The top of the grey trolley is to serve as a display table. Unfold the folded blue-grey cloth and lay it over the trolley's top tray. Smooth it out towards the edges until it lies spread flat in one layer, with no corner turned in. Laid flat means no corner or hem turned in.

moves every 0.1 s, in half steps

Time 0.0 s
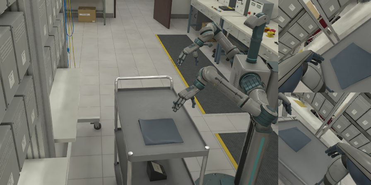C528 R588681685500600500403500476093t515490622i521603619m504605623r487605619l472601598e644647772 L570704592500600501597500524093t515510622i521397619m504395623r487394619l472398598e662689551

hold
Lt507496501i500497499m500499500
Lt534477501i501491496m500490498r500496499
Lt556447489i503477487m500481494r498486493l497496497
Lt550423469i505471480m500466482r497476485l494491493
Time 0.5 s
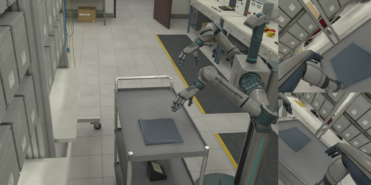C528 R588681685501600500403500476093t515490622i521603619m504605623r487605619l472601598e644647772 L570704592500600501597500524087t551487623i522385614m504385621r487389617l471397598e662689551

Lt513415455i504475479m500470481r496471477l491485487
Lt483436463r497479481l492486485
Lt481469483i501497497m501491492r499494494l496495494
Lt488491497i500503503r499499499l498498497
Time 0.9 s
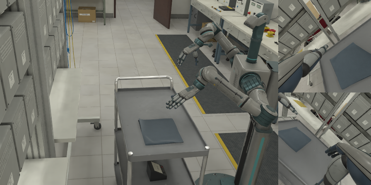C528 R588681685501600500403500476093t515490622i521603619m504605623r487605619l472601598e644647772 L570704592500600501597500524029t566403577i526361594m504355602r483361596l462382584e662689551

Lt495503507i501510509m500521515r500507507l499502502
Lt490511513i502517514m500576521r502551523l501519514
Lt483517516i502521515m501607487r507596502l511561516
Lt477518510i502515510m501587456r508595471l518580489
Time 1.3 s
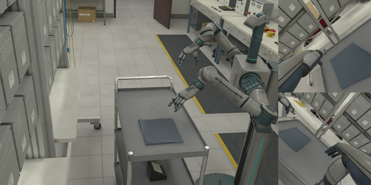C528 R588681685501600500403500476093t515490622i521603619m504605623r487605619l472601598e644647772 L570704592500600501597500524000t550410590i528379609m504429621r484417620l465407601e662689551

Lt484511504r508556456l516564466
Lt491505501i500505503r503518468l511527468
Lt498503501m500502492r500505484l505506483
Lt499502502r500502491l502501493
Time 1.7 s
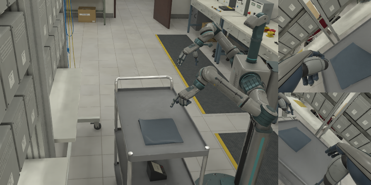C528 R588681685501600500403500476093t515490622i521603619m504605623r487605619l472601598e644647772 L570704592500600501597500524000t533420594i529389615m505471576r492473573l481470568e662689551

Re510488499 Lt500502501r500501497l501501497
Re526470493 Lt500501500r500500497l501500498
Re536460489 Ll501500499
Re540456485
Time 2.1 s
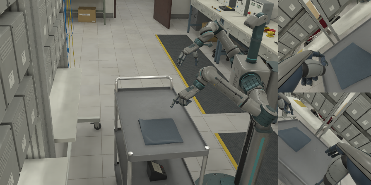C528 R588681685501600500403501476093t515490622i521603619m504605623r487605619l472601598e648641770 L570704592500600501597500524000t533422595i529389616m505471574r492474569l481471564e662689551

Re543456483
R500500500e541458480
Re542460475
R499500499t500505500i500496501m500495500r500496500l500497502e540464475
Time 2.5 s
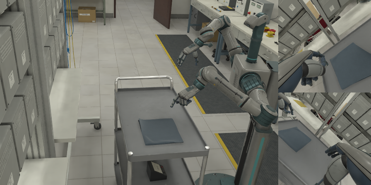C528 R588681685501600500403501476093t515490622i521603619m504605623r487605619l472601598e658632766 L570704592500600501597500524000t533422595i529389616m505471574r492474569l481471564e662689551

R493508493497494505500t500512500i500489503m500488500r500488500l500492504e513490491 L501508504500502500500
R483516483492488509500t500512500m500488500r500488500l500491504e484516512 L504514510500504500500
R471524480488484513500t500511500m500488500r500490500l501492504e471526518 L505522514500506500500
R466530474486482518500t500511500i500488501m500488500r500489500l501494502e471526515 L503524516500506500500
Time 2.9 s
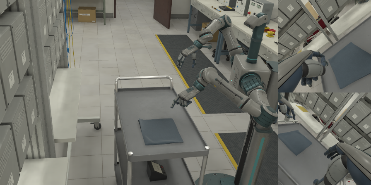C528 R584684681494600495405493469074t515503622i521593622m504592623r488592620l472592603e657633766 L571707593500600501598500521000t533422595i529389616m505471574r492474569l481471564e663690551

R465534470485478519500t500510500m500488500r500489500l500494502e469526514 L506526516500506500500
R464534468486478520500t500508500i500491501m500495500r500490500l500493502e468528512 L508528517500508500500
R462534467485478522500t500506500i500493500m500495500r500496500e465530509 L508530517500510500500
R459536467483476520500i500498500m500499500r500497500l500494502e469526504 L507532520500510500500
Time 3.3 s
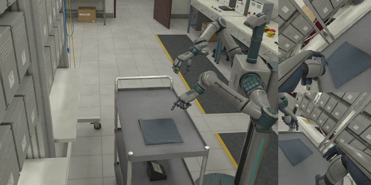C528 R575691674481597483414475455051t515514622i521581623m504581623r488580620l472584606e649639768 L572713597500600501599500516000t533422595i529389616m505471574r492474569l481471564e664693551

R461536468483476520500t500504499i500493499m500496499e467526500 L507536523500510500500
R461536468482476522500t500497500i500499500m500498500l500502500 L510538523500510500500
R461536468483476520500t500500499i500498500l500499500 L509536522500510500500
R459538467485476522500t501519496i500490499m500494499 L509538525500510500500
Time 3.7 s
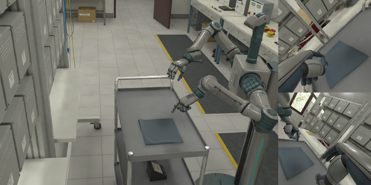C528 R566699666472590467429457445047t515515622i521577623m504578623r488579620l472582606e641647769 L574721602500600500600500508000t533422595i529389616m505471574r492474569l481471564e666695551

R459538467485476522500t500502500i500501500m500501500 L509538525500510500500
R458536468482476522500m500502500 L510536526500510500500
R458536468483476520500l501499500 L508534527501508501500
R458540468485476519500l501500500 L508534527501508501500
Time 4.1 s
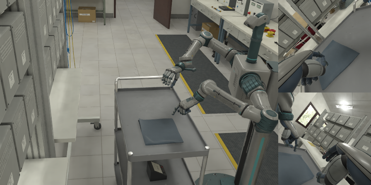C528 R557707658466581452448441439044t515518622i521577623m504578623r488579620l472580607e629666770 L576729608500600500600500501000t533422595i529389616m505471574r492474569l481471564e667696551

R463546461492474515500 L508534527500508500500
R470554454504472510500 L508534530500506500500
R483552454513476502500 L507532532500504500500
R495546459520480495500 L507530532500504500500
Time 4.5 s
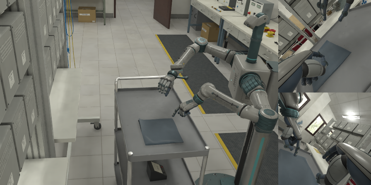C528 R551718649471579446465439429045t515517622i521578623m504578623r488579620l473580607e621672759 L578737615500600500600500497000t533422595i529389616m505471574r492474569l481471564e665695551

R502540463526482493500 L508528533501506501500
R503538468527484492500 L508526533
R503538468527484492500 L505524533500502500500
R503538468527484492500 L505522533500502500500
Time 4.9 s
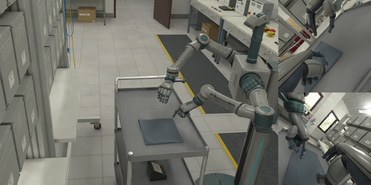C528 R552726642482589458472454416045t515517622i521578623m504578623r488579620l473580607e618660740 L580742621500600500600500494000t533422595i529389616m505471574r492474569l481471564e660690552

R503540468527484492500 L504520531
R505540466526484493500 L506518527500502500500
R506540465527482494500 L504516526
R505538466526482493500 L503514521
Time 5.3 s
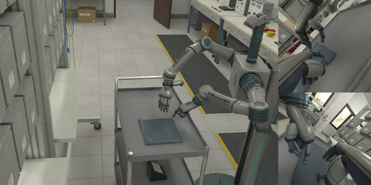C528 R553736635493597477483476404045t515517622i521578623m504578623r488579620l473580607e617659719 L581747628500600500600500492000t533422595i529389616m505471574r492474569l481471564e653685553

R505534469523484493500 L502514520
R503530473520486495500 L503512519501502501500
R503524479516488497500 L503510516
R504520483511492498500 L502508511
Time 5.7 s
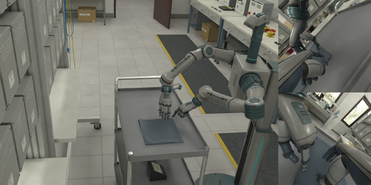C528 R555743629499600492493492401045t515517622i521578623m504578623r488579620l473580607e617667705 L581749632499600500600501492000t533422595i529389616m505471574r492474569l481471564e649682555

L501504507
hold
R500500500500500500500
hold
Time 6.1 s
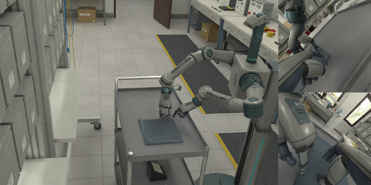C528 R555744628500600495495495400045t515517622i521578623m504578623r488579620l473580607e618669703 L582750633500600500600500492000t533422595i529389616m505471574r492474569l481471564e648682555

R500502500
hold
hold
R507508499 L495504507
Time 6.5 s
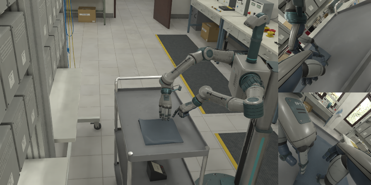C528 R555744628500600495495495400045t515517622i521578623m504578623r488579620l473580607e618669703 L581750633499600500600501492000t533422595i529389616m505471574r492474569l481471564e648682555

R514516495e495502510 L491508514
R516518494e495502512 L491510516
R514518495e495502507 L492510515
R511516498e497502505 L494510511
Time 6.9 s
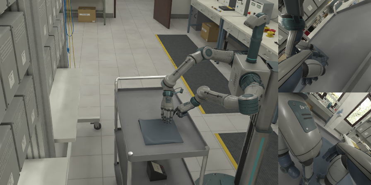C528 R558748627500600495495495400045t515517622i521578623m504578623r488579620l473580607e617669705 L579752637500600500600500492000t533422595i529389616m505471574r492474569l481471564e642678558

R510514499e495504507 L495508507
R507510499e497504508 L497508505
R506508500e496504504 L496506504
R503506500e497504503
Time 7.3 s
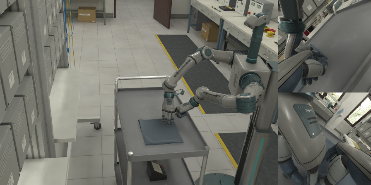C528 R560751627500600495495495400045t515517622i521578623m504578623r488579620l473580607e616670706 L579754638500600500600500492000t533422595i529389616m505471574r492474569l481471564e639678560

L500502500
hold
hold
hold
L499504499
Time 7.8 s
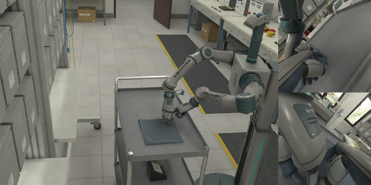C528 R560751627500600495495495400045t515517622i521578623m504578623r488579620l473580607e616670707 L579754638500600500600500492000t533422595i529389616m505471574r492474569l481471564e639678560

L499510499
R500500500 L500514500
L500514500
L500510500
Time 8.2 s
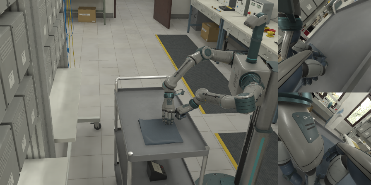C528 R560751627500600495495495400045t515517622i521578623m504578623r488579620l473580607e616670707 L578756637499600500600501492000t533422595i529389615m505471574r492474569l481471564e638678560

L501510499i500501500
L501508499
Li500503501
L500504500
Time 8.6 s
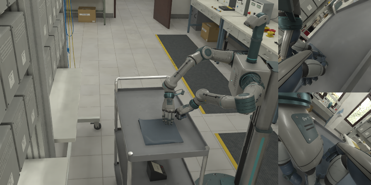C528 R560751627500600495495495400045t515517622i521578623m504578623r488579620l473580607e616670707 L578757637498600500600502492000t533422595i529388615m505471574r492474569l481471564e638678560

Li500504502
hold
Li500504502
Li500505502
R500504500
R500508500 L500506500
R499510501 Li499505502
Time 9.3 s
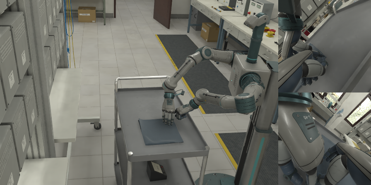C528 R560752627500600495495495400045t515517622i521578623m504578623r488579620l473580607e616671707 L578757637498600500600502492000t533422595i529389615m505471574r492474569l481471564e638678560

R497510500
R499508499
R500506500 Li500505502
R500504500
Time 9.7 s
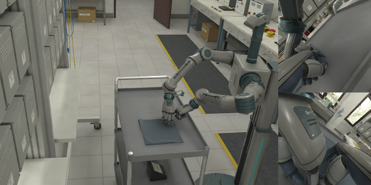C528 R560753627500600495495495400045t515517622i521578623m504578623r488579620l473580607e616672707 L578757638498600500600502492000t533422595i529389615m505471574r492474569l481471564e638678560

hold
hold
R500504500 L503508500i500506502
R500506500
R497506500503500500500 Li500506503
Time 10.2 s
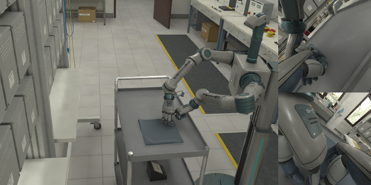C528 R560754627500600495495495400045t515518622i521578623m504578623r488579620l473580607e616672707 L578757638498600500600502492000t533422595i529389615m505471574r492474569l481471564e638678560

R499506499
L501506499
R499504501501500499500
L501508499
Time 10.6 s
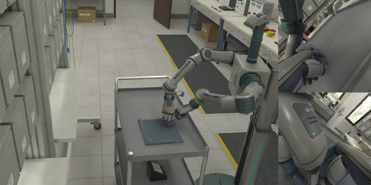C528 R560754627500600497495497400045t515518622i521578623m504578623r488579620l473580607e616672705 L578757637498600500600502492000t533422595i529390616m505471574r492474569l481471564e638678560

hold
R499502499t500498501
Li499506502
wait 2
Rt500504500i500495500m500495500r500494500l500499500
R500504497t500505500
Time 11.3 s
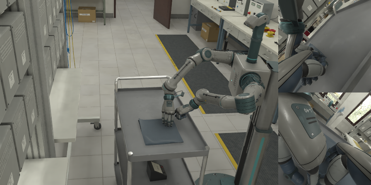C528 R560754627500600497495497400044t515518622i521577623m504577623r488577620l473580607e616672705 L578757637498600500600502492000t533422595i529390616m505471574r492474569l481471564e638678560

R500502494i500495500m500495500r500494500l500493501
R499502493t500505499i500496500m500495500r500494500l500487501 Li500506502
R498504491t500505499m500495500r500494500
R498502491t500505500i500497500m500495500r500494500l500493500
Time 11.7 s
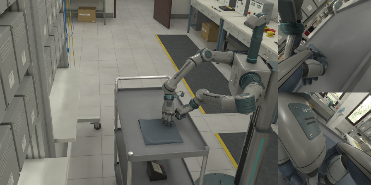C528 R560754626500600497495497400034t515521622i521571623m504571623r488570620l473570608e616673704 L578757637498600500600502492000t533422595i529390616m505471574r492474569l481471564e638678560

R499502493i500497500m500495500r500493500l500495500
R499502493t500505500i500497500m500495500r500493500l500496500
R499502493t500506500i500497500m500495500r500493499l500496500
R499502493t500506500i500496500m500495500r500493499l500496500
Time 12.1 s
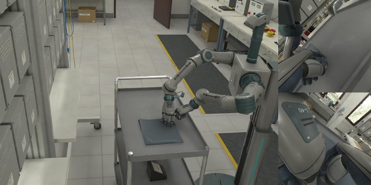C528 R560754625500600497495497400026t515525622i521568623m504565623r488561620l473563608e616674703 L578757637498600500600502492000t533422595i529390616m505471574r492474569l481471564e638678560

R499502493t500506500m500495500r500494500l500496500
R499502493t500506500i500496500m500495500r500496500l500496500
R499502493t500507499i500496499m500495500r500495500l500496500
R499502493t500507499i500496499m500495500r500495500l500495499
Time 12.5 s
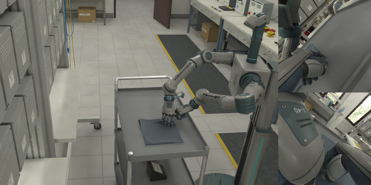C528 R560754623500600497495497400013t515532622i521562623m504557623r488554619l472557608e617674702 L578757637498600500600502492000t533422595i529390616m505471574r492474569l481471564e638678560

R497502494t500506499m500495500r500495500l500495499
R497502494t500505500i500500501m500495500r500496500l500496499
Rt500504500m500495500l501500500
R499502496t500505500m500495500l500497500
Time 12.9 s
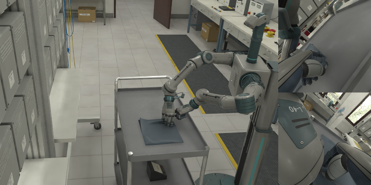C528 R559754622500600497495497400003t515537622i521561622m504551623r487548619l472553607e617675701 L578757637498600500600502492000t533422595i529390616m505471574r492474569l481471564e638678560

Rt500506500i500498500m500496500 Li500505502
Rt500506500i500495499
Rt500507499
Rt500503499i500495499
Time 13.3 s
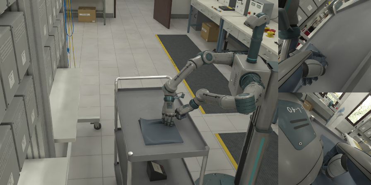C528 R559754622500600497495497400000t515540623i521557622m504550624r488548619l472550606e617676701 L578757637498600500600502492000t533422595i529390615m505471574r492474569l481471564e638678560

Ri500495499
R500504500i500495499
Ri500495499
Ri500495499
hold
Rt503521491i499491497m501493497
R499502501t506537478i498482492m501488493
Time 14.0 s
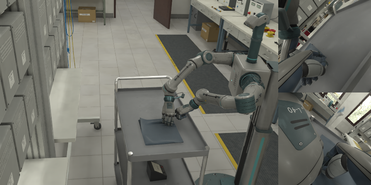C528 R560754622500600496495496400000t515539623i522552620m504549624r488548619l472550606e617675701 L578757637498600500600502492000t533422595i529390615m505471574r492474569l481471564e638678560

R499498501t509548464i497475486m502483490
R499492499
R499486499m501486491e498496510
R499480499t509542467i497474486e497494511
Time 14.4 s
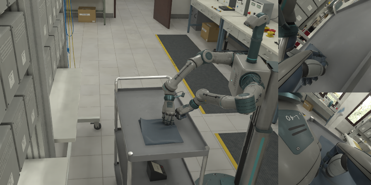C528 R560751622500600496495496400000t514548620i522552620m504545622r488548619l472550606e617675702 L578757637498600500600502492000t533422595i529390615m505471574r492474569l481471564e638678560

R499478501t509538469e498490507 Li499505503
R500476500e500488508
R500474500
R497474500t500495502i499499500m500506501r500504500l500504501
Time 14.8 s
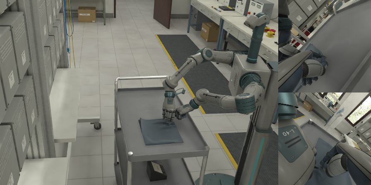C528 R560746622500600496495496400000t515548620i522553620m504546622r488548619l472550606e617672704 L578756637498600500600502492000t533422595i528390616m505471574r492474569l481471564e638678560

R497478500 Li500507502
R497484500t501503499i499495498m500503500 L501506499
Rt505531481i498479491m501493496 Li500504501
Rt506534477i498478489m501491495 L501508499i500503500
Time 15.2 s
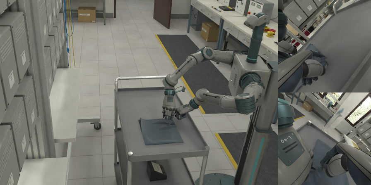C528 R559743622500600496495496400000t515548620i521554621m505548621r488552619l472554607e617670704 L578756637498600500600502492000t533422595i529391616m505471574r492474569l481471564e638678560

Rt504524485i499483492m500495497
Rt502512493i499490496m499499499
Rt501505496i502492497m499501500
Rt500498500i504496499m499503502
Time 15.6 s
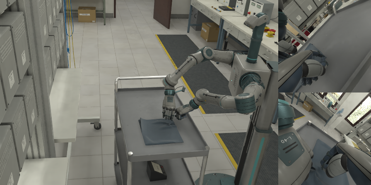C528 R559743622500600496495496400000t515548620i522555621m504549621r488552619l472554607e617670704 L578757637498600500600502492000t533422595i529390615m505471574r492474569l481471564e638678560

Rt500497500i501497499 Li500504502
Ri500498499
Li500503502
L501508501
Li499503502
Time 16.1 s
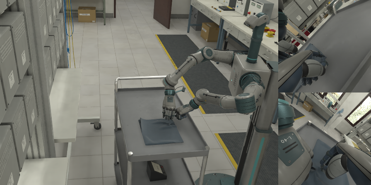C528 R559743622500600496495496400000t514545620i523554620m503551623r488552619l472554607e617670704 L578757637498600500600502492000t533422595i529390616m505471574r492474569l481471564e638678560

Rt499488502i500511503m499510501r500508500l500506501 L501506499
R500504500500498500500t499474501i500521503m498523500r500524501l500519501
R501506499503496500500t500475501i500522502m500520500r500521501l500520500
R501510499i499513500m501515499r500511499l500513500 Li500504501
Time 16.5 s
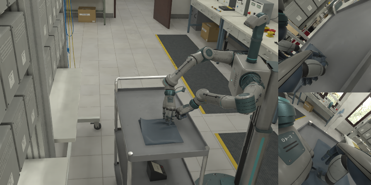C528 R560743622500600497496497400032t514524621i523573624m502570624r487571621l472570608e617671703 L579757637498600500600502492000t533422595i529389616m505471574r492474569l481471564e638678560

R501512499503498500500t501494500r500505499l501508499e497512503
R500514500i499501499 L500508500
R500514500501498499500i499500500m501501500r500503500
R503516500503496500500t500501500m501500500
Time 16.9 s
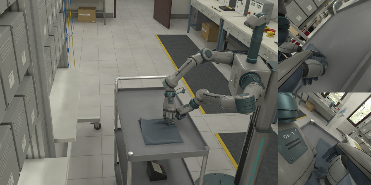C528 R560746622500600499498499400044t515518621i522577623m503577623r487576620l473577607e616673703 L578757638498600500600502492000t533422595i529390615m505471574r492474569l481471564e638678560

R503520500i500499500l500501500
R501520499i500499500
R499518499
R499518499
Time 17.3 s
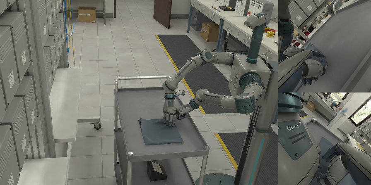C528 R561750622500600500499500400043t515519621i521576623m504577623r487577620l472578607e616675703 L578757638498600500600502492000t533422595i529390615m505471574r492474569l481471564e638678560

R499518499
R500514500 Li500504502
R499508501
R499504501
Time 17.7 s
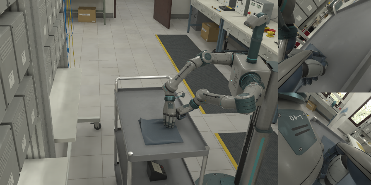C528 R561753622500600500499500400043t515519621i521576623m504577623r487577620l472578607e616677702 L578757637498600500600502492000t533422595i529390616m505471574r492474569l481471564e638678560

hold
hold
R497502500
R497504500
R499508499
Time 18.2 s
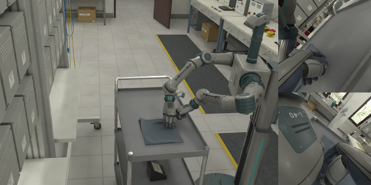C528 R561753622500600500499500400043t515519621i521576623m504577623r487577620l472578607e616678702 L578757638498600500600502492000t533422595i529390616m505471574r492474569l481471564e638678560

R500510500
R500510500
R500508500
Rt501500501 Li500505501
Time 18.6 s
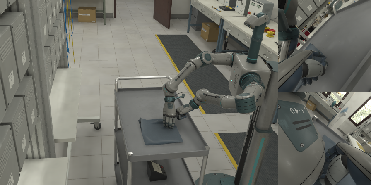C528 R561754622500600499499499400042t514519621i521576623m504577623r487577620l472578607e616678702 L579757638498600500600502492000t533422595i529389616m505471574r492474569l481471564e638678560

Rm500499500
hold
R500508500t501501501
Li500505502
Li499505503
Rt501500500m501500500
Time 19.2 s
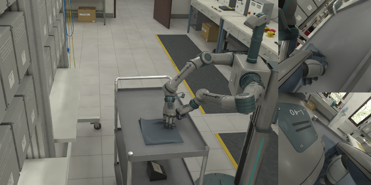C528 R561754622500600500499500400042t515519622i521576623m504576623r487577620l472578607e616678702 L578757637498600500600502492000t533422595i529390615m505471574r492474569l481471564e638678560

L501508499
R500508500501500499500 Li500505502
R499508499504500499500
hold
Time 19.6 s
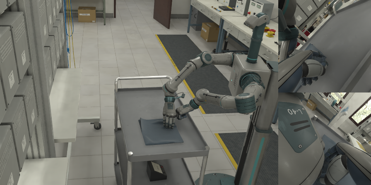C528 R561754622500600501499501400042t515519622i521576623m505576623r487577620l472578607e616678701 L579757638498600500600502492000t533422595i529390616m505471574r492474569l481471564e638678560

R500506500
R500506500501500499500m499500500 L500508500
hold
Ri499499499
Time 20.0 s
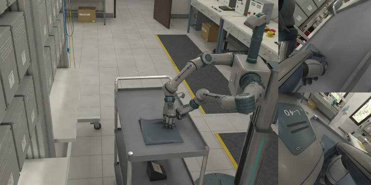C528 R561754622500600502499502400042t515519622i521576623m504576623r487577620l472578607e617678701 L578757638498600500600502492000t533422595i529390616m505471574r492474569l481471564e638678560

hold
Rt500500499
hold
Rt500505499i500497500m500496500r500495500l500496501
R499506499t500504500l500495501
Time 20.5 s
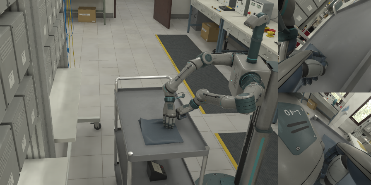C528 R561754622500600502499502400040t515520621i520575622m504575622r487575620l472577607e617679701 L578757638498600500600502492000t533422595i529390616m505471574r492474569l481471564e638678560

R499506496m500496500r500494500l500494501
R500506494503500500500t500503501i501498501m500496501r500494500l500495500
R500506494t500503500i501498500m500496500r500494500l500497500
R500508494t500504500i500497500m500496500r500494500l500497500 Li501505502
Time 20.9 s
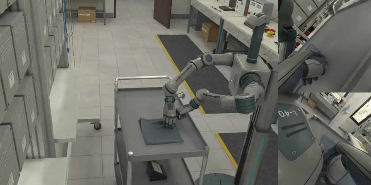C528 R561754621499600503499503400033t515522622i521571623m504570623r487568620l472571608e617679699 L578757638498600500600502492000t533422595i529390616m505471574r492474569l481471564e638678560

R500508494t500505500i500495500m500495500r500494500l500495500
R500506494501498499500i500498500r500494500
R499506493t500505500i500497500m500496500r500494500l500495500
R497506494501500499500t500506500i500496500m500496500r500494500l500494500
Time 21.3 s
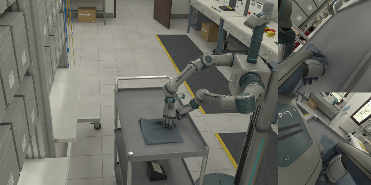C528 R561754619500600503499503400024t515526622i521566623m504564622r487560620l472565608e617682699 L578757638498600500600502492000t533422595i529390616m505471574r492474569l481471564e638678560

R497506494i500497500m500496500r500494500l500494500
R499506493503500500500t500507500i500496500m500496501r500494500l500493499
R500506494t500507499i500496499m500496500r500494500l500494499
R499506493t500508499m500495500r500494500 Li500505501
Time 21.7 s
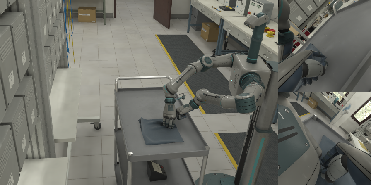C528 R561754618500600505499505400014t515531623i521561622m504559623r487552620l472556607e617684698 L578757638498600500600502492000t533422595i529390616m505471574r492474569l481471564e638678560

R499506493t500507499m500495500
R499506496t500506499i500501500m500496500
R499506496t500502499m500496500 L501506499
R499506499501500499500m500495500 Li500505502
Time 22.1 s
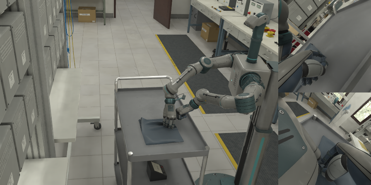C528 R561754617500600505499505400006t515535622i521560622m504554623r487548620l472555607e617687698 L578757637498600500600502492000t533422595i529390615m505471574r492474569l481471564e638678560

Ri500501501l501505501
Ri500506501m500495500 L500508500i500505503
Rt501508498i500502500m500499499r500505500l500503500
Rt504527488i500490497m501493496l500498500
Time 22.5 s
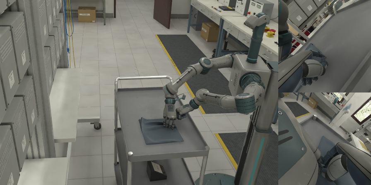C528 R561754617500600505499505400005t515536622i521562623m504550623r487549620l473559608e617688698 L578757637498600500600502492000t533422595i529390616m505471574r492474569l481471564e638678560

R497506500t507540475i499479492m502489493r500503500 L501508499
Rt507540471i499477491m502486492
Rt506535474l501498500
Rm503487493l501497500e497514508 L500508500i500504501e494498503
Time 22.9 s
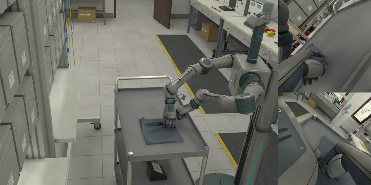C528 R561754617500600505499505400000t517547618i520561622m503550622r487552620l473557607e617688698 L579757637498600500600502492000t533422595i529390616m505471574r492474569l481471564e638678560

Rt505534474i500475491m503486493r500499500e497514508 Le494498503
Ri500475490m502485492e497514508 Le494498503
Rt505535474i500474490r500498500l500499500e498508507
Rt505536473i500474489m502484492r500498500l500499500e500512506
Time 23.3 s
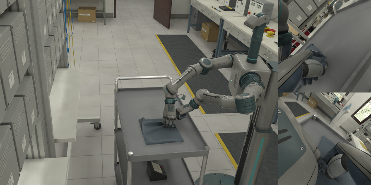C528 R561754617500600505499505400000t518546619i519560622m504550623r487551620l473554607e617688698 L578757637498600500600502492000t533422595i529390616m505471574r492474569l481471564e638678560

Rl500499500
R499504501t505536473l500499500
R499500501l500499500
R497492500l500499500
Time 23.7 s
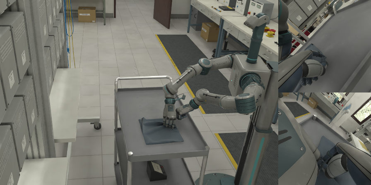C528 R561754617500600505499505400000t519547619i522561622m504549623r487550620l473553607e617689698 L578757637498600500600502492000t533422595i529390616m505471574r492474569l481471564e638679560

R493484501l500499500e499504501 Li500503502e496498501
R489476502499502501500l500499500e496504504
R487470504496504501500l500499500
R487464504492506500500l500499500
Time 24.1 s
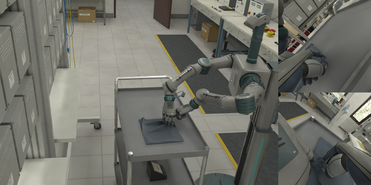C528 R559749617500600504498504400000t519548619i522561622m504549623r487550620l473552607e616689700 L578757638498600500600502492000t533422595i529390616m505471574r492474569l481471564e638679560

R483456505487508501500l500498500
R483452505484510501500 Li500503501
R484450506482512500500
R486458505482512500500
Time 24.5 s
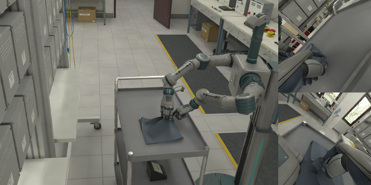C528 R556738618499600493490492401000t519548619i522561623m504549623r487550620l473550606e614683708 L578757638498600501600502492000t533422595i529390616m505471574r492474569l481471564e638679560

R490468504487510501500
R493480501493506501500
R494492500497502500500 L501506499i500504501
hold
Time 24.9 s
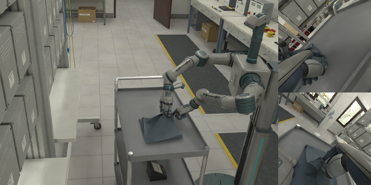C528 R554733618497599486486486402000t519548618i522561623m504549623r487550620l473550606e613681712 L578757638498600500600502492000t533422595i529390616m505471574r492474569l481471564e638679560

Li500504501
R500500500 L501508499
hold
L501506499
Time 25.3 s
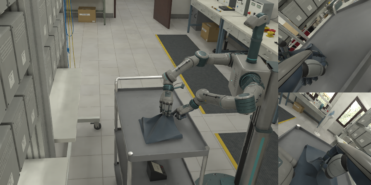C528 R554733618498599486486486402000t519548618i522561623m504549623r487550620l473550606e613681712 L578757637498600500600502492000t533422595i529389615m505471574r492474569l481471564e638679560

hold
hold
hold
L501508499
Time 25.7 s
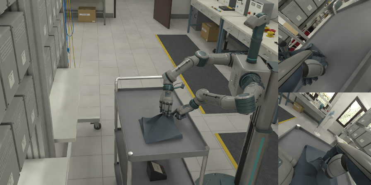C528 R554733618498599486486486402000t519548618i522561623m504549623r487550620l473550606e613681712 L578757637498600500600502492000t533422595i529390615m505471574r492474569l481471564e638679560

Li499504502
hold
hold
L500506500
Li499505502
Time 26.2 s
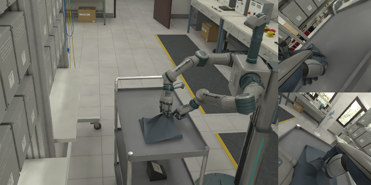C528 R554733618498599486485486402000t519548618i522561623m504549623r487550620l473550606e613681712 L578757637498600500600502492000t533422595i529389615m505471574r492474569l481471564e638679560

R496494504497504500500 L501498499
R494482511493508501500 L501486499
R493472517490510501500 L503476497499502493500
R493466519489512502500 L506468495499504490500i500500501
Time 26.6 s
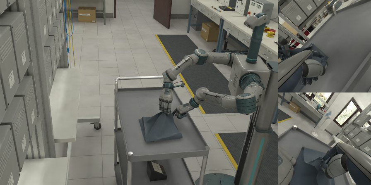C528 R553731620497598483482483403000t519548618i522561623m504549623r487550620l473550606e612679717 L579755637499600500600501491000t533422595i528393617m505471574r492474569l481471564e640678559

R492460521486514502500e498486552 L508466491499506490500i501497499
R490458522483514502500e500482551 L509468489498506491500i501497498
R487452528481518503500e503474554 L508478488498506491500i500497498
R487448530481520503500 L508492488499506490500
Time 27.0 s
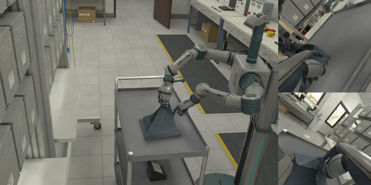C528 R551722624492596472472471408000t519548618i522562623m504549624r487550620l473550606e612674729 L581748635506600499599494487000t533422595i529391616m505471574r492474569l481471564e645678557

R485442532479520503500 L506498492498504491500i500499500
R484440533479522503500 L503500497499502496500
R484436536476524503500 L500500500
R485434537476524503500
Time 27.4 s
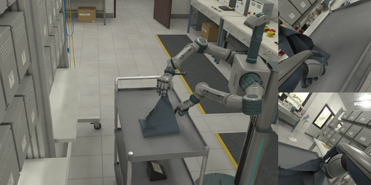C528 R547707632483589457457454422000t519548618i522562623m504549624r487550620l473550606e616666740 L582747634511599498598489484000t533422595i529389616m505471574r492474569l481471564e646678556

R485436535476524503500
R484436533476526503500
R486442529477526502500
R484442527477526499500
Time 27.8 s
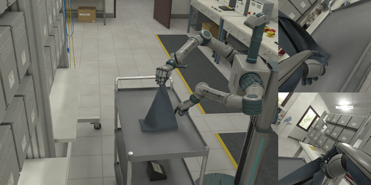C528 R543692639472580446445441442000t519548618i522562623m504549624r487550620l473550606e622653745 L582747634511599498598489485000t533422595i529389616m505471574r492474569l481471564e646678556

R484446525478524496500
R483450520479524495500
R485452519479526495500
R485450519479526495500
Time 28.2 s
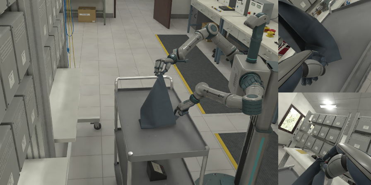C528 R539681644463571440433435464000t519548618i522562623m504549624r487550620l473550606e630640741 L582747634511599498598489485000t533422595i529389616m505471574r492474569l481471564e645678556

R485448519479526495500
R485450519479528495500
R485450519476528494500
R486452518478526496500
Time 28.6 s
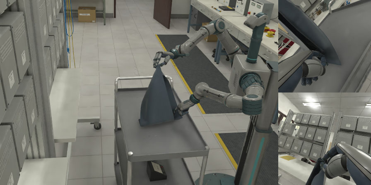C528 R536669648454562436426434490000t519548618i522562623m504550624r487550620l473550606e639631733 L582747634511599498598489485000t533422595i529389616m505471574r492474569l481471564e645678556

R485452519479526495500
R485450519479526495500
R485450516479526495500
R485448516479526495500
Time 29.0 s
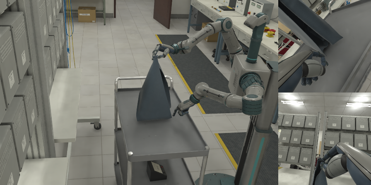C528 R532658652444553437424437515000t519548618i522562623m504550624r487550620l473550606e647625723 L582747634511599498598489485000t533422595i529389616m505471574r492474569l481471564e645678556

R488446513476526494500
R491442514475524496500e534490451
R495438510475520496500e526494469
R497434508475518496500e521494479 L500500500
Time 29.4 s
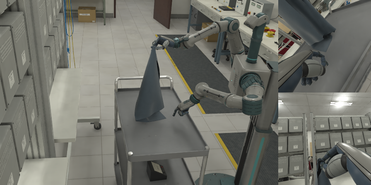C528 R530646655435545438426444537000t519548618i522562623m504550624r487550620l473550606e654623714 L582747634511599498598489485000t533422595i529389616m505471574r492474569l481471564e645678556

R500434506475516496500e516496485
R500436503475516496500m502483490e509498495
R500442503476514497500e500500503
R500448506479512497500e497500508
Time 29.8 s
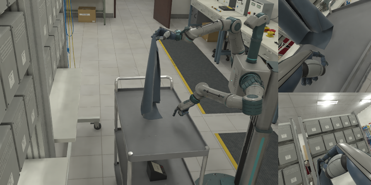C528 R529630656428534439431456557000t518548618i522562623m503549624r487550620l473550606e656622713 L582747634511599498598489485000t533422595i529389616m505471574r492474569l481471564e646678556

R500454506482510498500r500499500e492500512
R500460503485510498500e486502515
R501464501486508499500e485504513
R499470501489508499500e488504508
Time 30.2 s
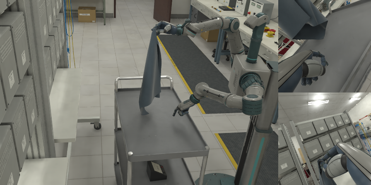C528 R529621657425527440434465567000t518548618i522562623m503549624r487549620l473550606e653622716 L582747634511599498598489485000t533422595i529389616m505471574r492474569l481471564e646678556

R499474501492506500500e491502505
R500480500492504500500e491502505
R501488501e494504505
hold
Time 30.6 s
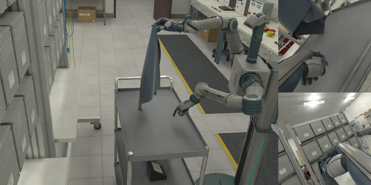C528 R529616657423524441437469571000t518548618i522562623m503549624r487549620l473550606e652623717 L582747634511599498598489485000t533422595i529389616m505471574r492474569l481471564e646678556

hold
hold
hold
R500498500
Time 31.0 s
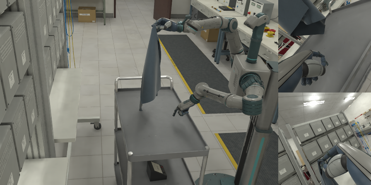C528 R529616658423524441437469571000t518548618i522562623m503549624r487549620l473550606e652623717 L582747634511599498598489485000t533422595i529389616m505471574r492474569l481471564e646678556

hold
hold
hold
hold
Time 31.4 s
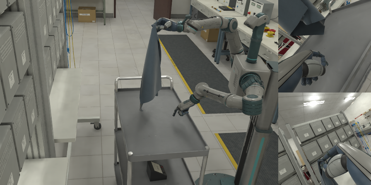C528 R529616658423524441437469571000t518548618i522562623m503549624r487549620l473550606e652623717 L582747634511599498598489485000t533422595i529389616m505471574r492474569l481471564e646678556

hold
hold
hold
hold
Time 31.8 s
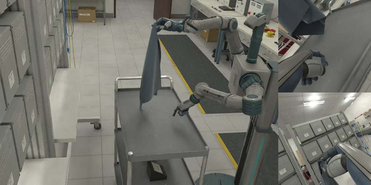C528 R529616658423524441437469571000t518548618i522562623m503549624r487549620l473550606e652623717 L582747634511599498598489485000t533422595i529389616m505471574r492474569l481471564e646678556

hold
hold
hold
hold
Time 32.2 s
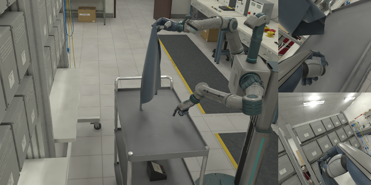C528 R529616657423524441437469571000t518548618i522562623m503549624r487549620l473550606e652623717 L582747634511599498598489485000t533422595i529389616m505471574r492474569l481471564e646678556

hold
hold
hold
hold
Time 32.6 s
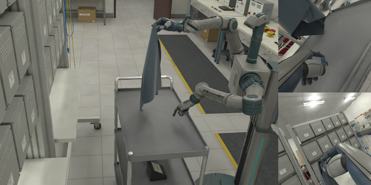C528 R529616657423524441437469571000t518548618i522562623m503549624r487549620l473550606e652623717 L582747634511599498598489485000t533422595i529389616m505471574r492474569l481471564e646678556

hold
hold
hold
hold
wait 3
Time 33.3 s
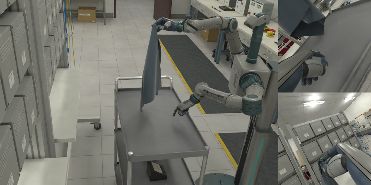C528 R529616658423524441437469571000t518548618i522562623m503549624r487549620l473550606e652623717 L582747634511599498598489485000t533422595i529389616m505471574r492474569l481471564e646678556

hold
hold
hold
hold
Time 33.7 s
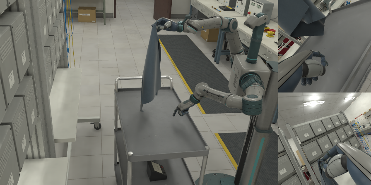C528 R529616658423524441437469571000t518548618i522562623m503549624r487549620l473550606e652623717 L582747634511599498598489485000t533422595i529389616m505471574r492474569l481471564e646678556

hold
hold
hold
hold
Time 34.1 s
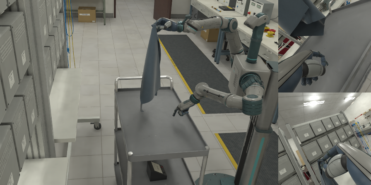C528 R529616658423524441437469571000t518548618i522562623m503549624r487549620l473550606e652623717 L582747634511599498598489485000t533422595i529389616m505471574r492474569l481471564e646678556

hold
hold
hold
hold
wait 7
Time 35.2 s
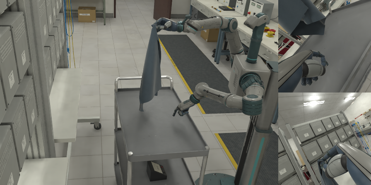C528 R529616657423524441437469571000t518548618i522562623m503549624r487549620l473550606e652623717 L582747634511599498598489485000t533422595i529389616m505471574r492474569l481471564e646678556

hold
hold
hold
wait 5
Lt500503504i499501501m500500502
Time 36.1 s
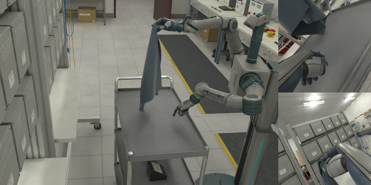C528 R529616657423524441437469571000t518548618i522562623m503549624r487549620l473550606e652623717 L582747634511599498598489485000t533422595i529389616m505471574r492474569l481471564e646678556

Lt498522518i497503501m500495515r499500509l501500503
Lt492553528i495505502m499470541r498487535l499495519
Lt487569523i494505502m499440545r495451552l494473538
Lt487562510i495504502m499435529r496429538l489442534
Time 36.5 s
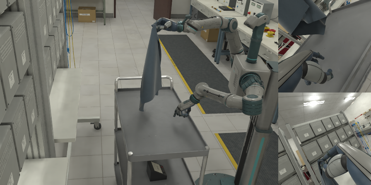C528 R529616658423524441437469571000t518548618i522562623m503549624r487549620l473550606e652623717 L582747634511599498598489485018t529457619i525393617m505454606r491468594l481469577e646678556

Lt489541499m500462508r497439514l492438515
Lm500479499r501471500l498460498
Lm500490499r501489498l501484495
Lr501494498l501491496
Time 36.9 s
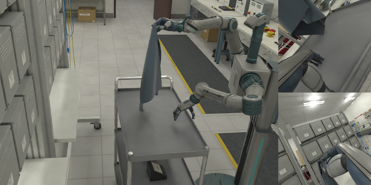C528 R529616658423524441437469571000t518548618i522562623m503549624r487549620l473550606e652623717 L582747634511599498598489485093t515509622i521396619m504397623r488399621l472404601e646678556

Lr500495498l500494497
hold
hold
hold
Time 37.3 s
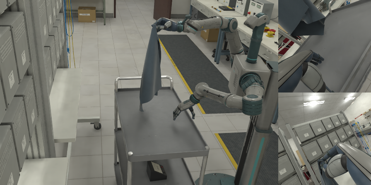C528 R529616657423524441437469571000t518548618i522562623m503549624r487549620l473550606e652623717 L582747634511599498598489485093t515510622i521396619m504395623r488395619l472399599e646678556

R501500501497502500500 L497494503501494504500t500491500i500507502m500508500r500509500l500506503
R500500503493504498500 L493488504504488507500t500487500i500511503m500512500r500513500l500508504
R500500503492504497500 L490484504505484512500t500488500m500511500r500511500l500507504
R500500503492504497500 L488482505506482516500t500488500i500507502m500511500r500511500l500506503
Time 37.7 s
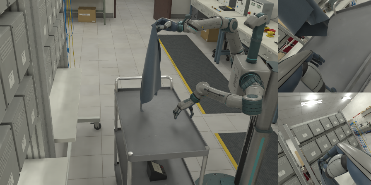C528 R529616658422523442438473573000t518548618i522562623m503549624r487549620l473550606e651623717 L580745634506600501600494492078t515499622i521406622m504406623r488406619l472406602e645678556

R498500504489504497500 L485480508508478517500t500489500i500512501m500512500r500510500l501507503
R497500505487506498500 L485476508508474517500t500490500i500513501m500501500r500507500l501507502
R497500508486506496500 L484476509509474519500t500501500i500506500m500503500l500503501
R495502510483506496500 L484476509507474520500t500502500m500503500r500502500l500503501
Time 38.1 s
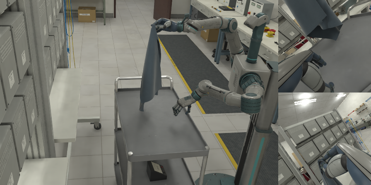C528 R528616659420520443440480577000t518548618i522562623m503550624r487549620l473550606e651624716 L577741636493600506599506508057t515488622i521418623m504413623r488416620l472414605e643676558

R495502510482508495500 L484476509507474520500t500501500l500501500
R495500510482508495500 L484476509509474519500t500497500l500502501
R495500510480508496500 L484478509509474519500t501483498i500509500m500505499
R495502512479510495500 L484478509509474519500t500498500i500500501m500501500
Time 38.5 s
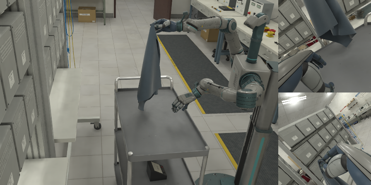C528 R527616662417514446445495583000t518548618i522562623m503550624r487549620l473550606e650624716 L572735638475596510593521531051t516485622i521420623m504418623r488417620l472416606e638672562

R495502512478510493500 L485478511512476519500i500498500
R495500512478510493500 L484480509515476516500
R494500514478510493500 L484482509519478515500
R494500514478510493500 L484482506522480515500
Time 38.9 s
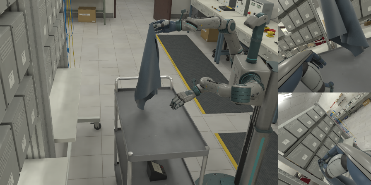C528 R526616665414509450451512586000t518548618i522562623m503550624r487549620l473550606e648626715 L568730640461591515582527550054t515487622i521418623m504418623r488417620l472416606e632668566

R492502512476510494500 L484484506522480515500t500501500
R494500511476510494500 L485484508523480514500
R495500512478510493500 L485484508523482514500e487506509
R494504514479510495500 L485486508523482514500e484508512
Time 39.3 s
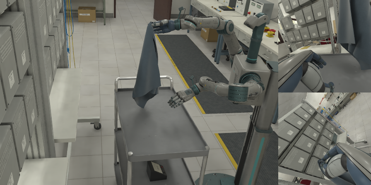C528 R524616668411505456459530586000t518548618i522562623m503550624r487549620l473550606e646627715 L564726642448583523570525567054t515487622i521418623m504418623r488417620l472416606e629669568

R495506512479510495500 L485486508523480514500
R495506512479510495500 L484484509523480514500
R494508511479510495500 L484486509522482515500
R494508511481508493500 L485486511522482515500
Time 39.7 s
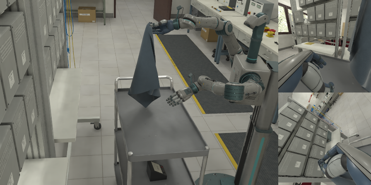C528 R523618671408502462467545583000t518548618i522562623m503550624r487549620l473550606e643628714 L561723644436572528557519580054t515487622i521418623m504418623r488417620l472416606e625669571

R495510510482508495500 L485486508523480514500
R497508508483508496500 L485486508523480514500
R497510505486506496500 L485484511522480515500
R497508505486506496500 L485486511520480514500
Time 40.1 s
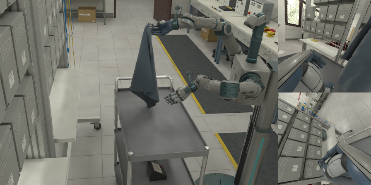C528 R522620673406501467473556578000t518548618i522562623m503550624r487549620l473550606e642630713 L557719646424559529542510590055t515487622i521418623m504418623r488417620l472416606e621668576

R498506507489504497500 L487488509519484512500
R498506504490504498500 L488490508516486512500
R500504503490504498500 L491492505514488509500
R499502501493502498500 L493494504510492505500
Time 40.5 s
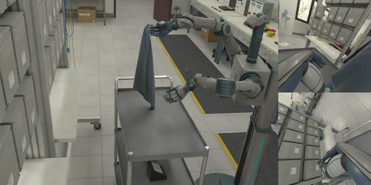C528 R521621674405500470477563574000t518548618i522562623m503550624r487549620l473550606e641630713 L554716648417549527531501595055t515487622i521418623m504418623r488417620l472416606e617667581

L497496503505496503500
L500498500501498501500
hold
hold
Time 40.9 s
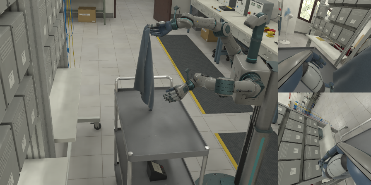C528 R521621674405500470477564573000t518548618i522562623m503550624r487549620l473550606e640631713 L554716648416547526529499596055t515487622i521418623m504418623r488417620l472416606e616667582

hold
hold
hold
hold
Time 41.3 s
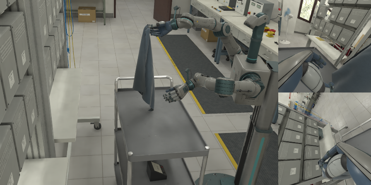C528 R521621674405500470477564573000t518548618i522562623m503550624r487549620l473550606e640631713 L554716648416547526529499596055t515487622i521418623m504418623r488417620l472416606e616667582

hold
hold
hold
hold
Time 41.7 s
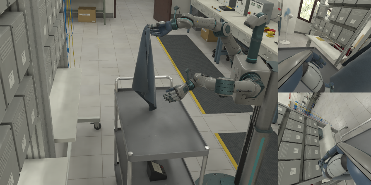C528 R521621674405500470477564574000t518548618i522562623m503550624r487549620l473550606e640631713 L554716648416547526529499596055t515487622i521418623m504418623r488417620l472416606e616667582

hold
hold
hold
hold
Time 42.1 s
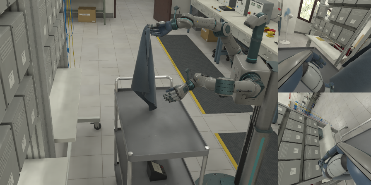C528 R521621674405500470477564573000t518548618i522562623m503550624r487549620l473550606e640631713 L554716648416547526529499596055t515487622i521418623m504418623r488417620l472416606e616667582

hold
hold
hold
hold
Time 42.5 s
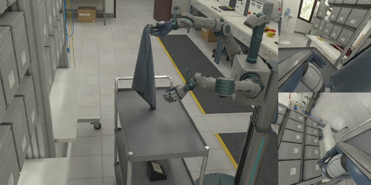C528 R521621674405500470477564573000t518548618i522562623m503550624r487549620l473550606e640631713 L554716648416547526529499596055t515487622i521418623m504418623r488417620l472416606e616667582

hold
hold
hold
hold
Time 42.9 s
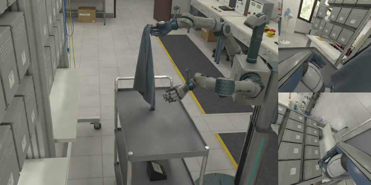C528 R521621674405500470477564573000t518548618i522562623m503550624r487549620l473550606e640631713 L554716648416547526529499596055t515487622i521418623m504418623r488417620l472416606e616667582

hold
hold
hold
hold
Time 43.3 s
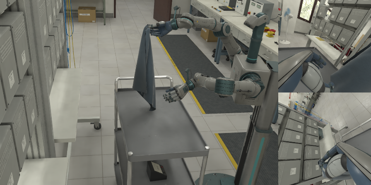C528 R521621674405500470477564573000t518548618i522562623m503550624r487549620l473550606e640631713 L554716648416547526529499596055t515487622i521418623m504418623r488417620l472416606e616667582

hold
hold
hold
hold
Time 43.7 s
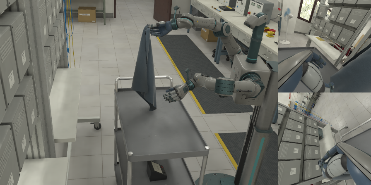C528 R521621674405500470477564573000t518548618i522562623m503550624r487549620l473550606e640631713 L554716648416547526529499596055t515487622i521418623m504418623r488417620l472416606e616667582

hold
hold
L489498491500508500500
L477496477499518501500
L469496469499524501500
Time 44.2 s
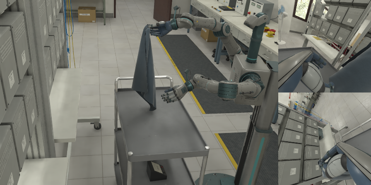C528 R521621674405500470477564573000t518548618i522562623m503550624r487549620l473550606e640631713 L550715646418547533537500593055t515487622i521418623m504418623r488417620l472416606e620670577

L464494465499530501500
L458492462500534503500
R501500501 L457494464501534501500
L454494469500534500500
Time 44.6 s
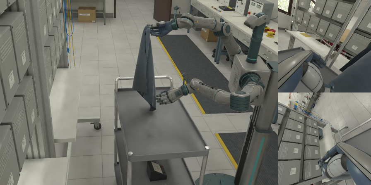C528 R521621674405500470477564574000t518548618i522562623m503550624r487549620l473550606e641631713 L541714639428546552558500581055t515487622i521418623m504418623r488417620l472416606e633678563

L449492476499536501500
L446492481501536501500
L448494487501534501500
L451494490501530501500
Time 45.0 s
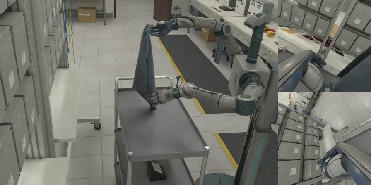C528 R521621674405500470477564574000t518548618i522562623m503550624r487549620l473550606e641630713 L530712636443545569577500563055t515487622i521418623m504418623r488417620l472416606e638680560

L455494492500526500500e493504504
L466496495500520500500
L476496497501516501500
L485496498
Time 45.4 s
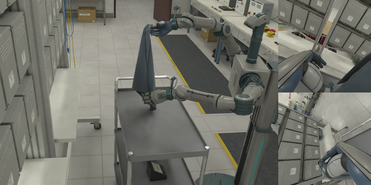C528 R521621674405500470477564573000t518548618i522562623m503550624r487549620l473550606e641631713 L523711636453544577585500552055t515487622i521418623m504418623r488417620l472416606e637680561

hold
hold
hold
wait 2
L501500504500498500500t500488500i500513500m500512500r500512500l500511502
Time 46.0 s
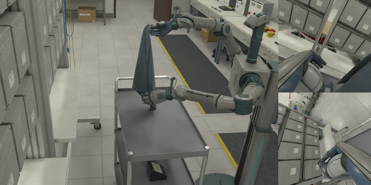C528 R521621674405500470477564574000t518548618i522562623m503550624r487549620l473550606e641631713 L523711636453544577585501552055t515487622i521418623m504418623r488417620l472416606e636680561

L501498510501496501500
L501498516501496501500i500512500m500512500r500512500l501511501
L500498518503496500500t500496500
L500498518504496502500t500498500l500504500
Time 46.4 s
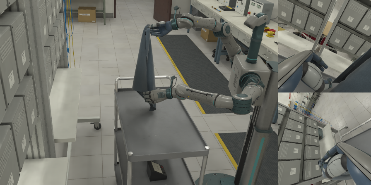C528 R521621674405500470477564573000t518548618i522562623m503550624r487549620l473550606e641631713 L523711639450542576584500555028t515476622i521432623m504433623r488432620l473429608e635680562

L499500517503496503500t500497500
L499500514501494501500t500497499i500502500m500501499l500501500
L499498514t501490497i500506499m500503499
L498500518501498501500t500498500i501500500m499500500
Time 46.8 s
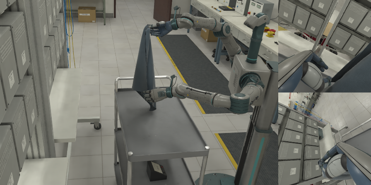C528 R521621674405500470477564574000t518548618i522562623m503550624r487549620l473550606e641631713 L523710642448541575582500557019t516469621i521436623m504435623r488432620l472431608e632681563

L493502519i500498500
L490502519m500498500
L489500515
L489500512
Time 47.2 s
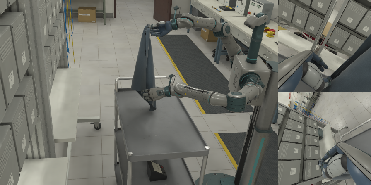C528 R521621674405500470477564574000t518548618i522562623m503550624r487549620l473550606e641631713 L521711646447540575582501557023t515471622i521433623m504433623r488432620l472431608e629680566

L491498511
L492498509
hold
L499500501
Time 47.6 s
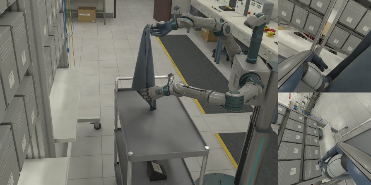C528 R521621674405500470477564573000t518548618i522562623m503550624r487549620l473550606e641631713 L520711648447540575582500557023t515471622i521433623m504433623r488432620l472431608e627680567

hold
hold
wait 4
L501500501t500495500i500504500m500504500r500506500l500505500
L504502504
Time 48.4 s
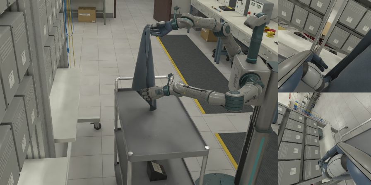C528 R521621674405500470477564573000t518548618i522562623m503550624r487549620l473550606e641631713 L520711648447540575582500558023t515471622i521433623m504433623r488432620l472431608e627680567

L504502504t500495500i500505499m500504500r500506500l500505500
L504500504t500495500i500505499m500504500r500506500l500504500
L504500504m500504500r500506500l500504500
L504500504t500496500i500501500m500504500r500506500l500504500
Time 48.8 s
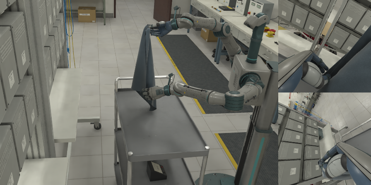C528 R521621674405500470477564573000t518548618i522562623m503550624r487549620l473550606e641631713 L521711649447540575582500558009t515464622i521440622m504439623r488442620l472438608e627680567

L504500504t500496500m500504500r500506500l500504500
L504500504t499496500m500504500r500506500l500504500
Lt499495500i500501500m500505500r500506500l500505499
Lt500495500i500497501m500505500r500505499l500505499
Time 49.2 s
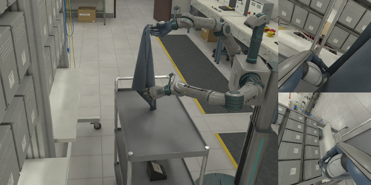C528 R521621674405500470477564573000t518548618i522562623m503550624r487549620l473550606e641631713 L521711650447540575582501558002t515459622i521440622m504445623r488450620l472444607e627680567

Lt500495500m500505500
Lt500495500m500505500l501500500
Lt500495499m500506499l500501500
Lt501489495i500506499m500504498r500497500
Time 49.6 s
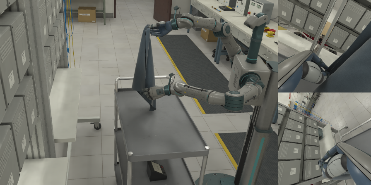C528 R521621674405500470477564573000t518548618i522562623m503550624r487549620l473550606e641631713 L521711650447540575582500557000t515457623i521437623m504448624r488453619l472447607e627680567

Lt504471483i499517495m501510494l500501500
Lt507459470i499525491m502515492
Lt508457466i499526489m502516491
Li499526489m502516491
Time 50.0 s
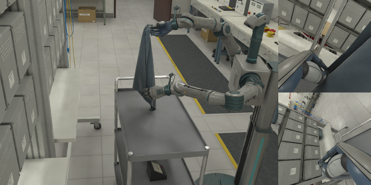C528 R521621674405500470477564573000t518548618i522562623m503550624r487549620l473550606e641631713 L521711650447540575582500557000t516453622i520441622m502450623r488450619l472447607e627680567

Lt508458466r500501500l500501500
hold
Lm502515492
hold
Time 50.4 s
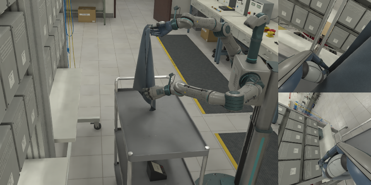C528 R521621674405500470477564573000t518548618i522562623m503550624r487549620l473550606e641631713 L521711650447540575582500557000t517451621i523439622m504453622r488451619l472448607e627680567

Li497528488
Lm502510494
hold
L500500500
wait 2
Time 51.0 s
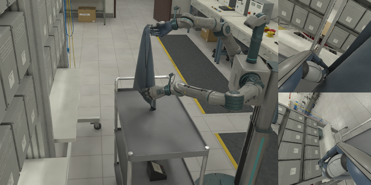C528 R521621674405500470477564573000t518548618i522562623m503550624r487549620l473550606e641631713 L521711650447540575582500557000t517449620i522438623m504456620r488451619l472448607e627680567

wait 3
R500498500 L500498500
R500486500e502486496 L500486500e500488500
R500470500e502470496 L500470500e500472500
R501456499e499462496 L500458500e500462500
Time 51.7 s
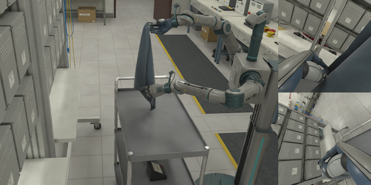C528 R521617674405500470477564574000t518548618i522562623m503550624r487549620l473550606e641628713 L521706650447540575582500557000t517448620i522437623m504458619r488451619l472448607e627677567

R503454500e499462496 L503454500t506463469e500460500
R500458500e499462499 L500458500m501506496e500460500
R500474500e500462503 L500474500e499468501
Re500476503
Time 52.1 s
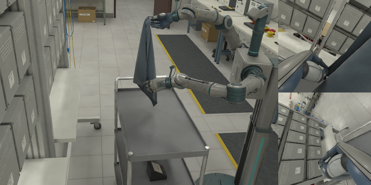C528 R521609674405500470477564573000t518548618i522562623m503550624r487549620l473550606e641620713 L521699650447540575582500557000t517447620i521437623m505461617r488451619l472448607e627668567

hold
hold
hold
hold
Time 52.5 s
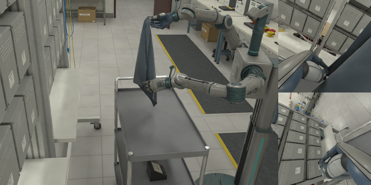C528 R521609674405500470477564574000t518548618i522562623m503550624r487549620l473550606e641619713 L521699650447540575582500557000t517447620i521437623m505462617r488451619l472448607e627668567

hold
hold
hold
hold
hold
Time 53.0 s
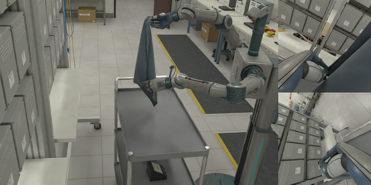C528 R521609674405500470477564574000t518548618i522562623m503550624r487549620l473550606e641619713 L521699650447540575582500557000t517447620i521437623m505462617r488451619l472448607e627668567

hold
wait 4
R500500500511500501500 L500494500
R500498500523500501500 L500490497497498500500
R503498500530500503500 L502488493496498501500
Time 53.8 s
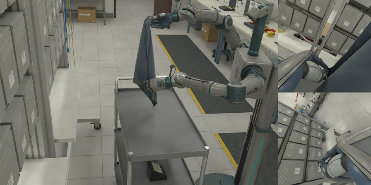C528 R521609674405503470477555580000t518548618i522562623m503550624r487549620l473550606e641619712 L521698649447541574581501558000t517447620i521437623m505462617r488451619l472448607e627667567

R503498500530500503500 L502486490497498503500
R501498501530498503500 L504486486496498504500
R501500504532498503500 L505488482494498505500
R503500503532496503500 L505486479494496508500
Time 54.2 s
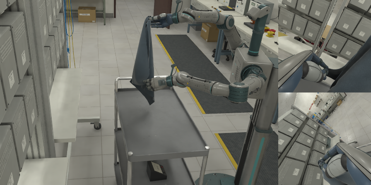C528 R522609675405508470474534591000t518549618i522562623m503550624r487549620l473550606e643618711 L522695646444542571580506559000t517447620i521437623m505462617r488451619l472448607e629667566

R503498503532496503500 L506484476494496508500
R504498504532496503500e507492510 L504482472491496508500
R505500503534496505500 L506482471490496509500
R504502504534496505500 L507482469490496509500
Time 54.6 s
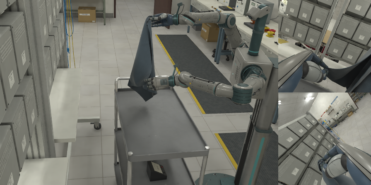C528 R522609675406513469471512595000t518549618i522562623m503549624r487549620l473550606e645616712 L523692640440543567578515561000t517447620i521437623m505462617r488451619l472448607e633667563

R504504504534496505500e509492510 L506480468490496509500
R504504504534494505500 L506480465487494509500m500502499
R503506506534494505500i498472489 L508480464485494511500t508466471
R504508507534494505500e511492512 L508480464485494511500
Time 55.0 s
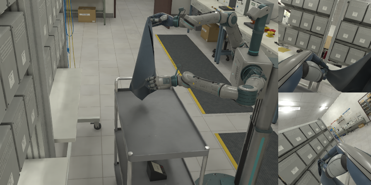C528 R523611676406518470467483593000t518549618i521562623m503549624r487549620l473550606e648614714 L524687631433544560574528562000t515445618i522437623m505461617r488451619l472448607e638667560

R504510504534492505500e511492515 L509480462485494511500
R504512504535492506500l500499500e506492519 L508478464482494510500
R504512504537492505500e506492519 L506476462482494510500
R503514506537492505500e509494513 L508476464482494510500
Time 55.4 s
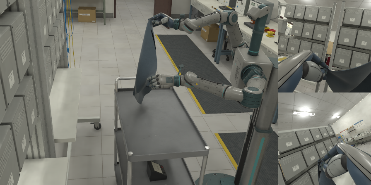C528 R524613677407522469463461584000t518549618i520562623m503549623r487549620l473549606e650612718 L526683624428546552569540561000t515445618i522437623m505461617r488451619l472448607e643668557

R504516507535492506500 L509474462481494509500
R504516507535492506500l500501500 L508474464481494509500
R503516506535492506500 L508472464481494509500
R501518504535492506500 L506472468480494507500
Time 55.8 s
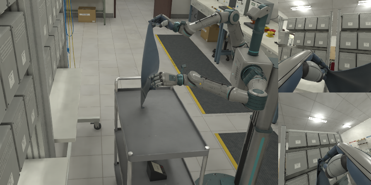C528 R525617679408527471460435565000t519549618i520563623m504548623r487549620l473550606e652611719 L527676614422548540562554556000t515444618i522437623m505461617r488451619l472448607e648670555

R503520506536490508500 L506470468480494507500
R503522506535490506500l500499500 L506470471480494507500
R501520507535492506500 L506468473478494506500
R500520506536492508500 L506468473479494503500
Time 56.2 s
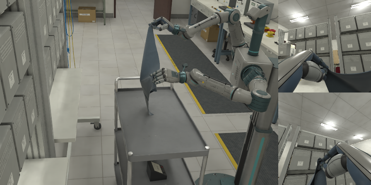C528 R525622680409530473460418542000t519549618i520563623m504548623r487549620l472549606e654610720 L528669607418550529557566549000t515444618i522437623m505461617r488451619l472448607e651671554

R500520506535490506500 L506468476480496505500
R500522506535490506500l500501500 L504466478480496505500
R500522506536490508500 L503466479479494503500
R496522504535490509500 L502468482480494502500
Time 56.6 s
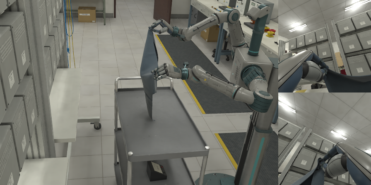C528 R525627681409533475463408515000t519549618i520563623m504547623r487549620l473550606e653610722 L529662602416551518554575540000t515444618i523437623m505461617r488451619l472448607e653671553

R493524504534490508500 L499470484482494500500
R489524502535490506500i500470488 L497468484479496500500
R486522502535492506500 L495468488480496499500
R484520503534492508500 L493468490483496499500
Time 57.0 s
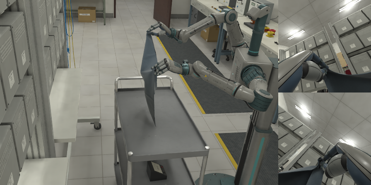C528 R523632682409535478468406487000t519549618i520563623m504547623r487549620l473550606e650611724 L528655599415553507553580530000t515444618i523437623m505461617r488451619l472448607e653670554

R483522502534490508500 L492470491483496499500
R480520502534490508500t504534474 L491474492483496499500
R479522500534492508500 L489474494483496499500
R479520500534492508500 L488476495485496498500
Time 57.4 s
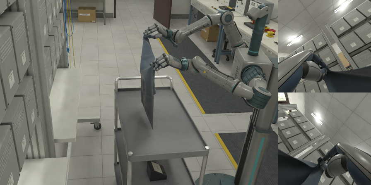C528 R518637682408535481474411461000t520550618i520563623m504546622r487549620l473550606e646614726 L526649597416554498553583521000t515444618i523437623m505461617r488451619l472448607e650667555

R477520499534492508500l500499500 L488476495487498498500
R477518499532492506500m502487492 L488478495487498498500
R477516499532492506500 L486482496487498498500
R476514500534494508500 L485484495490498498500
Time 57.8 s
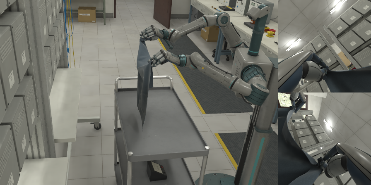C528 R514640682408535484481422441000t520550618i520564623m504546622r487549620l472549606e640617727 L524645596417555492554583514000t515443618i523437623m505461617r488451619l472448607e647663556

R476514497532494506500 L485486495493498498500
R478514496532494506500 L486490496493498498500
R479514497532494506500 L486492494493498498500
R479512497531494505500 L486494494493498498500
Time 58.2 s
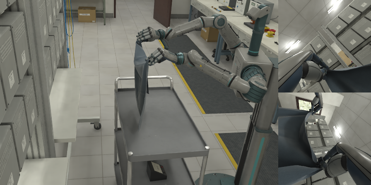C528 R508644682407534489488440421000t520550618i520564623m504544621r487549620l472549606e636621727 L520643594418556488555583510000t515443618i523437623m505461617r488451619l472448607e645661558

R480508496531494505500 L486496494
R482508498531494505500 L488500495
R483506496531494505500m501495497 L488502492
R485504495531496505500m500498499 L489502491e493506501
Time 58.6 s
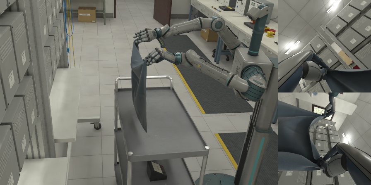C528 R504645681406533493493461408000t520551618i520564623m506535616r487549620l472549606e633624724 L517642593418556487555583509000t515443618i523437623m505461617r488451619l472448607e643660559

R486502496531496505500 L491504490
R488502495530496503500m500499499 L491504490
R489500497530496503500 L493500493
R492498500530496503500 L493500495
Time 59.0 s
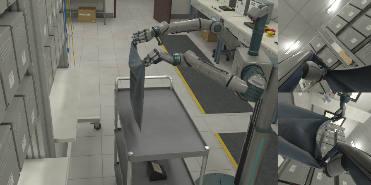C528 R501645680405532497497483402000t520551618i519565623m506535616r487549620l472549606e630627718 L515643591418556487555583509000t515443618i523437623m505461617r488451619l472448607e642660559

R493500498528496502500
R496500498525496501500 L497500500
R499500499525498501500 L497500500
R499500499517500501500
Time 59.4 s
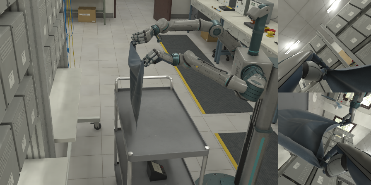C528 R500646680405531501499501400000t520551618i519565623m506534615r487549620l472549606e629629713 L514643591418556487555583509000t515443618i523437623m505461617r488451619l472448607e642660559

hold
hold
hold
hold
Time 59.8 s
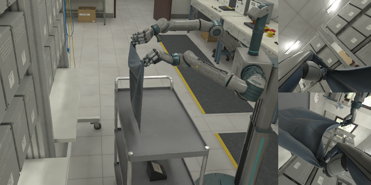C528 R500646680405531502499503400000t520551618i519565623m506534615r487549620l472549606e629629713 L514643591418556487555583509000t515443618i523437623m505461617r488451619l472448607e642660559

hold
hold
hold
hold
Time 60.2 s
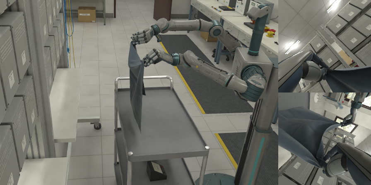C528 R500646680405531502499503400000t520551618i519565623m506534615r487549620l472549606e629629713 L514643591418556487555583509000t515443618i523437623m505461617r488451619l472448607e642660559

hold
hold
hold
hold
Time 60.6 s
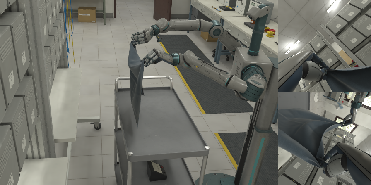C528 R500646680405531502499503400000t520551618i519565623m506534615r487549620l472549606e629629713 L514643591418556487555583509000t515443618i523437623m505461617r488451619l472448607e642660559

L500500500499500499500
hold
hold
hold
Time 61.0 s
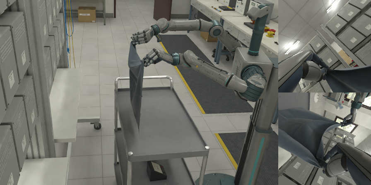C528 R500646680405531502499503400000t520551618i519565623m506534615r487549620l472549606e629629713 L514643591418556486555583509000t515443617i523437623m505461617r488451619l472448607e642660559

hold
hold
hold
hold
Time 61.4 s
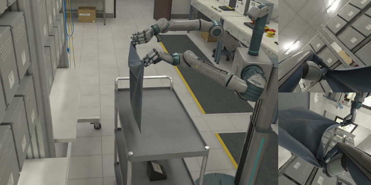C528 R500646680405531502499503400000t520551618i519565623m506534615r487549620l472549606e629629713 L514643591418556486555583509000t515443617i523436623m505461617r488451619l472448607e642660559

hold
hold
hold
hold
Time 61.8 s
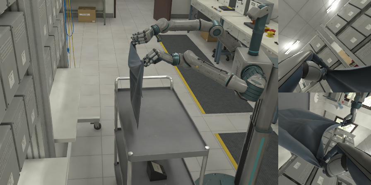C528 R500646680405531502499503400000t520551618i519565623m506534615r487549620l472549606e629629713 L514643591418556486555583509000t515443617i523436623m505461617r488451619l472448607e642660559

hold
hold
hold
hold
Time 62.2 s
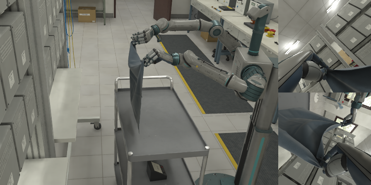C528 R500646680405531502499503400000t520551618i519565623m506534615r487549620l472549606e629629713 L514643591418556486555583509000t515443617i523436623m505462617r488451619l472448607e642660559

hold
hold
hold
hold
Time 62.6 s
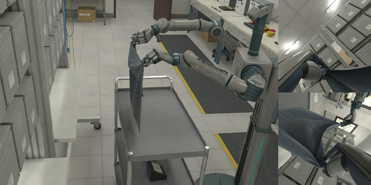C528 R500646680405531502499503400000t520551618i519565623m506534615r487549620l472549606e629629713 L514643591418556486555583509000t515443617i523436623m505462617r488451619l472448607e642660559

hold
hold
hold
hold
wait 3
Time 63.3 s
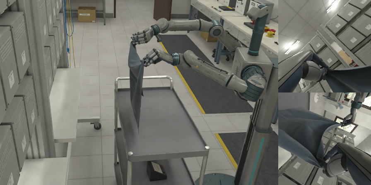C528 R500646680405531502499503400000t520551618i519565623m506534615r487549620l472549606e629629713 L514643591418556486555583509000t515443617i523436623m505462617r488451619l472448607e642660559

hold
hold
hold
hold
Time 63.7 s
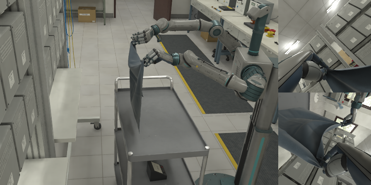C528 R500646680405531502499503400000t520551618i519565623m506534615r487549620l472549606e629629713 L514643591418556486555583509000t515443617i523436623m505462617r488451619l472448607e642660559

hold
hold
hold
hold
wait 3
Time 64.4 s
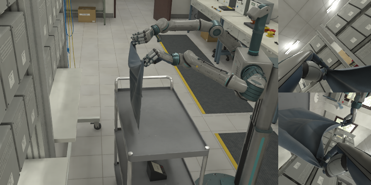C528 R500646680405531502499503400000t520551618i519565623m506534615r487549620l472549606e629629713 L514643591418556486555583509000t515443617i523436623m505462617r488451619l472448607e642660559

hold
hold
hold
hold
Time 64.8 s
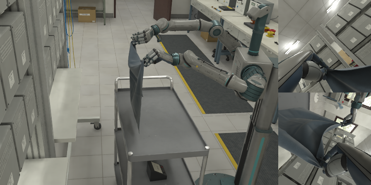C528 R500646680405531502499503400000t520551618i519565623m506534615r487549620l472549606e629629713 L514643591418556486555583509000t515443617i523436623m505462617r488451619l472448607e642660559

hold
hold
hold
hold
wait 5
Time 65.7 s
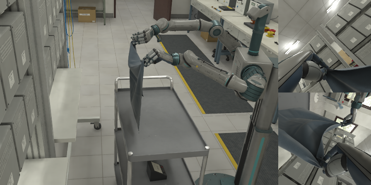C528 R500646680405531502499503400000t520551618i519565623m506534615r487549620l472549606e629629713 L514643591418556486555583509000t515443617i523436623m505462617r488451619l472448607e642660559

Lt508469473
hold
hold
hold
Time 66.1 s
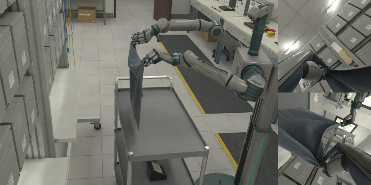C528 R500646680405531502499503400000t520551618i519565623m506534615r487549620l472549606e629629713 L514643591418556486555583509000t515443617i523436623m505462617r488451619l472448607e642660559

hold
hold
hold
hold
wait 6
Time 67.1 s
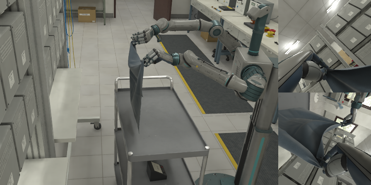C528 R500646680405531502499503400000t520551618i519565623m506534615r487549620l472549606e629629713 L514643591418556486555583509000t515442617i523436623m505462617r488451619l472448607e642660559

hold
hold
hold
hold
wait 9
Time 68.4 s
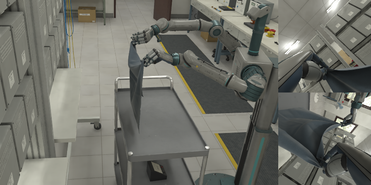C528 R500646680405531502499503400000t520551618i519565623m506534615r487549620l472549606e629629713 L514643591418556486555583509000t515442617i523436623m505462617r488451619l472448607e642660559

hold
hold
hold
hold
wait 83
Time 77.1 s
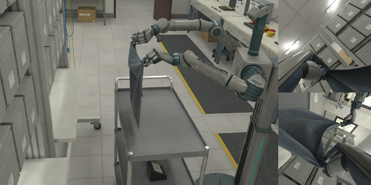C528 R500646680405531502499503400000t520551618i519565623m506534615r487549620l472549606e629629713 L514643591418556486555583509000t515442617i523436623m505462617r488451619l472448607e642660559

hold
hold
hold
hold
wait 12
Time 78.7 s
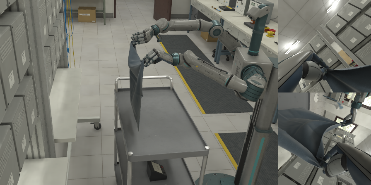C528 R500646680405531502499503400000t520551618i519565623m506534615r487549620l472549606e629629713 L514643591418556486555583509000t515442617i523436623m505462617r488451619l472448607e642660559

hold
hold
hold
hold
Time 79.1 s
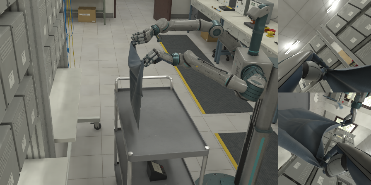C528 R500646680405531502499503400000t520551618i519565623m506534615r487549620l472549606e629629713 L514643591418556486555583509000t515442617i523436623m505462617r488451619l472448607e642660559

hold
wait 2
Re498500513
hold
Re498498518
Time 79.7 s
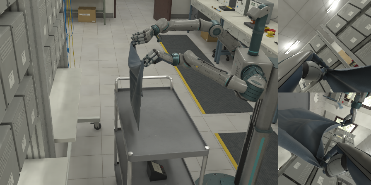C528 R500646680405531502499503400000t520551618i519565623m506534615r487549620l472549606e629629714 L514643591418556486555583509000t515442617i523436623m505462617r488451619l472448607e642660559

R500500500505496503500 L499498499
R499500501511494506500
R497502500517494507500 L495502497
R496502498521492508500 L490502495
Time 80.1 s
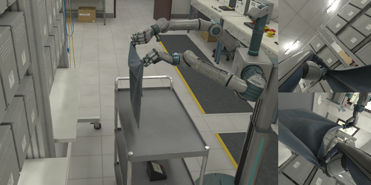C528 R500646680404528501502511401000t520551618i519565623m506534615r487549620l472549606e628630716 L514643591418556486555583509000t515442617i523436623m505462617r488451619l472448607e642660559

R493502498522492510500 L488502495
R490502501523492511500 L488500495
R487504501526492511500 L486500494
R487504501529492512500 L483500493
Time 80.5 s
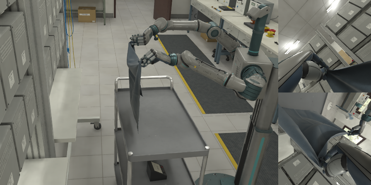C528 R498646680402520499507529405000t520551618i519565623m506534615r487549620l472549606e626633715 L511643590418556486555583509000t515442617i523436623m505462617r488451619l472448607e640659560

R487504498530492513500 L482500492
R487504498532492515500 L481500490
R487504501532494515500 L481500490500502500500
R487504501532494515500 L479502492
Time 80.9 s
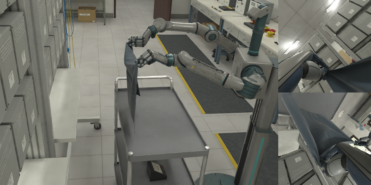C528 R495647680401510497508552415000t520551618i519565623m506534615r487549620l472549606e623638713 L507643588418556487556583509000t515442617i523436623m505462617r488451619l472448607e638658562

R486504499530496516500 L481502493
R486504499529496514500 L482500492
R489504499528496513500 L485500492
R490504498528498513500 L486500494
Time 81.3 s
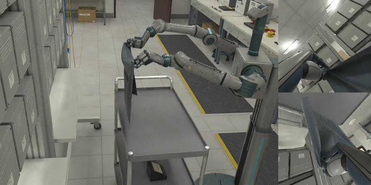C528 R492647680400501494505571429000t520551618i519565623m506534615r487549620l472549606e621643711 L503643586418556487556583508000t515442617i523436623m505463617r488451619l472448607e635657564

R492502500525500513500 L489500494
R493502501523500511500 L490500495
R496502501519500510500 L492500497
R497502500515500508500
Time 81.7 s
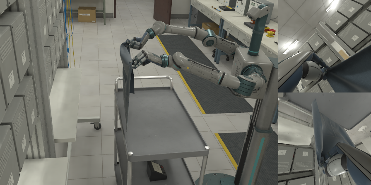C528 R490648680400494493499581442000t520552618i519565623m506534615r487549620l472549606e621644709 L500643585418556487556583508000t515442617i523436623m505463617r488451619l472448607e634657565

R499500501510500505500
R500498500 L500500497
hold
hold
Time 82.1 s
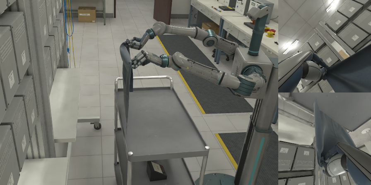C528 R490647680401492493497584446000t520552618i519565623m506534615r487549620l472549606e621644708 L500643585418556487555583509000t515442617i523436623m505463617r488451619l472448607e633657565

hold
hold
hold
hold
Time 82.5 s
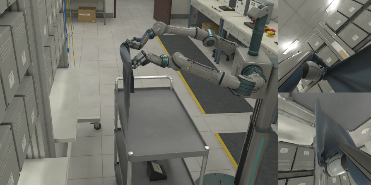C528 R490647680401492493497584446000t520552618i519565623m506534615r487549620l472549606e621644708 L500643585418556487555583508000t515442617i523436623m505463617r488451619l472448607e633657565

hold
hold
hold
hold
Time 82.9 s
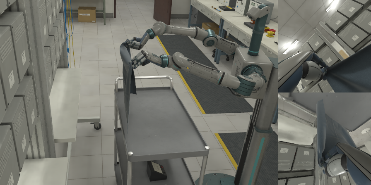C528 R490647680401492493497584446000t520552618i519565623m506534615r487549620l472549606e621644708 L500643585418556487555583508000t515442617i523436623m505463617r488451619l472448607e633657565

hold
hold
hold
hold
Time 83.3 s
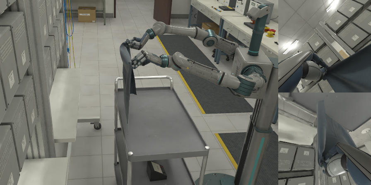C528 R490647680401492493497584446000t520552618i519565623m506534615r487549620l472549606e621644708 L500643585418556487555583508000t515442617i523436623m505463617r488451619l472448607e634657565

hold
hold
hold
hold
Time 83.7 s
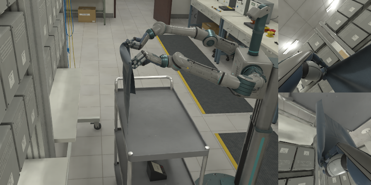C528 R490647680401492493497584446000t520552618i519565623m506534615r487549620l472549606e621644708 L500643585418556487555583509000t515442617i523436623m505463617r488451619l472448607e634657565

hold
hold
hold
hold
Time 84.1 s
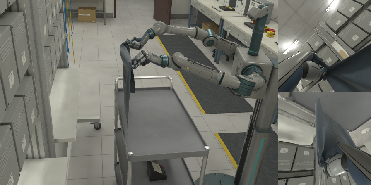C528 R490647680401492493497584446000t520552618i519565623m506534615r487549620l472549606e621644708 L500643585418556487555583508000t515442617i523436623m505463617r488451619l472448607e633657565

hold
hold
hold
hold
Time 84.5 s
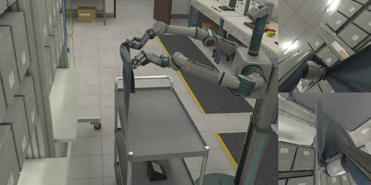C528 R490647680401492493497584446000t520552618i519565623m506534615r487549620l472549606e621644708 L500643585418556487555583508000t515442617i523436623m505463617r488451619l472448607e633657565

hold
hold
hold
hold
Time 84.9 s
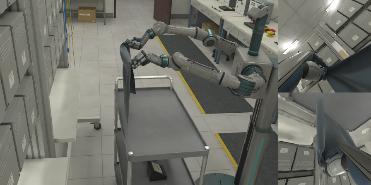C528 R490647680401492493497584446000t520552618i519565623m506534615r487549620l472549606e621644708 L500643585418556487555583508000t515442617i523436623m505463617r488451619l472448607e633657565

hold
hold
hold
hold
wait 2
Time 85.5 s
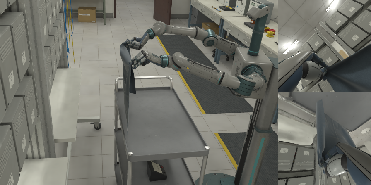C528 R490647680401492493497584446000t520552618i519565623m506534615r487549620l472549606e621644708 L500643585418556487555583508000t515442617i523436623m505463617r488451619l472448607e633657565

hold
hold
hold
hold
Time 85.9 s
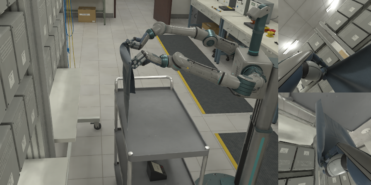C528 R490647680401492493497584446000t520552618i519565623m506534615r487549620l472549606e621644708 L500643585418556487555583508000t515441617i523436623m505463617r488451619l472448607e633657565

hold
hold
hold
hold
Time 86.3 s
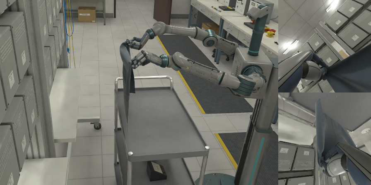C528 R490647680401492493497584446000t520552618i519565623m506534615r487549620l472549606e621644708 L500643585418556487555583509000t515441617i523436623m505463617r488451619l472448607e633657565

hold
hold
hold
hold
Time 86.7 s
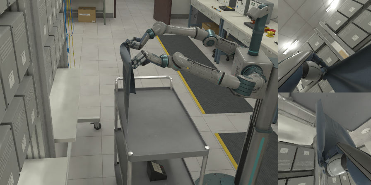C528 R490647680401492493497584446000t520552618i519565623m506534615r487549620l472549606e621644708 L500643585418556487555583508000t515441617i523436623m505463617r488451619l472448607e633657565

hold
hold
hold
hold
hold
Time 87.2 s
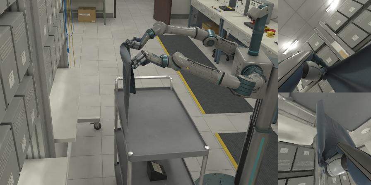C528 R490647680401492493497584446000t520552618i519565623m506534615r487549620l472549606e621644708 L500643585418556487555583508000t515441617i523436623m505463617r488451619l472448607e633657565

hold
hold
hold
hold
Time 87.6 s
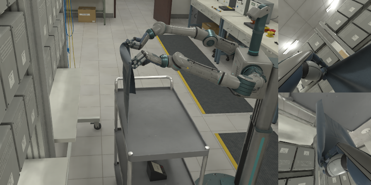C528 R490647680401492493497584446000t520552618i519565623m506534615r487549620l472549606e621644708 L500643585418556487555583509000t515441617i523436623m505463617r488451619l472448607e633657565

hold
hold
hold
hold
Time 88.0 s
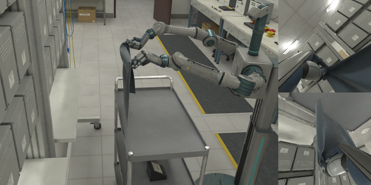C528 R490647680401492493497584446000t520552618i519565623m506534615r487549620l472549606e621644708 L500643585418556487555583508000t515441617i523436623m505463617r488451619l472448607e633657565

hold
hold
hold
hold
hold
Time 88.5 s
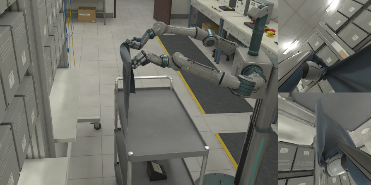C528 R490647680401492493497584446000t520552618i519565623m506534615r487549620l472549606e621644708 L500643585418556487555583509000t515441617i523436623m505463617r488451619l472448607e633657565

hold
hold
hold
hold
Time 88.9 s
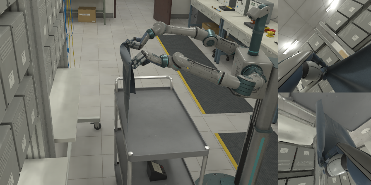C528 R490647680401492493497584446000t520552618i519565623m506534615r487549620l472549606e621644708 L500643585418556487555583508000t515441617i523436623m505463617r488451619l472448607e633657565

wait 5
L500500500
hold
hold
hold
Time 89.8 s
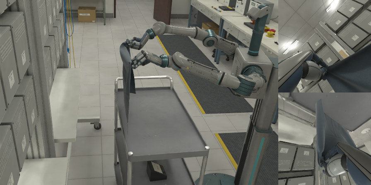C528 R490647680401492493497584446000t520552618i519565623m506534615r487549620l472549606e621644708 L500643585418556487555583508000t515441617i523436623m505463617r488451619l472448607e633657565

hold
hold
hold
hold
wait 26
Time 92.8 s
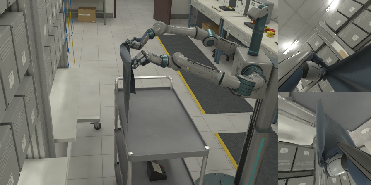C528 R490647680401492493497584446000t520552618i519565623m506534615r487549620l472549606e621644708 L500643585418556487555583508000t515441616i523436623m505463617r488451619l472448607e633657565

hold
hold
hold
hold
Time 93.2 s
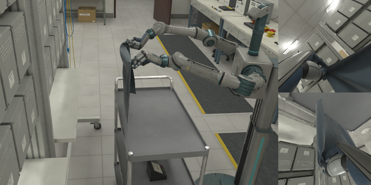C528 R490647680401492493497584446000t520552618i519565623m506534615r487549620l472549606e621644708 L500643585418556487555583508000t515441616i523436623m505463617r488451619l472448607e633657565

hold
hold
hold
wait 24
Re500496508
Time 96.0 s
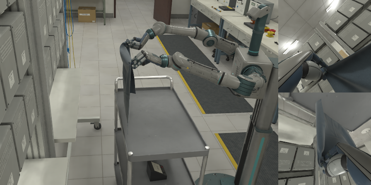C528 R490648680401492493497584446000t520552618i519565623m506534615r487549620l472549606e621644708 L500643585418556487555583508000t515440616i523436623m505463617r488451619l472448607e633657565

hold
R501502499 L504500499
R514518485501494501500 L519506488500498500500
R528534472500488500500 L535516474
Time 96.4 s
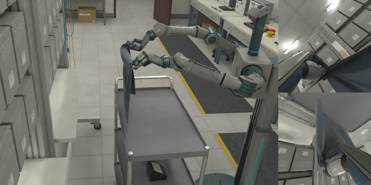C528 R492650678401491490498584446000t520552618i519565623m506534615r487549620l472549606e622641709 L502644584418556486555583509000t515440616i523436623m505463617r488451619l472448607e635657564

R542556463497484497500e529448517 L549530464500504497500
R550574460495482494500e521456535 L557546462500508494500
R557580465491482490500 L561560472502510493500
R564582475491480484500 L565574480500510492500
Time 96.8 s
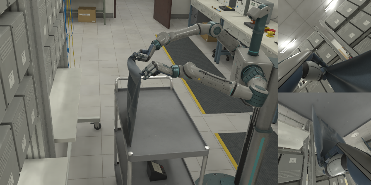C528 R501664670402495479508582443000t520552618i519565623m506534615r487549620l472549606e628631715 L514653577420559490558581507000t515440616i523436623m505463617r488451619l472448607e647665556

R570576486493480480500 L570576488500510492500
R574572496494482476500 L572576497502510493500
R573570504494486473500 L571576501502510493500
R567566509494490473500e509488537 L563572505499510493500
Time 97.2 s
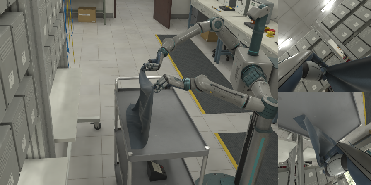C528 R520682668407511466530575441000t520552618i519565623m506534615r487549620l472549606e631626725 L531672575422563496563578502000t515440616i523436623m505463617r488451619l472448607e663678551

R553556511497494476500 L549560507500510492500
R538544509500496482500 L535544506500510492500
R518522505 L518522502
R505508503502500496500 L506508500
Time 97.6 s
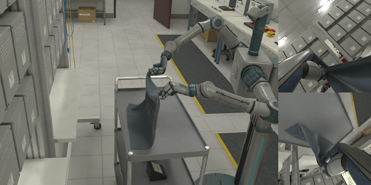C528 R527690669409520463539571441000t520552618i519565623m506534615r487549620l472549606e632625729 L538680576425566500566575499000t515440616i523436623m505463617r488451619l472448607e672684551

R499500501500500497500
hold
hold
hold
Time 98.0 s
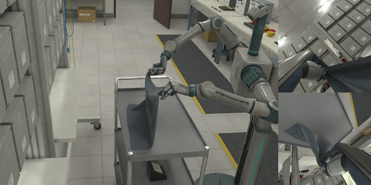C528 R527690669409521463540570441000t520552618i519565623m506534615r487549620l472549606e632624729 L538680576425566500566575499000t515440616i523436623m505463617r488451619l472448607e672684551

hold
hold
hold
hold
hold
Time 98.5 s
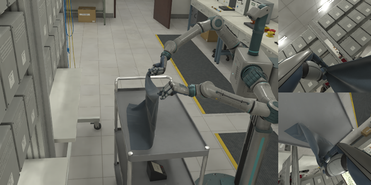C528 R527690669409521463540570441000t520552618i519565623m506534615r487549620l472549606e632624729 L538680576425566500566575499000t515440616i523436623m505463617r488451619l472448607e671684551

hold
hold
hold
hold
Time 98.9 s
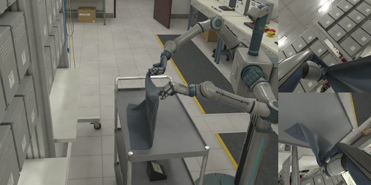C528 R527690669409521463540570441000t520552618i519565623m506534615r487549620l472549606e632624729 L538680576425566500566575499000t515440616i523436623m505463617r488451619l472448607e671684551

hold
hold
hold
hold
hold
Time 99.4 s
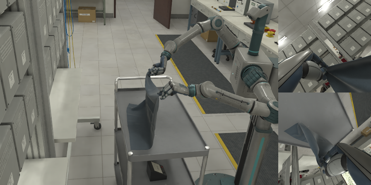C528 R527690669409521463540570441000t520552618i519565623m506534615r487549620l472549606e632624729 L538680576425566500566575499000t515440616i523436623m505463617r488451619l472448607e671684551

hold
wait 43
R501502501499500499500 L503502500
R508508503496500487500 L510510502499502496500
R518514505493502474500 L518520502500502492500
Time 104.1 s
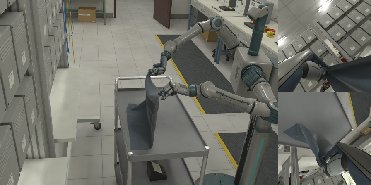C528 R527691669410524463543568440000t520552618i519565623m506534615r487549620l472549606e632624728 L538681577426567500567574498000t515440616i523436623m505463617r488451619l472448607e672684551

R525518504492502467500e506496468 L527526503502502490500
R528522504492504467500 L531528505499502490500
R532526503492504467500 L532534506499502490500
R534528505493504468500 L534534508499502490500
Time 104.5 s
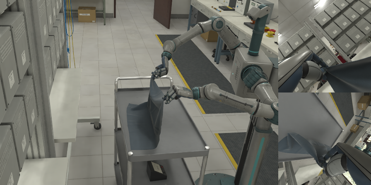C528 R534696670418543463556552435000t520552618i519565623m506534615r487549620l472549606e633624723 L545687577431572501572569497000t515440616i523436623m505463617r488451619l472448607e678686552

R536532508495506467500 L536540508499502490500
R538534506496508469500 L541542507499502490500
R542536505496508469500 L544544507502502490500
R545538505496508469500 L545546508502502490500
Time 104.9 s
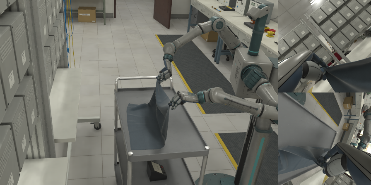C528 R543704672428560465563535430000t520552618i519566623m506534615r487549620l472549606e633624722 L554697579436577502577564496000t515440616i523436623m505463617r488451619l472448607e686689553

R546540507496510469500 L548548508499502490500
R545542508499512469500 L548550508499502490500
R546544507499512469500 L549552510501502489500e549490513
R547542504500512470500 L548550508499502490500e545474511
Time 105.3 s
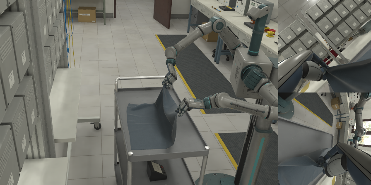C528 R552713673440573469563520425000t520552618i519566623m506534615r487549620l472549606e633624720 L564706580441581503581559496000t515440616i523436623m505463617r488451619l472448607e697689556

R548544506502512472500 L548550508499502490500e543474512
R546544507503512470500 L549550510501502489500e539472514
R544548507503514470500e489510499 L549550510501502489500e537470515
R541548504503516470500e487512504 L548552508499502490500e533468513
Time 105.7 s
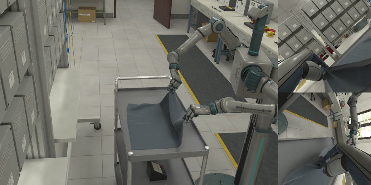C528 R565724675457587476557506418000t520552618i519566623m506534615r487549620l472549606e632625719 L576719582448586503585552494000t515440616i523436623m505463617r488451619l472448607e706683559

R538548504504516472500e488514492 L545550508499502490500e528470513
R535546503506514473500e490516482 L545548508499502490500e523468511
R534546502509514474500e488518478 L544546507501502489500t508472475e522474513
R530546503509516474500 L541544507501502489500e516484512
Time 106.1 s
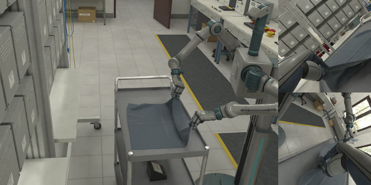C528 R573735676473595484548498412000t520552618i519566623m506534615r487549620l472549606e629629716 L586730584455589503589545493000t515440616i524436623m505463617r488451619l472448607e712678562

R521546503510518475500 L535544506499502490500
R514546501511516477500e483530483 L528544507499502490500
R509544498511516477500e481532493 L522544504499502490500
R504540499513518478500e479532495 L517540504499502490500e491486492
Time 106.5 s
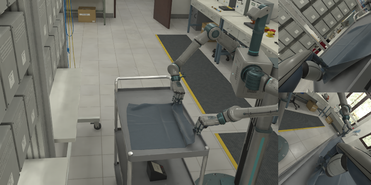C528 R578745676491599494536497407000t520552618i519566623m506534615r487549620l472549606e625635712 L593740585461592503592539491000t515440616i524436623m505463617r488451619l472448607e714677564

R500536500509514484500 L513536502499502490500
R500530500506510489500 L510532502
R500518500 L504518502
R500506500501502499500
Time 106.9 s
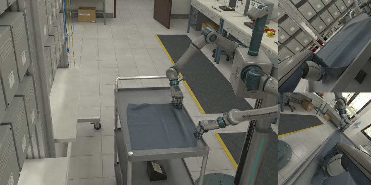C528 R578752676500600500528500404000t519552618i519566623m506534615r487549620l472549606e622640711 L595746586465594503593535490000t515440616i524436623m505463617r488451619l472448607e712676563

hold
hold
hold
hold
R501504499
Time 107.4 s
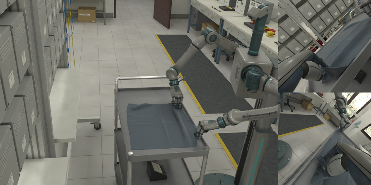C528 R578752676500600500528500404000t519552618i519566623m506534615r487549620l472549606e622640710 L595746586466594503593535490000t515440616i524436623m505463617r488451619l472448607e712676563

R503510497
R503512497e494508505
R501510499e492506512
R501506499e494504514
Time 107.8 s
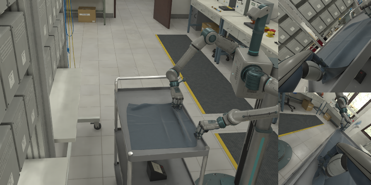C528 R578754676500600500528500404000t519552618i519566623m506534615r487549620l472549606e621641711 L595746586466594503593535490000t515440616i524436623m505463617r488451619l472448607e712676563

R500504500e495502512
Re498502507
hold
hold
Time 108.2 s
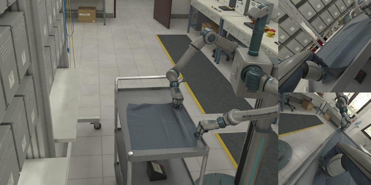C528 R579755676500600500528500404000t519552618i519566623m506534615r487549620l472549606e621642713 L595746586465594503593535490000t515440616i524436623m505463617r488451619l472448607e712676563

hold
R500502500t502527480i500472491m499505503r500503501l499503501
R500504500t498503497i501492499m498525509r499515502l496518503
Rt494468505i498516500m497548509r498537502l498533500
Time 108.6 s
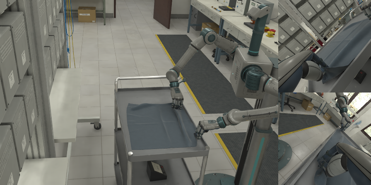C528 R579755676500600500528500404000t516552617i525564623m503549622r487558622l469560608e621642713 L595746586465594503593535490000t515440616i524436623m505463617r488451619l472448607e712676563

R501502504t497452506i496526500m499546504r500537499l501533498
R501504507t499449503i497528498m502538499r502529496
R500506506t500473499i497519497m503527496r502511496l502509497
R500506506t501486497i497511497m503516496r501502499l501506498
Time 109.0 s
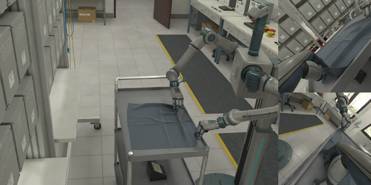C528 R579755677500600500528500404079t515502622i521596621m504595621r488592619l472588605e621642714 L595746586465594503593535490000t515440616i524436623m505463617r488451619l472448607e712676563

R500502506t499495498i498504499
R501500507t501497498i498499500m501504499
R500500506t501502500i499496501m501500501r500499500
R500500506t500506501i499494501m501498501
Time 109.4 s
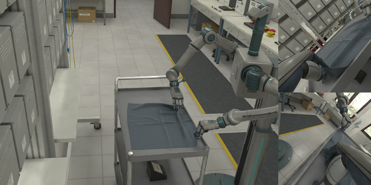C528 R579755678500600500528500404084t516499620i520599621m505598620r488591619l472591604e621642714 L595746586465594503593535490000t515440616i524436623m505463617r488451619l472448607e712676563

R500502506t499506502i499493502m501497502
R500502506i499493502m500497502
R500502506t499503501i499494501m500497502
R498502507i499495501m500497501
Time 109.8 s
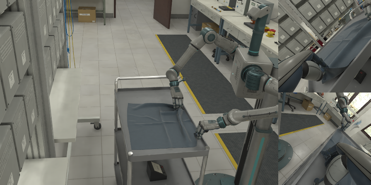C528 R579755679500600500528500404072t515505622i520591622m504593623r488590619l472591604e621641715 L596746586465594503593535490000t515440616i524436623m505463617r488451619l472448607e712676563

R500502508i500496501m500497501
Rm500497500
R500502506
R500502508
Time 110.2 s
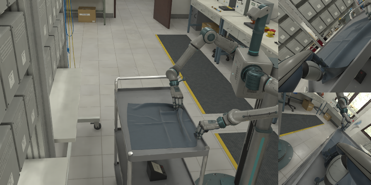C528 R579754680500600500528500404067t514507622i520588623m504590623r488590619l472591604e621641715 L595746586465594503593535490000t515440616i524436623m505463617r488451619l472448607e712676563

R500502508
R498502507t501498500i500501500
R498502507
R498502507t501498500
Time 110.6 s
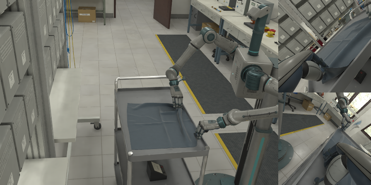C528 R578754682500600500528500404068t515506622i521589623m504590623r488590619l472591604e621641716 L595746586465594503593535490000t515440616i524436623m505463617r488451619l472448607e712676563

R500502506t500498500
R501500504i500501500
Rt500498500
hold
Rt500501500
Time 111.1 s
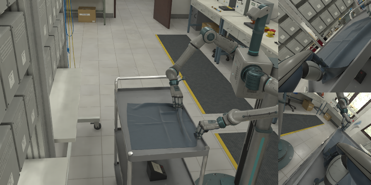C528 R579754683500600500528500404070t515505622i521590623m504590623r488590619l472591604e621641716 L595746586465594503593535490000t515440616i524436623m505463617r488451619l472448607e712676563

Rt500501500
Ri501501500
hold
R498498504
R498492510
R496484514i499500500
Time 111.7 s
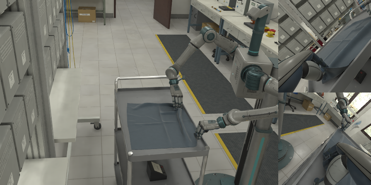C528 R578754684500600500528500404070t515505622i522591623m504590623r488590619l472591604e621640717 L595746586466594503593535490000t515440616i524436623m505463617r488451619l472448607e712676563

R498474515
R498466515
R495460515i500499500
R495460512
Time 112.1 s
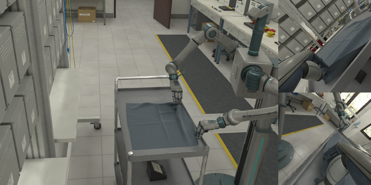C528 R577745687500600500528500404070t515505622i521590623m504590623r488590619l472591604e623636718 L595746586465594503593535490000t515440616i524436623m505463617r488451619l472448607e712676563

R497462508
R498472504
hold
hold
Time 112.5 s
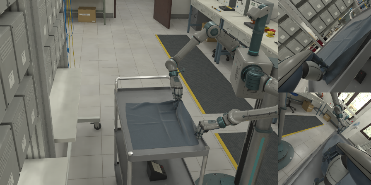C528 R577741688500600500528500404070t515505622i521590622m504590623r488590619l472591604e626633718 L595746586465594503593535490000t515440616i524436623m505463617r488451619l472448607e712676563

hold
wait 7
Ri499499500
Ri499498500
Ri499497500
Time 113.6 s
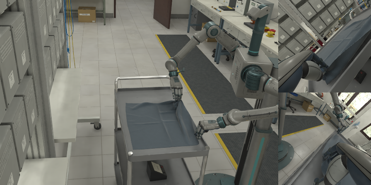C528 R577741688500600500528500404069t515505622i521590622m504590623r488590619l472591604e626633718 L595746586465594503593535490000t515440616i524436623m505463617r488451619l472448607e712676563

Ri500497500
Ri500497500
Ri500496500m500501500
Ri500496501
Ri500495501
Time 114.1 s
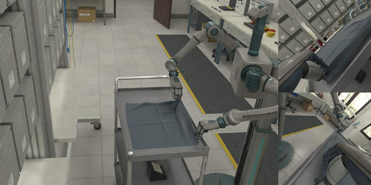C528 R577741688500600500528500404067t515505622i521584623m504590623r488590619l472591604e626633718 L595746586465594503593535490000t515440616i524436623m505463617r488451619l472448607e712676563

Ri500495501
Ri500496500
Ri500505500
Ri500509499
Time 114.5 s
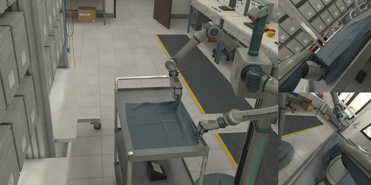C528 R577741688500600500528500404065t515505622i521582623m504590623r488590619l472591604e626633718 L595746586465594503593535490000t515440616i524436623m505463617r488451619l472448607e712676563

hold
hold
hold
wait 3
Rm500487500
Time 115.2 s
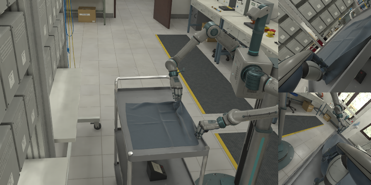C528 R577741688500600500528500404069t515505622i521589623m504591623r488590619l472591604e626633718 L595746586465594503593535490000t515440616i524436623m505463617r488451619l472448607e712676563

Rm499488502
Rm499485500
Rm500482497
Rm501481495
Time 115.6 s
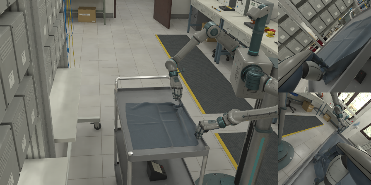C528 R577741688500600500528500404058t515505622i521589623m503568622r488590619l472591604e626633718 L595746586465594503593535490000t515440616i524436623m505463617r488451619l472448607e712676563

Rm501483495
Rm501485495
Rm501486495
Rm501488495
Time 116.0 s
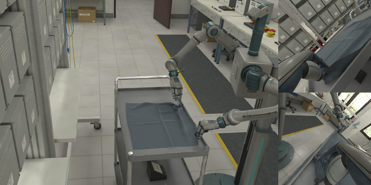C528 R577741688500600500528500404049t515505622i521589623m505550616r488590619l472591604e626633718 L595746586465594503593535490000t515440616i524436623m505463617r488451619l472448607e712676563

hold
hold
Rt505502501i500502500
Rt531519500i501518495m500512507r499504500
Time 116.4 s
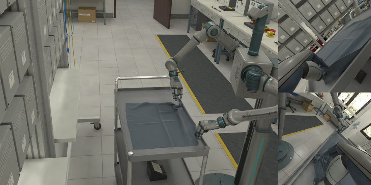C528 R577741688500600500528500404045t516506622i522590623m505542613r488590619l472591604e626633718 L595746586465594503593535490000t515440616i524436623m505463617r488451619l472448607e712676563

Rt552544488i502533486m500544514r499512498l498505498
Rt548566470i504541475m502579503r497530490l493517491
Rt516574456i504532475m498584482r496542478l491522485
Rt490556463i503518482m498561471r497531482l492520484
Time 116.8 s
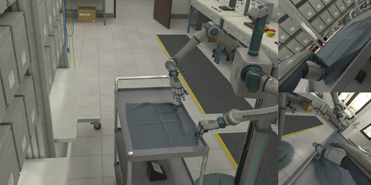C528 R577741688500600500528500404035t574583587i526637596m506631613r484629605l464610592e626633718 L595746586465594503593535490000t515440616i524436623m505463617r488451619l472448607e712676563

Rt483531479r498515488l495514485
Rt492509494i499499501m499508492
Rt497494506i493478519m499484513r500494505l499502497
Rt492479513i490448530m499437524r501461520l500485513
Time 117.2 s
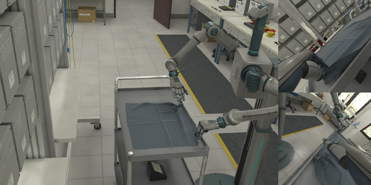C528 R577741688500600500528500404019t559597580i522627605m504636610r483632602l461619582e626633718 L595746586465594503593535490000t515440616i524436623m505463617r488451619l472448607e712676563

Rt482466511i493424523m501408504r505417508l508446521
Rt470459500i498437508m503416476r507411480l516423500
Rt473466492r507440462l517434478
Rt481477493i500489498l516469472
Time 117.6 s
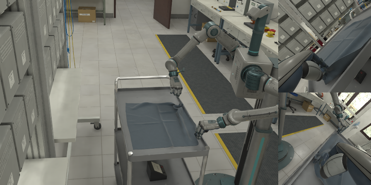C528 R577741688500600500528500404000t531556584i517557621m506543598r490538592l473542589e626633718 L595746586465594503593535490000t515440616i524436623m505463617r488451619l472448607e712676563

Rt492491498i500497499m501494492r501494487l508491484
Rt497497499m500496493r500498495l503497493
R503506497t497498499i501495499m500498494r500499497l502498496
R509516492502500496500t498498498i500496499l501499498
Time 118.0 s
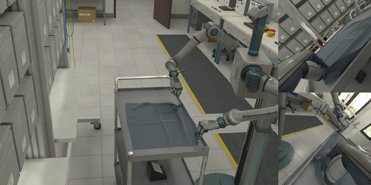C528 R577741688500600500528500404000t522546581i518553620m506537588r491532579l481532572e626633718 L595746586465594503593535490000t515440616i524436623m505463617r488451619l472448607e712676563

R515526489502500493500l500500499
R516530488500500494500l500500499e489516499
R515530489e489516502
R510530493500500497500e489518499
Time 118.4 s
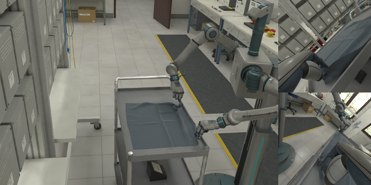C528 R581747686504600500528499404000t522545580i518550619m506537587r491532578l480532571e624636717 L595746586466594503593535490000t515440616i524436623m505463617r488451619l472448607e712676563

R504528496e487520498
R503526497e489518499
R501522499e492514500
R500518500e493512501
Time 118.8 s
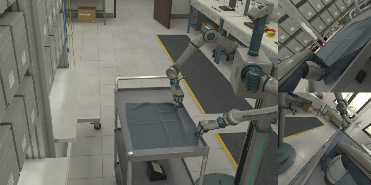C528 R582753685505600501528499404000t522545580i518550619m506537587r491532578l481532571e621640717 L595746586466594503593535490000t515440616i524436623m505463617r488451619l472448607e712676563

R500512500
hold
hold
hold
R499490501493500498500
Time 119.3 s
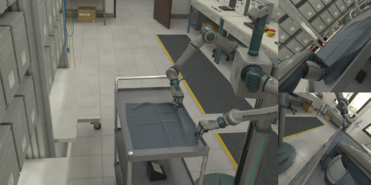C528 R582755685505600500528499404000t522545580i518550619m506537587r491532578l481532571e621641717 L595746586465594503593535490000t515440616i524436623m505463617r488451619l472448607e712676563

R497480503483500496500
R497478500475500496500
R500484494472500496500e491512538
R502494490472500496500e487522525
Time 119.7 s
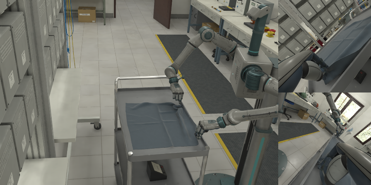C528 R581750684508598482527480406000t522545580i518550619m506537587r491532578l481532571e619642724 L595746586465594503593535490000t515440616i524436623m505463617r488451619l472448607e712676563

R502506487473500494500
R500516492478500496500
R500520497485500498500
R500520500
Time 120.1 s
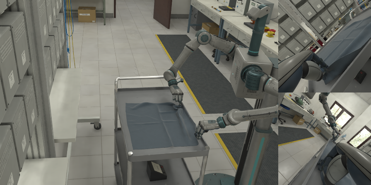C528 R582754682510594468527466410000t522545580i518550619m506537587r491532578l481532571e616649729 L595746586466594503593535490000t515440616i524436623m505463617r488451619l472448607e712676563

R500518500497500500500
R500512500
hold
hold
Ri500499500
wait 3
R500502503
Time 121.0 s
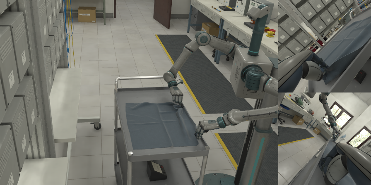C528 R582755682510594467527465410000t522545580i518550619m506537587r491532578l481532571e615651730 L595746586465594503593535490000t515440616i524436623m505463617r488451619l472448607e712676563

R500502506503500500500
R499502511
R498500515506500500500i500498499
R496500520506500500500
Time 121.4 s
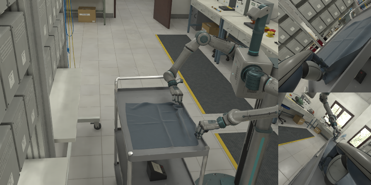C528 R582755684510595469527468409000t522545580i518550619m506537587r491532578l481532571e616650730 L595746586465594503593535490000t515440616i524436623m505463617r488451619l472448607e712676563

R495502521506500500500
R493502525507500502500i500498500
R494500524507500502500i500499500
R497502524507500502500
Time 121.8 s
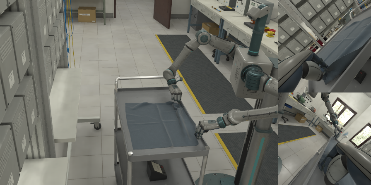C528 R581755688509596473527472408000t522545580i518549619m506537587r491532578l481532571e616649730 L595746586465594503593535490000t515440616i524436623m505463617r488451619l472448607e712676563

R496502525507500502500
R494502524506500500500
R495502518506500500500i500499500
R496502517506500500500
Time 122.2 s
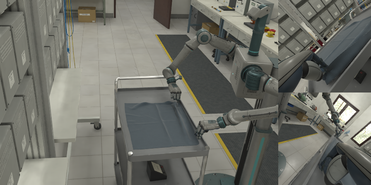C528 R580755694509597478527476407000t522545580i518549619m506537587r491532578l481532571e617648730 L595746586465594503593535490000t515440616i524436623m505463617r488451619l472448607e712676563

R498502513
R498502510503500500500i500499500
hold
hold
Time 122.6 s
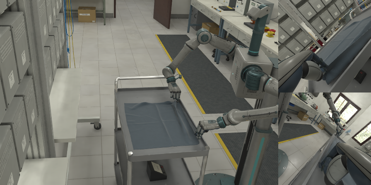C528 R579755696509598480527479406000t522545580i518551620m506537587r491532578l481532571e617648730 L595746586465594503593535490000t515440616i524436623m505463617r488451619l472448607e712676563

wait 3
Ri500498499
hold
Ri501497499
Ri501496499
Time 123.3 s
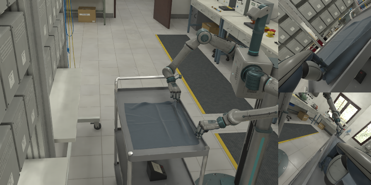C528 R579755696509598480527479406000t522545580i518551620m506537587r491532578l481532571e617648730 L595746586465594503593535490000t515440616i524436623m505463617r488451619l472448607e712676563

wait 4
Ri500498499
hold
hold
Ri500498499 L500500503500502497500t507476479i496529489m500499500r500499501l500499500
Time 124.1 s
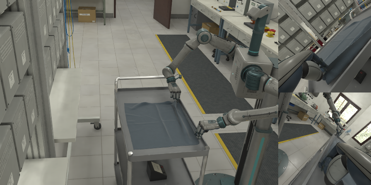C528 R579755696509598480527479406000t522545580i518549619m506537587r491532578l481532571e617648730 L595746586465594503593535490000t515440616i524436623m505463617r488451619l472448607e712676563

L501500507499504496500t504494493i497518495m499488504r499492501l499493501
L503500506497506494500t501522504i498503499m499477506r500487501l499487501
L503498506499508493500t501532506i498495500m499473507r500483500l500483501
L503498503498512491500t501537507i498493500m499477507
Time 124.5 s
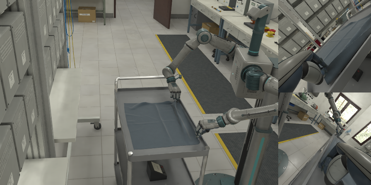C528 R579755696509598480527479406000t522545580i518548619m506537587r491532578l481532571e617648730 L596746587470595504594531486000t517450617i523436623m505452618r487438620l471436608e709671561

L503496500499514490500t499533505i497493500r500493499l501492500
L504494499499514490500t499510501i499498500m500491501
Ri500500499 L506492500498514489500t499499500
L508488500496514487500t499495500
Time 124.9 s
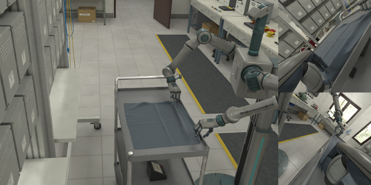C528 R579755696509598480527479406000t522545580i518548618m506537587r491532578l481532571e617648730 L598745587478597505594523475031t515477622i521430623m504432623r487431619l472428608e700655559

Ri500499499 L510482499496516487500
L510474499496516487500
Ri500498500 L508468500495516486500
Ri500496499 L504462502495518486500
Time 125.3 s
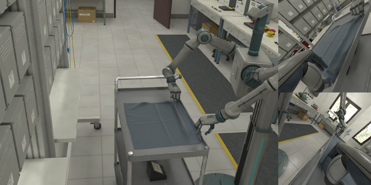C528 R579756696509598480527479406000t522545580i518547618m506537587r491532578l481532571e617648730 L600739587488599504592513464028t515474622i521431623m504431623r487431619l472428608e684630568

Ri501494498 L499456501494518484500e441418569
Ri501494497 L497466503494514487500e479460540
R500500500i501495498 L500484497e498488515
Le500498503
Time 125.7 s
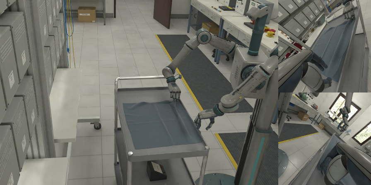C528 R579756696509598480527479406000t522545580i519541615m506537587r491532578l481532571e617648730 L600732587496600500589504454028t515474622i521431623m504431623r487431619l472428608e676619578

L500500497501500499500
Ri500498499
Ri499505502
Ri499506503
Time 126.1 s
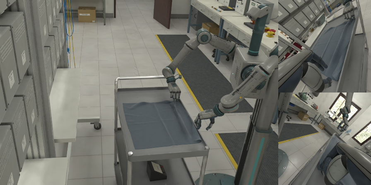C528 R579756696509598480527479406000t522545580i519542616m506537587r491532578l481532571e617648730 L600732587497600501589503454028t515474622i521431623m504431623r487431619l472428608e676619578

Ri499507503
Ri499505502
Ri499503501
Ri499502501
hold
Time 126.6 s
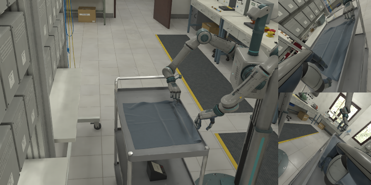C528 R579755696509598480527479406000t522545580i518550619m506537587r491532578l481532571e617648730 L600732587497600501589503455028t515474622i521431623m504431623r487431619l472428608e676619578

Ri499502500 Lt503499500i500497500l500499500
Lt525487499i501480499m500488502r500496501
Lt545468488i503453489m499462501r499479501l497491499
Lt546451472i504445479m500436487r497452492l492474492
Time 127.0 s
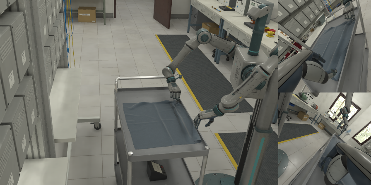C528 R579755696509598480527479406000t522545580i518550619m506537587r491532578l481532571e617648730 L600732587497600501589503455039t552454617i523396618m504404626r487416621l470422607e676619578

Lt523443460i504457476m501441477r496443480l490461480
Lt494451462r497457478l492467479
Lt489472478i501491492m500486488r499480486l496478480
Ri500501500 Lt492490492m500494494r499491491l499494493
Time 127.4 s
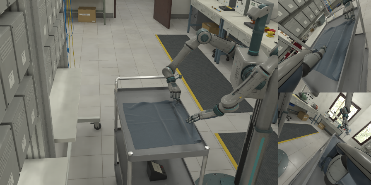C528 R579755696509598480527479406000t522545580i518550619m506537587r491532578l481532571e617648730 L600732587497600501589503455024t560399575i526364597m504355603r483364599l461381583e676619578

Lt497504504i495516513m499511509r500501500l500498497
Lt493519511i491547526m499553522r501533518l501515512
Lt485533512i492573521m500589506r505580513l507549519
Ri500499500 Lt474542503i497564508m503589473r507590487l515574501
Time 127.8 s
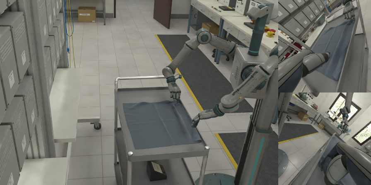C528 R579755696509598480527479406000t522545580i518551619m506537587r491532578l481532571e617648730 L600732587497600501589503455000t547423587i516423623m503428620r486422617l463416602e676619578

Lt472537495i500536498r506565467l517565479
Ri500499499 Lt480523496i501513497
Ri500499499 Lt489512496i500504499m500505491l508510483
Ri500499499 Lt496503497i500503499r501504492l502503491
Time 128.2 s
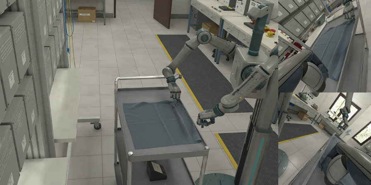C528 R579755696509598480527479406000t522545580i518549619m506537587r491532578l481532571e617648730 L600732587497600501589504455000t523452583i517446620m506463589r491466585l480466577e676619578

Ri500498499 Lt498502498i501504499m500501498r501502493l501502495
Ri500497499 L493500507t499502499l500501497e506508492
Ri501496499 L473500521501498504500
Ri501495498e499500484 L456498534503494506500t499501499i500501500
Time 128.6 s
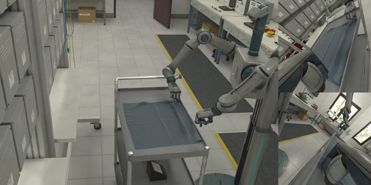C528 R579755696509598480527479406000t522545580i519546617m506537587r491532578l481532571e617648730 L596732590495600502589505456000t522455580i518450619m506464587r491468578l480468571e676621576

Ri501496498 L444498545503494506500
Ri500497498 L432498553502494509500
R500502500i500501501e499502493 L426496558504492510500
R500502500i499504502 L435494550504494510500
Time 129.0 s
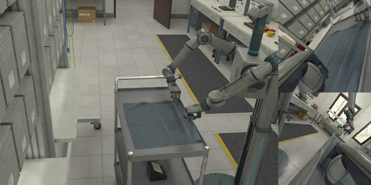C528 R579756696509598480527479406000t522545580i519543616m506537587r491532578l481532571e617648727 L582731602490599504591511460000t522455580i518450619m506464587r491468578l480468571e668626570

Ri499505502 L459498532503496506500
Ri499505502 L472496517501496507500e494532476
L477496510501496507500e514558455
Ri499503501 L484502515e517570450
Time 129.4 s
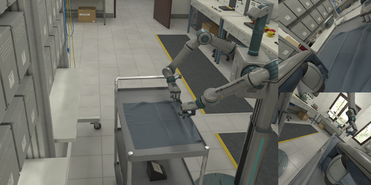C528 R579755696509598480527479406000t522545580i518547618m506537587r491532578l481532571e617648727 L575731606485599505592515463000t522455580i518450619m506464587r491468578l480468571e666634564

L488506519e505558463
Ri500501500 L483502517e497546476
Ri500499500 L481498515501500501500e497546479
Ri500498499 L475500520501498504500e494564473
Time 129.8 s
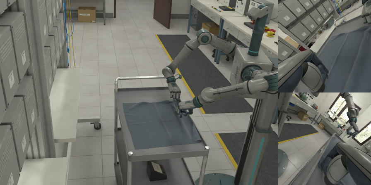C528 R579755696509598480527478406000t522545580i518547618m506537587r491532578l481532571e617648727 L572731610485599505592516463000t522455580i518450619m506464587r491468578l480468571e666646557

Ri500497499 L455504537503496506500e479618462
Ri501497499 L435506553504496507500e455666471
Ri500497499 L426510564502496509500e441676494
L427512565500496508500e430642517
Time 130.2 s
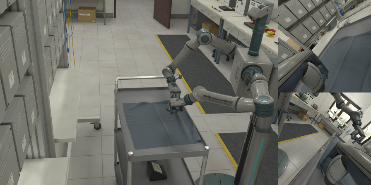C528 R579756696509598480527479406000t522545580i519543617m506537587r491532578l481532571e617648727 L558733621480598507592521466000t522455580i518450619m506464587r491468578l480468571e658677552

Ri500498499 L428514567502496509500e426610534
Ri500499499 L428510570501498510500e423568540
L431516567501496510500e422546545
L427514565504496510500e424532550
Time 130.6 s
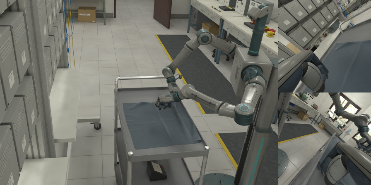C528 R579756696509598480527479406000t522545580i519542616m506537587r491532578l481532571e617648727 L543736637474596508591527469000t522455580i518450619m506464587r491468578l480468571e640695561

L430514563502496509500e429520550
L428514564501496510500
Ri500499500 L427514565502498511500
L427516565504498510500
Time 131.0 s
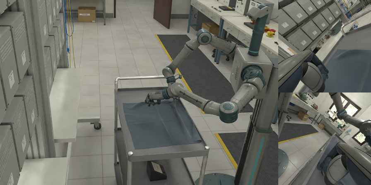C528 R579756696509598480527479406000t522545580i519542616m506537587r491532578l481532571e617648727 L529738650469595509590532470000t522455580i518450619m506464587r491468578l480468571e626700574

L430516563502496509500
Ri500499499 L430516563502496509500e455528578
L428514564504496510500e459526583
L429520561502498509500e464520586
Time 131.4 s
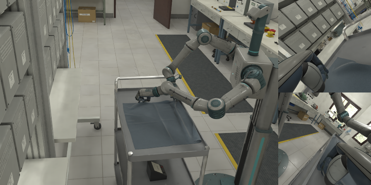C528 R579756696509598480527479406000t522545580i519541615m506537587r491532578l481532571e617648727 L511742666463592511589538473000t522455580i518450619m506464587r491468578l480468571e615705591

L432528556502498509500
L438538550501498507500
Ri500499500 L448544541500498506500
L459546529501498504500
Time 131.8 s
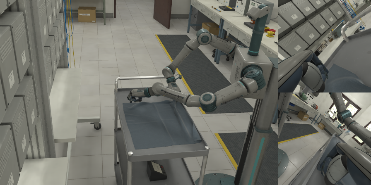C528 R579756696509598480527479406000t522545580i519541615m506537587r491532578l481532571e617648727 L499750678460591511588541474000t522455580i518450619m506464587r491468578l480468571e608707611

L468542518
L478532509
L487520501
hold
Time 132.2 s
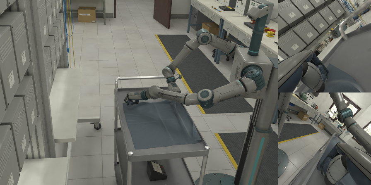C528 R579756696509598480527479406000t522545580i519541615m506537587r491532578l481532571e617648727 L495755680460591511587542475000t522455580i518450619m506464587r491468578l480468571e607707621

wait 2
Ri500501500
L500500500
L500502500
R500502500 L500506500
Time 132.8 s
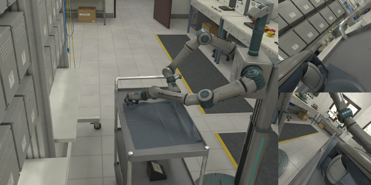C528 R579756696509598480527479406000t522545580i519541615m506537587r491532578l481532571e617648727 L495756680459591511587542475000t522455580i518450619m506464587r491468578l480468571e607707621

Ri500499500 L500506500
L500506500
hold
L494504500
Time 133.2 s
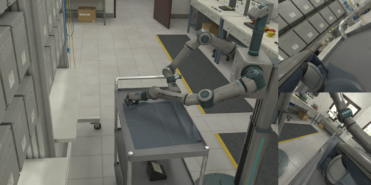C528 R579756696509598480527479406000t522545580i519541615m506537587r491532578l481532571e616648727 L495756680459591511587542475000t522455580i518450619m506464587r491468578l480468571e607707621

L490504498
L486504499
L483504499
Ri500501500 L479504497
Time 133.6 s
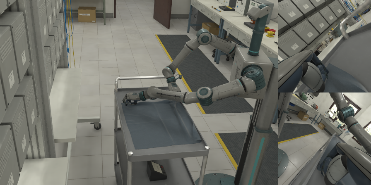C528 R579756696509598480527479406000t522545580i519541615m506537587r491532578l481532571e616648727 L492756680459591511587542475000t522455580i518451619m506464587r491468578l480468571e607706625

L480504496
L482502498
R500504500 L485502498i499500500
L490504498
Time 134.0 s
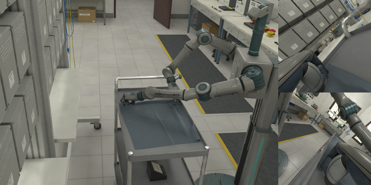C528 R579756696509598480527479406000t522545580i519541615m506537587r491532578l481532571e616648727 L489756679459591511587542475000t522455580i518451619m506464587r491468578l480468571e606702632

R500502500i500500501 L494502500
Ri500499500 L496502498
Li499499500
hold
Ri500501500
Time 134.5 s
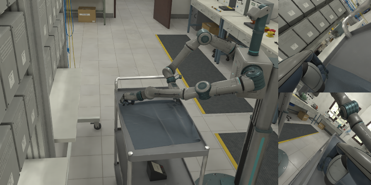C528 R579756696509598480527479406000t522545580i519541615m506537587r491532578l481532571e616648727 L488756679459591511587542475000t522455580i518451619m506464587r491468578l480468571e606701634

L503490495
L508468485
L514462461500498500500
L520470439500496497500i500501500
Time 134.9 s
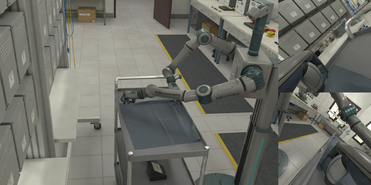C528 R579756696509598480527478406000t522545580i519541615m506537587r491532578l481532571e616648727 L490751675459591510587542476000t522455580i518450619m506464587r491468578l480468571e605702622

Ri499500500 L523484421500494497500
R499502501 L521494409500492497500e521508412
Ri500499500 L522500405500492497500e527510419
L521498403500492497500e528502424
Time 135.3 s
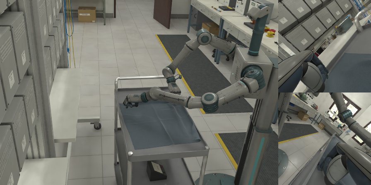C528 R579756696509598480527479406000t522545580i519541615m506537587r491532578l481532571e616648727 L494748659460591508589541480000t522455580i518451619m506464587r491468578l480468571e609704602

L521498401500490497500e530496425
L524500404500492497500e531496432
L522500405499492496500e533492438
L522500405499492496500e533488444
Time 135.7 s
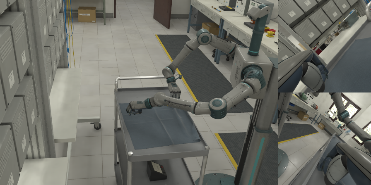C528 R579756696509598480527479406000t522545580i519540615m506537587r491532578l481532571e616648727 L500748634461592505591539487000t522455580i518451619m506464587r491468578l480468571e616703586

Ri500501500 L521500403500492497500e533486447
L521498403500492497500e534486451
L522500402500490497500
L521498406500490497500
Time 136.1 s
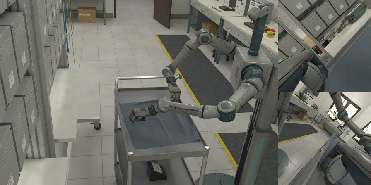C528 R579756696509598480527479406000t522545580i520541615m506537587r491532578l481532571e616648727 L504747613463593502592538493000t522455580i518451619m506464587r491468578l480468571e624700575

R500502500 L522500405499492496500
Ri499500500 L522500402499492496500e535482464
Ri500499500 L522502408500492497500e531488469
L521504406500492497500e530486473
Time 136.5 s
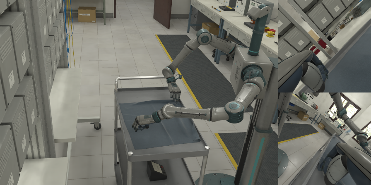C528 R579756696509598480527479406000t522545580i520540615m506537587r491532578l481532571e616648727 L509748592465594500594535499000t522455580i518451619m506464587r491468578l480468571e631696567

L519514416500494497500e522488480
L517528432e518496487
L514536450
L509532465
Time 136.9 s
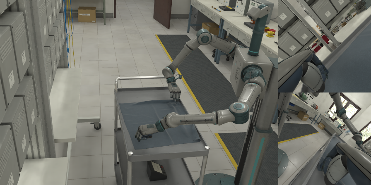C528 R579756696509598480527479406000t522545580i520540615m506537587r491532578l481532571e617648727 L513753576466594499594534501000t522455580i518451619m506464587r491468578l480468571e635695564

L504522478
hold
Ri500501500
hold
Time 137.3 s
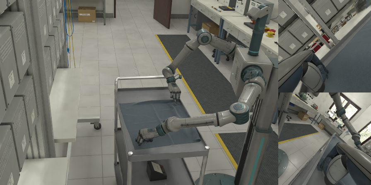C528 R579756696509598480527479406000t522545580i520540615m506537587r491532578l481532571e617648727 L513755573465594499594535501000t522455580i518451619m506464587r491468578l480468571e636695564

hold
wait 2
Ri500499500 L500504500
L500506500
L497506500
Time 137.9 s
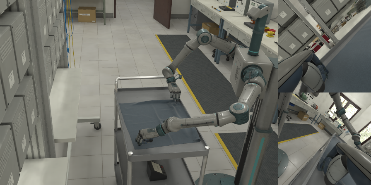C528 R579756696509598480527479406000t522545580i520540615m506537587r491532578l481532571e616648727 L513756573465594499594535501000t522455580i518451619m506464587r491468578l480468571e636695564

L494506500
L489504499i500499500
L483504496
L480504496
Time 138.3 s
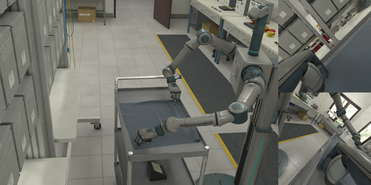C528 R579756696509598480527479406000t522545580i520540615m506537587r491532578l481532571e616648727 L511756573465594499594535501000t522455580i518451619m506464587r491468578l480468571e634696565

L479504495
L478504496
L476504494
Ri499500500 L478502496
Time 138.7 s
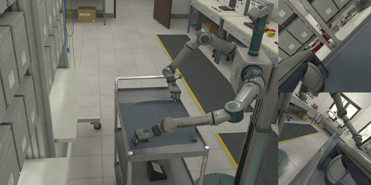C528 R579756696509598480527479406000t522545580i520540615m506537587r491532578l481532571e616648727 L507756572465594499594535501000t522455580i518451619m506464587r491468578l480468571e629696568

L482502495
Ri500501500 L487504498i500498501
L492504497
hold
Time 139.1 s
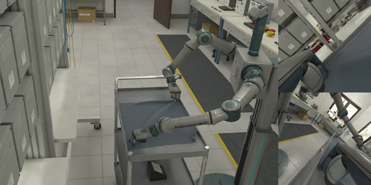C528 R579756696509598480527479406000t522545580i520541615m506537587r491532578l481532571e616648727 L504756572465594499594535501000t522455580i518450619m506464587r491468578l480468571e627696571

Li499499500
hold
Ri500499500
hold
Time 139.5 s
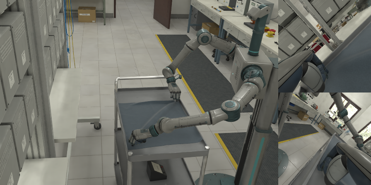C528 R579756696509598480527479406000t522545580i520541615m506537587r491532578l481532571e616648727 L504756572465594499594535501000t522455580i518450619m506464587r491468578l480468571e627696571

Ri500499500 L500504500
L499502501
L497504505
L495504510
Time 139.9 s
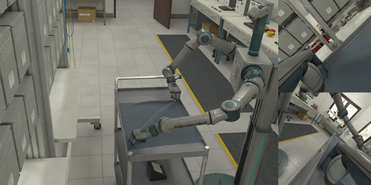C528 R579756696509598480527479406000t522545580i520540615m506537587r491532578l481532571e616648727 L504756573465594499594535501000t522455580i518450619m506464587r491468578l480468571e627696571

L495502515
L493502517
L494504514i500501500
Ri499500500 L495504510
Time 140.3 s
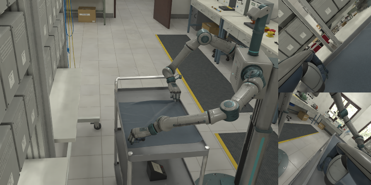C528 R579756696509598480527479406000t522545580i520540615m506537587r491532578l481532571e616648727 L503756575465594499594535501000t522455580i518450619m506464587r491468578l480468571e626697572

Ri499501500 L498504507i500502499
L498504504
hold
Li500502499
Li500503499
Li501504498
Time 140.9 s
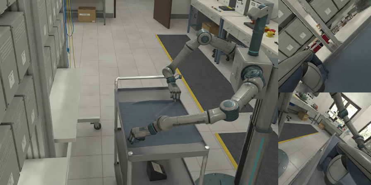C528 R579756696509598480527479406000t522545580i519541615m506537587r491532578l481532571e616648727 L503756576465594499594535501000t522455580i518451618m506464587r491468578l480468571e625697572

Li501504498e494488500
Ri500499500 Li501504498e493476498
L500504500i501504498e493474498
Li501504498e492474500
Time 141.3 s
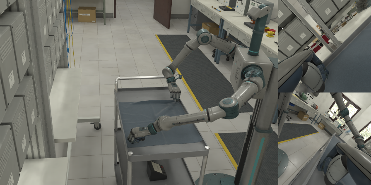C528 R579756696509598480527479406000t522545580i520540615m506537587r491532578l481532571e616648727 L503756576465594499594535501000t522455580i519455617m506464587r491468578l480468571e624693572

Li500505498e490474501
Li500504498e491474502
Li501504499e490476504
Ri499500500 Li501503499e488478505
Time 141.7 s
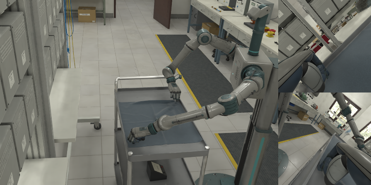C528 R579756696509598480527479406000t522545580i520540615m506537587r491532578l481532571e616648727 L503756576465594499594535501000t522455580i519459615m506464587r491468578l480468571e622687572

Le490476507
Ri500501500 Li500504498e488478508
Li500503498e488482508
Ri499501500 Le487482509
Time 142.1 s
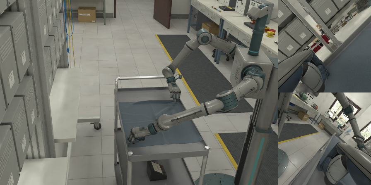C528 R579756696509598480527479406000t522545580i520541615m506537587r491532578l481532571e616648727 L503755576465594499594535501000t521456580i520460615m506464587r491468578l480468571e620682574

hold
L506492500i500499500e502482496
L520472504i499499501
Ri500500501 L539460514501506499500i499496503
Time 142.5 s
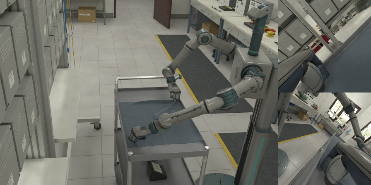C528 R579756696509598480527479406000t522545580i520541614m506537587r491532578l481532571e617648727 L504754577466594498594534501000t521455580i520460614m506464587r491468578l480468571e621678572

Ri500499500 L562468528500516497500i498493504
L579482534499524496500i499494502
L588492539497528494500i499496501
L591500542499530493500
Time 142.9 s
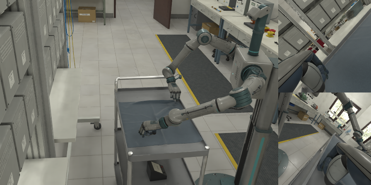C528 R579756696509598480527479406000t522545580i520540615m506537587r491532578l481532571e616648727 L520748583468595502594532486000t521455580i518451619m506464587r491468578l480468571e634671562

Ri500501500 L592502546499532493500
L591500548499532493500
L591500545499532493500
L590498540499530493500e512416516
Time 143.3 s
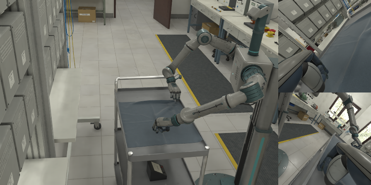C528 R579756696509598480527479406000t522545580i520540614m506537587r491532578l481532571e616648727 L540747593473596508589528464000t521455580i518451619m506464587r491468578l480468571e643660559

R500498500 L594498539499532493500
R499492501i500499500 L593496538499532493500
R497486503 L594496539499532493500
R497480505i498505503 L594498539499530493500
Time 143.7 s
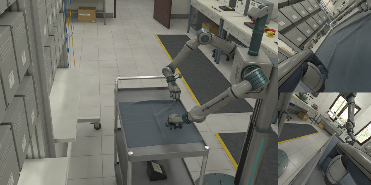C528 R579754697509598480527479406000t522545580i520540615m506537587r491532578l481532571e617647727 L561747601479597512579524444000t521455580i518451619m506464587r491468578l480468571e646646562

R497476511i498508504 L594500539499530493500e510450523
R496476514i499508503 L583508536497526494500e508466517
R495480518i499504502 L566528532499518496500e509504495
R496482517i500501501e503492495 L550540525500510497500e513530478
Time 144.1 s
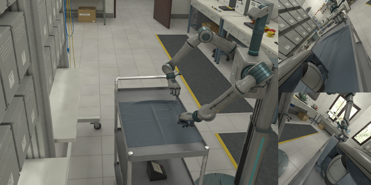C528 R578750699509598480527479406000t522545580i518548619m506537587r491532578l481532571e618644728 L577748609484598514570521431000t521455580i518451619m506464587r491468578l480468571e650641564

R494486511i500501500e504494486 L534540518e513538475
R497494505e501498489 L521530508e511532482
R498498504 L511516506e505518490
Le500504497
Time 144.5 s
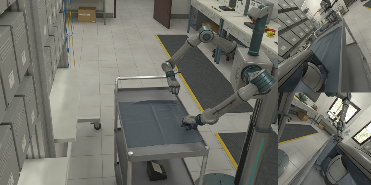C528 R578747701509598480527479406000t522545580i518550619m506537587r491532578l481532571e619643726 L584755612485598515568521430000t521455580i518451619m506464587r491468578l480468571e652647560

hold
hold
Li500499500
hold
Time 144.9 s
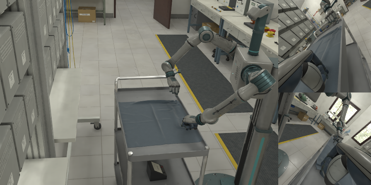C528 R578747702509598480527479406000t522545580i518550619m506537587r491532578l481532571e619643726 L584755612485598515568521429000t521455580i518451619m506464587r491468578l480468571e652647559

R499500499
hold
hold
R489506497
R476510494 Li500499500
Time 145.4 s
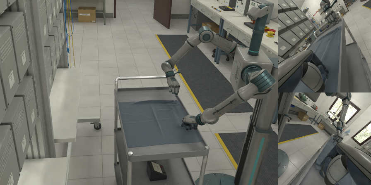C528 R577748701508598480527479406000t522545580i518550619m506537587r491532578l481532571e618644726 L584755612485598515568521429000t521455580i518451619m506464587r491468578l480468571e652647560

R471516491
R472522490 Li500499500
R479526492
R488526495
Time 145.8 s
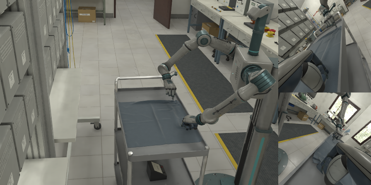C528 R571752699509598480527478406000t522545580i518550619m506537587r491532578l481532571e615651725 L584755612485598515568521429000t521455580i518451619m506464587r491468578l480468571e652647560

R495522497
R499516499
R500508500 Li499498501
hold
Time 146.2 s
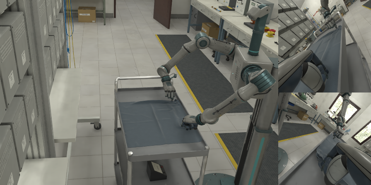C528 R571756699509598480527478406000t522545580i518550619m506537587r491532578l481532571e614654725 L584755612485598515568521429000t521455580i518451619m506464587r491468578l480468571e652647560

hold
R500502500
R500506500
R499506501
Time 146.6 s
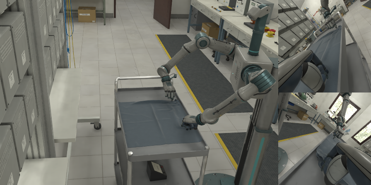C528 R571756699509598480527478406000t522545580i518550619m506537587r491532578l481532571e614654725 L584755612485598515568521429000t521455580i518450619m506464587r491468578l480468571e652647560

R498506504
R498506507
R499504511
R499504514
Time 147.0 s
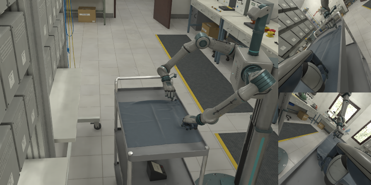C528 R571756701509598480527478406000t522545580i518551620m506537587r491532578l481532571e614654726 L584755612485598515568521429000t521455580i518450619m506464587r491468578l480468571e652647560

R499504517i500499500
R498502518i500498499 Li500499500
R498502515
R498504513 Li500501500
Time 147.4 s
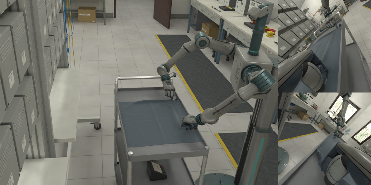C528 R570756704509598480527478406000t522545580i518549619m506537587r491532578l481532571e614654728 L584755612485598515568521429000t521455580i518450619m506464587r491468578l480468571e652647560

R498502510i500498500
Ri500499500 Li500501500
Li500499500
hold
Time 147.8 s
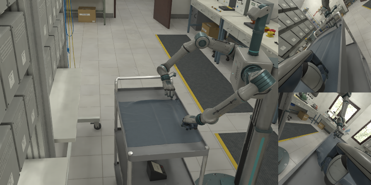C528 R570756705509598480527478406000t522545580i518550619m506537587r491532578l481532571e614655728 L584755612485598515568521429000t521455580i518450619m506464587r491468578l480468571e652647560

Li499500500
Li500501500
R501496499 Li500502500
R503484497 Li500500499
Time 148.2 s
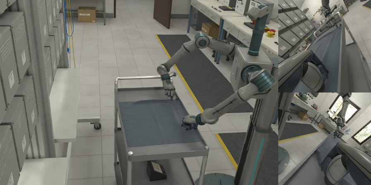C528 R571755705509598480527479406000t522545580i518549619m506537587r491532578l481532571e614654728 L584755613485598515568521429000t521455580i518451619m506464587r491468578l480468571e652647560

R512476495
R523474490i500501500
R529482487 Li500499500
R529496487
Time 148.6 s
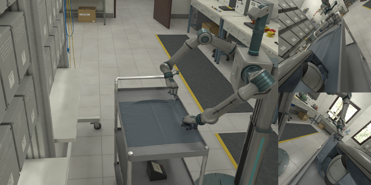C528 R576750703508598480527479406000t522545580i518550619m506537587r491532578l481532571e617647726 L584755612485598515568521429000t521455580i518450619m506464587r491468578l480468571e652647560

R522512491
R512520495
R504522496
R501520499
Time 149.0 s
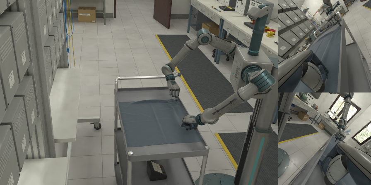C528 R578754702509598480527479406000t522545580i518550619m506537587r491532578l481532571e617647726 L584755612485598515568521429000t521455580i518450619m506464587r491468578l480468571e652647560

R500514500
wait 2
Ri500499500
R499502501
R498502504
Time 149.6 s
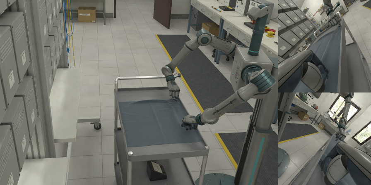C528 R578755702509598480527479406000t522545580i518550619m506537587r491532578l481532571e616649726 L584755612485598515568521429000t521455580i518450619m506464587r491468578l480468571e652647560

R498502507
R498502510
R499502511
R498504513
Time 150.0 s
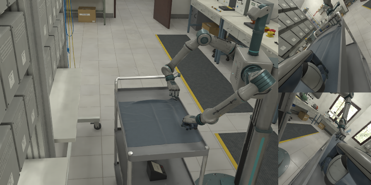C528 R578755704508598480527479406000t522545580i518550619m506537587r491532578l481532571e616649727 L584755612485598515568521429000t521455580i518450619m506464587r491468578l480468571e652647560

R498502513
R499502511
R498504507
R498502504
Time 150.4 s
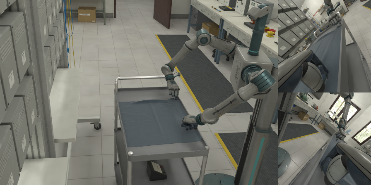C528 R578756706509598480527478406000t522545580i518550619m506537587r491532578l481532571e616649728 L584755612485598515568521429000t521455580i518450619m506464587r491468578l480468571e652647560

hold
Ri500498499
hold
hold
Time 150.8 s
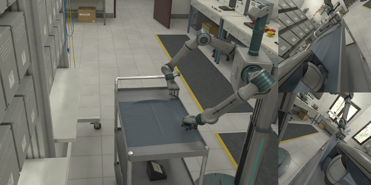C528 R578756706509598480527478406000t522545580i518550619m506537587r491532578l481532571e616649728 L584755612485598515568521429000t521455580i518450619m506464587r491468578l480468571e652647560

Ri500497499 L488482505i499500500
Ri501496499 L475462514
Ri500497499 L459460532501498501500
Ri500501500 L446470551501496501500i500501500
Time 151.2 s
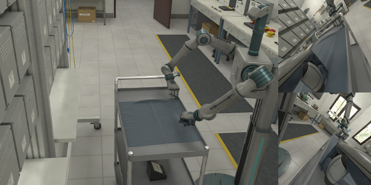C528 R578756706509598480527479406000t522545580i518547618m506537587r491532578l481532571e616649728 L579749616485598515568521430000t521455580i518450619m506464587r491468578l480468571e650643562

L437484564501496504500
L432494571501496504500
Ri500501500 L431496570503494503500e459576491
L431496567504492504500e453564504
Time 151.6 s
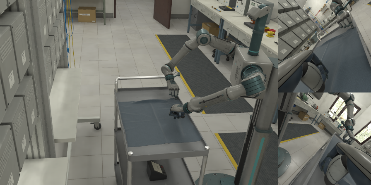C528 R578756706509598480527479406000t522545580i518548619m506537587r491532578l481532571e616649728 L567747630483597515570523432000t521455580i518451619m506464587r491468578l480468571e641655561

L430494568503494506500e445552517
L427494571503494506500e438548526
Ri499501500 L428496572503494506500e436538536
Ri499501500 L431498573504494507500
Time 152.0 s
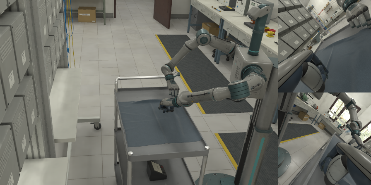C528 R578756706509598480527479406000t522545580i518549619m506537587r491532578l481532571e616649728 L550746647480597516572526436000t521455580i518451619m506464587r491468578l480468571e628664567

L431496575505494506500
L429496577504496504500
Ri500501500 L429498577503496506500
Ri500502500 L429498577503494506500
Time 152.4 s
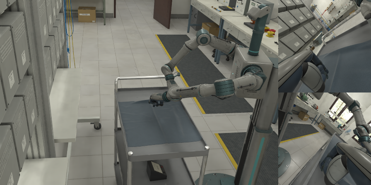C528 R578756706509598480527479406000t522545580i518549619m506537587r491532578l481532571e616649728 L535746664477596518574530439000t521455580i518451619m506464587r491468578l480468571e614668581

L429498574503494506500
L431496575501496504500e456518583
L431500575501496504500e461520588
Ri499501500 L434506570503496506500
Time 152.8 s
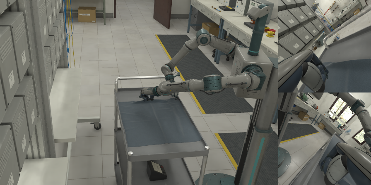C528 R578756706509598480527479406000t522545580i518550619m506537587r491532578l481532571e616649728 L522745679475595519575532442000t521455580i518451619m506464587r491468578l480468571e604671599

L447522561501496504500
L462540545
R500502500 L476546530
Ri500499500 L485542519501500501500
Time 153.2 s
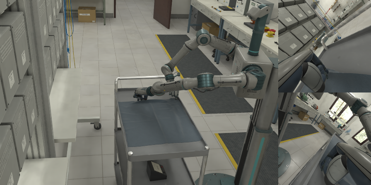C528 R578756706509598480527479406000t522545580i518550619m506537587r491532578l481532571e616649728 L512753691473594519576533445000t521455580i518451619m506464587r491468578l480468571e600678615

Ri500498499 L491524508
Ri500499500
Li500499500
hold
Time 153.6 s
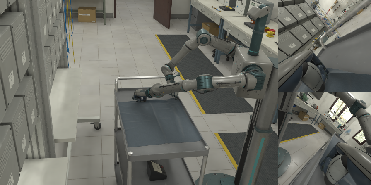C528 R578756706509598480527479406000t522545580i518549619m506537587r491532578l481532571e616649728 L511755692472594520576534445000t521455580i518451619m506464587r491468578l480468571e600680618

Ri500501500
hold
hold
Ri500498499
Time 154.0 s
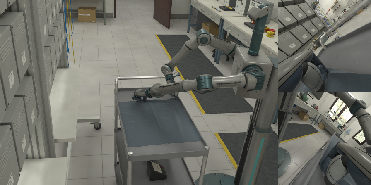C528 R578756706509598480527479406000t522545580i518549619m506537587r491532578l481532571e616649728 L511755692472594520576534445000t521455580i518450619m506464587r491468578l480468571e600681617

Ri500496499
Ri501495498 L499502501
L496502501
Ri500499499 L493502501
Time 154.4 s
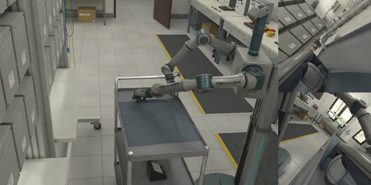C528 R578756706509598480527479406000t522545580i519545617m506537587r491532578l481532571e616649728 L510755692472594520576534445000t521455580i518450619m506464587r491468578l480468571e600680618

Ri500498499 L489502499
L484502501
Ri500497499 L482502500
L480502502
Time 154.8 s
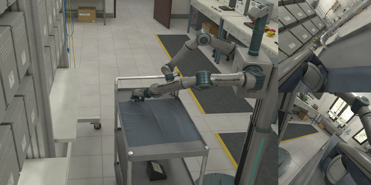C528 R578756706509598480527479406000t522545580i519543616m506537587r491532578l481532571e616649728 L508755692472594520576534445000t521455580i518451619m506464587r491468578l480468571e600678623

Ri500500501 L479502500
Ri499503502 L479502500
Ri499504502 L480502499
Ri499504501 L484502501i499498500
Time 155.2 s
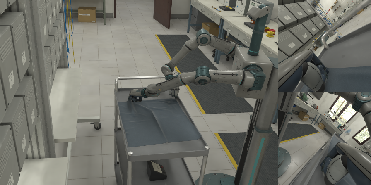C528 R578756707509598480527479406000t522545580i518548619m506537587r491532578l481532571e616649728 L503756692472594520576534445000t521455580i518451619m506464587r491468578l480468571e601677634

Ri499503501 L489502499
L493502501
hold
hold
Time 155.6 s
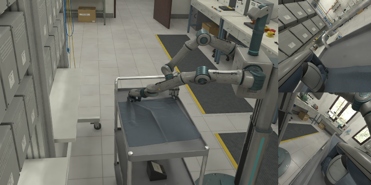C528 R578756706509598480527479406000t522545580i518550619m506537587r491532578l481532571e616649728 L502756692472594520576534445000t521455580i518450619m506464587r491468578l480468571e601678637

hold
R499490499503500500500
R496480498504500502500
R490472501504500502500
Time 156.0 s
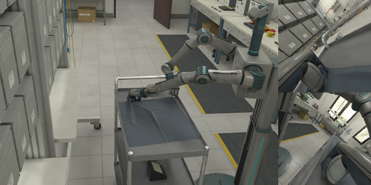C528 R577753706508598482527481406000t522545580i518550619m506537587r491532578l481532571e617647727 L502756692472594520576534445000t521455580i518450619m506464587r491468578l480468571e601678637

R480470505504500502500
R470478508506500500500
R464488508
R468500507503500500500
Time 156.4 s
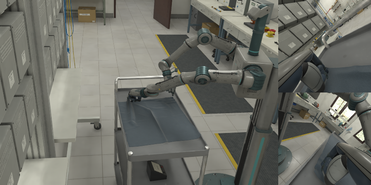C528 R572749708508599485527483405000t522545580i518550619m506537587r491532578l481532571e617647726 L502756692472594520576534445000t521455580i518450619m506464587r491468578l480468571e601678637

R476506506504500502500 Li500501500
R486506502503500500500
hold
hold
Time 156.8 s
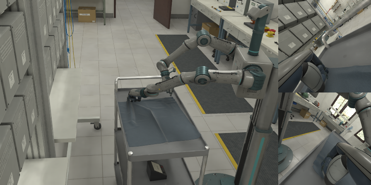C528 R569750709507599487528485405000t522545580i518550619m506537587r491532578l481532571e616650726 L502756692472594520576534445000t521455580i518450619m506464587r491468578l480468571e601678637

hold
hold
R500500500
hold
R499500501
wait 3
R504512502
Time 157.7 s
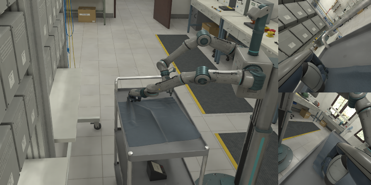C528 R569750709507599487528485405000t522545580i518550619m506537587r491532578l481532571e616650726 L502756692472594520576534445000t521455580i518450619m506464587r491468578l480468571e601678637

R507524502
R507526502
R504522502
R504516502
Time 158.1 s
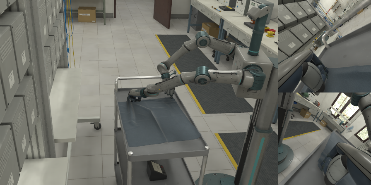C528 R570755709508599487528485405000t522545580i518550619m506537587r491532578l481532571e615652726 L502756692472594520576534445000t521455580i518450619m506464587r491468578l480468571e601678637

R500510500
Li500501500
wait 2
R500502500 L500502500
R503502500 L501502501
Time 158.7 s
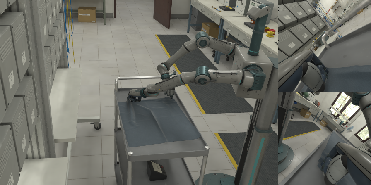C528 R570756709507599487528485405000t522545580i518550619m506537587r491532578l481532571e615653726 L502756692472594520576534445000t521455580i518450619m506464587r491468578l480468571e601678637

R506502500 L504502504
R508502503 L507502507
R511502503 L509502510
R514502504i500499500 L512502513
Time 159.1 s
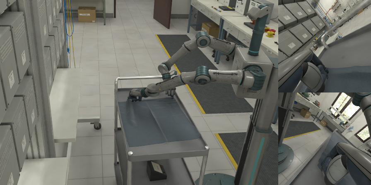C528 R572756710507599487528485405000t522545580i518550619m506537587r491532578l481532571e615651726 L503756694472594520576534445000t521455580i518451619m506464587r491468578l480468571e601677636

R514502504 L513502515
R514502504 L512504513
R514502504 L511502512
R512502505 L509502510
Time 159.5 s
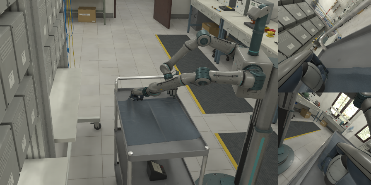C528 R575756710507599487527485405000t522545580i518549619m506537587r491532578l481532571e616649726 L506756696472594520576534445000t521455580i518451619m506464587r491468578l480468571e601677632

R508502503 L508504509
R507502502 L505504506
Ri500501500
L501502501
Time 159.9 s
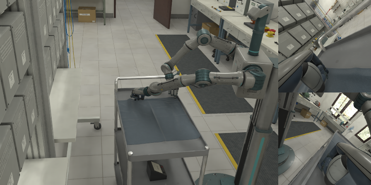C528 R577756711507599487528485405000t522545580i518549619m506537587r491532578l481532571e616648726 L507756698472594520576534445000t521455580i518451619m506464587r491468578l480468571e600678630

hold
hold
R500486500 L499482487
R497470500 L502464472500498500500
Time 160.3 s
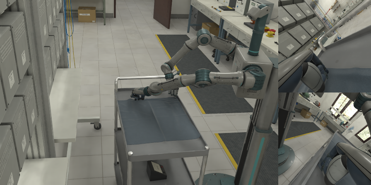C528 R577755711507599487528485405000t522545580i518550619m506537587r491532578l481532571e617648726 L508754697472594520576534445000t521455580i518451619m506464587r491468578l480468571e600677628

R497458500 L500462446500492500500
R500452500500502500500 L503476425500488500500
R503444506500508500500 L499486409500486500500
R505442512500512500500 L500496404500486500500
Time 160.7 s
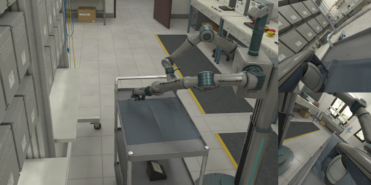C528 R577744711507599487525486404000t522545580i518550619m506537587r491532578l481532571e620640725 L507748682470594517580534451000t521455580i518451619m506464587r491468578l480468571e601674612

R509446516500518500500 L500498401500484500500e519508419
R512452519500522500500 L501500400500482500500
R512454522500524500500 L501500400500482500500
R512454522500522500500 L500500401500484500500
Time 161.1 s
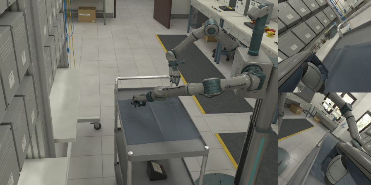C528 R579733715504599486510486402000t522545580i518550619m506537587r491532578l481532571e627630725 L507748660468594513586534462000t521455580i518451619m506464587r491468578l480468571e606675595

R512454522500522500500 L500500401500484500500
R510456520501522501500 L500500401501484499500
R510456520501524501500 L500500401501484499500e528500453
R513454521500524500500e540466499 L499498399500482500500e528504456
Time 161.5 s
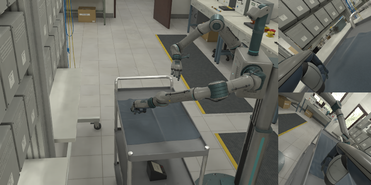C528 R581723720500599486492486401000t522545580i518550619m506537587r491532578l481532571e635622724 L507748638467594510590534473000t521455580i518451619m506464587r491468578l480468571e611675584

R513454521500522500500 L500500401499482499500e526502460
R512454522500522500500 L500498401499484499500e525498465
R510456520500522500500 L500500401500484500500e524498467
R510458520500522500500 L500500401500484500500
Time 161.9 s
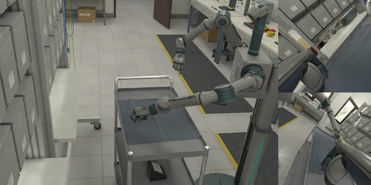C528 R584712725497599486475486404000t522545580i518550619m506537587r491532578l481532571e643615723 L506747615466594505593534485000t521455580i518451619m506464587r491468578l480468571e617675576

R510462518500518500500 L500502404500484500500
R509466516500516500500 L498506408499486501500
R508470515500516500500 L497520419500490500500
R505474512500514500500 L496534439500494500500
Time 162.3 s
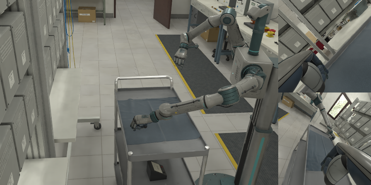C528 R586705728495599487463486408000t522545580i518550619m506537587r491532578l481532571e650611720 L506749595466594502594534494000t521455580i518451619m506464587r491468578l480468571e621675573

R504478510500510500500 L497536454
R502482509500508500500 L496532469
L498518483
R501498501
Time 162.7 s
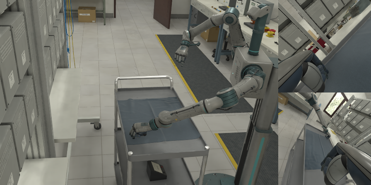C528 R586701730494599487457486411000t522545580i518550619m506537587r491532578l481532571e653610718 L505755588465594501594535495000t521455580i518451619m506464587r491468578l480468571e620679573

R500500500500500500500 Li500499500
hold
hold
L496502501
L493502501
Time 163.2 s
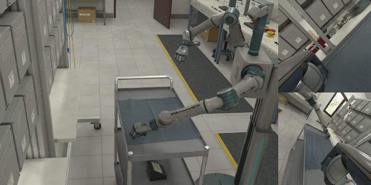C528 R587701730494599487457486411000t522545580i518550619m506537587r491532578l481532571e653610718 L505755588465594501594535495000t521455580i518450619m506464587r491468578l480468571e620679573

L492502500
L492502500
L494502500
L497502500
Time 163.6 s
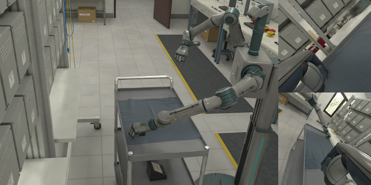C528 R586701730494599487457486411000t522545580i518550619m506537587r491532578l481532571e653610718 L504755588465594501594535495000t521455580i518450619m506464587r491468578l480468571e619679575

L497502500
hold
hold
hold
L500478500
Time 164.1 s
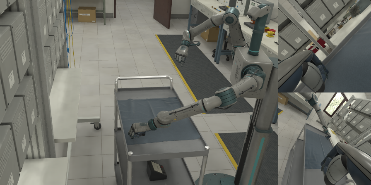C528 R586701730494599487457486411000t522545580i518550619m506537587r491532578l481532571e653610718 L504755588466594501594534495000t521455580i518450619m506464587r491468578l480468571e618679575

L504452499
L519432491500500497500
R503500500 L539432481500502497500
L558438469500504497500
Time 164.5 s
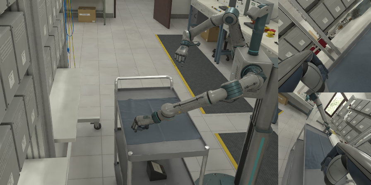C528 R586701730494599487457486411000t522545580i518550619m506537587r491532578l481532571e653610718 L507742586466594501594534494000t521455580i518450619m506464587r491468578l480468571e623666571

L574452463500508494500
L582458459500508494500
L582462459500508494500
L582460459500508494500
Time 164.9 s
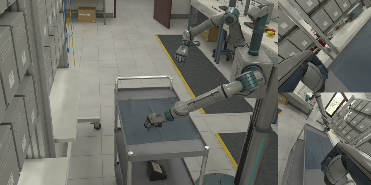C528 R587701730494599487457486411000t522545580i518550619m506537587r491532578l481532571e653610718 L524733577469595502594531489000t521455580i518450619m506464587r491468578l480468571e636652565

L582456454499506493500e541402528
L582458454499506493500e536406540
L581456452500506494500
L580458455500508494500
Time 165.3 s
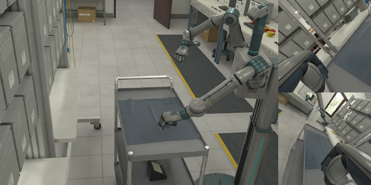C528 R586701730494599487457486411000t522545580i518550619m506537587r491532578l481532571e653610718 L544722566472596504595528484000t521455580i518450619m506464587r491468578l480468571e647634570

L582458456499508493500e526432550
L582458456499508493500e511434563
L580456455499508493500e504442564
L579458456499508493500e498452561
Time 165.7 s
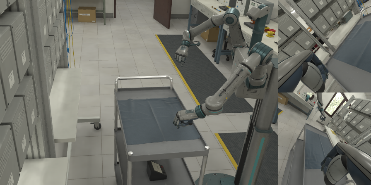C528 R586701730494599487457486411000t522545580i518550619m506537587r491532578l481532571e653610718 L562713556476597504594525478000t521455580i518450619m506464587r491468578l480468571e652621580

L577460458500506494500e493464555
L569464463500506494500e490476546
L560468468500506494500e487484536
L547474474500506494500e486490526
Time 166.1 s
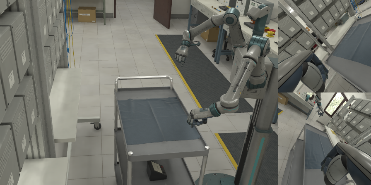C528 R587701730494599487457486411000t522545580i518550619m506537587r491532578l481532571e653610718 L576705548479598505594522475000t521455580i518450619m506464587r491468578l480468571e650615590

L534480481e488494519
L518490490e491498511
Le496500504
hold
hold
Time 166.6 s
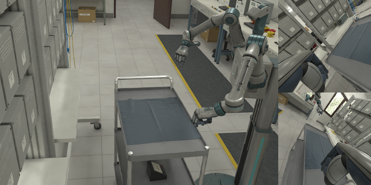C528 R586701730494599487457486411000t522545580i518550619m506537587r491532578l481532571e653610718 L579703546480598505594521473000t521455580i518450619m506464587r491468578l480468571e649614593

Lt499500502i500498501
Lt499502514i499484504m499494511r499499506l500500501
Lt496521535i500468504m498477527r498488526l499495514
Lt495542538i502460500m498448533r496462541l495478530
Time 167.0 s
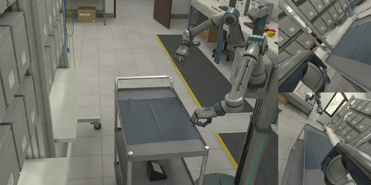C528 R587701730494599487457486411000t522545580i518550619m506537587r491532578l481532571e653610718 L579703546480598505594521473000t520459597i517433623m505456601r489466588l480467575e649614593

Lt495548525i504466497m499442523r498438533l492447529
Li504478496m500458508r498446515l493442514
Lt499518500i502489497m500479500r499468501l497459499
Lr500487498l500483495
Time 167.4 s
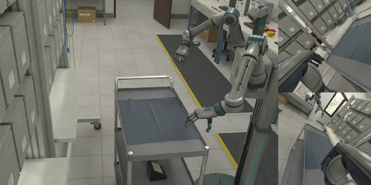C528 R586701730494599487457486411000t522545580i518550619m506537587r491532578l481532571e653610718 L579703546480598505594521473093t515508622i521397619m504397623r488401621l471405602e649614593

Lr500491498l500491495
Rt499500502i500502501
Rt498497514i499516504m500504507r500501506l500500501 Lr500497499
Rt496479536i500532504m498523528r498512526l498505514
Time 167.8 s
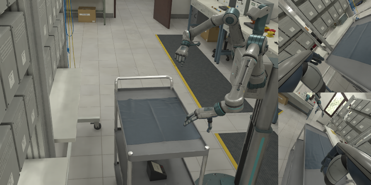C528 R586701730494599487457486411000t521544589i517560622m506539592r491532582l480532572e653610718 L579703546480598505594521473093t515510622i521397619m504395623r488394619l471399598e649614593

Rt495458538i502540500m497544533r496538541l494524531
Rt495449525i504534497m498555525r497562534l491552530
Rt498466508i504522496m500540509r499554515l493557514
Rt499482500i502511497m501523501r500531501l497542497
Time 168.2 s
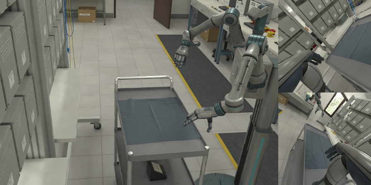C528 R586701730494599487457486411085t516496623i521599620m503593624r488589623l472580606e653610718 L579703546480598505594521473093t515510622i521397619m504395623r488394619l471399598e649614593

Rm501512499r500515497l501519494
Rr500509498l501509495
Rt500499500
hold
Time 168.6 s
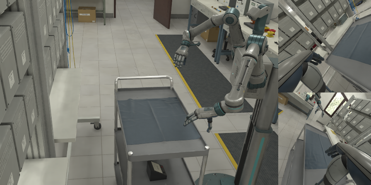C528 R586701730494599487457486411093t515490622i521603619m504605623r488606620l472601598e653610718 L579703546480598505594521473093t515510622i521397619m504395623r488394619l471399598e649614593

hold
hold
hold
hold
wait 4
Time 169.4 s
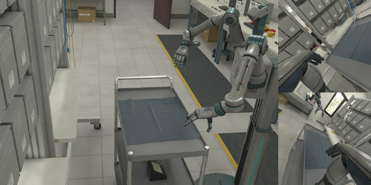C528 R586701730494599487457486411093t515490622i521603619m504605623r488606620l472601598e653610718 L579703546480598505594521473093t515510622i521397619m504395623r488394619l471399598e649614593

hold
hold
hold
hold
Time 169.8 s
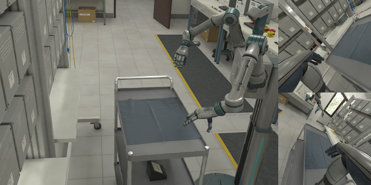C528 R586701730494599487457486411093t515490622i521603619m504605623r488606620l472601598e653610718 L579703546480598505594521473093t515510622i521397619m504395623r488394619l471399598e649614593

done
